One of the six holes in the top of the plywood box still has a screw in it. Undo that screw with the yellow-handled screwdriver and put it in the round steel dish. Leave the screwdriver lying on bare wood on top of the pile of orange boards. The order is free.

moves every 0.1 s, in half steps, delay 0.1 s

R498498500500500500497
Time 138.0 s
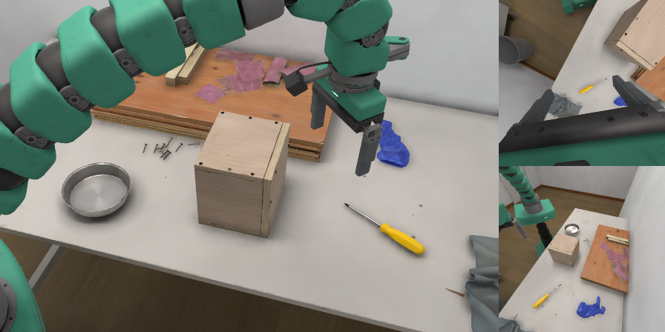C545 R539652410500600500451500587110e481581392

R504506501499504498500
R513520507497510495489
R527544515493522488500
R543568525490534481481
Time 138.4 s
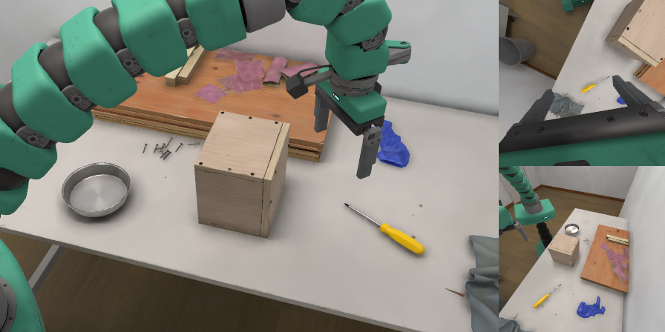C545 R540654411502600499454502589110e481583393

R554582532489540477500
R556592531490542473473
R558592533491544469500
R558592533494544468492
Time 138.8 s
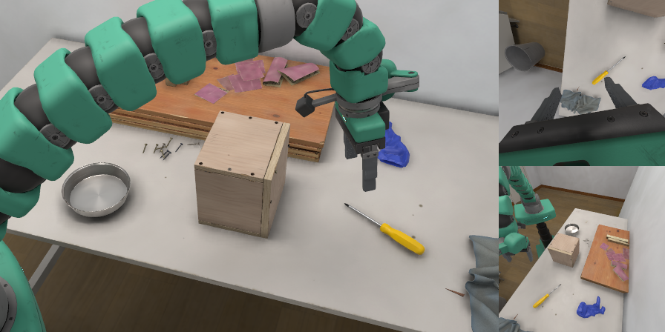C545 R553674418517598487487516598081e485594404

R560596533496542466500
R558592533497542462491
R558590533499540463500
R556588532501538463500
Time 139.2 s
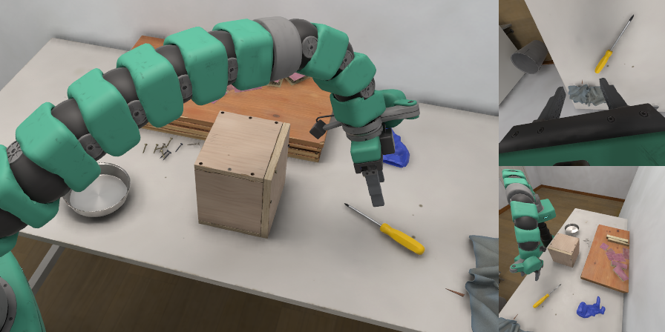C545 R566696426534591474524518595065e491613416

R556586532503536462492
R553584534505534462500e518614544
R546568530504526466497e512598544
R530548520502518474500
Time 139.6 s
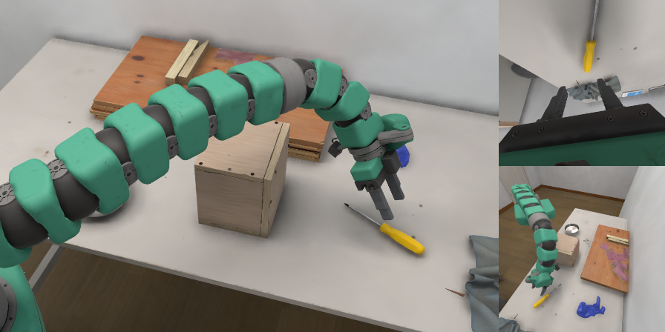C545 R577715433547581465553506585053e496638425

R518524511502510482500
hold
hold
hold
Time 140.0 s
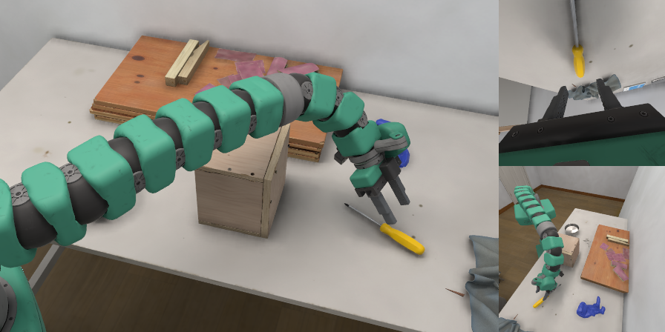C545 R581720435552577463558500581054e497649430

hold
hold
R500494498
hold
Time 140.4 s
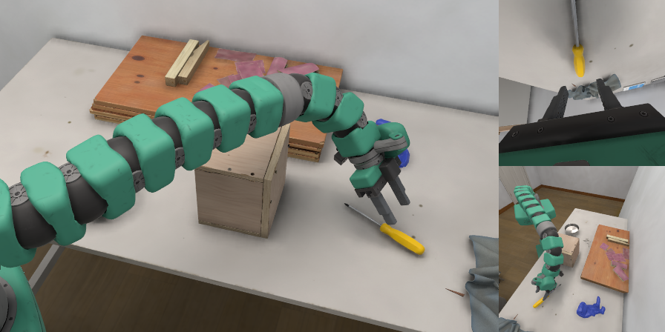C545 R581720435552577463558500581054e497649430

hold
hold
R513528491
R525556482
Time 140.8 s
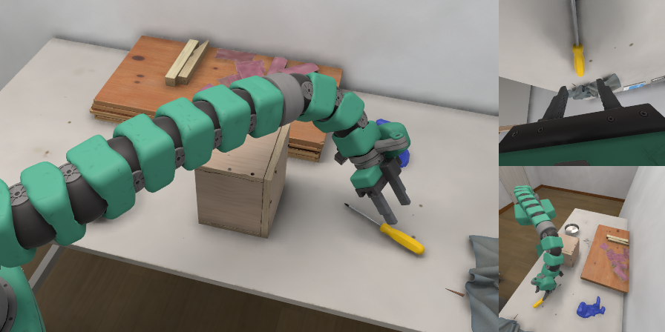C545 R581720435553577463558500581054e497649429

R528570478
R523558483
R516550487
R510528494
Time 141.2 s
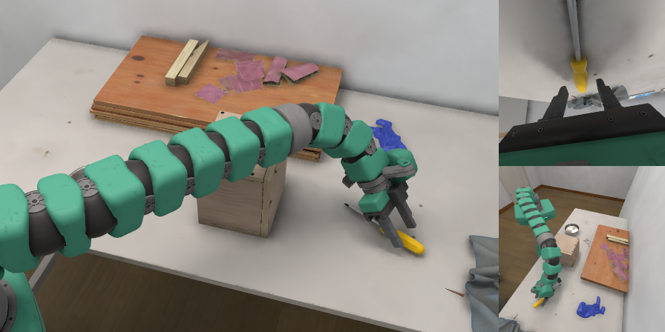C545 R587735430552577462558501581054e501664427

R502512499
hold
hold
R500496498500500500460
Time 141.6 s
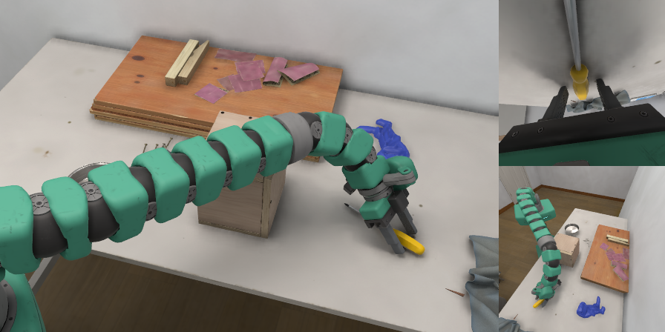C545 R587738430552577463558500581054e502669427

R500496498500500500460
R500496500500500500460
R498496500500500500460
hold
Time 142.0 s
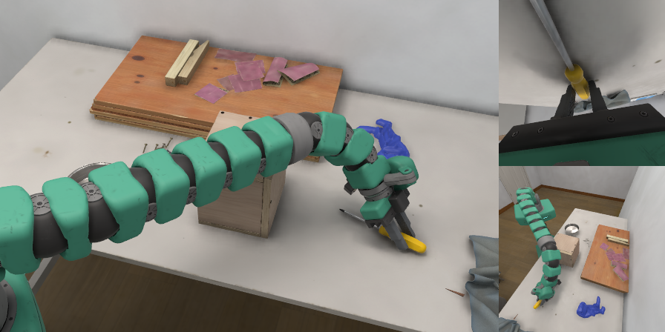C545 R588738430552577462558500581026e502670427

hold
hold
hold
R500480500
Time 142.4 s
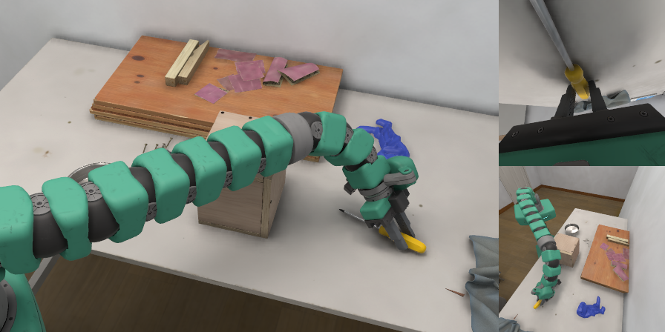C545 R588738430552577462558500581026e502669427

R498458500500502500500
R488426499502506500500
R477404500502508500500
R465390501500508502500
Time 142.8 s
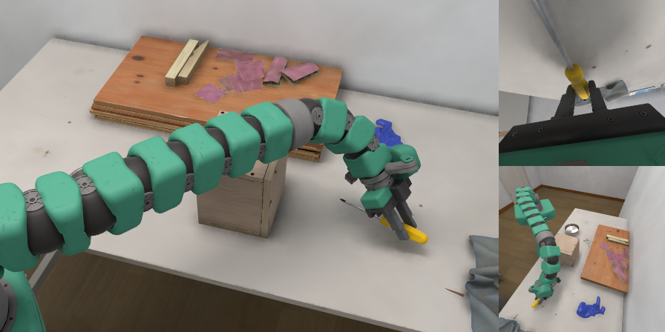C545 R586727430552577462560499580026e502661427

R453398505499510504500
R447394505501510502500
R441392506501510502500
R437390505499512504500
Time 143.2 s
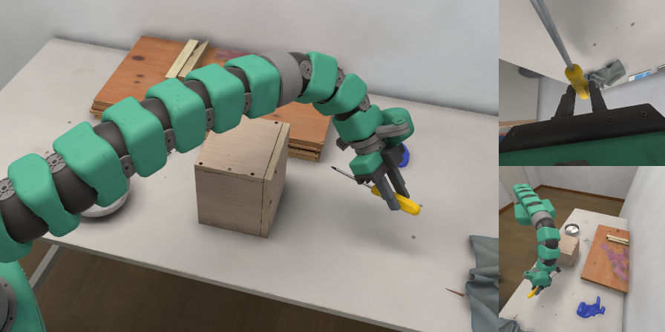C545 R576705431549577460564499576026e495637428

R436396509499512504500
R425416510500514502500
R409444508500518502500
R394468511500522502500
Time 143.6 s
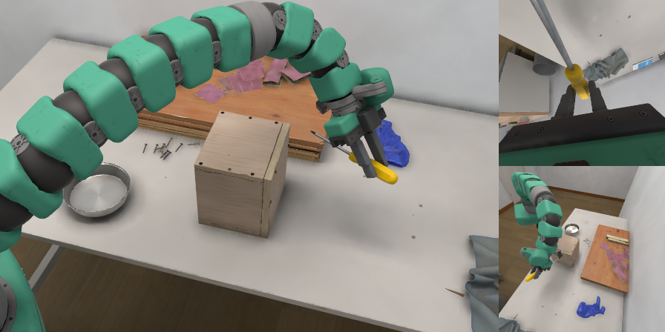C545 R564687432546578457570499572026e484617431

R379486513499524504500
R374494516497526503500
R375496514497526503500
R379494515498526501500
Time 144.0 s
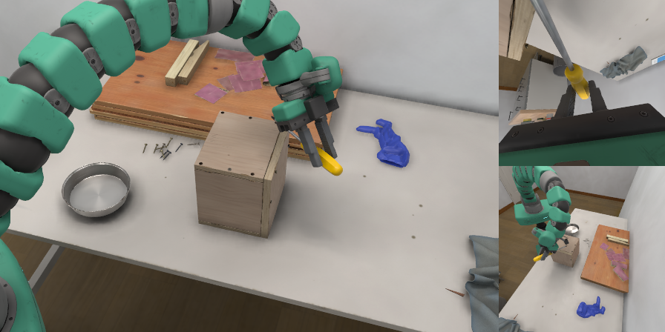C545 R536683435537578449582499557026e467606437

R384498512498524501500
R408496512498520501500
R438496507498514501500
R468500504498508501500
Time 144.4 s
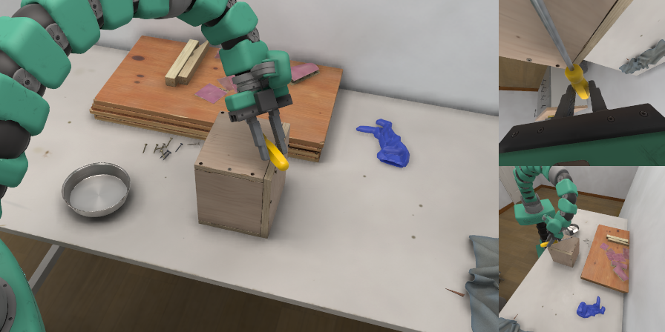C545 R514683438529577443590499544026e453602442

hold
R498500501
hold
hold
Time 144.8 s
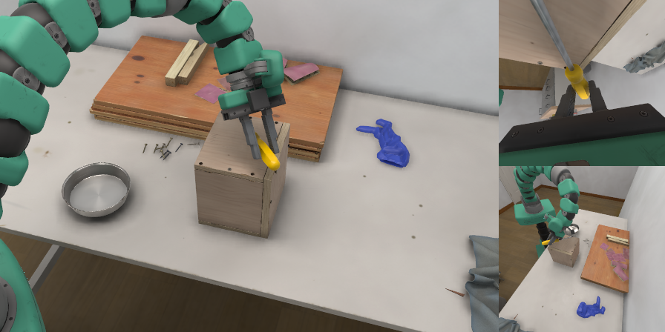C545 R512683438528577442591500542026e451602444

hold
R498514500
R498530500
R500532500
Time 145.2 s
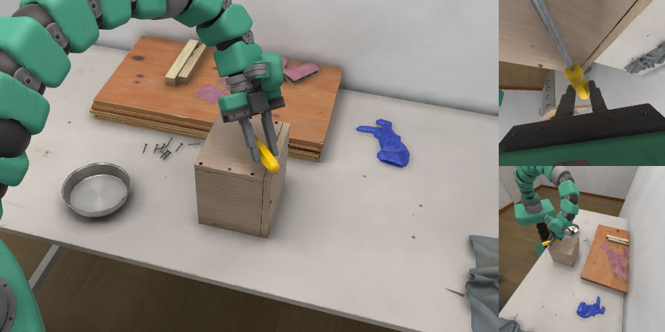C545 R511686438527576442591500542026e451603444

R500526500
R498518500
R498510500
hold
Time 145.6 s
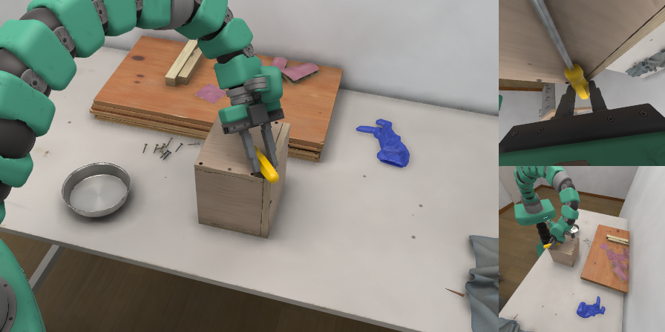C545 R511692438527577442591500542026e453607445

R500498500500500500520
hold
hold
hold
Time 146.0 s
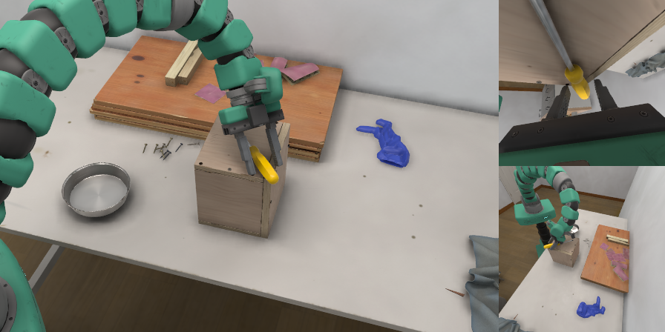C545 R511692438527577442591500542046e453607446

R498496500502500500500
R498494500515500508500
R498490500531500516500
R499488498548500522500
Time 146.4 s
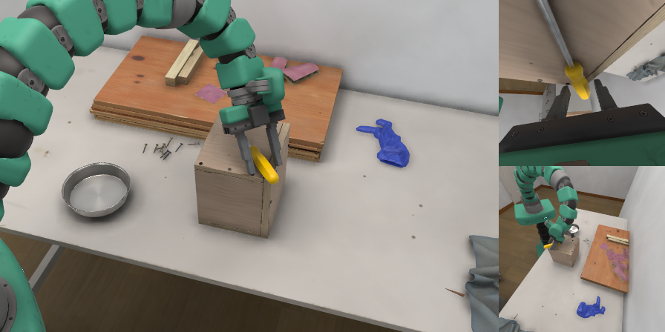C545 R511691438524582448591500542046e454605444

R496488499559500527500
R498486500565500529500
R498490500565498531500e561464365
R499492498565498531500e562486367
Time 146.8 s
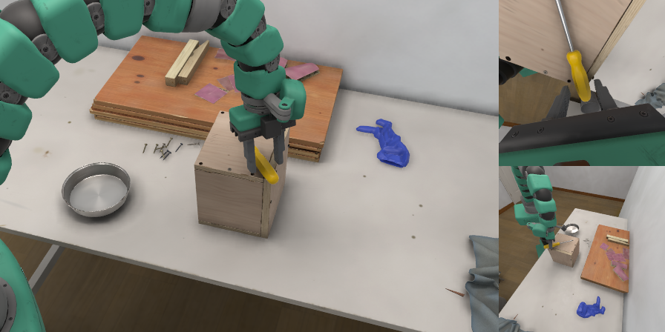C545 R511689438505599489591500542046e463591421

R501488496565500531500e569504365
R500490498566500531500e570524367
R502494499566500531500e573546374
R505494497566500531500
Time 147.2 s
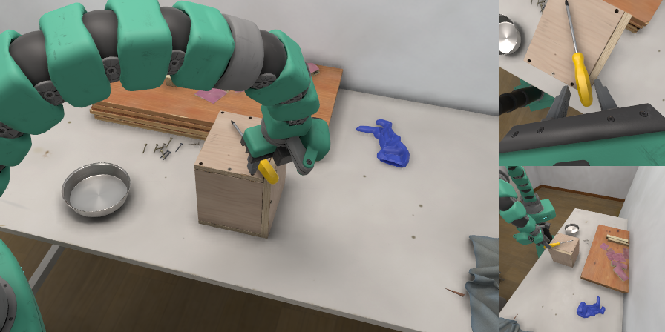C545 R512689437482591536590500543046e477591393

R502496499566500531500
R500502498566500533500
R499506498566500533500
R500508498565500531500
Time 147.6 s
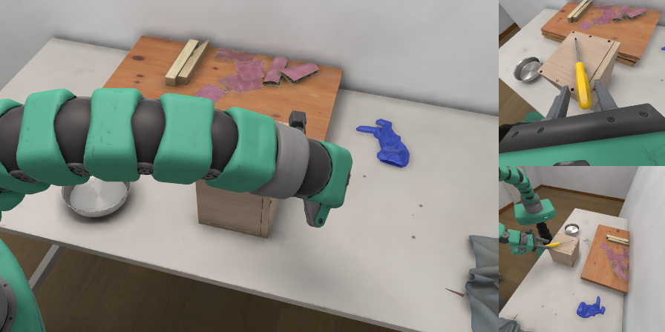C545 R512688437465557574591500543046e490610368

R502508499561500528500
R499510498551498525500
R499506496542498521500e529594499
R499502498530500514500
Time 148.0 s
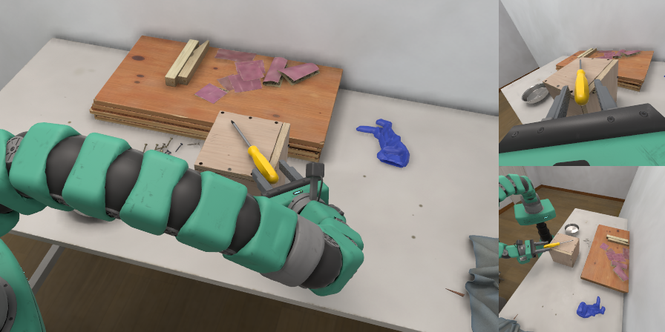C545 R513691436458515590591500542046e497637362

hold
hold
R498500500
hold
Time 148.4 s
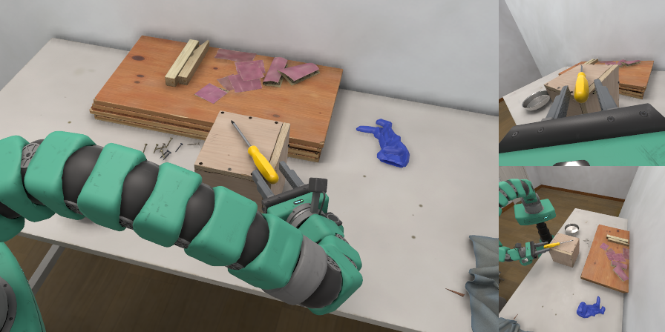C545 R513691436458505591591499542046e500645361

hold
hold
R498500501
hold
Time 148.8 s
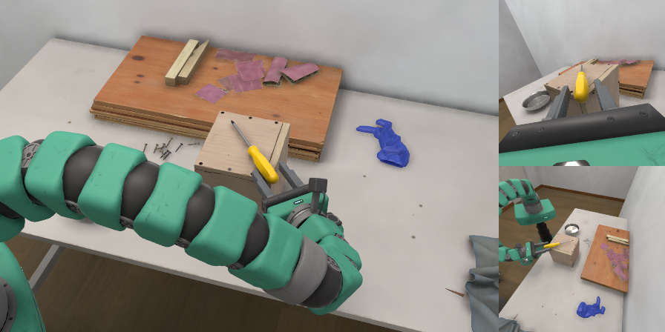C545 R513691436458505591591500542046e500645361

hold
R498498500
R495498505
R492500508500500502460
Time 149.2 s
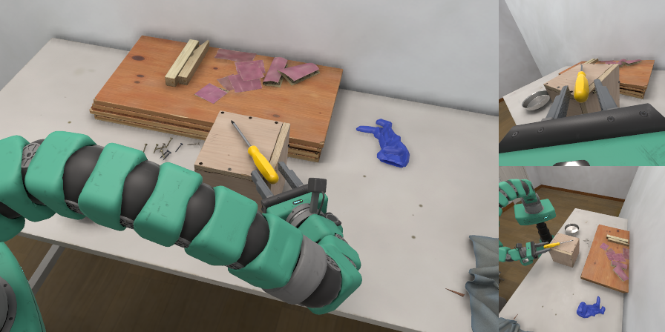C545 R512692436458505591591500542046e500645362

R492498506500500502460
R496498501500500500460
hold
R498498500500500500490
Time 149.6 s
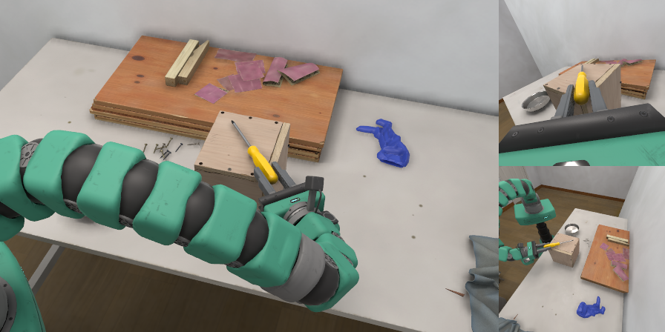C545 R511692437458505591591500542026e500645362

R498498500500500500490
R500498500500500500490
hold
hold
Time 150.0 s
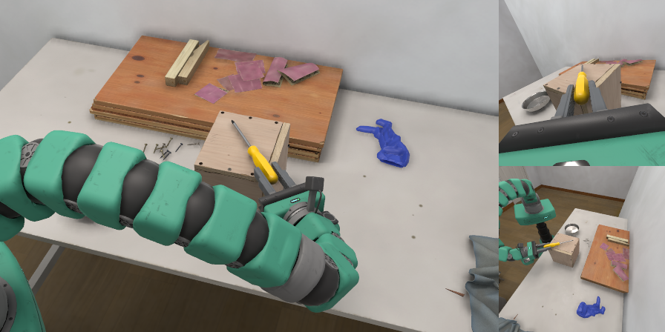C545 R511692437458504591591500542025e500645362

hold
hold
hold
R497472495491500502500
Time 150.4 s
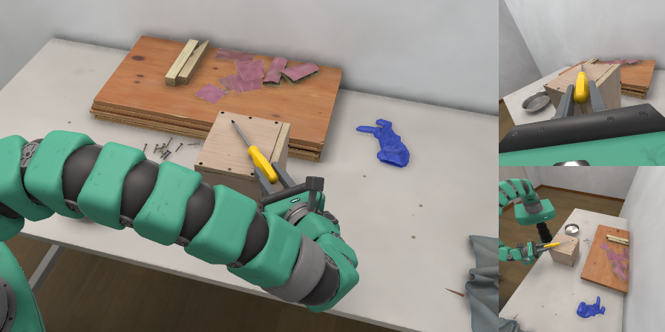C545 R511692437458504591591500542025e500645362

R496446491481502503500
R494428484468502504500e483386471
R493430480457504506500
R489426477451506508500
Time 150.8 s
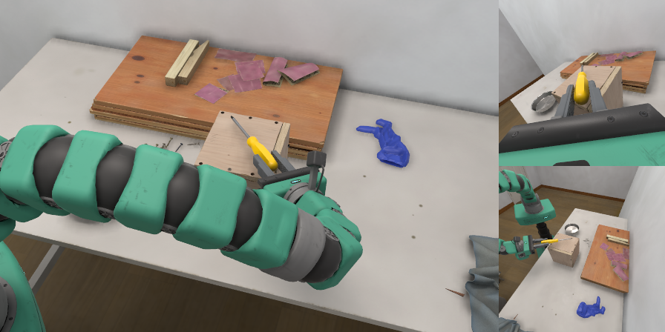C545 R511681435459519589591511539025e497631358

R489424479444512509500
R486428482440516510500
R478428488436518509500
R481430495433524506500
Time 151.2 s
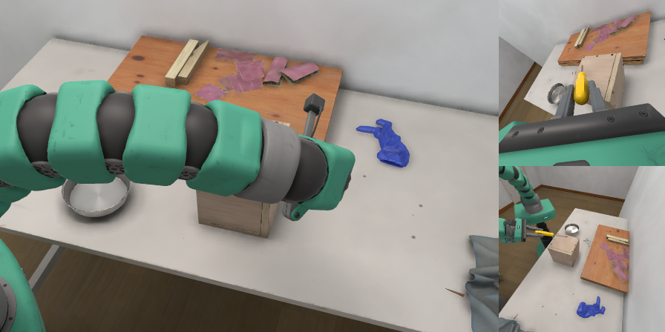C545 R508665432465553577593532520025e486600359

R475436502433528504500
R471444507434532502500
R469454515436536499500
R468464519439538495500
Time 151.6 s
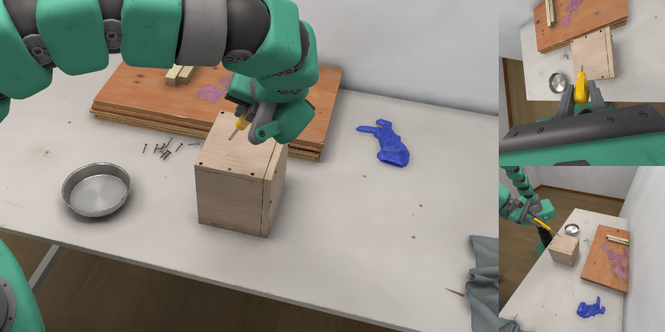C545 R503653432477582552593535485025e466574378

R466478522441540489500
R467488525444540486500
R470490521456534487500
R478496513471524491500
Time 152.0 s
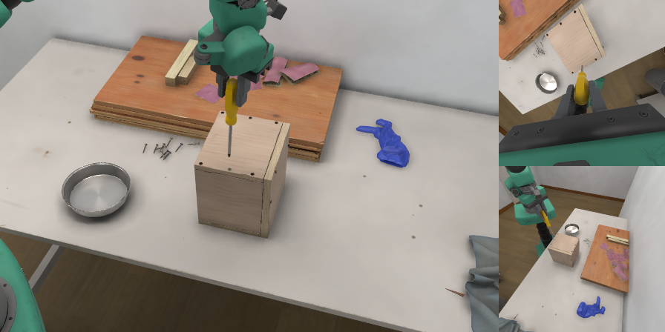C545 R496648437495599514584512447025e445568405

R490498506487512495500
R497498503496504499500
hold
R500496500
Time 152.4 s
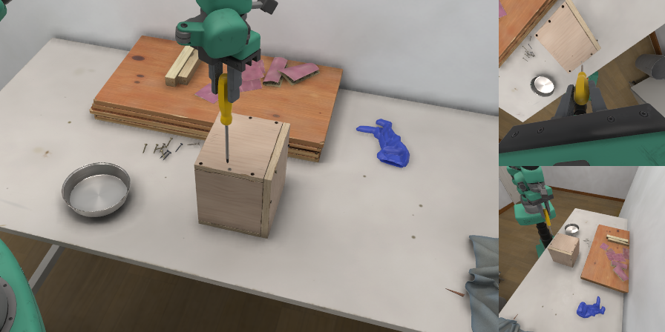C545 R493648439500600500577500436025e439570413

hold
hold
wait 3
R500496498
hold
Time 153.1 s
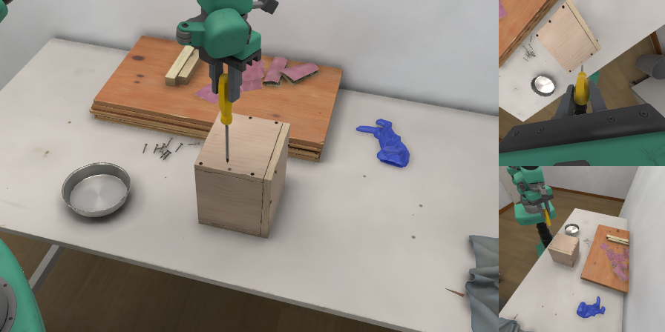C545 R493648439500600500577500436025e439570413

hold
R498496500
hold
R500506502500512500500
R503524505502534500500
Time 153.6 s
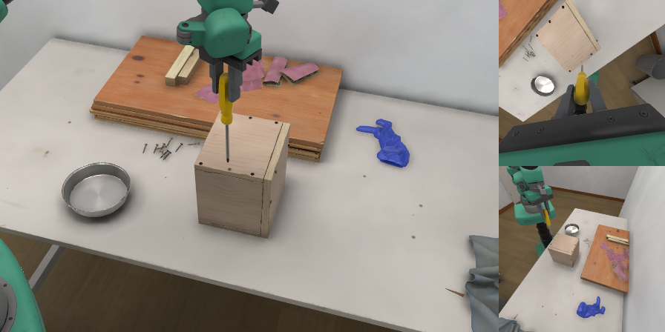C545 R493647439500600500577500436025e439570413

R505532505502536500500
R503526503500518500500
R500518502500488500500
R498508500500452500500e499508504
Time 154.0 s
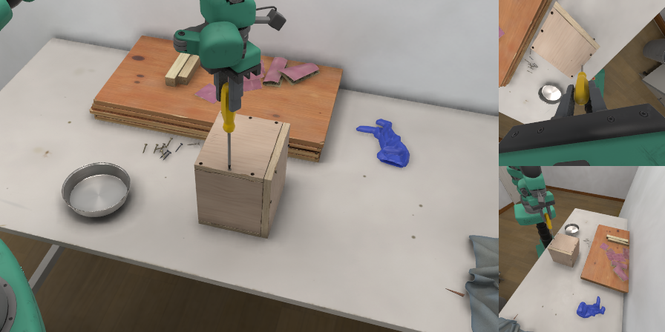C545 R494654440500600501563501422025e440573414

R499508498500420500500
R499508498500400500500
R498508500500390500500
R498508500498388501500
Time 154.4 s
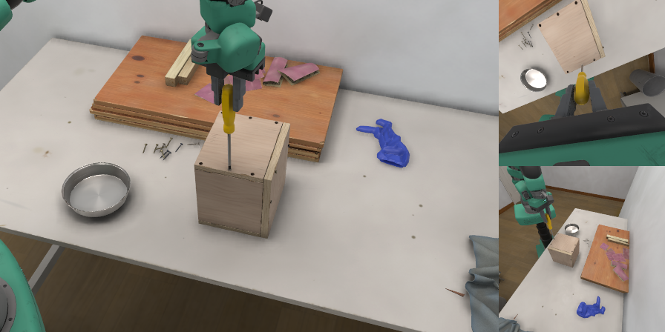C545 R494654440500600501594501465025e441573414

R499508498500388502500
R497508497500388500500
R497508497500388500500
R498508500498388501500
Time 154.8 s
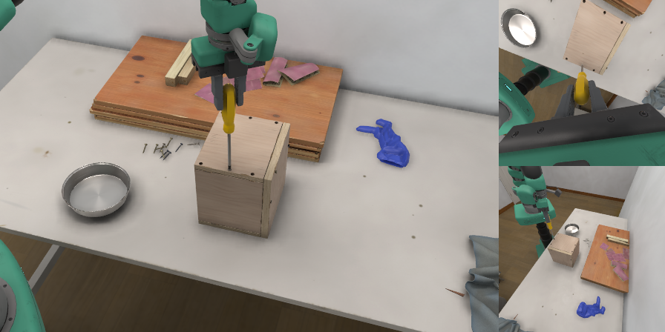C545 R494654440499600500589500546025e442571413

R500508500498388501500
R498508500500388502500
R499508498500386500500
R500508500500386502500
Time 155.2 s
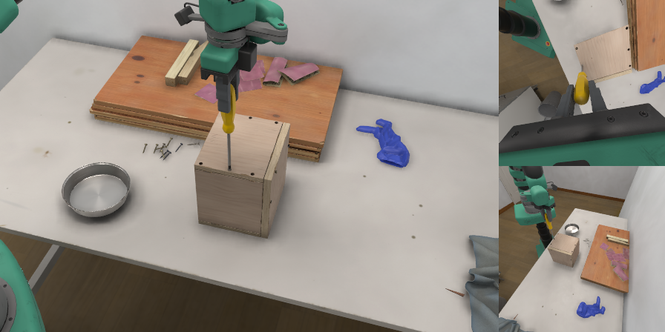C545 R494654440500600499525501597025e443570411

R500508500500388502500
R498508500500388502500
R498508500500388500500e503500495
R498508500500388502500
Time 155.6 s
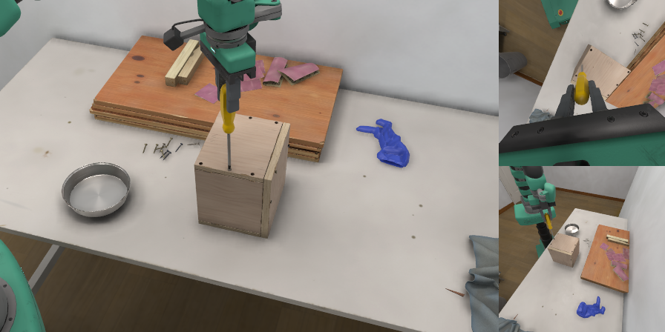C545 R494654440501600499444501583025e444569409

R498508500500388502500
R498508500500388502500
R498508500500388502500
R498508500500386502500
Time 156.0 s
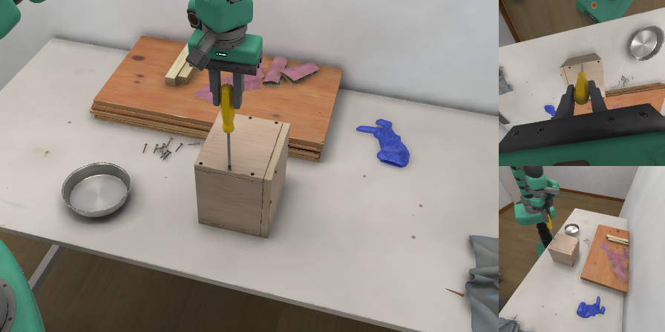C545 R494653440502600500401502513025e445568407

R498508500498386501500
R498508500498388501500
R498508500500388500500
R498508500500388500500
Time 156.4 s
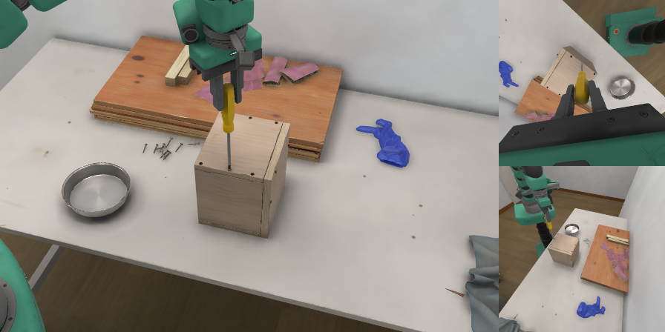C545 R494653440501600500424501435025e448568403

R500508500500388500500
R500508500500388500500
R500508500500394500500
R500508500502408500500
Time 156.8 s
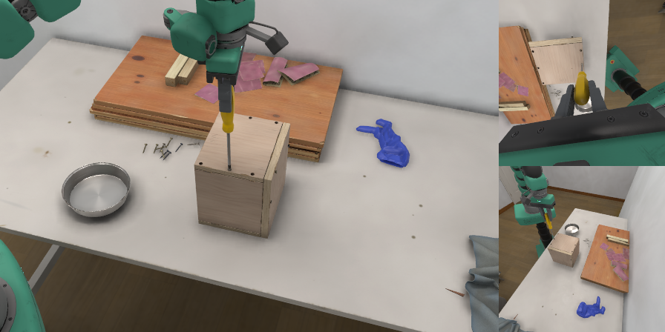C545 R494653440500600501488501401025e450569400

R500502500502446499500
R500488502502498499500
R500478502502546499500
R500474498502584500500
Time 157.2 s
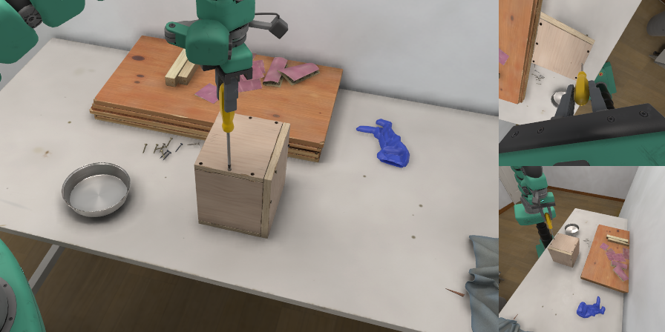C545 R494653440500600500535500407025e451570399

R498476500500604500500
R500482498500608500500
R499486498500608500500
R499492498500610500500
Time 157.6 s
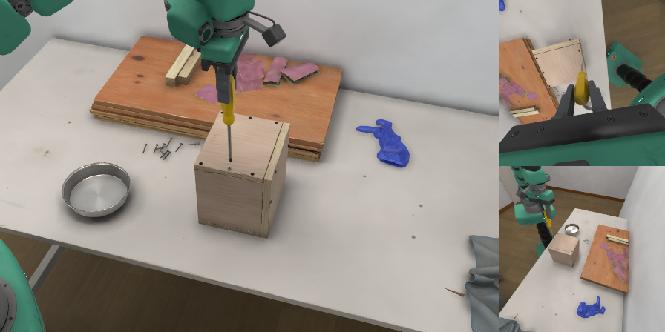C545 R494648440501600501464501407025e448567401

R498496500500610500500
R499498498502608500500
R500498500502610500500
R500498498500610500500
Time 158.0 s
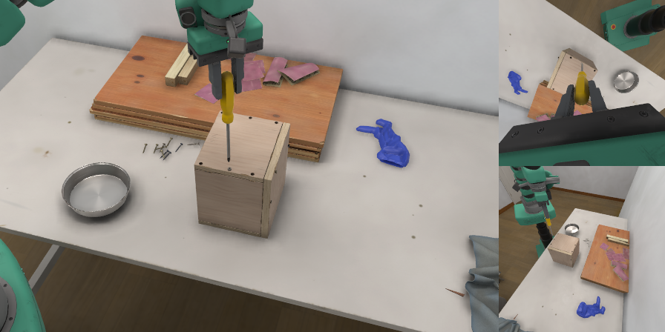C545 R494648440501600500406501465025e446566403

R498498500500608500500
R499498498502608500500
R499496498500610500500
R499498498500610500500
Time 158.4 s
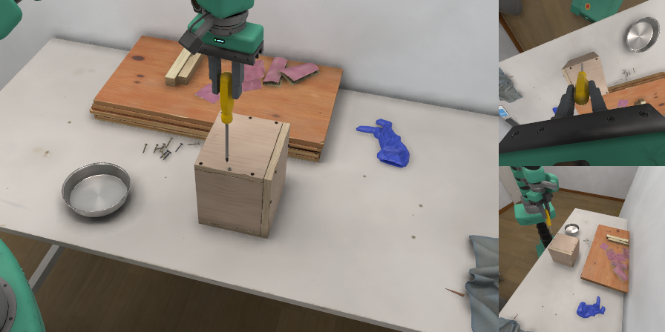C545 R494648440501600499411501546025e445566406

R498498500500608500500
R499498498500608500500
R498498500500610500500
R499496498500610500500
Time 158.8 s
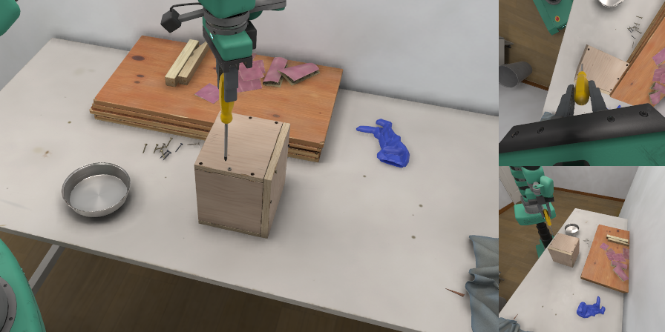C545 R494648440500600499475501597025e444567408

R499496498500610500500
R498496500498608500500
R500496500498608500500
R500496500500610500500
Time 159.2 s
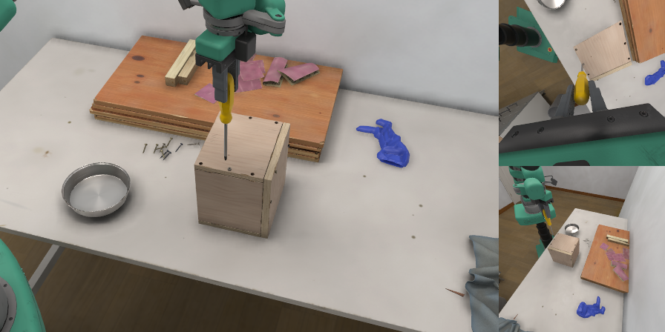C545 R494648439499600499556501583025e443567410

R500496500500610500500
R498496500500608500500
R498496500500610500500
R498496500498610500500
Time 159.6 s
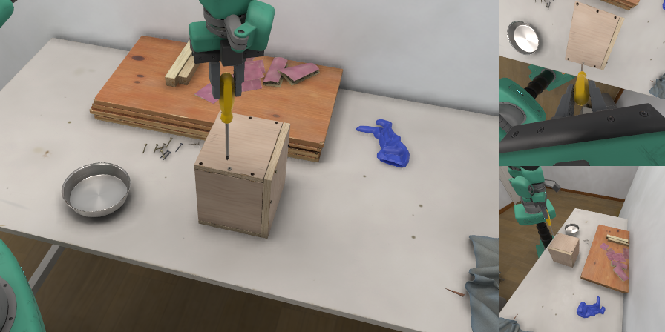C545 R494648440499600500599501513025e442568411

R500496500498608500500
R500498500500608500500
R498498500502584500500
R499498498502540500500
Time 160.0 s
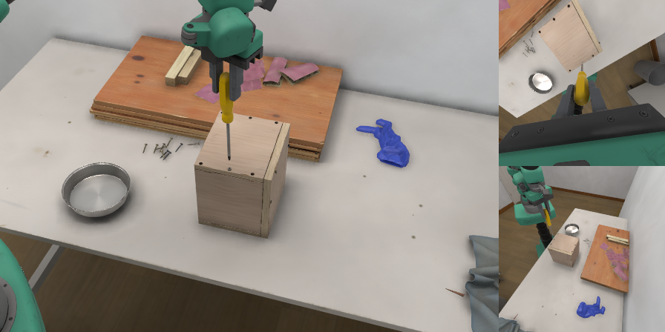C545 R493647440500600501576501435025e440570412

hold
hold
hold
R501512502498502501500
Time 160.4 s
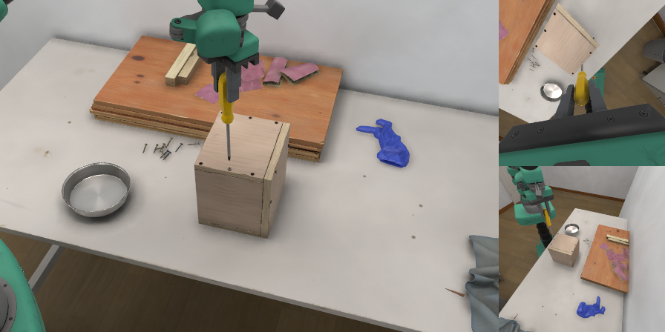C545 R493648439500600501563501423025e440570412

R505526503497502503500
R505530503
R500522498500494500500
R496510499500466500500
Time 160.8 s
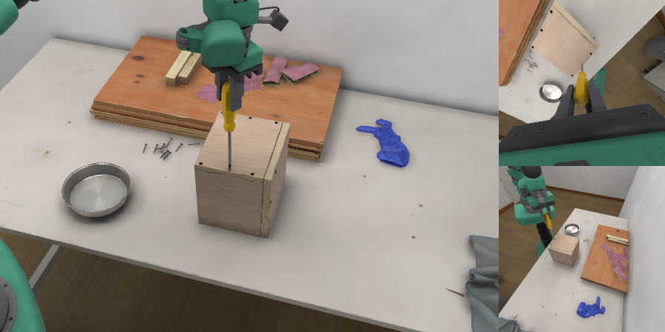C545 R494653440498600500562502422025e442572414

R498508500500436500500
R498508500498410500500
R498508500500394500500
R498508500500388502500
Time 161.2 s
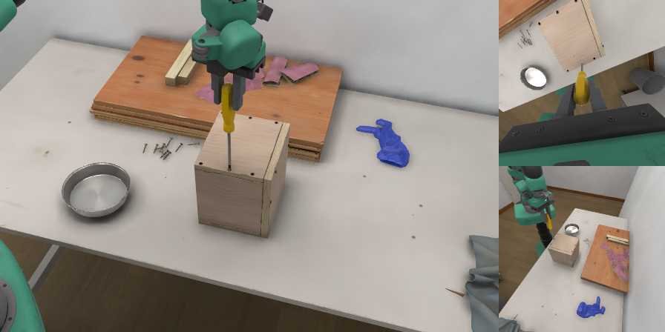C545 R494653440499600499594501465025e442572414

R496508499500388500500
R494508499500388500500
R497508497500388502500
R499508498497388503500
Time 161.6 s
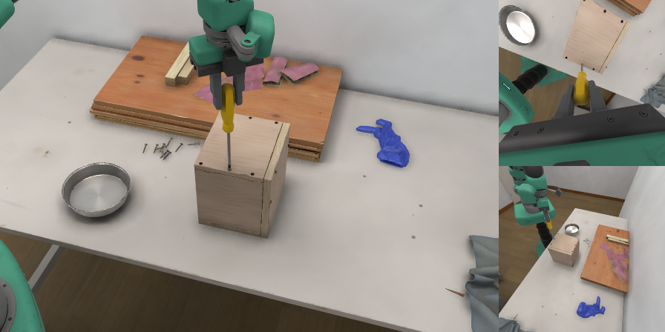C545 R494653440501600498588500547025e442570413

R497508497498388501500e500500498
R496508499498388501500
R497508497499388504500
R499508498499388504500
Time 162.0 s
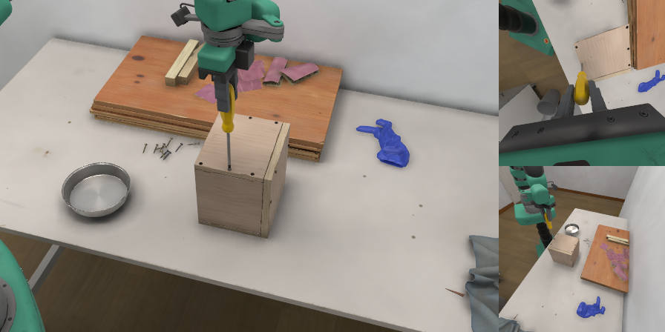C545 R494653440503600499524500597025e442569411

R497508497498390501500
R497508497498388501500
R499508498498388501500
R499508498498388501500
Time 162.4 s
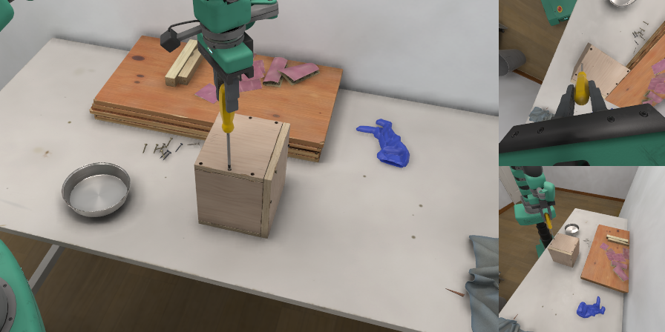C545 R494653440503600501443501582025e443568407

R499508498498388501500
R499508498500388502500
R498508500498388501500
R498508501498388501500
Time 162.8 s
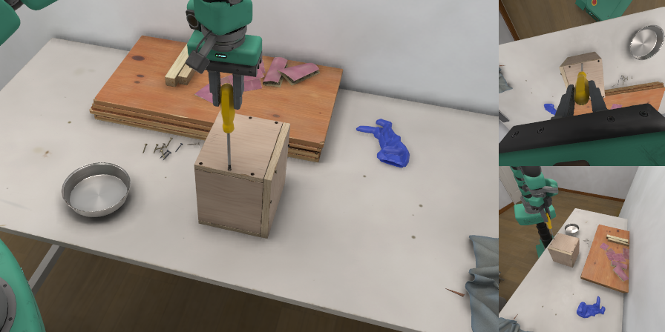C545 R494653440502600502401502513025e446567403

R498508501500388502500
R498508500500388502500
R498508500500388500500
R498508501500388500500
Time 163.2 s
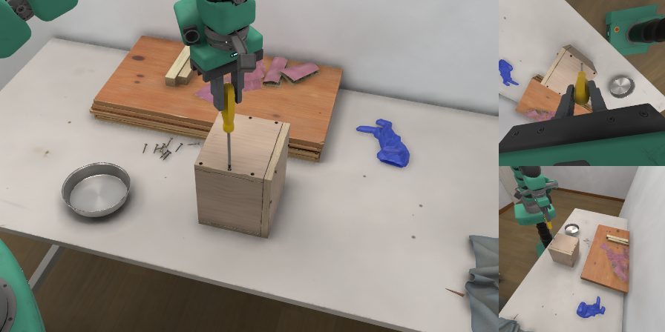C545 R494653440500600503425502434025e450568400

R500508502500388500500
R500508502500388500500
R500508502500390500500
R498508501502402499500
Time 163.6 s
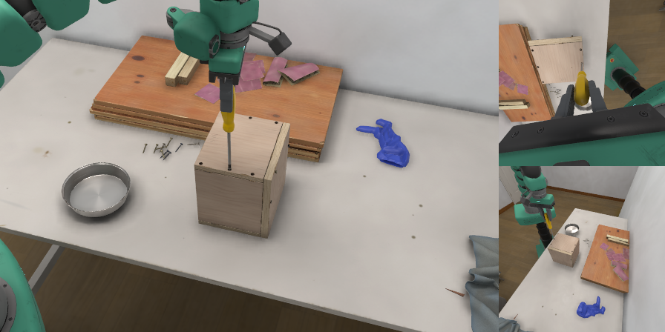C545 R494653440498600501488501401025e453570399

R498506501502424499500
R498494501502472500500
R498482501502524500500
R497474497502568499500
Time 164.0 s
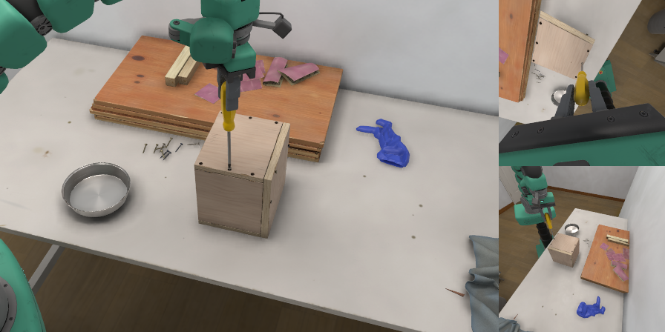C545 R494652440497600500535501406025e453571399

R499476496500596500500
R499480498500606502500
R499482498500608502500
R498488500500610500500
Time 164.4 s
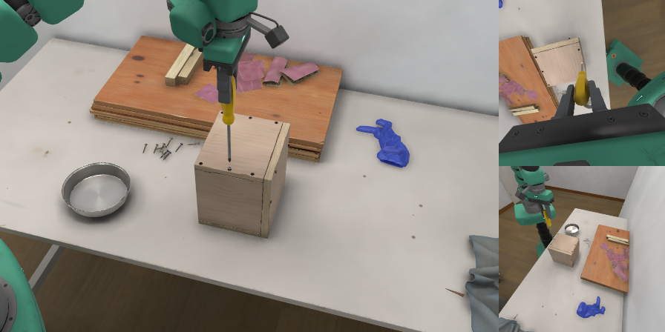C545 R494648440499600502464501407025e451568398

R500496500500610500500
R497498497502610500500
R497498497502610500500
R497496497500608500500
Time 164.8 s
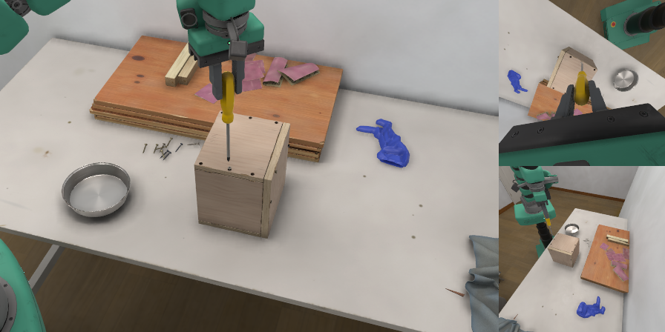C545 R494647439501600502406501465025e448566400

R500496500500608500500
R500496498500610500500
R499498498500610498500
R498498500500608498500
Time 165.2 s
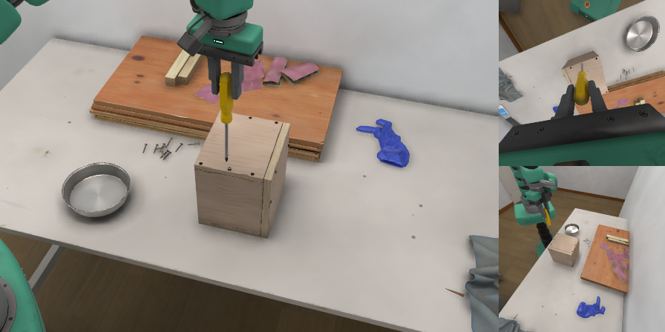C545 R494647439501600501407501537025e446565403

R498496500500608500500
R500496500500610500500
R498496500500610498500
R498498500500610498500
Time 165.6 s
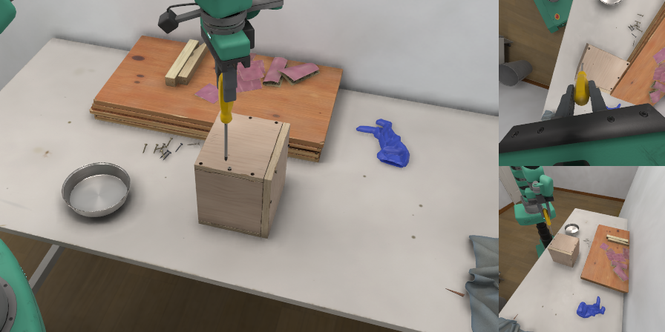C545 R494647439502600499476501597025e443565406

R498498500500608500500
R498498500500608500500
R498498500500610500500
R498498500500610502500
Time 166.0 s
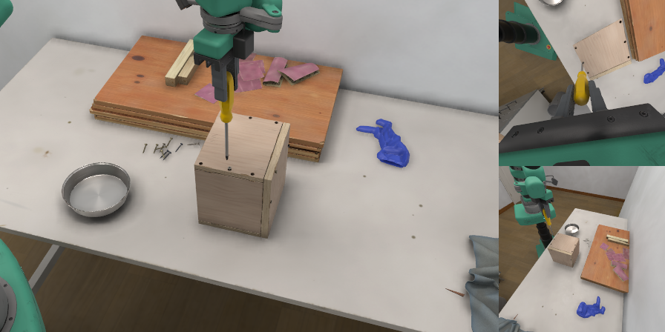C545 R494647440502600498547501588025e442566409

R498496500500610502500
R500496500500608500500
R502496500500608500500
R500496500500610500500
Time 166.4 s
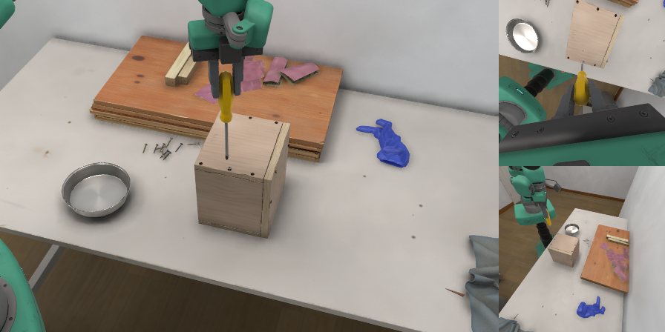C545 R493647440499600498599501513025e442568411

R500496500500610500500
R498498500500610500500
R500498498500602502500
R499496498500562502500
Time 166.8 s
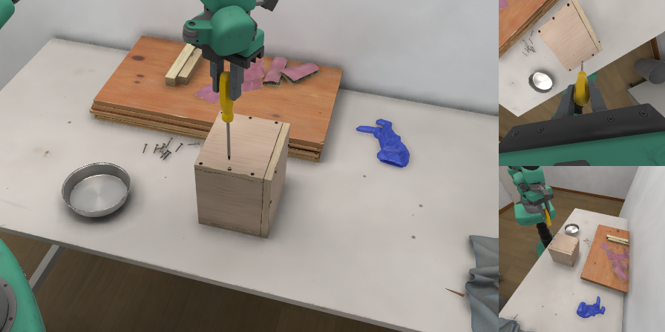C545 R494647440498600499582501443025e442569412

R498498500500520500500
hold
R499496498500500500500
hold
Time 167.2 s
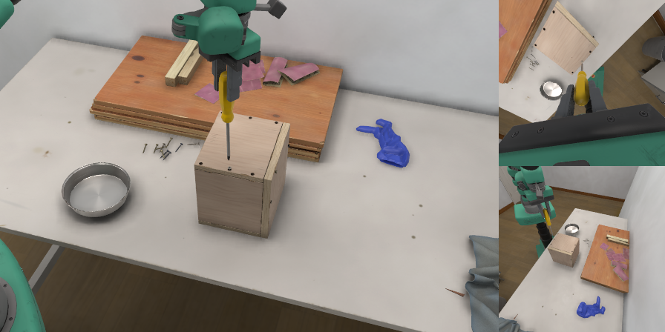C545 R494647440498600500563501422025e442569412

hold
R501514502
R503528503500500502500
R501528502
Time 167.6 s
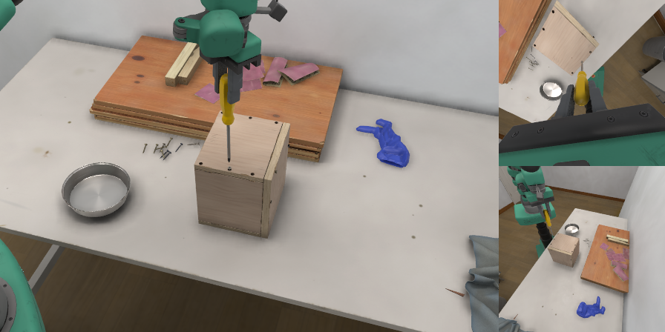C545 R494650440497600500563501422025e442570412

R500520500500496500500
R500512500500468498500
R502512500500436500500
R501512502500410500500
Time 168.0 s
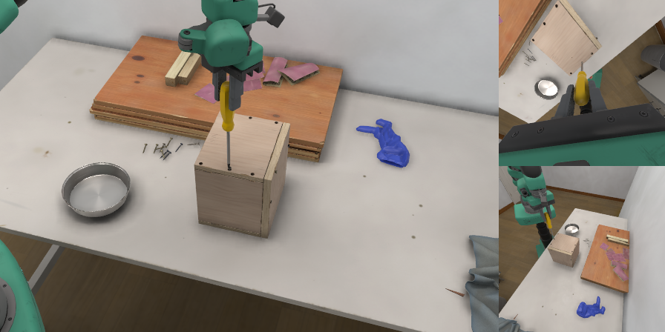C545 R494652440497600499575502434025e443571413

R500512502500396500500
R500512500500390500500
R497506497500388502500
R496506499500388502500
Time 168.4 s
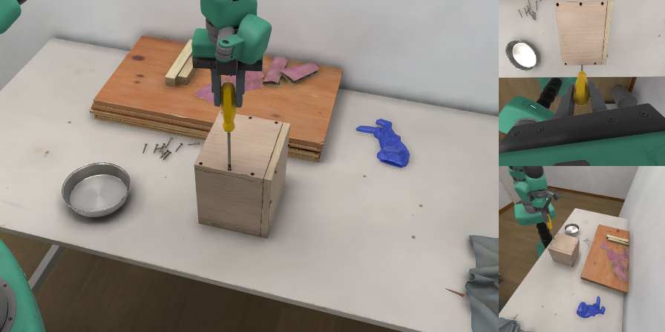C545 R494653440499600498600501506025e443571413

R496506499500388502500
R497506497500388502500
R499506498498388501500
R498506500497388503500
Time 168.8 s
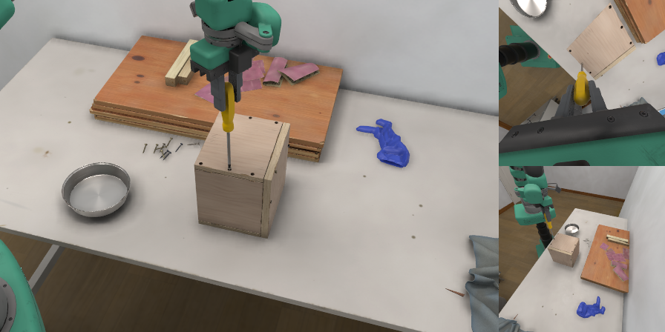C545 R494653440503600498562500579025e442569411

R498506500497388503500
R499508498500388502500
R499508498498388501500
R499508498498388501500
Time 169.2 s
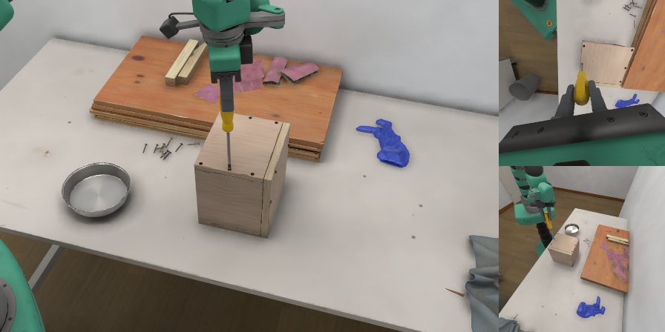C545 R494653440504600500482501598025e443567408

R499508498498388501500
R499508498498388501500
R500508500498388501500
R500508500498388501500
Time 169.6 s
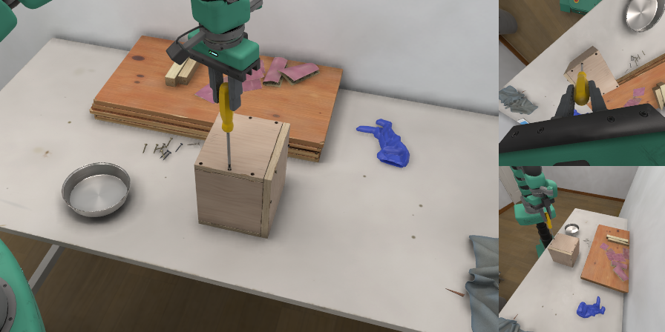C545 R494653440504600502415502552025e445567403

R500508500500388502500
R500508500500390502500
R500508502500388502500
R500508502500388500500
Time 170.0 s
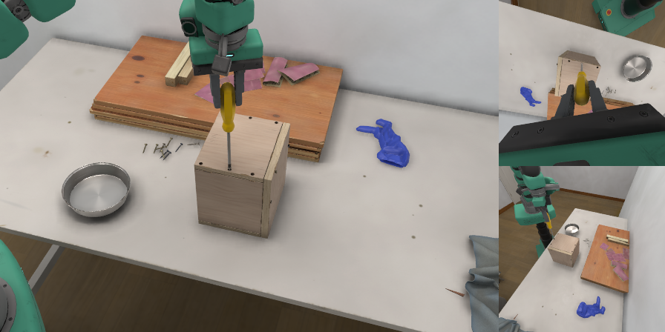C545 R494653440501600503404502471025e449568399

R498508500500388500500
R500508500500388500500
R500508502500388500500
R500508502500388500500
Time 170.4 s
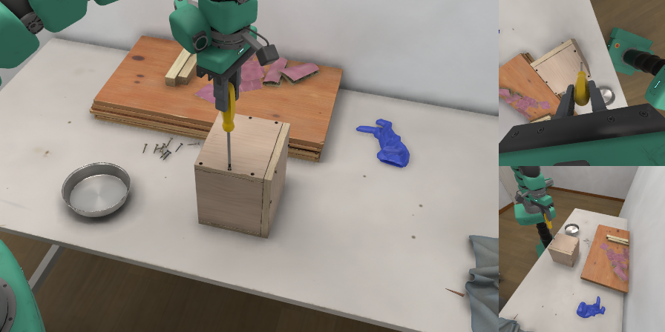C545 R494653440498600502458501409025e452570397

R500506502502392499500
R500508502502404500500
R500504502502424500500
R500494502502472499500
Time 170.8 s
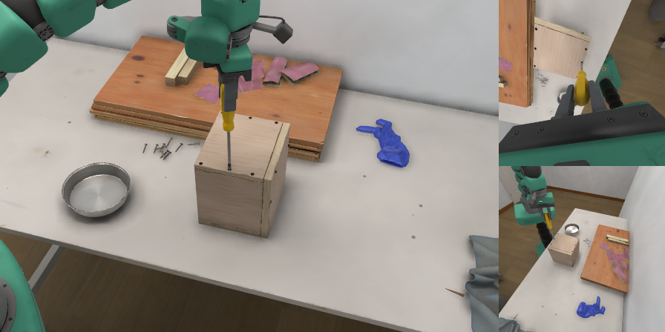C545 R494653440496600500532501405025e454572398

R500482500502524499500
R500474500502568499500
R500474498502596500500
R500478500502606500500
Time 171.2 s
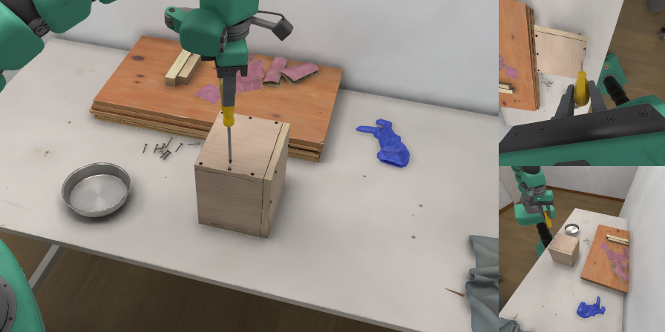C545 R494649440498600501505501400025e453571398

R500482498500608500500
R498488500500610502500
R499494498501610502500
R499498498500610500500
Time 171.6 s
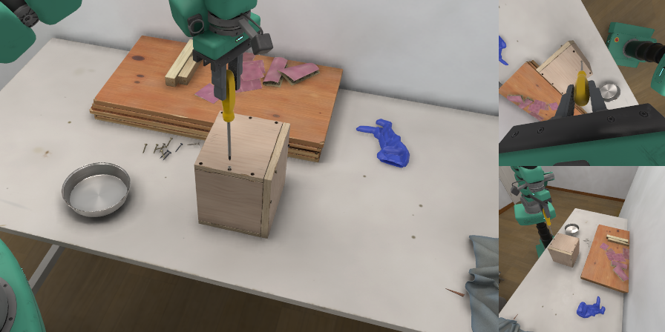C545 R494647440499600503429501430025e451568398

R499498498500610500500
R496498499500608500500
R497496497500608500500
R499496498500610500500
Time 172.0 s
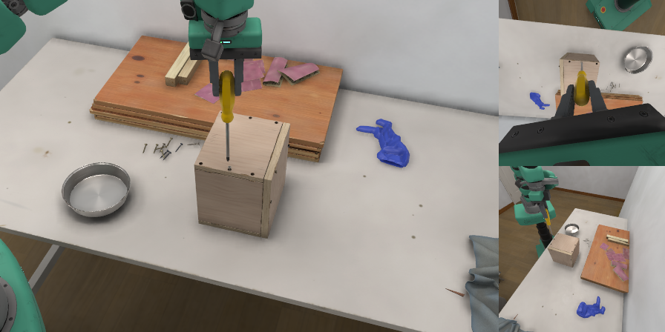C545 R494647440502600502400501506025e448566399

R500498498500610500500
R498498500500608498500
R498496500500608498500
R498496500500610498500
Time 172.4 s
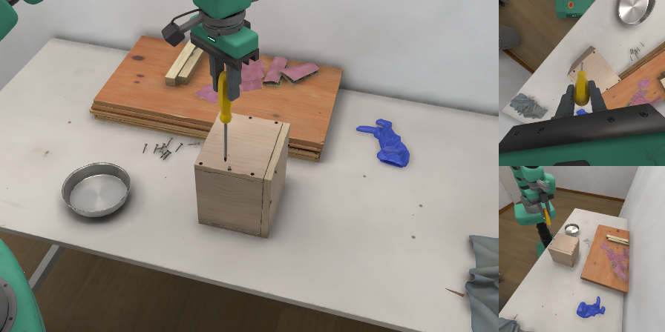C545 R494647439503600500438502578025e445565403

R500496500500610500500
R498496500500610500500
R499498498500608500500
R498498500500608500500
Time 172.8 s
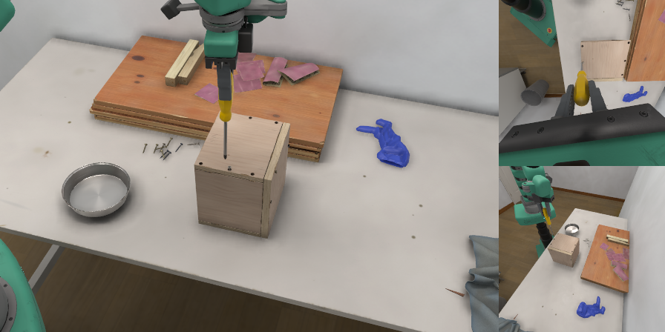C545 R494647440503600498507501600025e443565407

R498498500500610500500
R498498500500610500500
R498498500500610502500
R500498500500610502500
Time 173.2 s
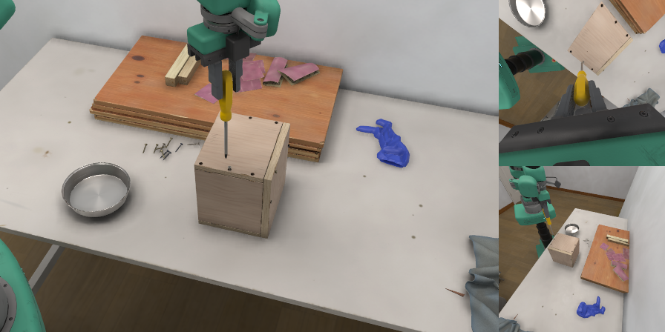C545 R493647440500600497585501552025e442567410

R502496500500610500500
R500496500500608500500
R498498500500608500500
R499498498500610502500
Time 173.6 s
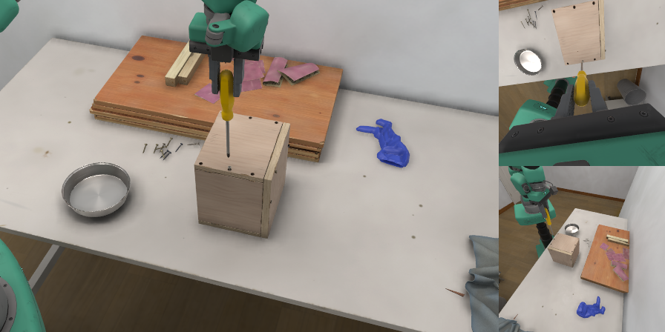C545 R494647440498600498596501472025e443568411

R499496498500602502500
R500498498500562500500
R498498500500522500500
hold
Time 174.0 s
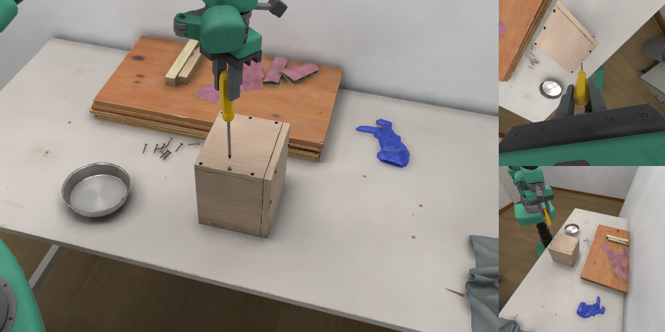C545 R494647439497600499563501423025e443569411

hold
R500514502498500501500
R501528502497500503500
R501530502
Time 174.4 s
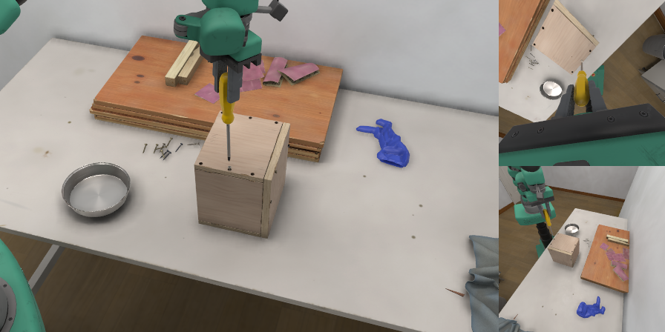C545 R494649440496600498563501422025e443569412

R500522500500494500500
R500512502500466498500
R500512500500436500500
R500512502500412500500
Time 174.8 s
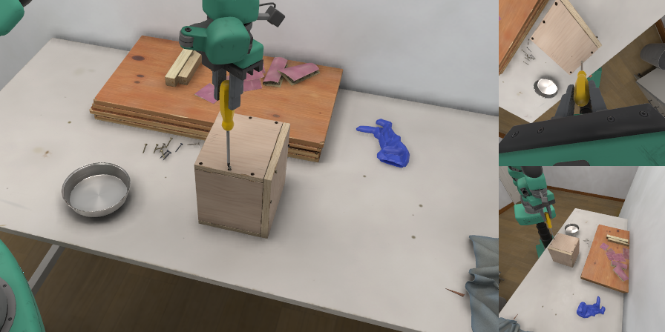C545 R494652440496600498571501429025e444571413

R500512502500396500500
R500512502500388502500
R500512500500388502500
R498512500500388500500
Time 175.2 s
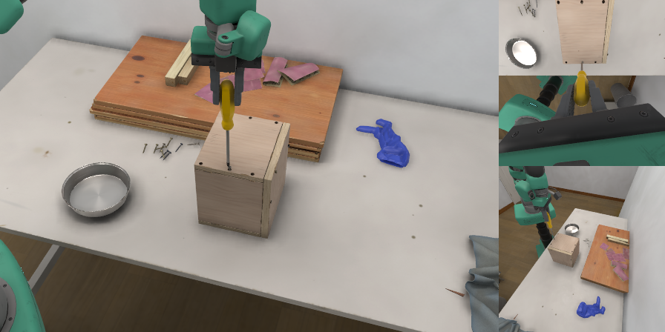C545 R494652440499600495600501507025e444570413

R496512499500388500500
R497512497500390502500
R498512500498390501500
R499512498498388501500
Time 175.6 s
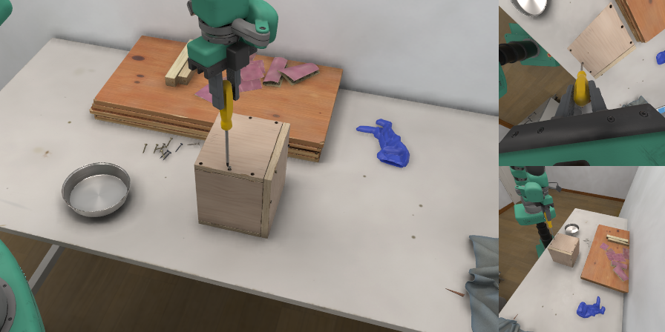C545 R493652440504600497562500579025e441568411

R499512498498388501500
R499512498497388503500
R500508500498388501500
R500498498502390500500
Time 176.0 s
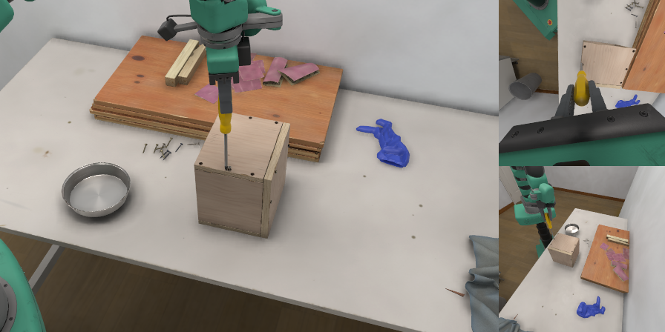C545 R493654440505600499481502598025e443567407

R500498498502390500500
R500498498500390500500
R500498500500390500500
R502498500500390500500
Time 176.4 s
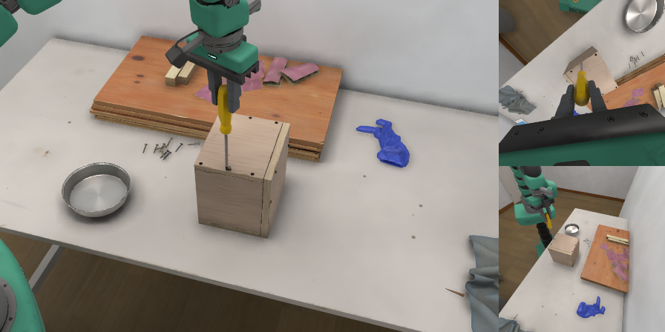C545 R493654439504600503414501551025e446567401

R502498500500392500500
R500496502502392499500
R500496502502390499500
R502498500502390499500
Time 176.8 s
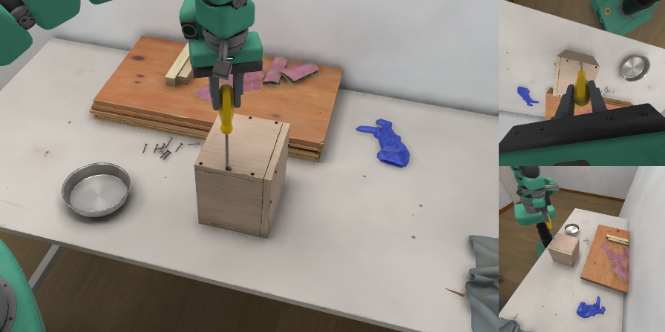C545 R494654439499600505405501470025e451569397

R502498500502390499500
R501496502503390497500
R501496504503392497500
R501498504503390497500
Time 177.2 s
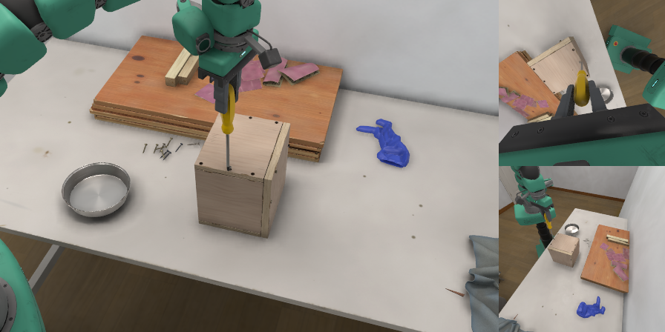C545 R494654439495600502459500409025e454572396

R503498503505392497500
R501498504505404497500
R499496504505426497500
R500484502503474497500
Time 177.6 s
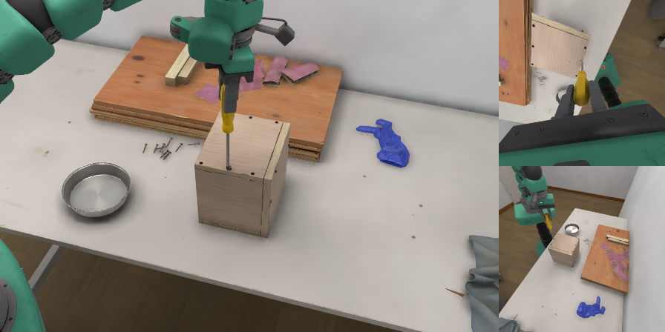C545 R494653440494600499527500404025e455574399

R500472500502526499500
R498472500502570499500
R499476498500596500500
R499480498500606502500
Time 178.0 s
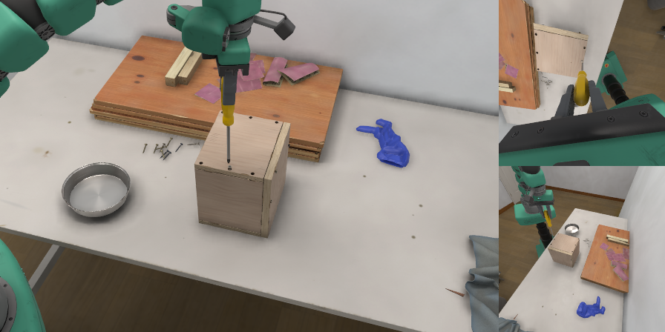C545 R494649440496600501505501400025e454572398

R499484498500610500500
R497490497500610500500e492492484
R499494498502610500500
R500494500502610500500
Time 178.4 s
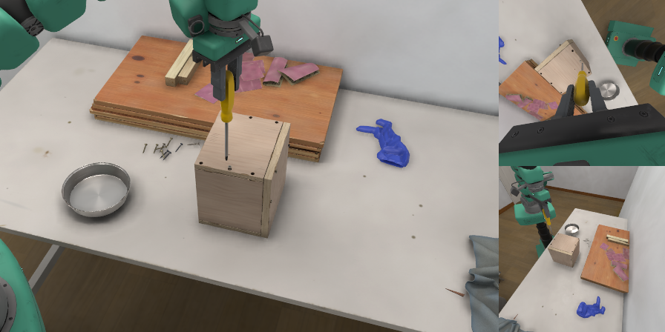C545 R494647439498600504429501429025e452569396

R499496498500610500500
R497496497500608500500
R497498497500608500500
R498498500500610500500
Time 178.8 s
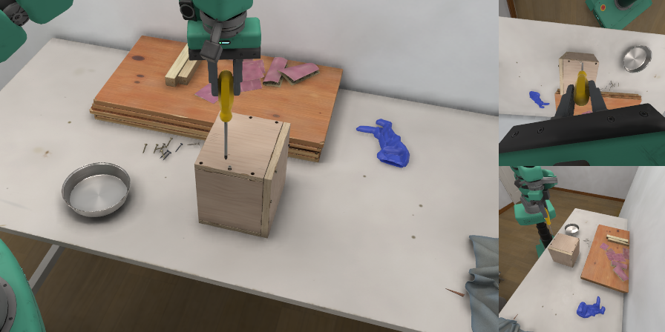C545 R494646439502600504400501506025e449566396

R498496500500610500500
R498496500500610498500
R498496500500610498500
R498496500500608500500
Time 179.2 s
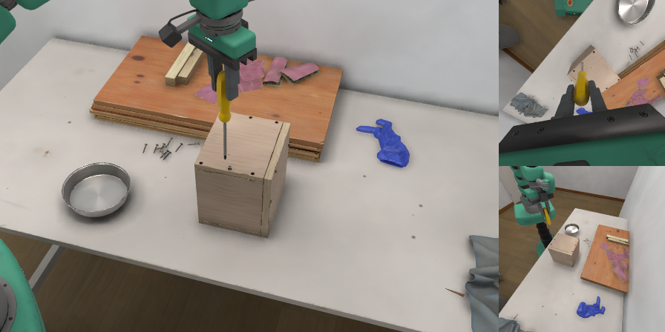C545 R493647439505600502438502579025e445565400

R500496500500608500500
R500496500500610498500
R498496500500610498500
R498496500500610500500
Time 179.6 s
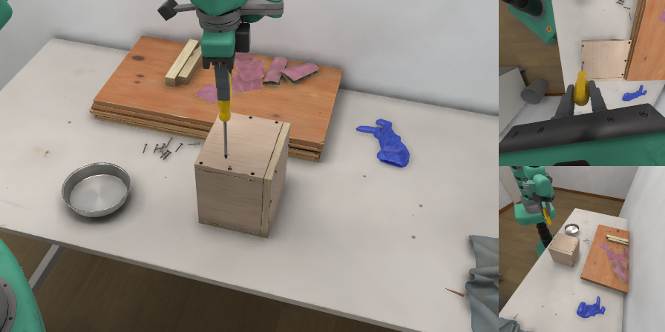C545 R493646439504600498518501598025e442565405

R500496500500610500500
R500498500500608500500
R498500500500608502500
R500500498500610502500
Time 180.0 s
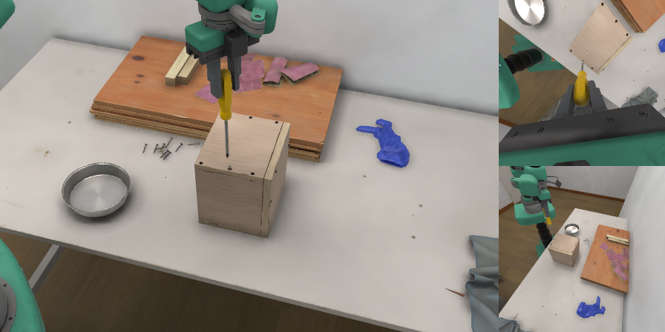C545 R493646440502600496585501553025e442566409

R500498498500610500500
R500496500500610500500
R500496500500610502500
R500498498500608502500
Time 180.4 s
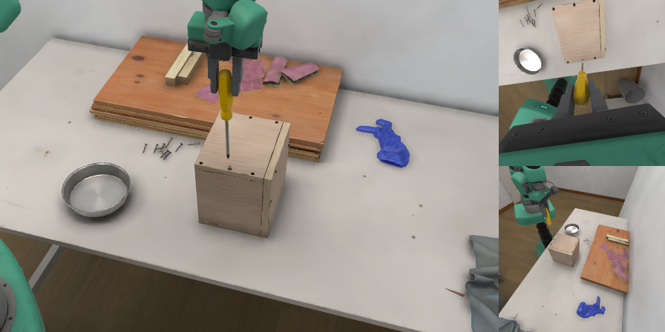C545 R493646440498600496596501471025e443567411

R499498498500600500500
R499498498500562500500
R500498500500522502500
R500498500
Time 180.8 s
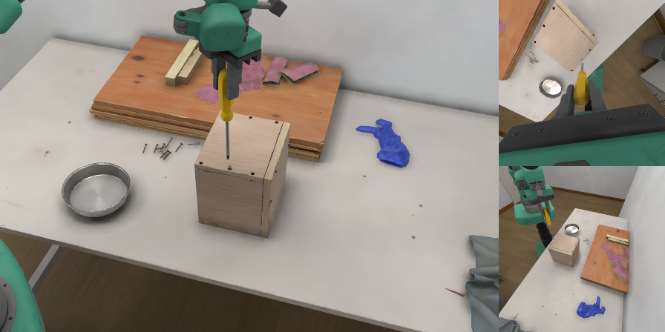C545 R493646439496600498563501423025e444568411

hold
R498500500
R501514502502500500500
R505528503
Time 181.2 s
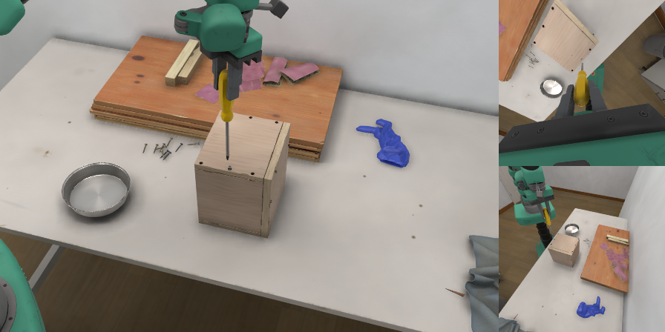C545 R494647440495600498563502422025e445568411

R503530503502500500500e509510498
R500522502502494499500e504504499
R500510500500468498500e500502500
R500512500500436500500
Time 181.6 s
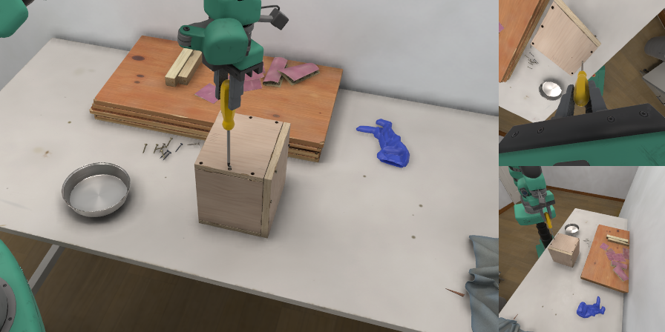C545 R494652440496600499567503426025e446570411

R500512500500410500500
R498512501500396500500
R498512500500390500500
R498512500500388500500
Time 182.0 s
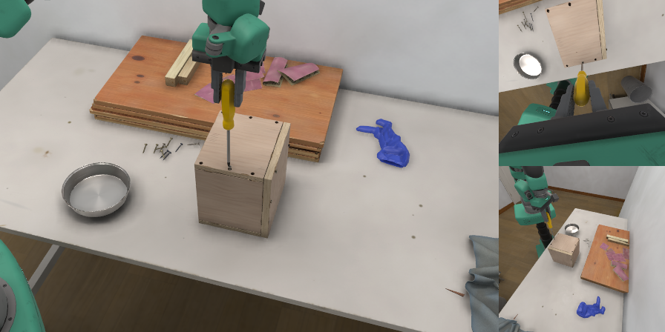C545 R494652440497600496599502485025e446570411

R496512499500388502500
R496512499500390502500
R497512497500390502500
R499512498498388501500
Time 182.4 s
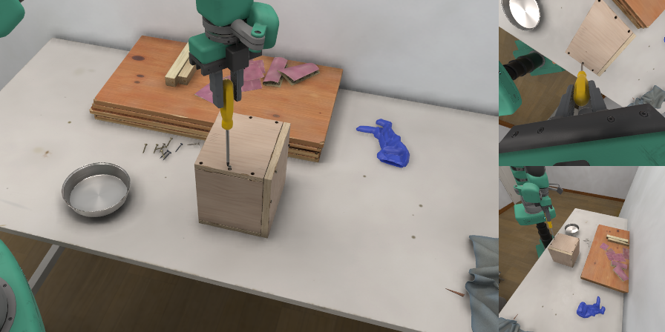C545 R494652440502600496577501564025e445568410

R500512498498388501500
R499512498498388501500
R499512498498388501500
R499512498498388501500
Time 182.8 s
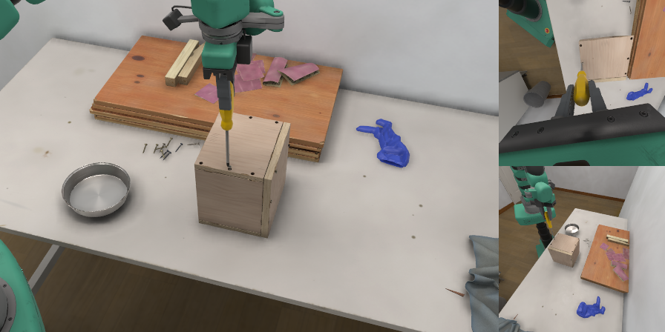C545 R494652440505600498503502600025e445567406

R500512498498390501500
R500500500500390500500
R500498500500390500500
R502498500500390500500
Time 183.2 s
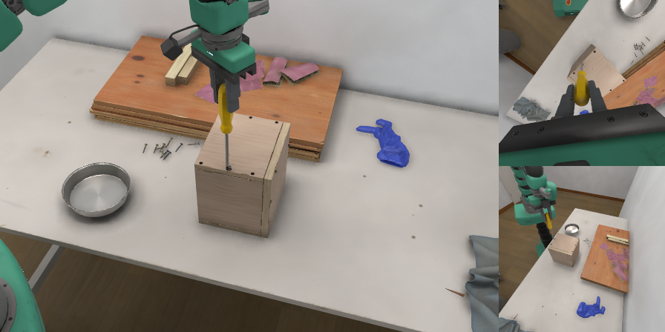C545 R494654440505600501427503568025e447568401

R500498500502390500500
R500498500502390499500
R502498500502390499500
R501498502500390498500
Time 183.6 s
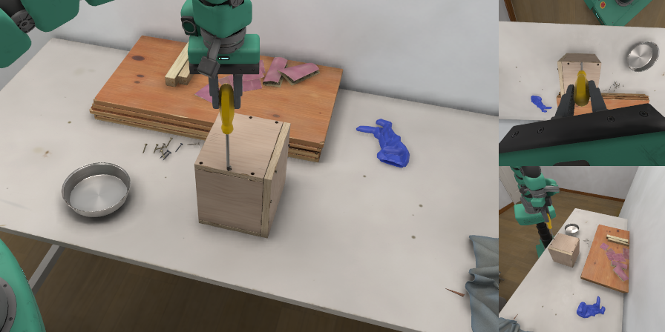C545 R494654440502600504400502491025e450569396

R501496502500392498500
R500494502502392499500
R502496500502390499500
R500498500502390500500
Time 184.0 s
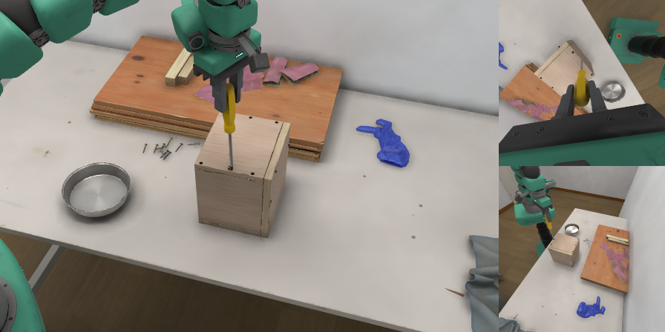C545 R494654440498600505441503420025e454572394

R500498500500392500500
R498498500499394498500
R498496501500404498500
R500494500500426498500
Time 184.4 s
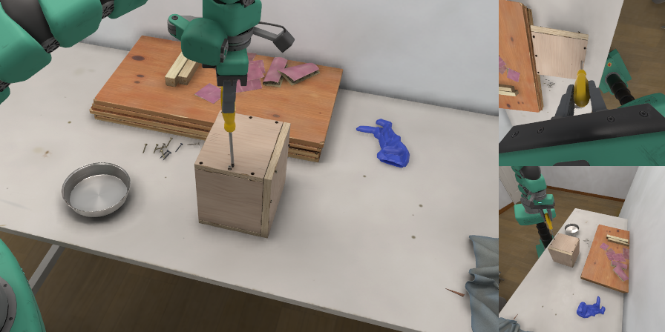C545 R494654440495600502519503402025e456574395

R500484500500474500500
R498472500498524500500
R499472498498568500500
R499476498500598500500
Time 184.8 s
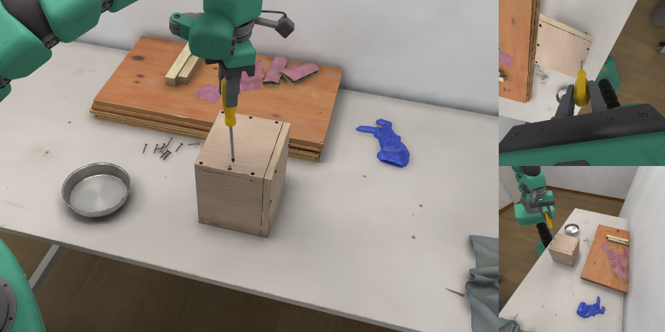C545 R494650440496600501524502403025e455574397

R499480498502608500500
R499484498501608502500
R499490498500610502500e494494490
R499496498500610500500
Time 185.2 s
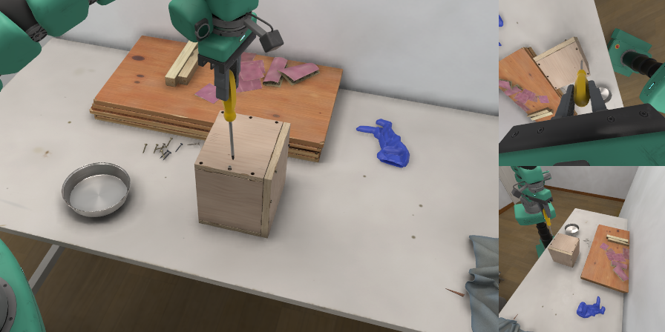C545 R494647440498600504445503416025e453570395

R498496500500608500500
R500496498502610500500
R500496498500610500500
R497496497500610500500
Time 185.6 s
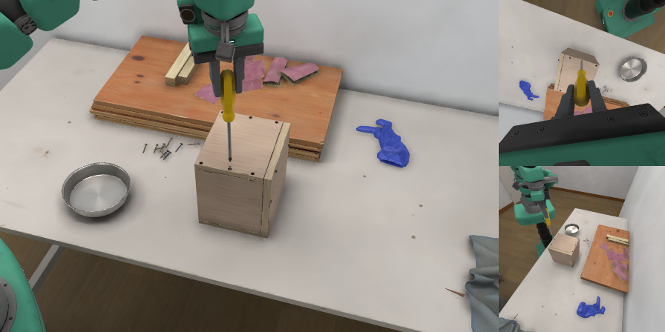C545 R494647440502600504401503485025e450568395

R496498499500610500500
R499498498500610500500
R498496500500608500500
R498496500500608498500
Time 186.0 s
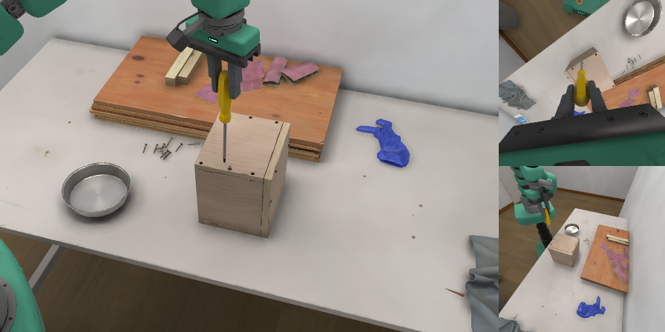C545 R494647440504600501423502564025e447566398

R498496500500610498500
R498496500500610498500
R500496500500610500500
R498496500500610500500e502504515
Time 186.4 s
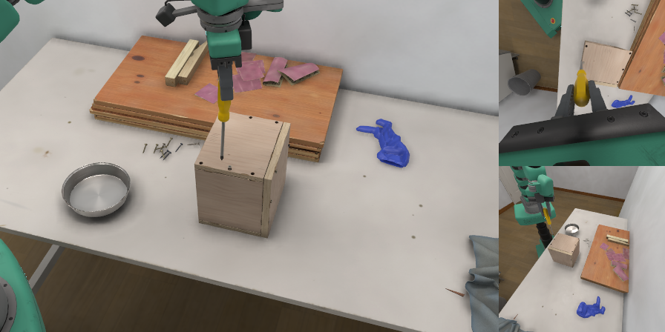C545 R493647440504600498497503600025e445565403

R499498498500608500500
R499498498498608500500
R498498500498610501500
R498498501500610502500
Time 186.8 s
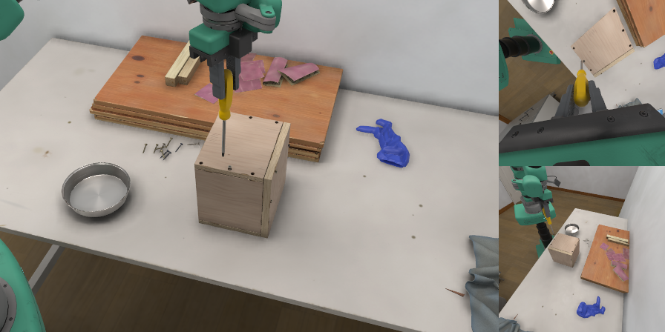C545 R494646440501600495572503569025e445566407

R500498500500610500500
R500496500500610500500
R500496500500608500500
R500496498500604500500
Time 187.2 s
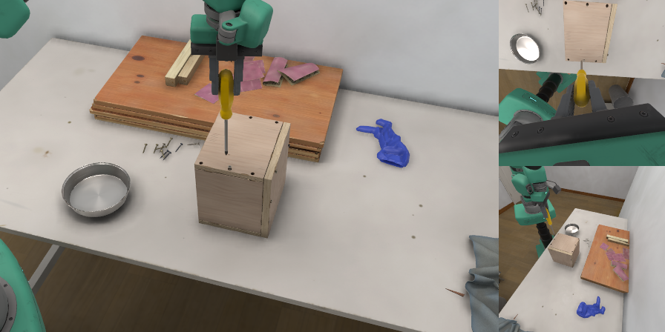C545 R494647440497600496600503492025e446567409

R500498500500586500500
R498498500500566502500
R498498500500556502500
R500496498500550500500
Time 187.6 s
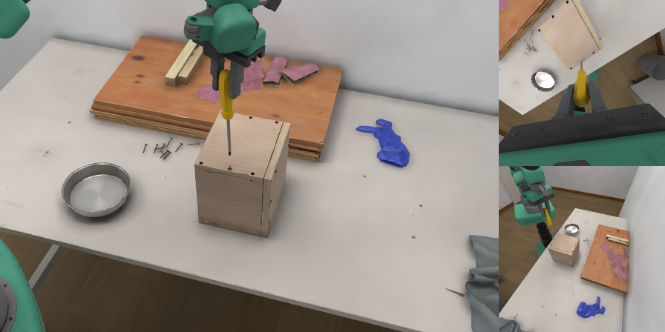C545 R494647440495600499577503436025e446567409

R499496498500532500500
hold
hold
hold
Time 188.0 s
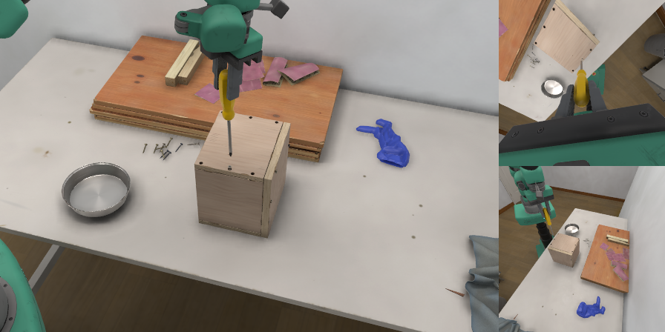C545 R494647440495600499563503422025e446567408

R503498503495484503500
R505500503492470506500
R504502501495468505500
R497498495500472500500
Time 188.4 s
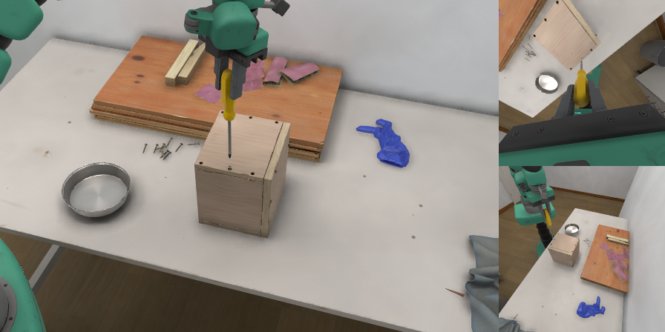C545 R495647440492600495573502432025e449569411

R495498497500484498500
hold
R500496500
hold
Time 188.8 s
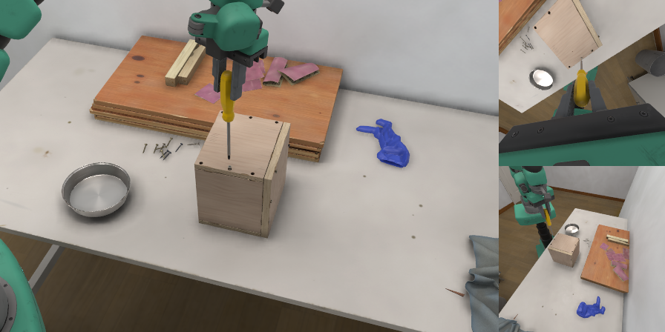C545 R494647440493600494580502440025e448569411

R500498500
R500512500
R500522498
R500520498
R500514500
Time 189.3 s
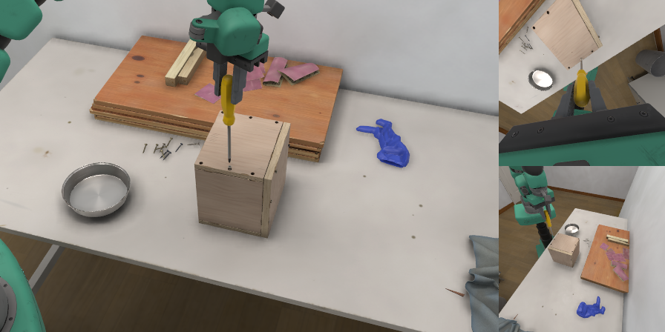C545 R494649440493600494580502439025e449570411

R498510500
R498508500
hold
hold
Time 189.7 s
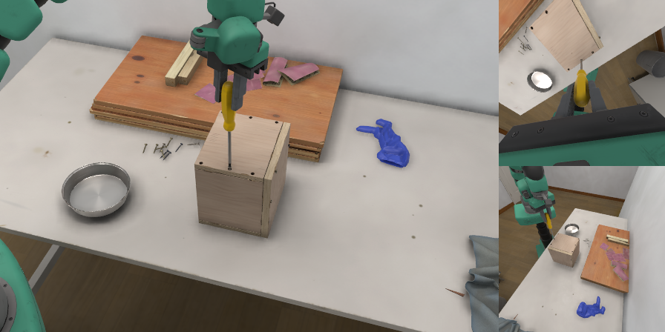C545 R494653440493600495580502440025e449571412

hold
hold
R500506498500468500500
R500508498500432500500
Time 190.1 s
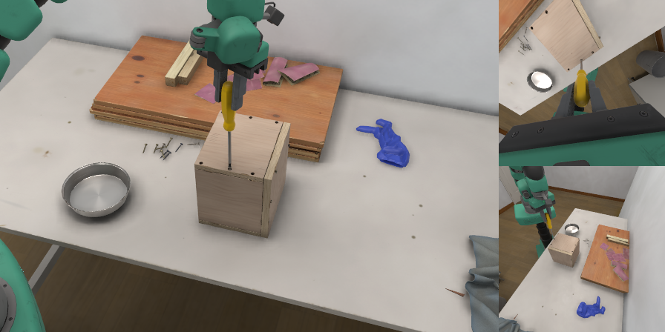C545 R494653440493600494580502440025e449571412

R500508500500408500500
R500508500500396500500
R500508500500390500500
R498508501500388502500
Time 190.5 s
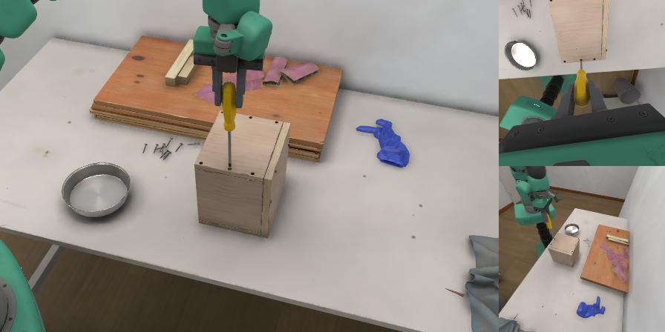C545 R495653439499600492600501498025e447570412

R498508500498388501500
R498508500498388501500
R498508500497388503500
R498508500497388503500
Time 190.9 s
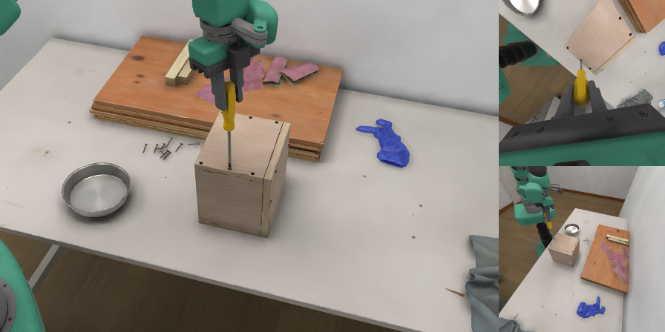C545 R495653440507600494567500574025e443568410

R498508500497390503500
R496508499497390503500
R496508499497388503500
R498508500497388503500
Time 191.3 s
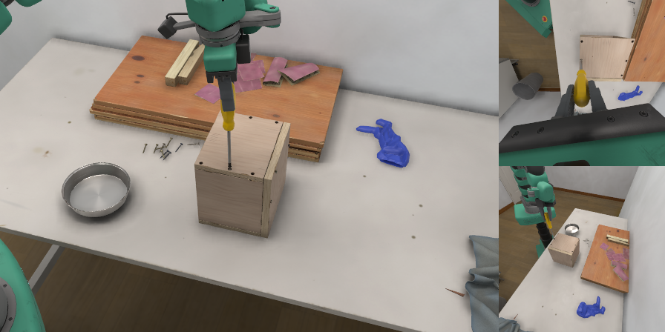C545 R495653440510599500490501600025e443567403

R500508500496388501500
R500508500498388501500
R500508502498390501500
R500508502498390500500
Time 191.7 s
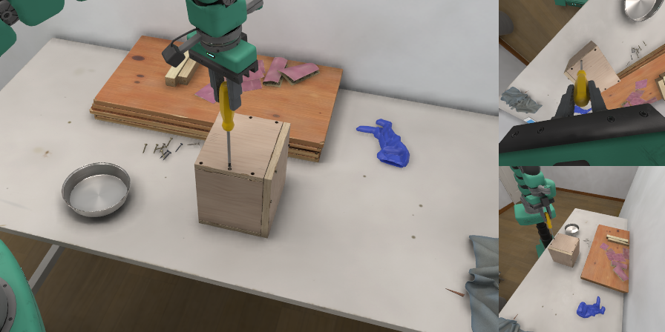C545 R494653440507600507419502558025e448568395

R500508502500388500500
R500508500500388500500
R500508502500388500500
R500508500500392498500
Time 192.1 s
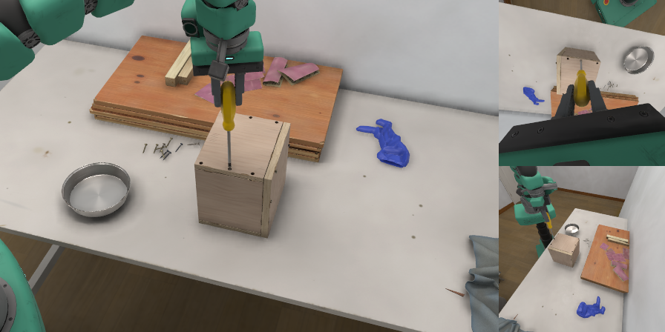C545 R494653440500600509402502479025e453571391

R500508500500404498500
R500504500499424498500
R500494502499472498500
R500482500500524498500
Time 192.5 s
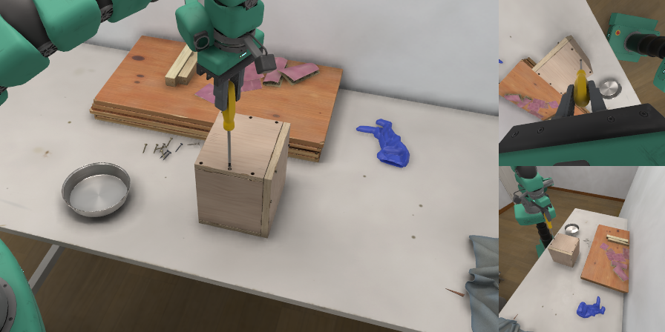C545 R494653440493600507440501420025e456574393

R500474498500568498500
R500476500500596500500
R500482500502606500500
R500482498502608500500
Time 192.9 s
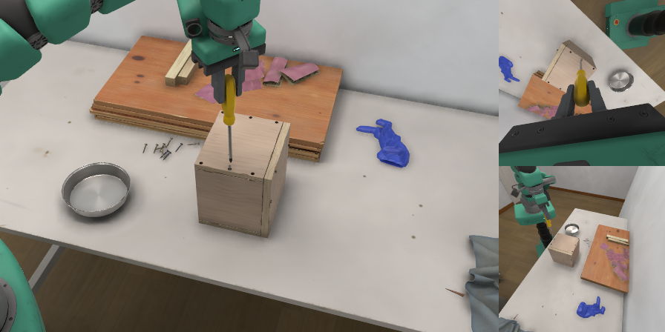C545 R494649440498600508412502453024e453571392

R499488498501610502500
R500496498500610500500e482488508
R501496496500610500500
R499496498500610500500
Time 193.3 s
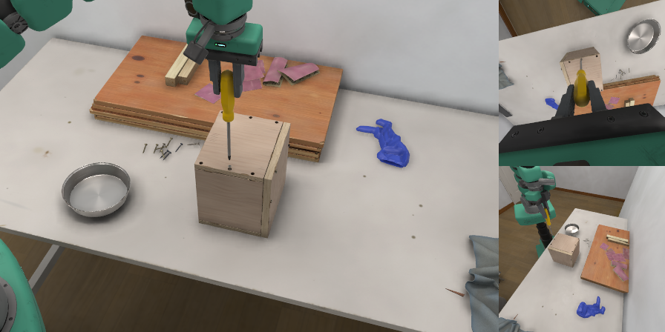C545 R495647440505600507406502535024e449567393

R499498498500610500500
R499498498500608500500
R499496498500608500500
R499496498500608500500
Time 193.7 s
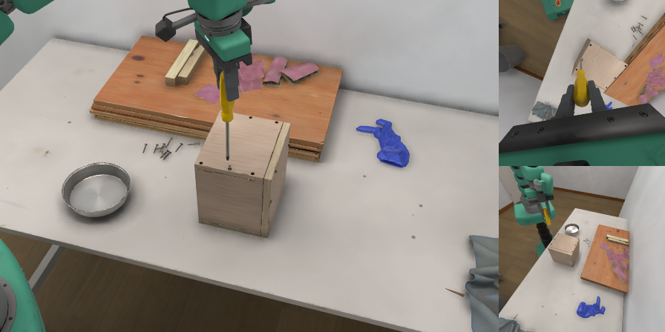C545 R495647440508600502463502593024e445565399

R499496498498610500500
R499496498498610500500
R500496500500608498500
R499496498500608498500
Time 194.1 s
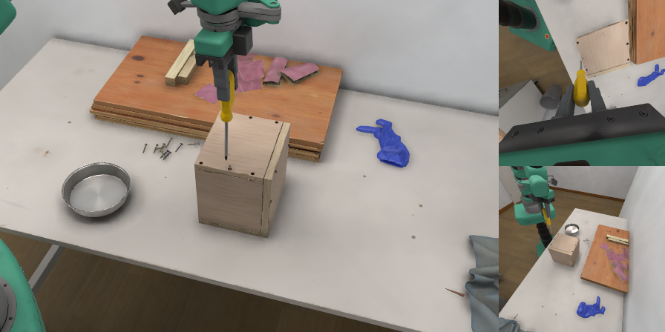C545 R494647439507600494545502589024e443565407

R497498497500610502500
R499500498500610502500
R500498500500608500500
R498496500500608500500
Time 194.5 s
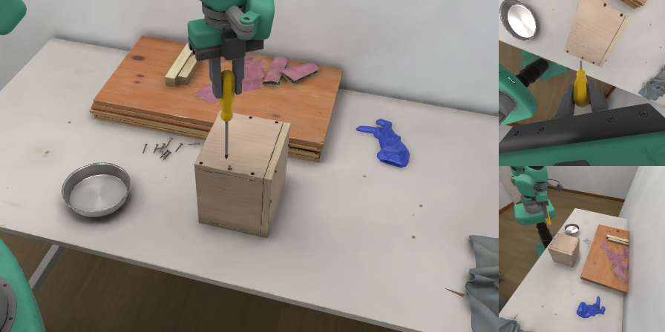C545 R494647439501600491597502526024e445567411

R497498497500610502500
R498498500500602502500
R500496502500562500500
R498496500500520500500
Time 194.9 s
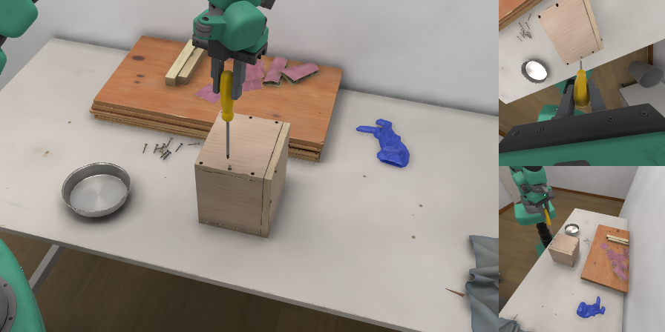C545 R494647439494600493585502448024e448568411

hold
R500498500500500500500
R500500500
R500512502
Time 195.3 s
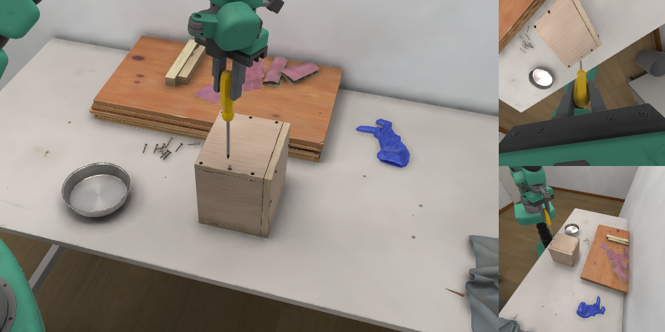C545 R494647439493600494580502440024e448568411

R500522502499500498500e503508503
R500522502
R498514500
R498508500
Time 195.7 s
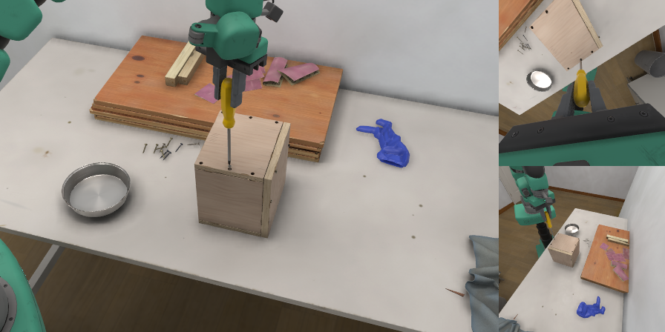C545 R494652440494600493580501440024e449570411

R498506500
R498502500
hold
hold
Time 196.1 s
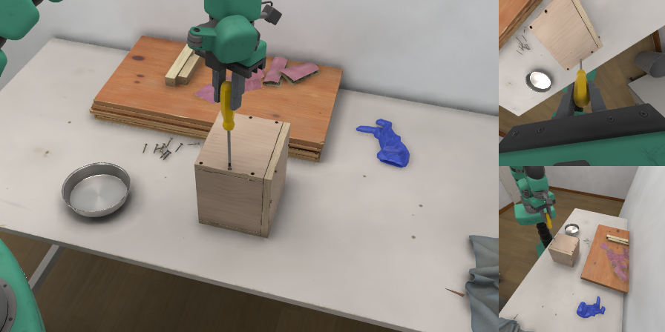C545 R494653440495600493580500440024e448570411

hold
R500506500500468500500
R500508500500434500500
R500508500500410500500
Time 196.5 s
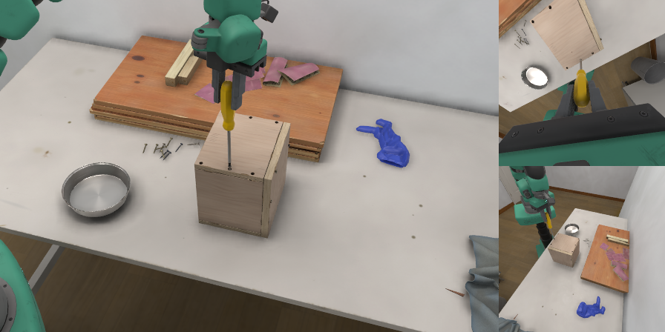C545 R494653440496600493589500454024e448570412

R500508500500394502500
R500508500500388502500
R498508500500388502500
R496508499500388502500
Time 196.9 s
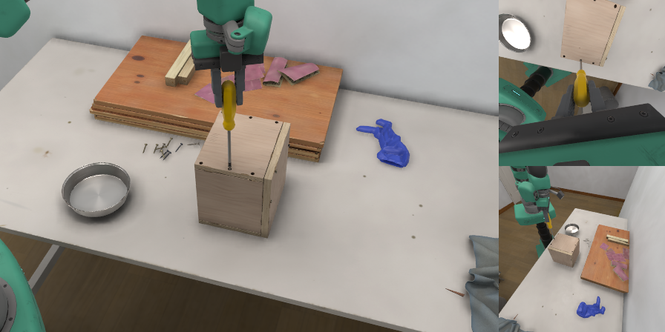C545 R495653440503600492595500530024e445569411

R498508501500388502500
R498508500500390502500
R498508500499390504500
R498508500497388503500
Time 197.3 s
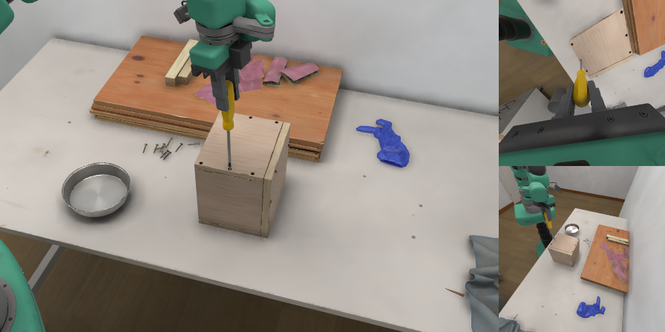C545 R495653440510599497541499591024e443567406

R498508500498388501500
R498508500498388501500
R500506502498388501500e530514462
R500506502498390501500
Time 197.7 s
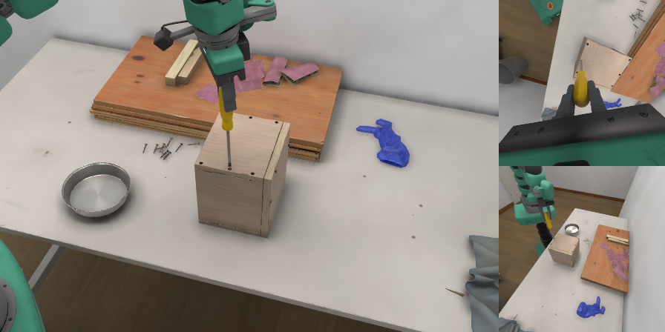C545 R494653440509599504459500591024e445567398

R500506502500390502500
R500506502500388500490
R500506502502388500500
R498506501500388502500
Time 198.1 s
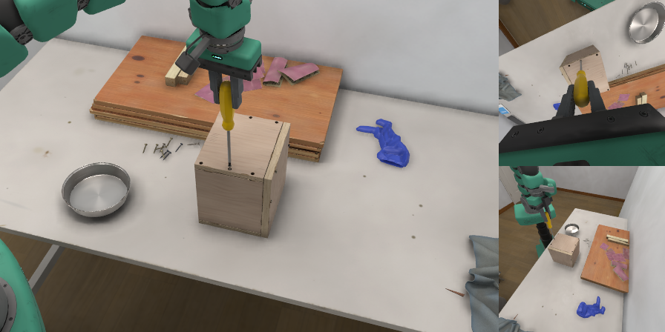C545 R495653440505600508409501540023e451570392

R498506501500388500500
R498506501500390500500
R498506500500392500500
R500506502500402500500
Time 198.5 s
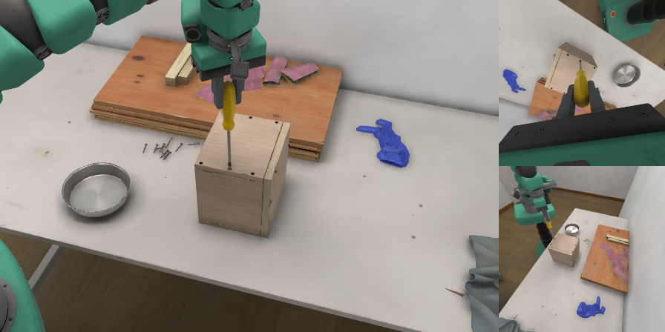C545 R494653440496600508414500450023e455574391

R500504500500424500500
R500494502500472500500
R498480501500524500500
R499474498502568500500
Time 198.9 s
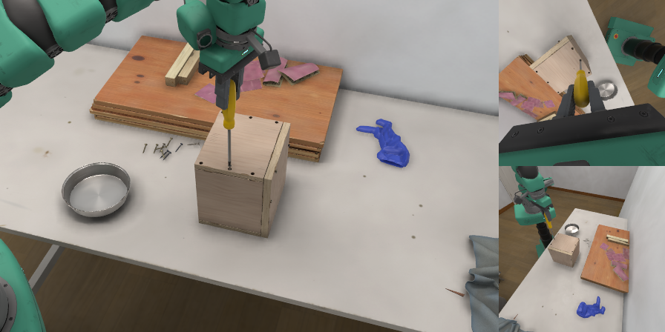C545 R494652440493600505438500422022e457575394

R499478498500596500500
R499482498500606500500
R500482500500608500500
R500486498502610500500e484486492
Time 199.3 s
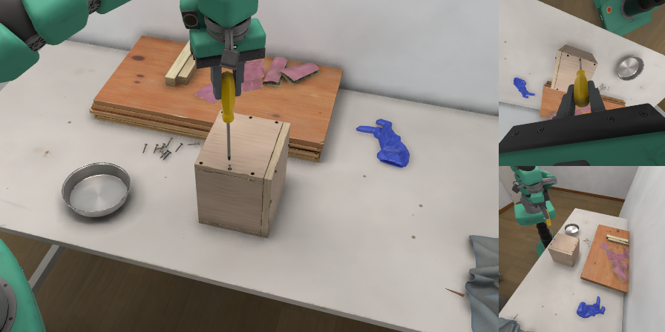C545 R494648440499600508402500482022e453571391

R499494498502610500500
R499496498500610500500
R500496498500610500500
R499496498500610500500
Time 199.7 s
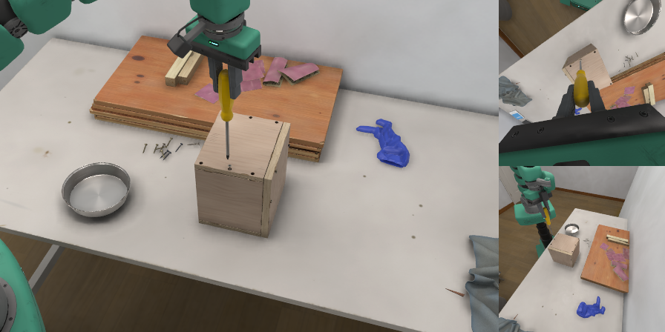C545 R494647440506600507422500562022e449568392

R499496496500608500500
R499498498500608500500
R499498498500610500500
R498498500498610500500
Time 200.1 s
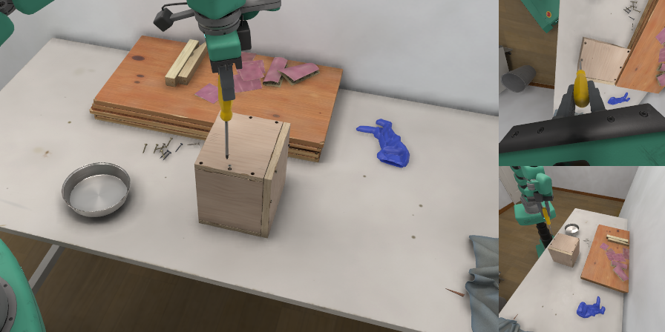C545 R494647439509600501494500600022e445565398

R499498498498608500500
R499496498500608498500e502502525
R499494498500608498500
R498496500500610500500
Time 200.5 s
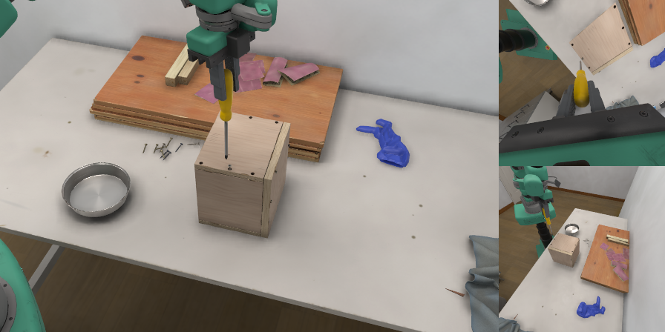C545 R494647439507600494562500578022e443565405

R498500500498610501500
R498500500500610502500
R500498502500608500500
R499496498500608500500
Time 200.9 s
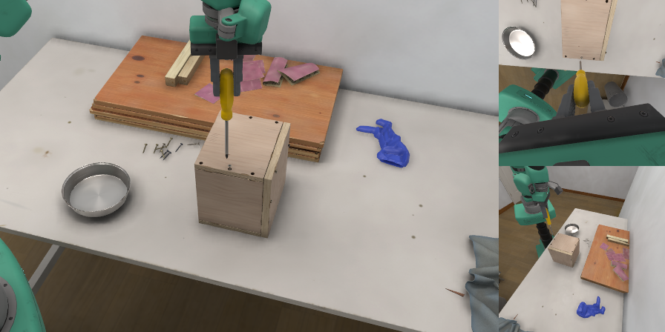C545 R494647439499600491600500495022e446567410

R496498499500602500500
R499498498500562500500
R498496500500520500500
hold
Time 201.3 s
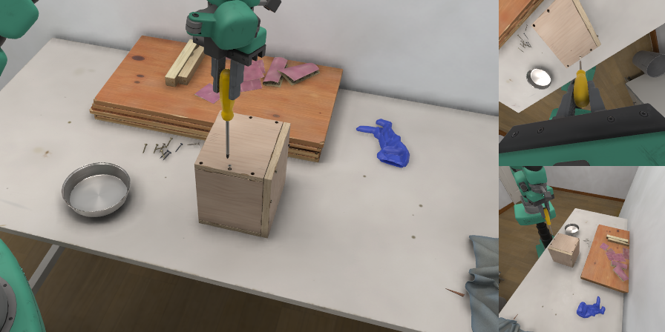C545 R494647439495600493580500440022e448568410

hold
R500494502500500500500
hold
R501510502499500498500
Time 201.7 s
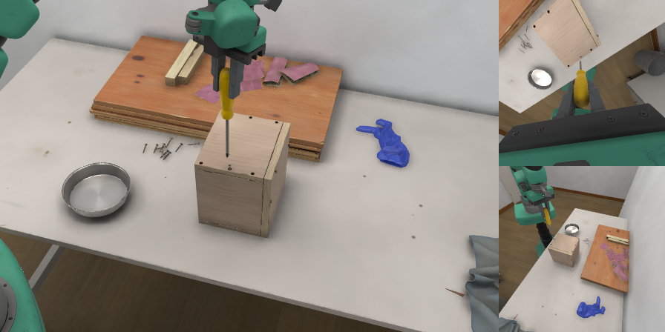C545 R494646439495600493580500440022e448568410

R501528502
R500528502
R498514500
R498506500
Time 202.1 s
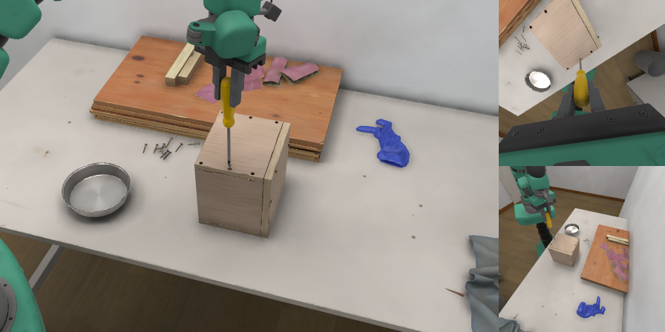C545 R494652440495600492580499440022e448569412

R500506500
R500508500
hold
hold
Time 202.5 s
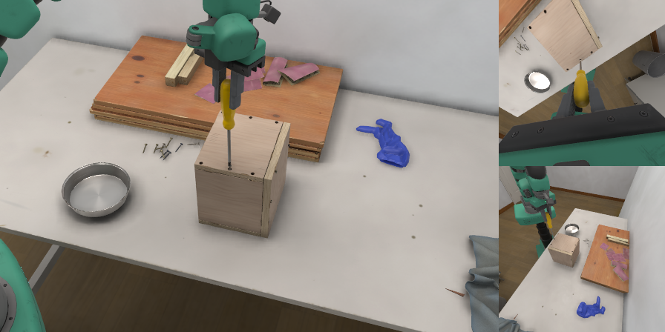C545 R494653440496600492580499440023e448570412

R500502500
R500502500500496502500
R500504498501468502500
R500506498500436500500
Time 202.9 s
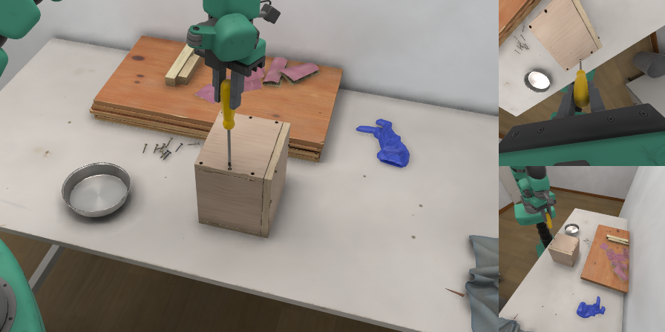C545 R494653440496600492582499443022e448570412

R498506500500410500500
R500506500500396502500e495498488
R499506498500390502500
R498508500500388502500
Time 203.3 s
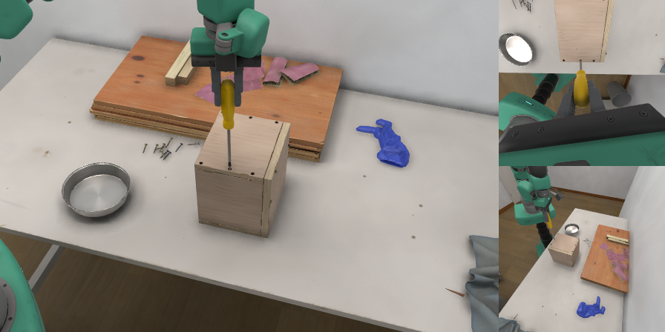C545 R494653440502600492600499509022e446569410

R498508500500388502500
R500508500500388502500
R500508500500390502500
R500506500498390501500
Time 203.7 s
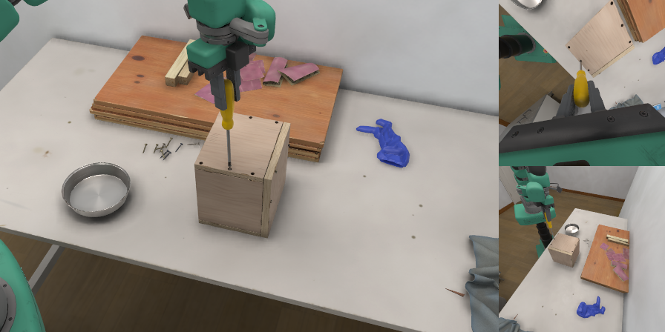C545 R494653440508600495567498574022e444567406

R500508500498388501500
R498508500500388502500
R498508500500390502500
R500506502500390502500
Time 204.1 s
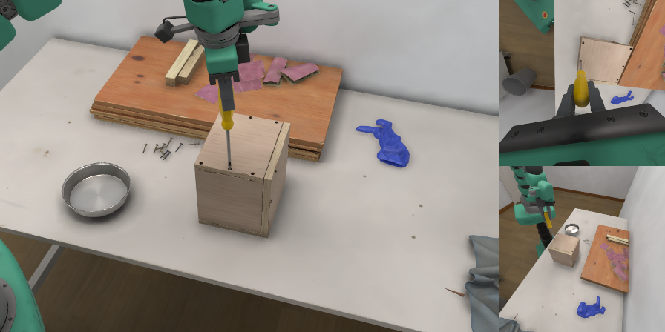C545 R494653440510599503479499598022e446567398

R500506502500388502500
R500506502500388502500
R498506501501390502500
R498506501501390502500
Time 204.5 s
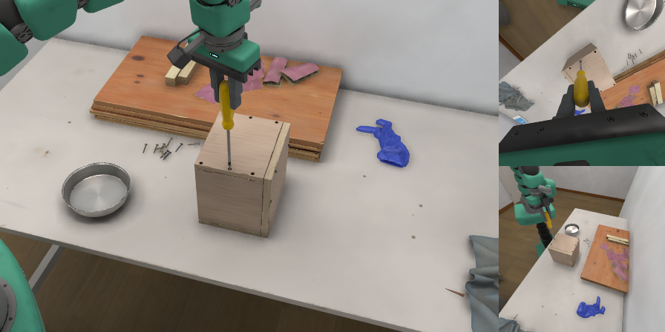C545 R495652440504600508413500550022e450570392

R497506503502388500500
R498506501502388500500
R498506501502390500500
R498506501500392500500
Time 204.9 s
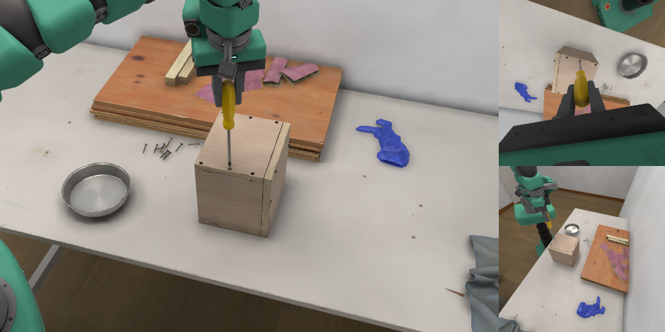C545 R494652440497600508405500468023e455573391

R500508500500402500500
R500506500500424500500
R498494500500472500500
R498482500500524500500
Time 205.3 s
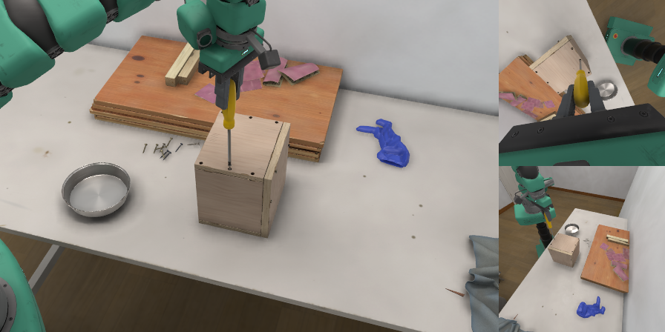C545 R494652440492600504442499419022e457576395

R500474498500568500500e494492484
R500476498500596500500
R500482498500606500500
R499484498500610502500
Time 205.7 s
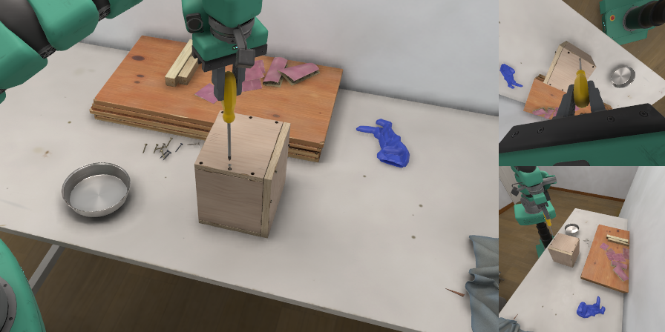C545 R494648440495600507412499453022e455573392

R499488498502610500500
R500494498502610500500
R499494498502610500500
R499496498500608500500e482488508
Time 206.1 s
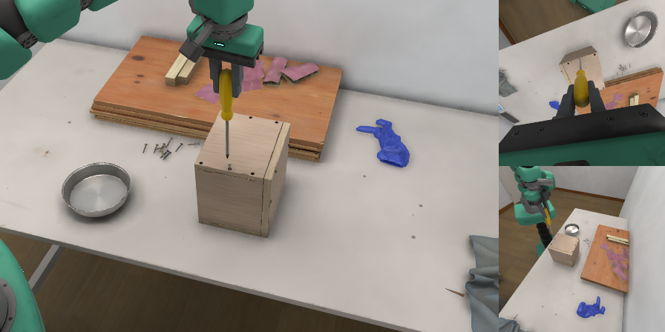C545 R494647440503600508410499544022e451570391

R499496498500610500500
R500496498500610500500
R499498496498608500500
R499498496498608500500
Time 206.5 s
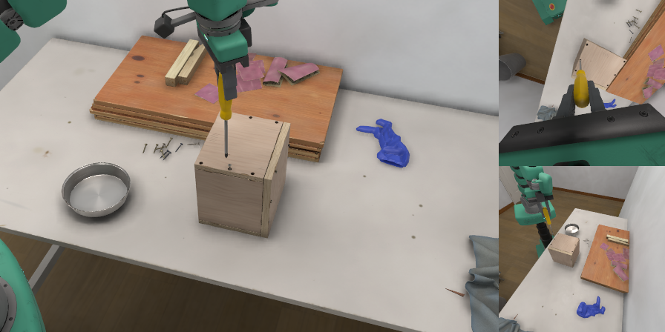C545 R494647440508600503473499596022e447567394

R499498498500610500500
R499498498500610500500
R499496498498610500500
R498496500498608500500e504504526
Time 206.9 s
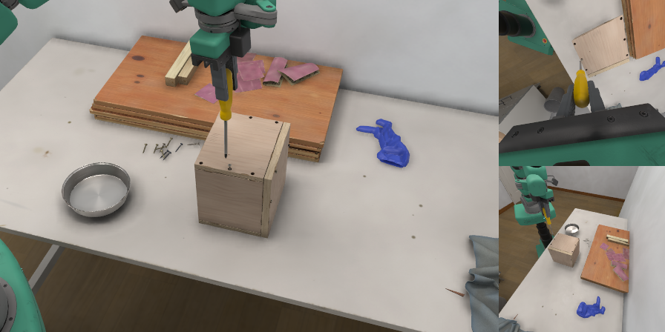C545 R494647439508600496554499584022e444565402

R498496500500608500500
R497498497500610500500
R496500499498610500500
R498498500500608500500
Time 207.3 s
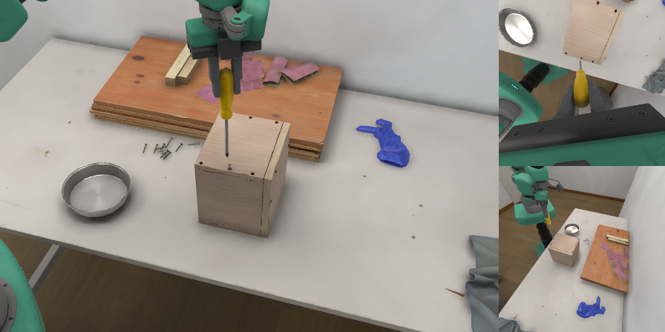C545 R494646439503600492596499526022e445566407

R500498500500608500500
R498496500500602500500
R498496501500564502500
hold
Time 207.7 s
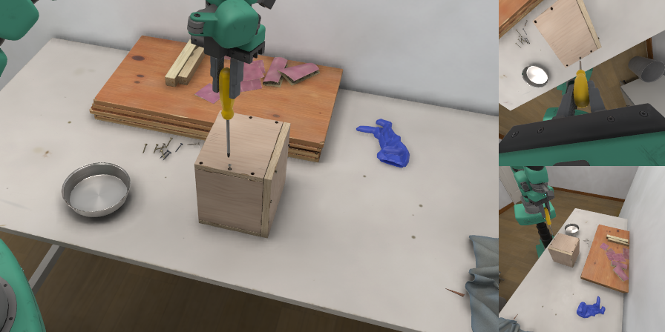C545 R494647439496600492582498443022e448567409

hold
hold
R500512500
R503526503500502500500
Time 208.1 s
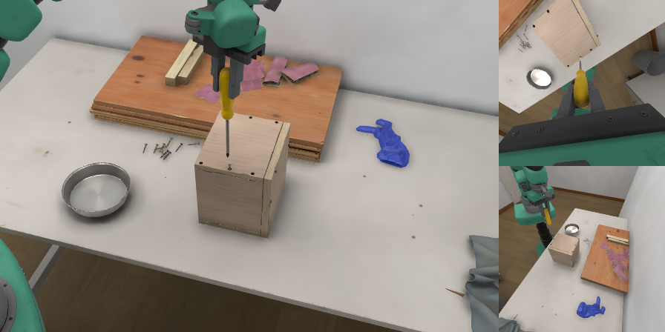C545 R494647439495600492580499440022e449567409

R503524503
R500514500
R496508499
R498506500
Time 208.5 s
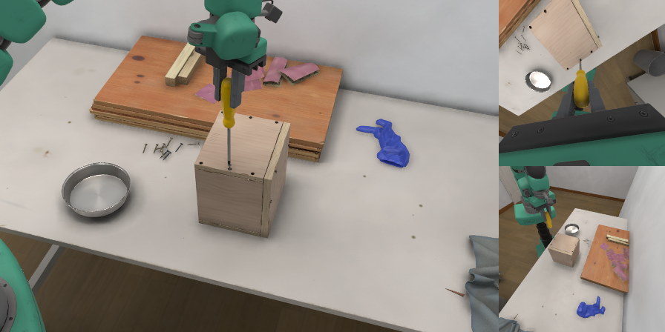C545 R494652440495600492580499439022e450570410

R498504500
R500504500
hold
hold
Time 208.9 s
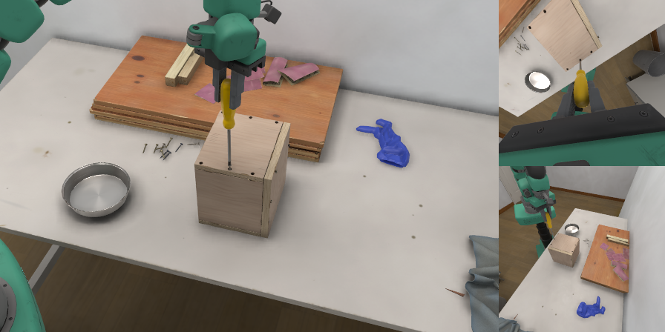C545 R494653440495600492580499439022e449570410

R500506500500466500500
R500508500500432500500
R500508500500408500500
R500508500500394502500
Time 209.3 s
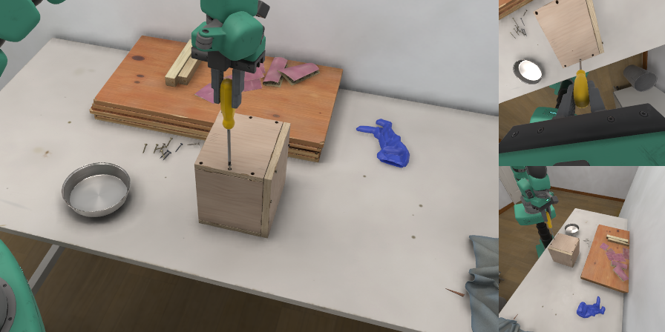C545 R494652440499600491595498469022e448569410

R498508500500390502500
R499508498500388500500e496498474
R499508498500388502500
R500508500498388501500
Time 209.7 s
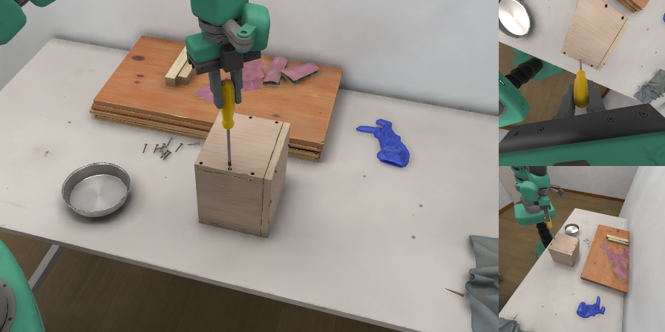C545 R494652439507600493586497550023e446568407

R500508500498388501500
R500508500500388502500
R500508502500388502500
R500508502500388502500
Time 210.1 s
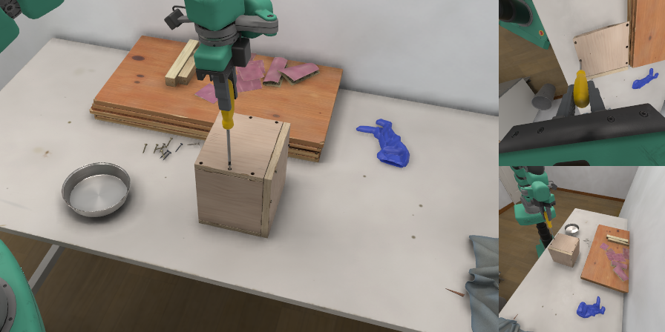C545 R495652440510599500520498598022e446568400

R500508502500390502500
R500508502500390502500
R498508501500388502500
R498508501500388502500
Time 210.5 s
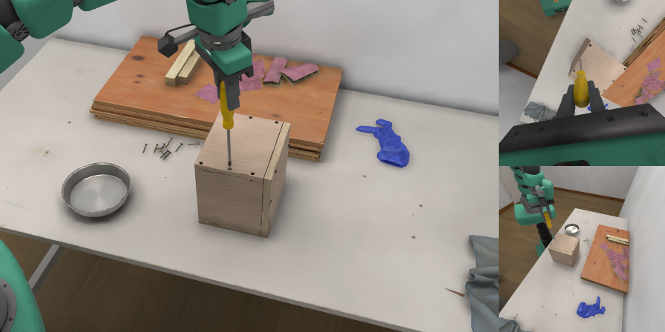C545 R495652440508599506440500580022e449569393

R498508501501388502500
R497508503502388500500
R497508503502388500500
R499508504500388500500
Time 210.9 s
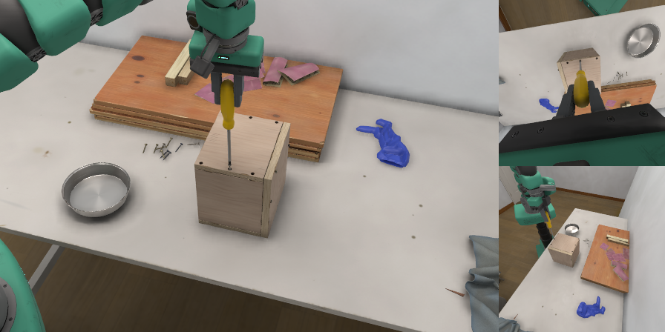C545 R495652440500600509400500508023e454573389

R499508504500388500500
R498508501500392500500
R498508500500404500500
R498506501500424500500
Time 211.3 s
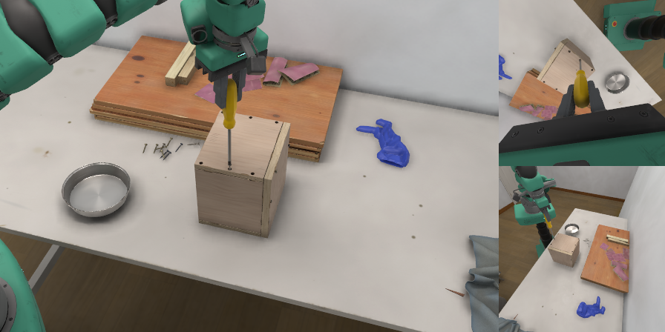C545 R494652440493600506426499432022e457576392

R498494500500472500500
R500484500500524500500
R500476498500568500500
R500478500500596500500e492492475
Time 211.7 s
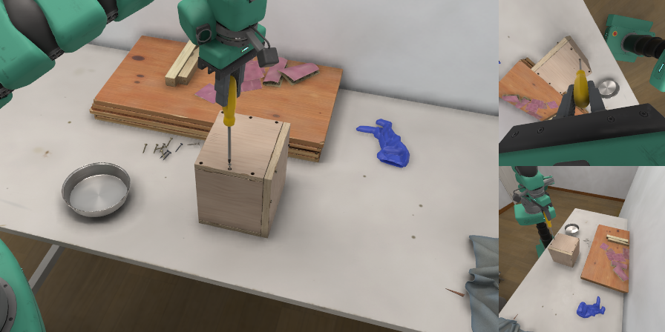C545 R494650440493600505430499428022e457576394

R498480500502606500500e490492473
R499482498502608500500
R501488496500610500500
R499494498502610500500
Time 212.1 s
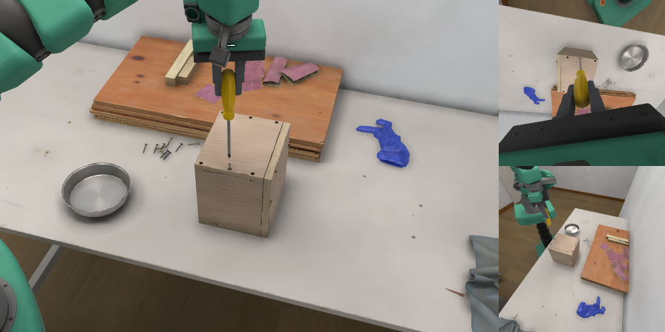C545 R495647440498600509400499491022e454573390

R498496500502608500500
R499496496502610500500
R499496496500610500500
R499496496500610500500e485488519
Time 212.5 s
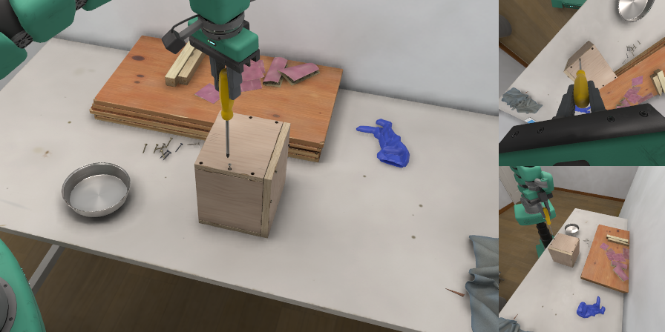C545 R495647440507600507435499576022e450569390

R499496498500610500500
R499496498500608500500
R499496498500608500500
R499498498500608500500
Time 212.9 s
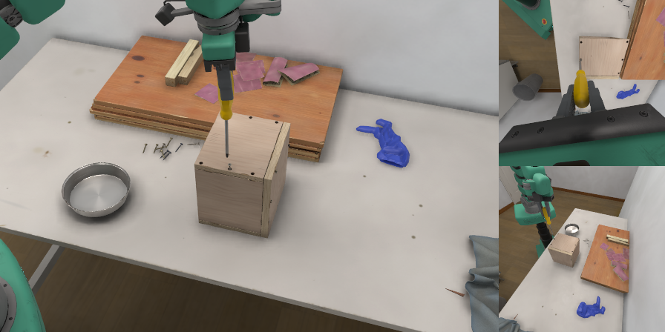C545 R494646439510600500512498599022e447566396

R498498500498608500500
R499498498498610500500
R498496500500610500500
R496498499500608500500e512506519
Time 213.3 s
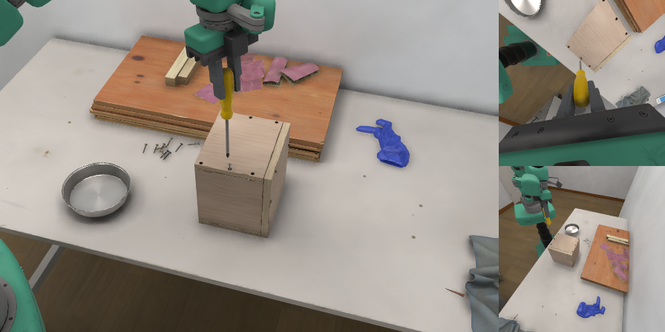C545 R494646439507600493582498557022e445566403

R496500499500608502500
R498498500500610502500
R498496500500610500500
R498496500500600500500
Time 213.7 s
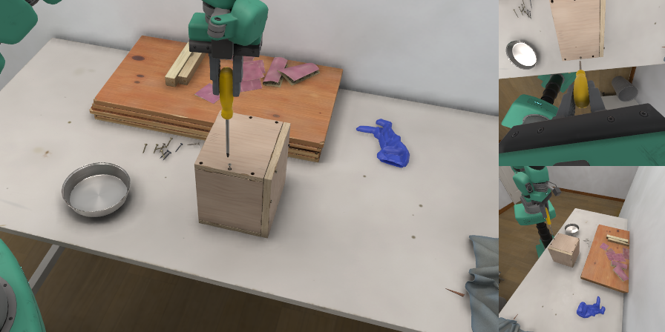C545 R494647439499600491597499477022e448567407

R498498500500562500500
hold
R498496500500502502500
hold
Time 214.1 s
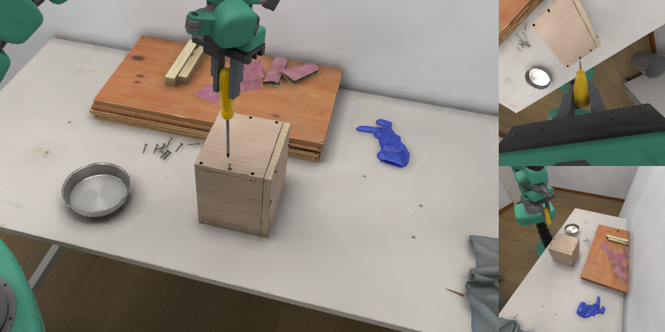C545 R494647439496600492582499442022e449567408

R500498500500500500500
R498500500
R500510500
R502520500500500498500
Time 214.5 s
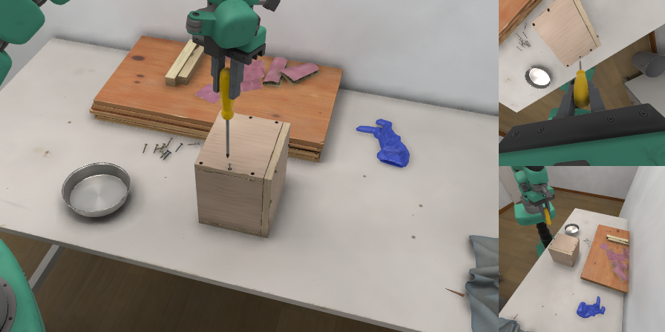C545 R494647439495600491582499442022e450568408

R502520500
R498512500
R498508500
R500506500
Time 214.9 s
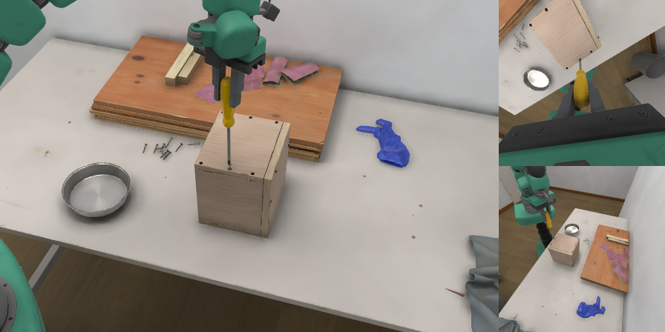C545 R494652439496600491582498442022e450569409

R500506500
hold
hold
R500498500
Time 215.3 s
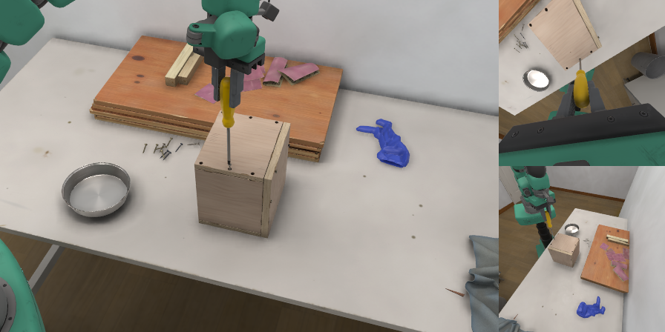C545 R494652439496600492582498442022e450569409

R502492500
R502490500
hold
R500500500
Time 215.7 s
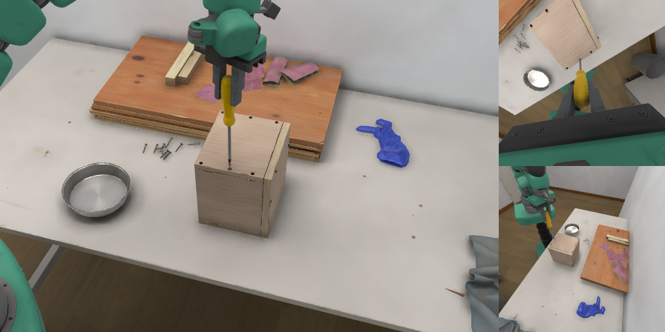C545 R494651440496600492582498442022e450569409

R500504500
R500506500
R498506500
hold
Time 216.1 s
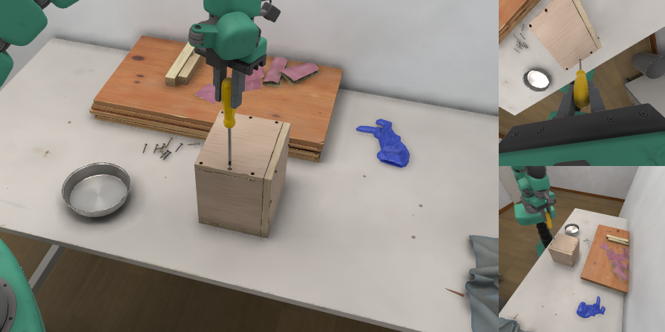C545 R494652440496600492582498442022e451570409

R500502500
hold
hold
R500504500500468500500
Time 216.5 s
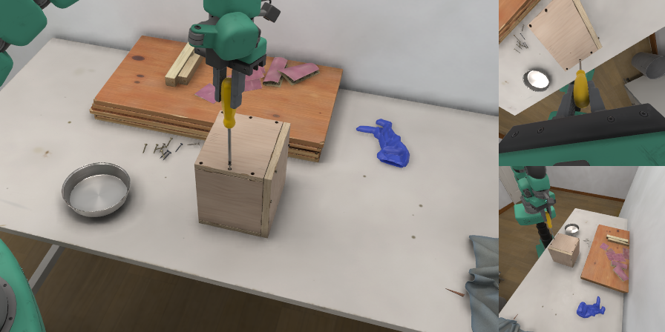C545 R494652440496600492582498442022e451570409

R500506498500432500500
R500506498500410500500
R500506500500396500500
R500506500500388500500
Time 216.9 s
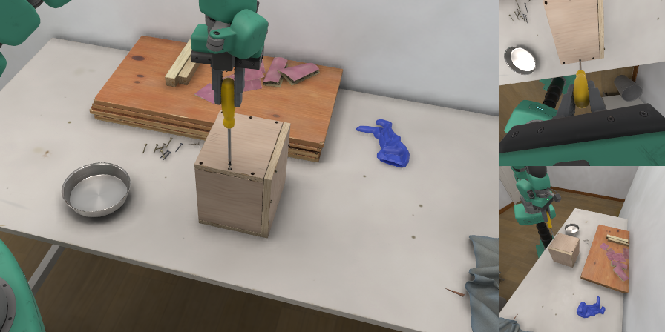C545 R495652440501600491600498491022e449569408

R498506500500388500500e496500476
R500506500498388501500
R500506502498388501500
R500506500500388500500
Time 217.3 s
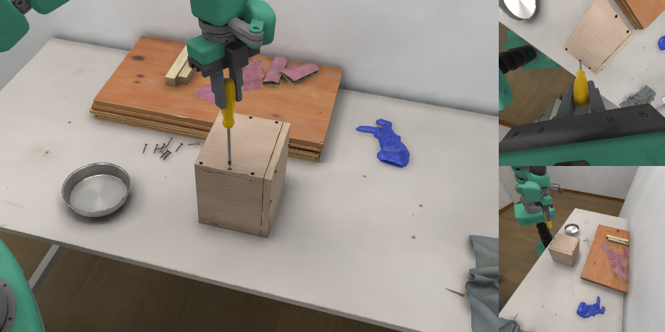C545 R495652440508600494572498569022e447568404

R498506500500388500500
R500506502498388501500
R500506502498388501500
R500506502500388502500
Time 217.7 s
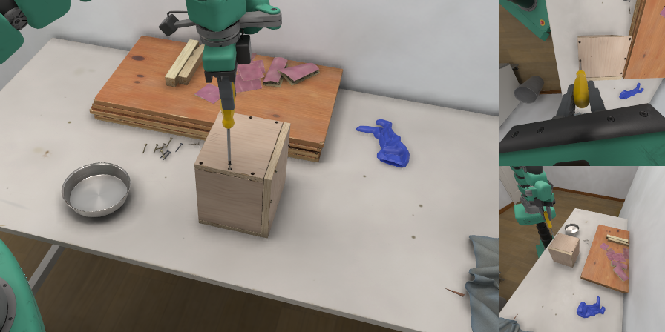C545 R495652440509600502496498600022e448569397

R498506501500388500500e524522469
R498506501500388500500
R497506503500388500500
R499506504500390500500
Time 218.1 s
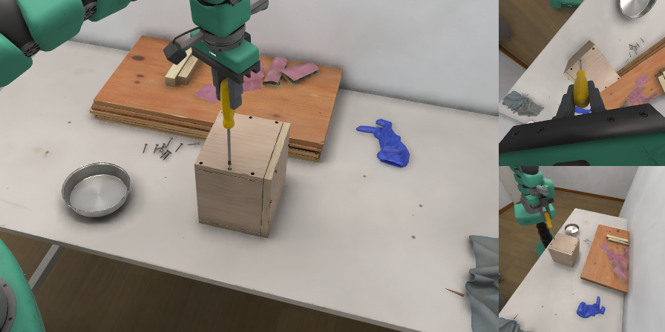C545 R495652440506600507429499571022e452572390

R500506502502390500500
R498506501502390500500
R497506503500392500500
R497506503500394498500
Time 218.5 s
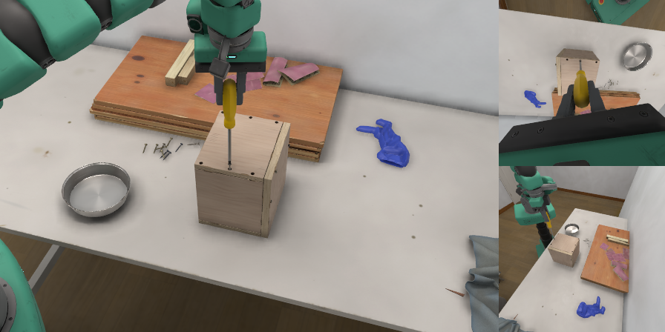C545 R495652440497600508401498485022e456575390

R496506501502394499500
R498506501502402500500
R498506501500418500500
R498496501500462500500
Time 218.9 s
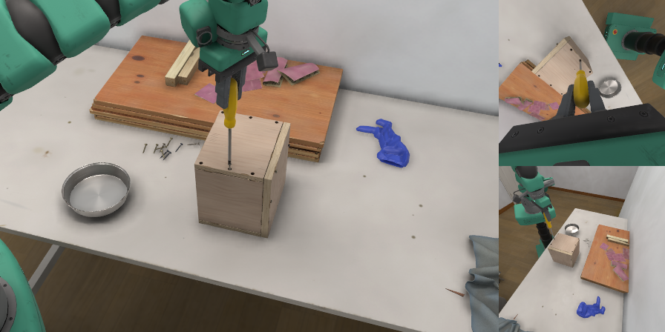C545 R495652440492600505439499421022e457577394

R498484500500514500500
R498476500500560500500
R498476500500592500500
R500480500500606500500e492492475
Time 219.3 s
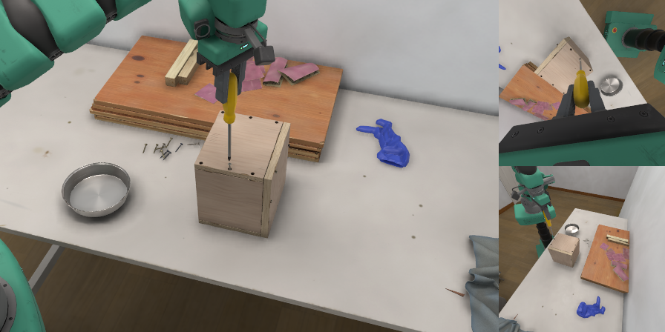C545 R495649440493600506423499436022e456576394

R500482498500608500500
R500486500502608500500
R500494498502606500500
R499496496500606500500
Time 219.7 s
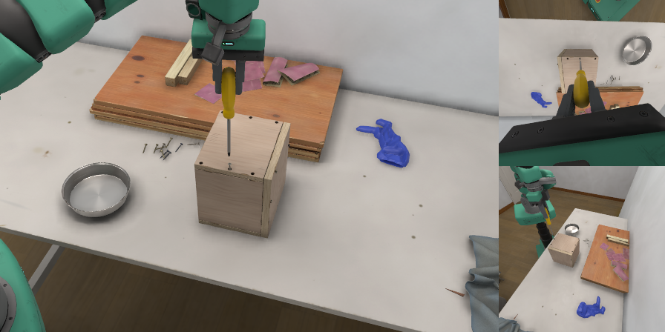C545 R495646440500600509401499514022e454573390

R499496498500608500500
R500496498502610500500
R499496496502610500500e485488511
R497496495500610500500
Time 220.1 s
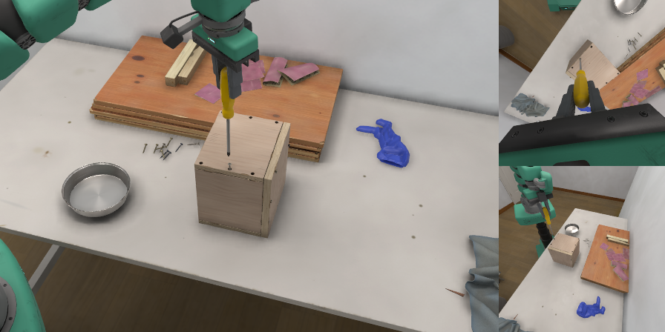C545 R495646440507600506443498582022e451569390

R499496498500608500500
R499498498500608500500
R499496498498610500500e493496529
R499496498498610500500
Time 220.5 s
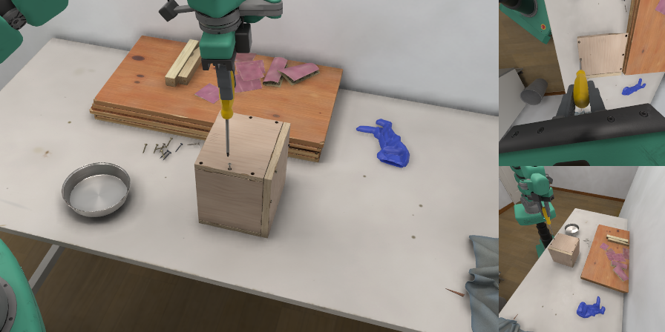C545 R495646439509600499523498597022e447567396

R499498498500610500500
R497500497500610500500
R496498499498608501500
R498496500498608501500
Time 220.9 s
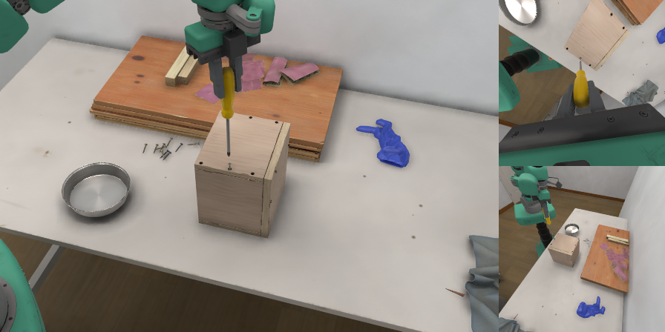C545 R494646439506600493588498547022e447566402

R498496500500610500500
R496498499500610500500
R498498500500608500500
R500498500500576500500
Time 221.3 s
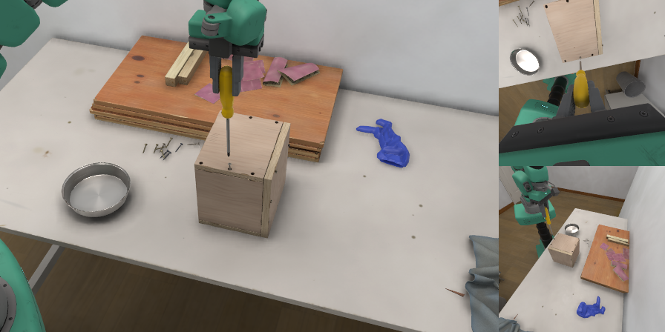C545 R494646439499600491594498466022e449567406

R499496498500530500500
R498496500500506500500
hold
hold
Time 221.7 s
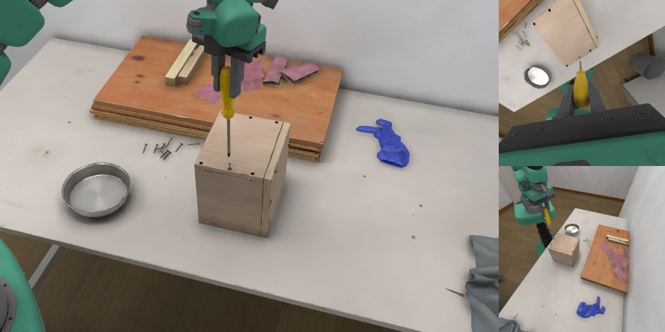C545 R494646439496600492583498444022e450567407

R498494500502500500500
R500492500
R500504500
R499526504
R500528502e509514496
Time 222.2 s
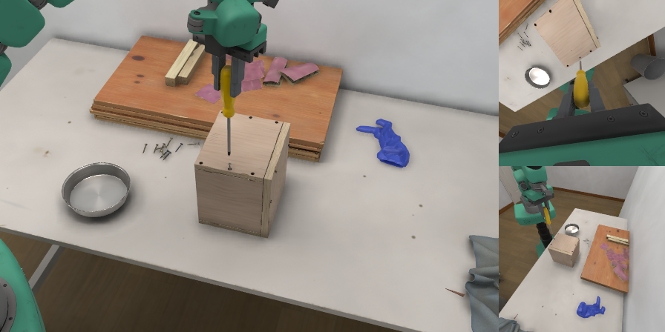C545 R494646439496600492583499444022e450568406

R498518500
R498508500
R500506500
R500504500
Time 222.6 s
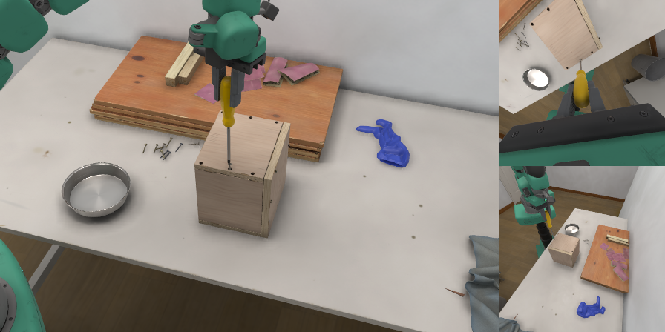C545 R494652440496600492583499444022e451570406

R498502500
hold
hold
R500504498500466502500
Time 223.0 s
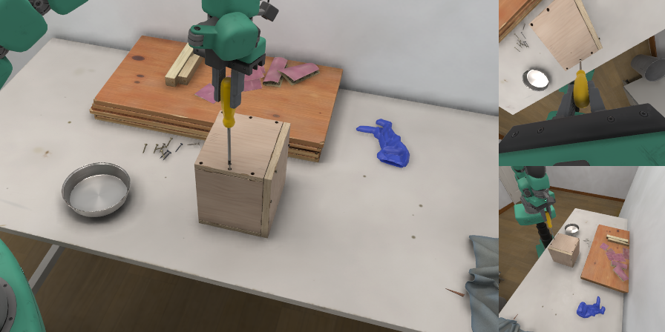C545 R494652440497600492583499444022e451570406

R500506498500430502500
R500506500500406500500
R500506500500390500500
R500506500500384502500
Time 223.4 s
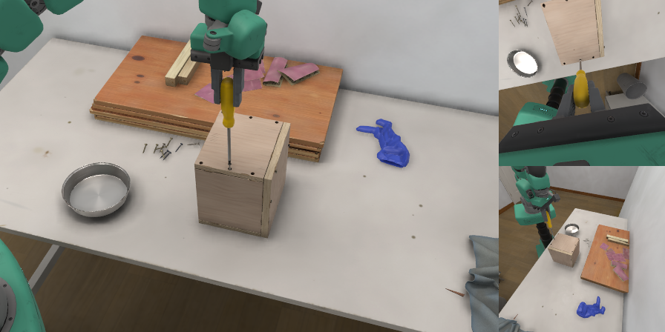C545 R494652439501600492599498486022e450569406

R500506500500384502500
R498506500500384502500
R500506502500384502500e508508469
R500506502500384502500
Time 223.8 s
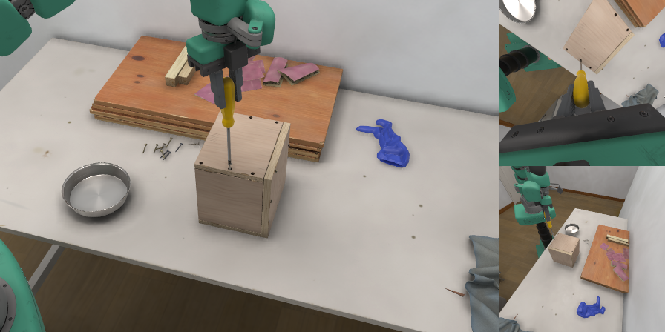C545 R495652439507600495574498567022e448569402

R500506502500384502500
R498506501500384502500
R498506501500384502500
R498506501500386502500
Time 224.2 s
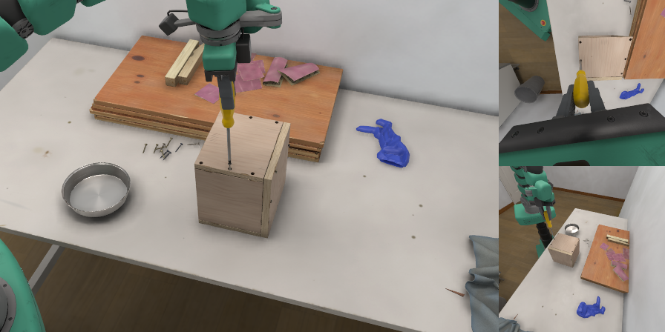C545 R495652440509600501495499600022e449570395

R498506501500386502500
R498506501500386502500
R498506501501388502500
R498506501501390502500
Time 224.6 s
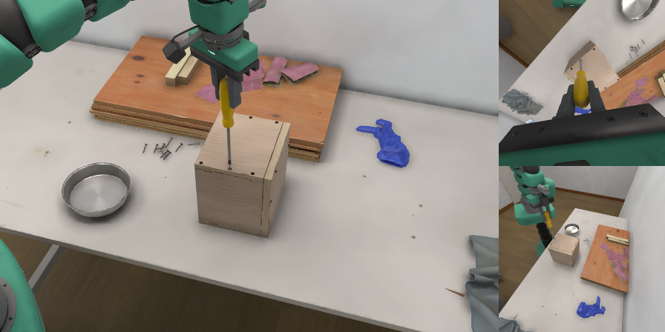C545 R495652440506600507421500561022e452573390

R497506503500390502500
R497506503500390500500
R498506501502390500500
R498506501502390500500
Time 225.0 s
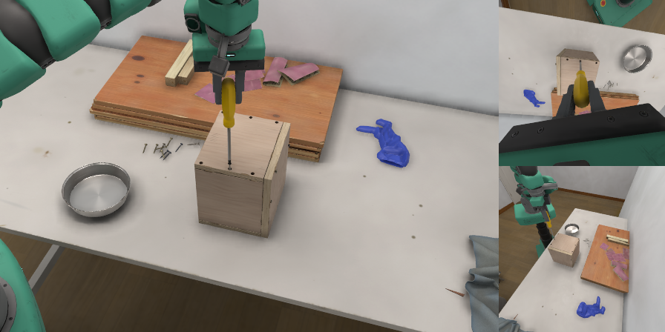C545 R495652440498600508402500482022e456576390

R498506501500390500500
R498506500500390500500
R498508500500390500500
R498508500500390498500
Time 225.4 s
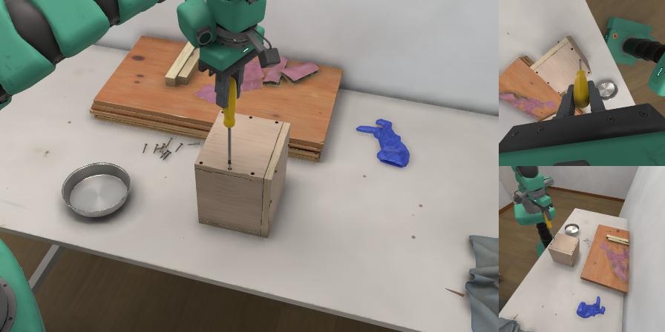C545 R494652440492600504448499415022e457577395

R499508498502390499500
R501508496502396500500e500512515
R503508497500408500500
R500502498500432498500
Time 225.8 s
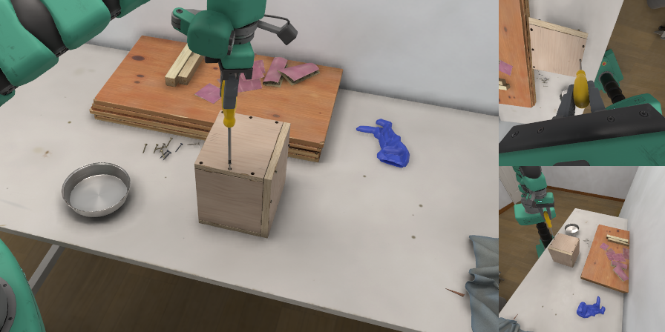C545 R494651439492600497527500404022e457578399

R500492498500466498500
R499480498
R494466499
R495468497
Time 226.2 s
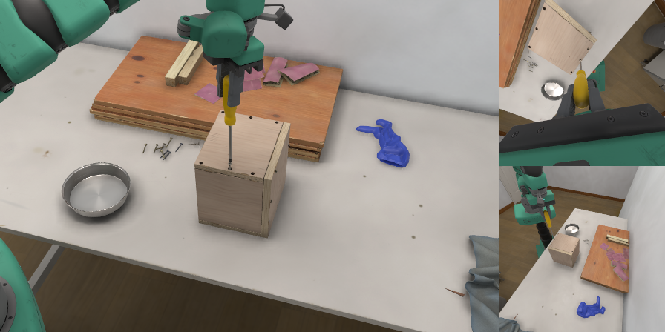C545 R494650439494600495555499417022e455577400

R497484497
hold
hold
hold
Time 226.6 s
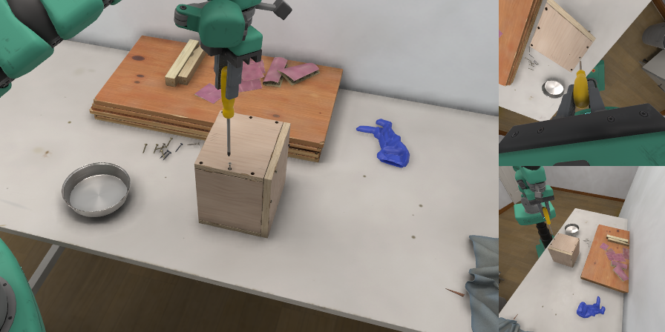C545 R494646439494600495555499417022e454575400

R501486504501514496500
R505478514502532492500
R515474539508554485500
R527478566513576483500
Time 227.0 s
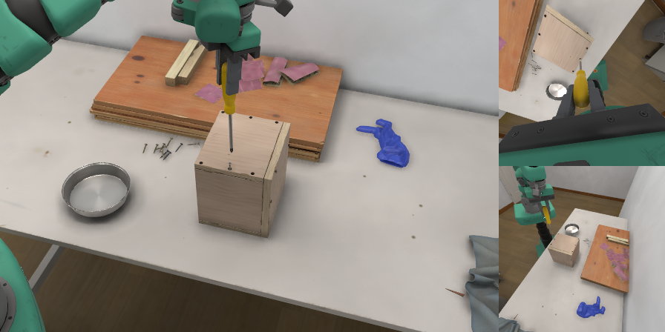C545 R494644440496600496545498411022e453574401

R534484593517588482500e483514562
R539492609521592481500
R540498613525592482500
R540496605529592483500e477534577
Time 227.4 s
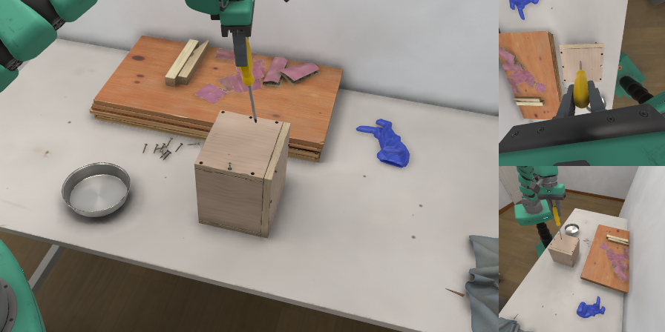C545 R502641459510599505484507402022e450577415

R537498600534590486500
R536496596536590488500e480534563
R537496592539588491500e489528553
R537496592543586492500e494520540
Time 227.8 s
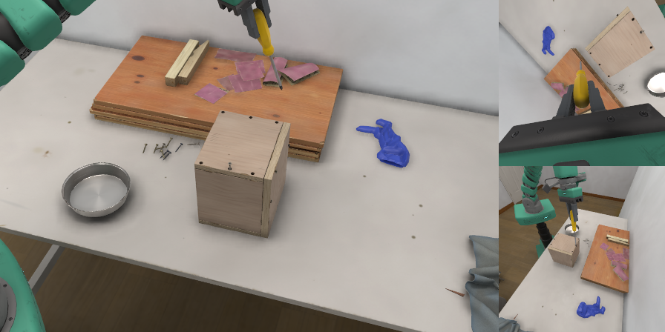C545 R510640481527595515427530439022e446585433

R533502589547582495500e494530542
R533516584550576498500e493544544
R530542580548566500500e488566547
R526570570543558500500e484586549
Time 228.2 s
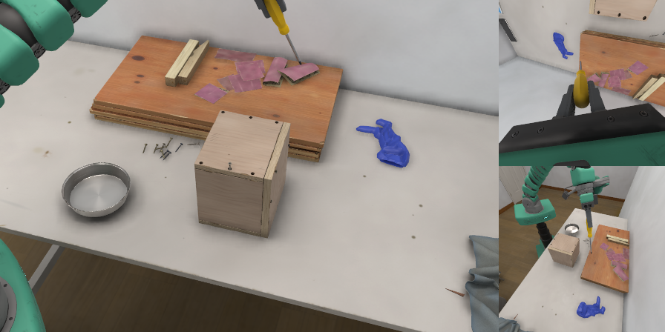C545 R517642501542588524409542505022e444594445

R525590564539552500500e480602549
R520598559539548500500
R518598558541548502500
R521598557541546502500
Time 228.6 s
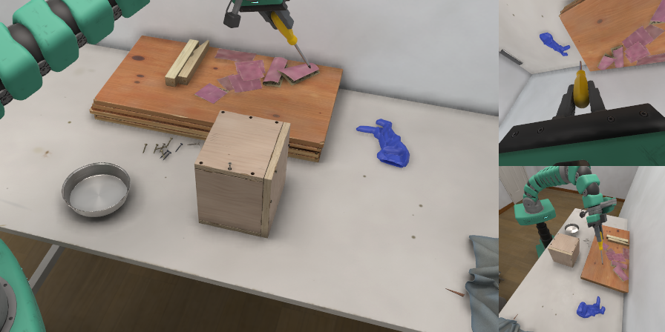C545 R523661515551580531420531552022e442615457

R521598555541542502500
R518590550540538504500
R514566536533528502500
R507542522520518501500
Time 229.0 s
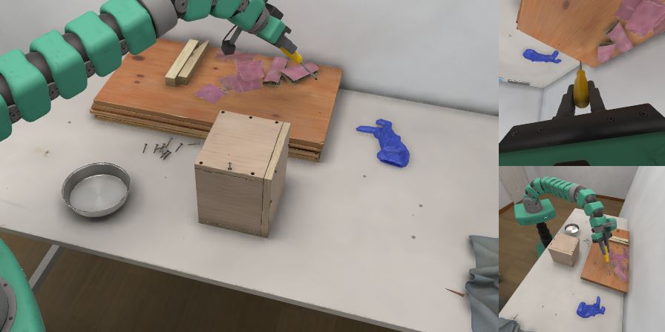C545 R527683528560572536442508581022e441637465

R501516513510508500500
R499506504
hold
hold
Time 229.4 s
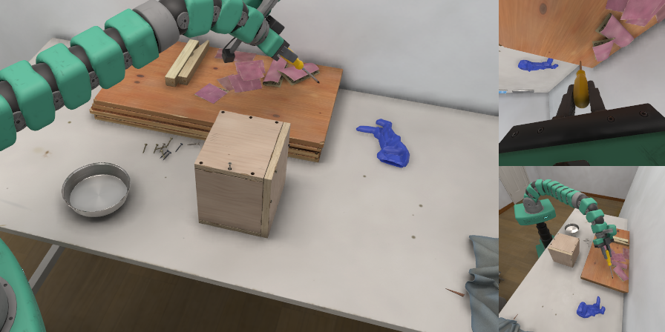C545 R529689531562569537449500586022e441644467

R498520500500500500508
R494542499
R480550491
R466546479e466508487
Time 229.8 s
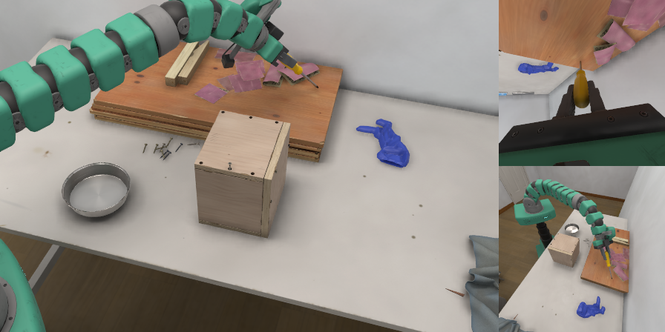C545 R528694531562569537448500586023e441646467

R461550476e471494483
R462560478500500502508e482494483
R467560484e491500485
R473558485e496508491
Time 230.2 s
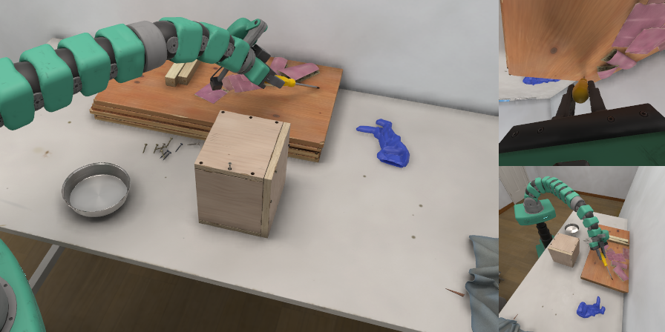C545 R521706526563568538448500586023e435647463

R480556489e501514496
R485546492e505512497
R491534496e506510500
R495522497e506508501
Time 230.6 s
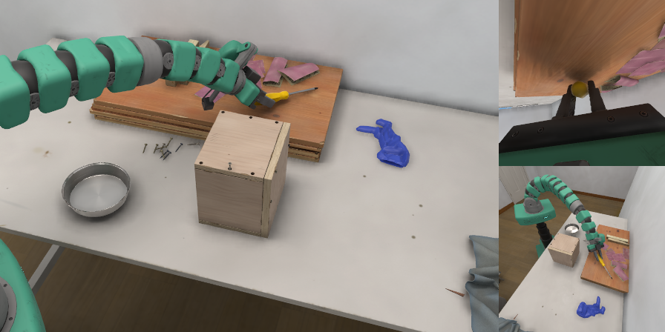C545 R517719524563568538449500586023e434650462

R499508498e504504501
Re504502501
hold
hold
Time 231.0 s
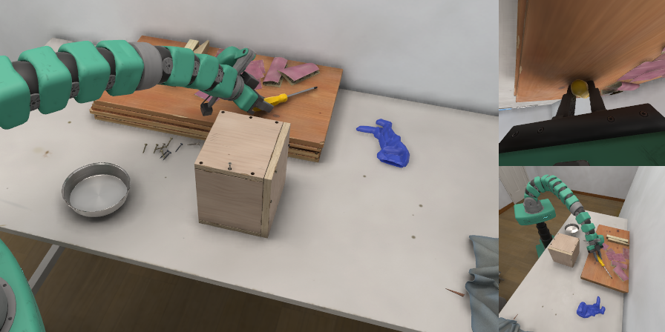C545 R516721524563568538448500586023e434651462

R498504500
R498500500500500502510e508492500
R498498500500500502508e509490498
Re506494500
hold
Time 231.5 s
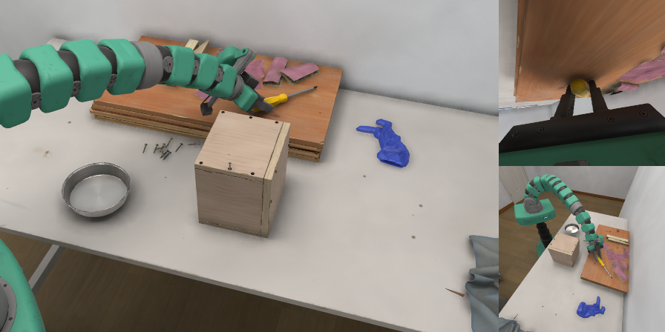C545 R516721524563568538448500585033e434650462

R500498500500502502527
hold
hold
hold
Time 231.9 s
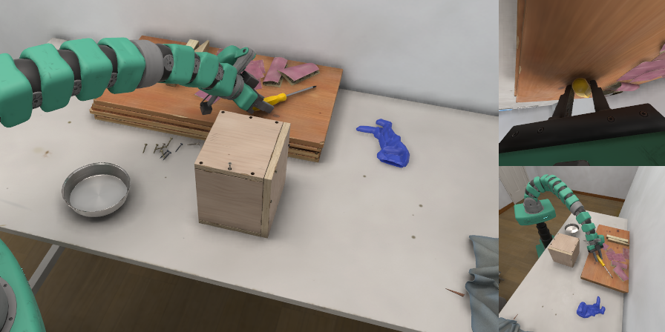C545 R516721524563569537449500586031e435650462

hold
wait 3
R495482497
R490466491e500468485
R487456486500498500500e509450471
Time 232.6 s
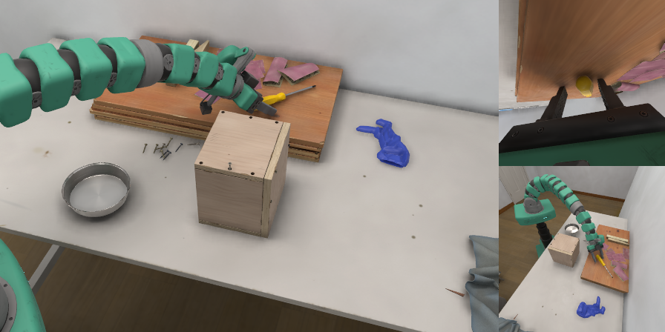C545 R516720524562569537449500586058e434649461

R485456484e518442467
R484452484e524438463
R488448481500500502496e529438460
R488450472e535438451
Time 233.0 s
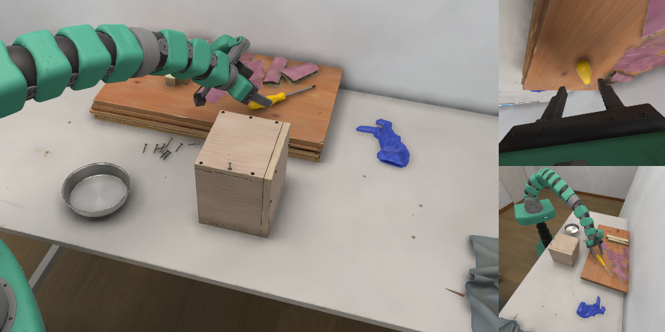C545 R513712521563568537448500586058e436637454

R490448467500498502500e541440442
R490448465e544442439
R491446463499498504497e540444438
R489438452e542438432
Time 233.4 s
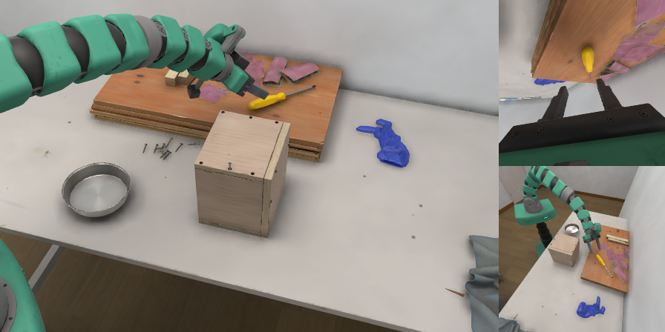C545 R510702515562569538448500585054e443625443

R486430439
R487430427497498503496
R485440420
R483456409497498505496
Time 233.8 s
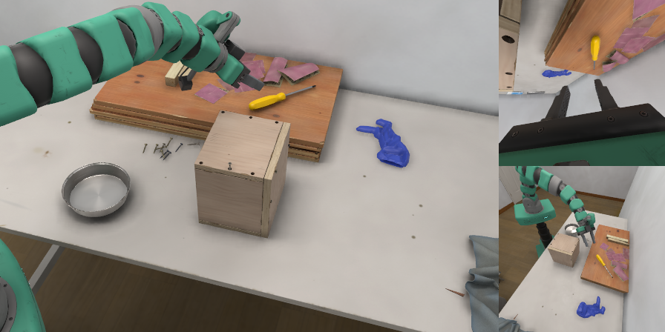C545 R507687502561569538447500585047e451614424

R479476396e519434416
R475492387496498507495
R468508370492496508500
R473500370494496507496
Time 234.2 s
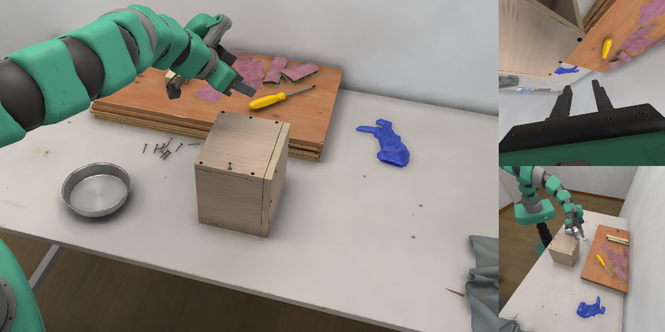C545 R502680483560570539446500584038e455604403

R477500393
R482504401496498507495e489472419
R480502400494498507500e473446435
R477504395494498507500e467452434
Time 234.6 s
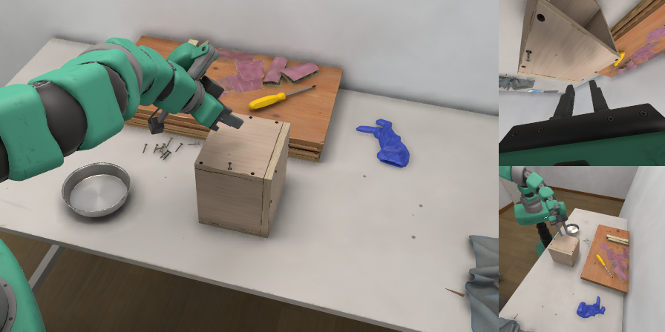C545 R497680458557572539443500582029e455602379

R483506411496500507500e472468439
R486506439496500507500e481480460
R494504466e488486481
R498502485497500503500e495492495
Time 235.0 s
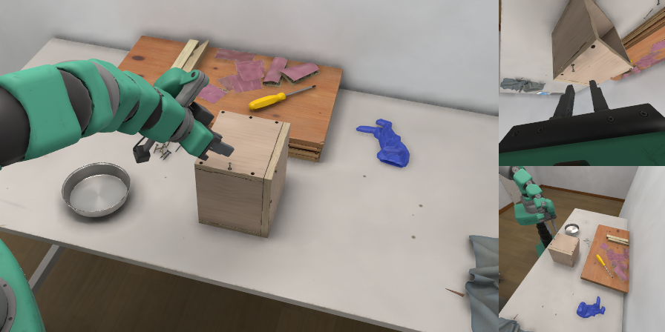C545 R492681440555574539442500582029e449595366

Re500496502
hold
hold
R506512501
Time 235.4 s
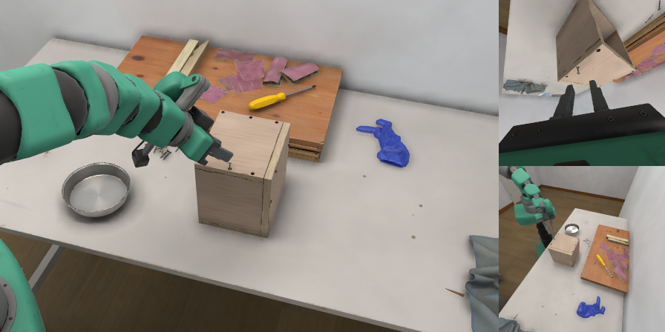C545 R492681438554575538442500582029e448594365

R515534506
R518542509
R515538508
R509524504
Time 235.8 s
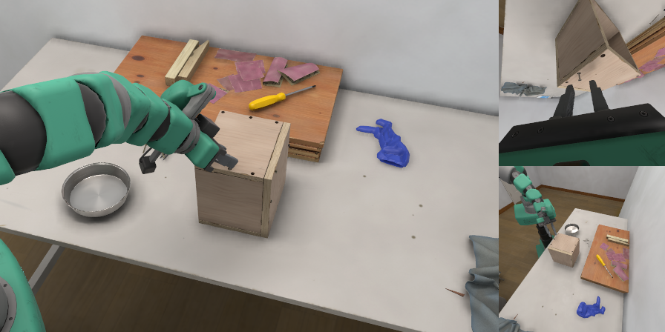C545 R495687439553575538442500582029e453600367

R506514501
R502506500
hold
R498498500500500500471
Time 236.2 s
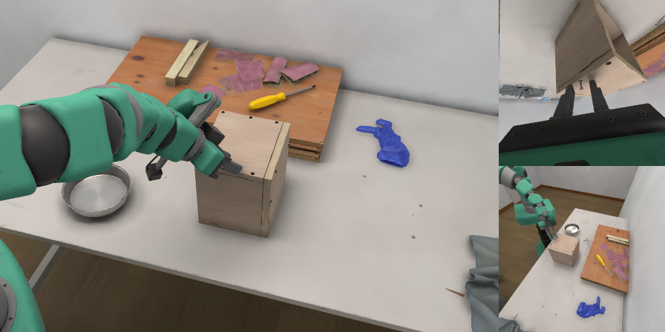C545 R497692440554575538442500582029e456605367

hold
hold
hold
hold
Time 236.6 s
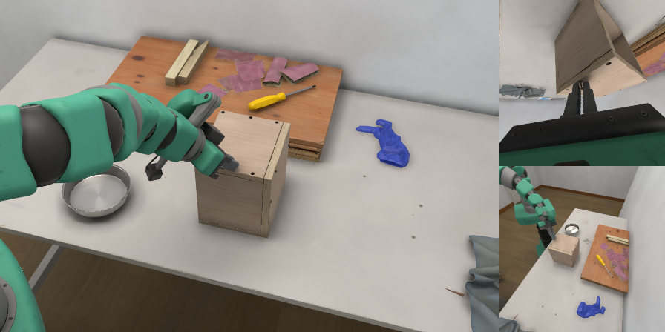C545 R497692440554575538442500582006e456605367

R498494500
R498486500
R498480500
R500474500
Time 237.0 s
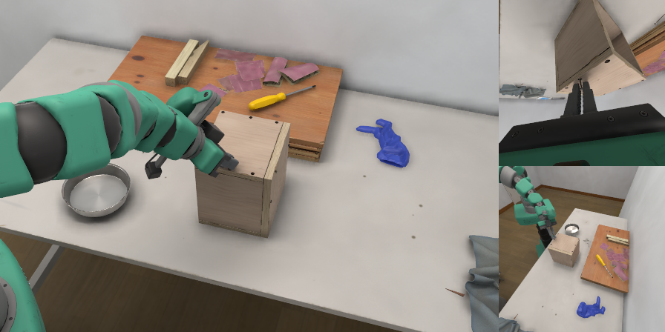C545 R496690440554576538442500582006e456603367

R500468500
R500466498
R500474498
hold
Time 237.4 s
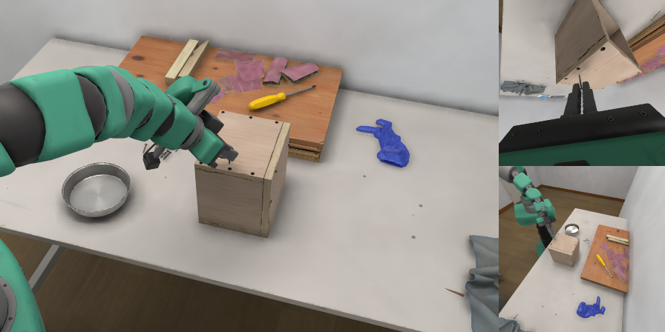C545 R496685440554576538442500582005e453597368

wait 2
R500498500
hold
R502498500
hold
R500498500
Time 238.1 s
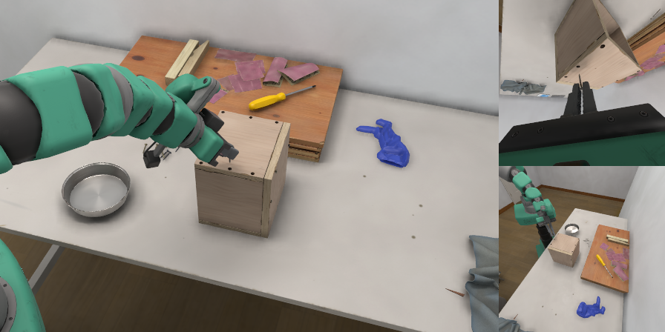C545 R497684440554575538442500582005e452596368

R498498500
hold
R496498501498498501500
R484500506493490502500e488474522
R466500512489478503500e479462534
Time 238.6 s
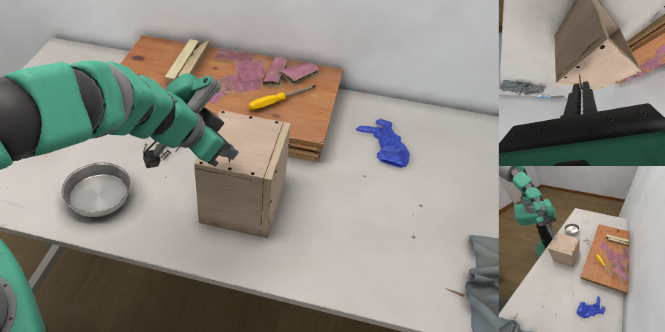C545 R496684441552576538441501581005e452596368

R446502517482466506500e476462537
R432502526480458507500e472462545
R429502530480454507500e485478527
R424500531482452508500e505506497
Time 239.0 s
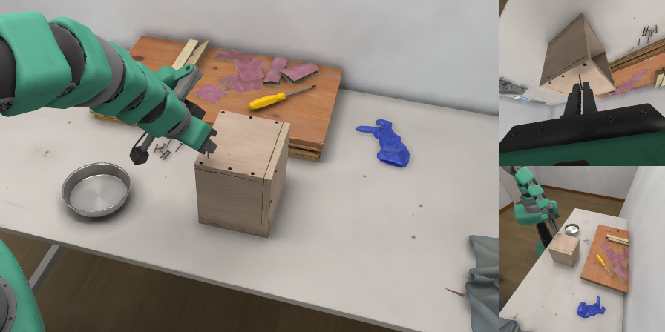C545 R486684445541582539424507565005e447587377

R419500527484448508500e514520485
R403500532485440509500e515524489
R391500531487432509500e516528496
R387504532493430511500e516532502
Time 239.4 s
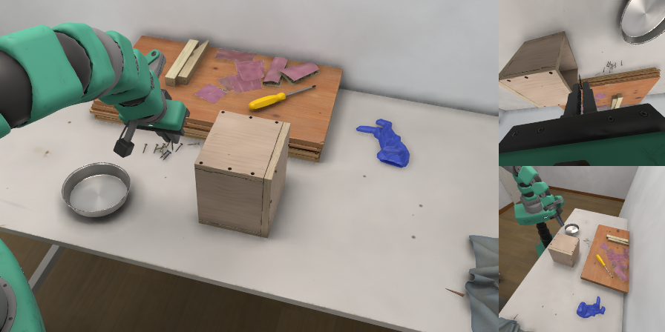C545 R464685452517590540403508522005e448590376

R390512528498432510500e515532514
R399534524502440509500e518536527
R411556517504446509500e521540538
R421574509506452508500e527554540
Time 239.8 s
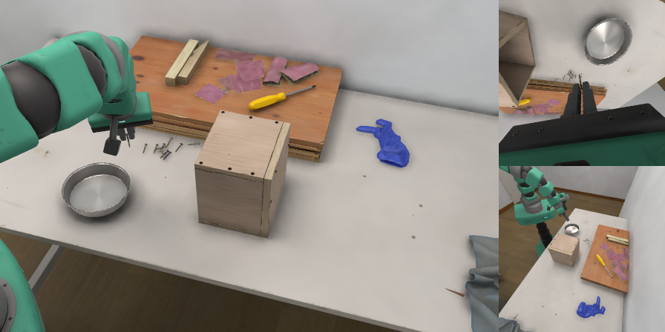C545 R441691458491591541403502475005e451596380

R426584506507458506500e530570538
R429582505509460506500e531576541
R435576504511464507500
R452556502509474506500
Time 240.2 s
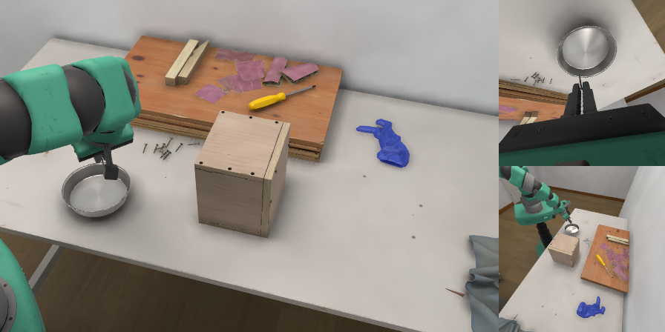C545 R425709460473588540416500445005e456609390

R471534501505482503500
R486516499
hold
hold
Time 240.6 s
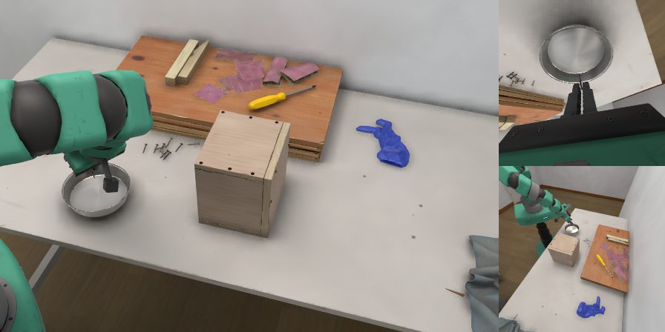C545 R419717461467586540423500436005e459618395

hold
R506518493500500500508
R509536490
R508544494
R502542499
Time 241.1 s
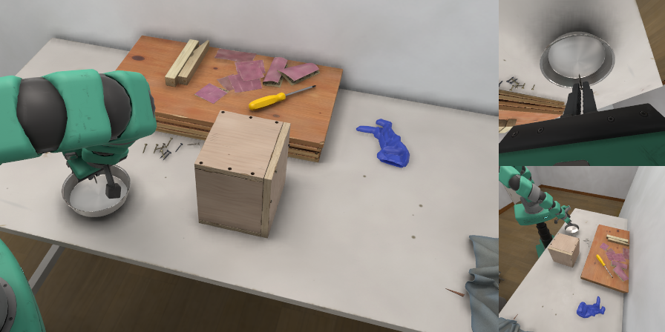C545 R421721459467586539423500436006e461620396

R500538498
R498528501
R492520508
R485516517
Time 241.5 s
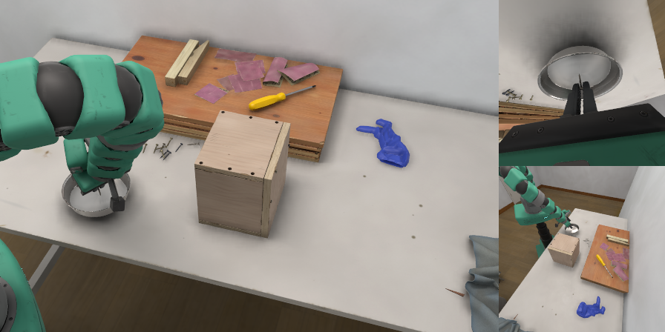C545 R421729459467586539423500436006e462623404

R483516518
R486520515
R494512509
R500502502
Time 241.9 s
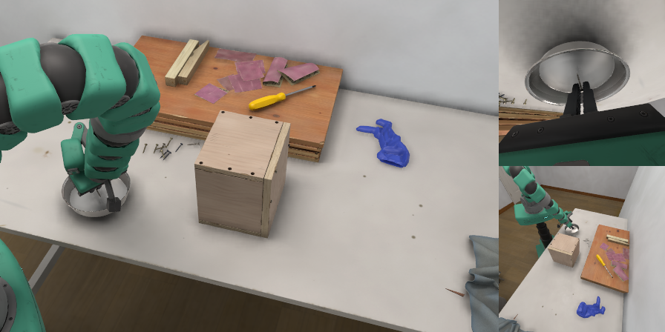C545 R418733463467586539423500436006e458624414

hold
hold
R500496500500500500516
hold
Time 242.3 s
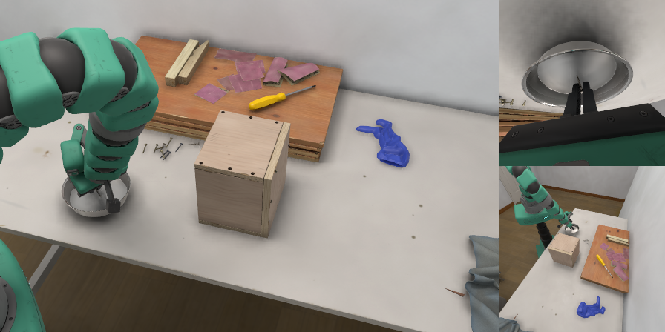C545 R417735464467586540423500436006e458624416

R500498500
hold
R500488500
R500470500
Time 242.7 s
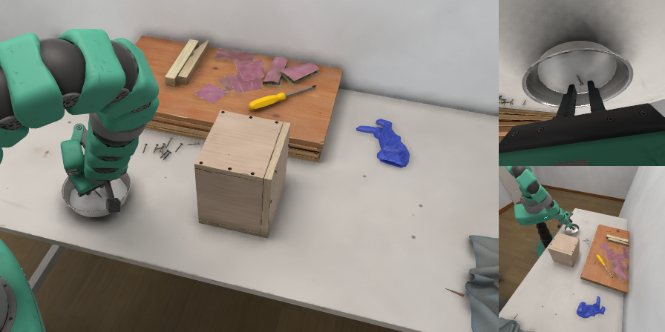C545 R417735464467586539423500436022e458624415

R500448498500500500510
R500424498
R502408492500500500519
R507402487
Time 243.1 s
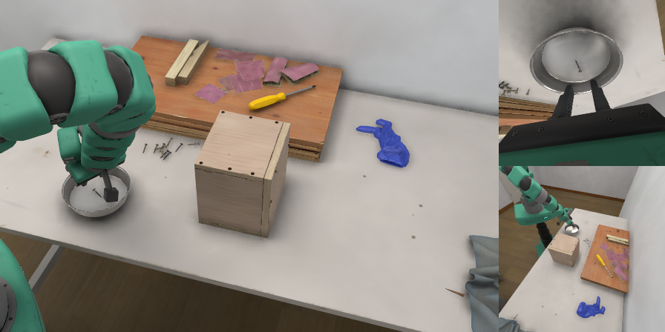C545 R418724463467586540423500436032e458619405

R507418487500498500508e494468433
R505442489e491470463
R501464494e492478482
Re499496496
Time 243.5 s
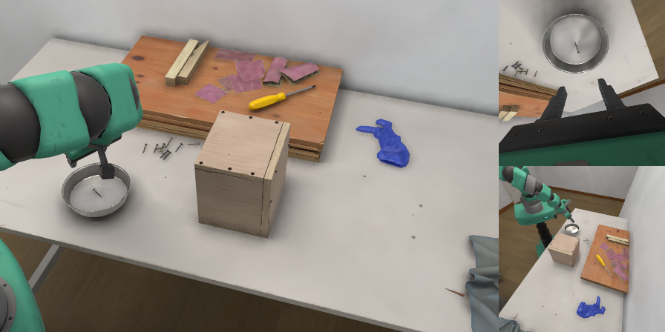C545 R419706461468586540423501436059e456611390

hold
hold
hold
hold
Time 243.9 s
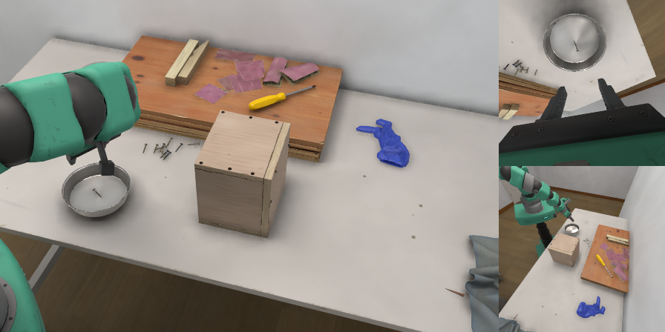C545 R419705461467586540423500436059e456610389

hold
hold
hold
hold
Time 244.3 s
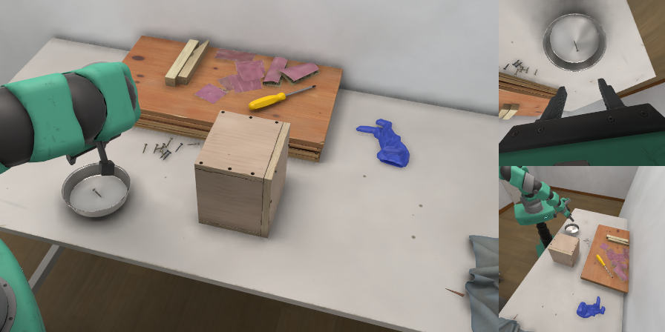C545 R419705461467586540423500436059e456610389

hold
hold
hold
hold
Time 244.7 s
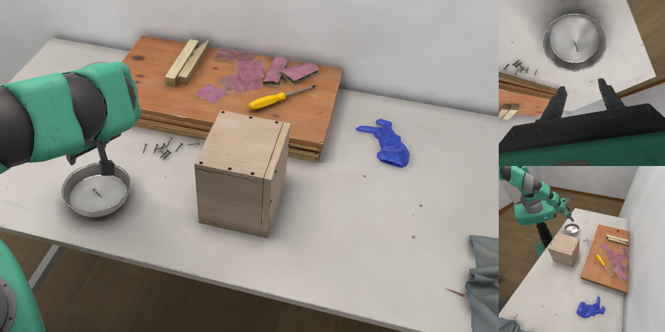C545 R419705461467586540423500436059e456610389

done
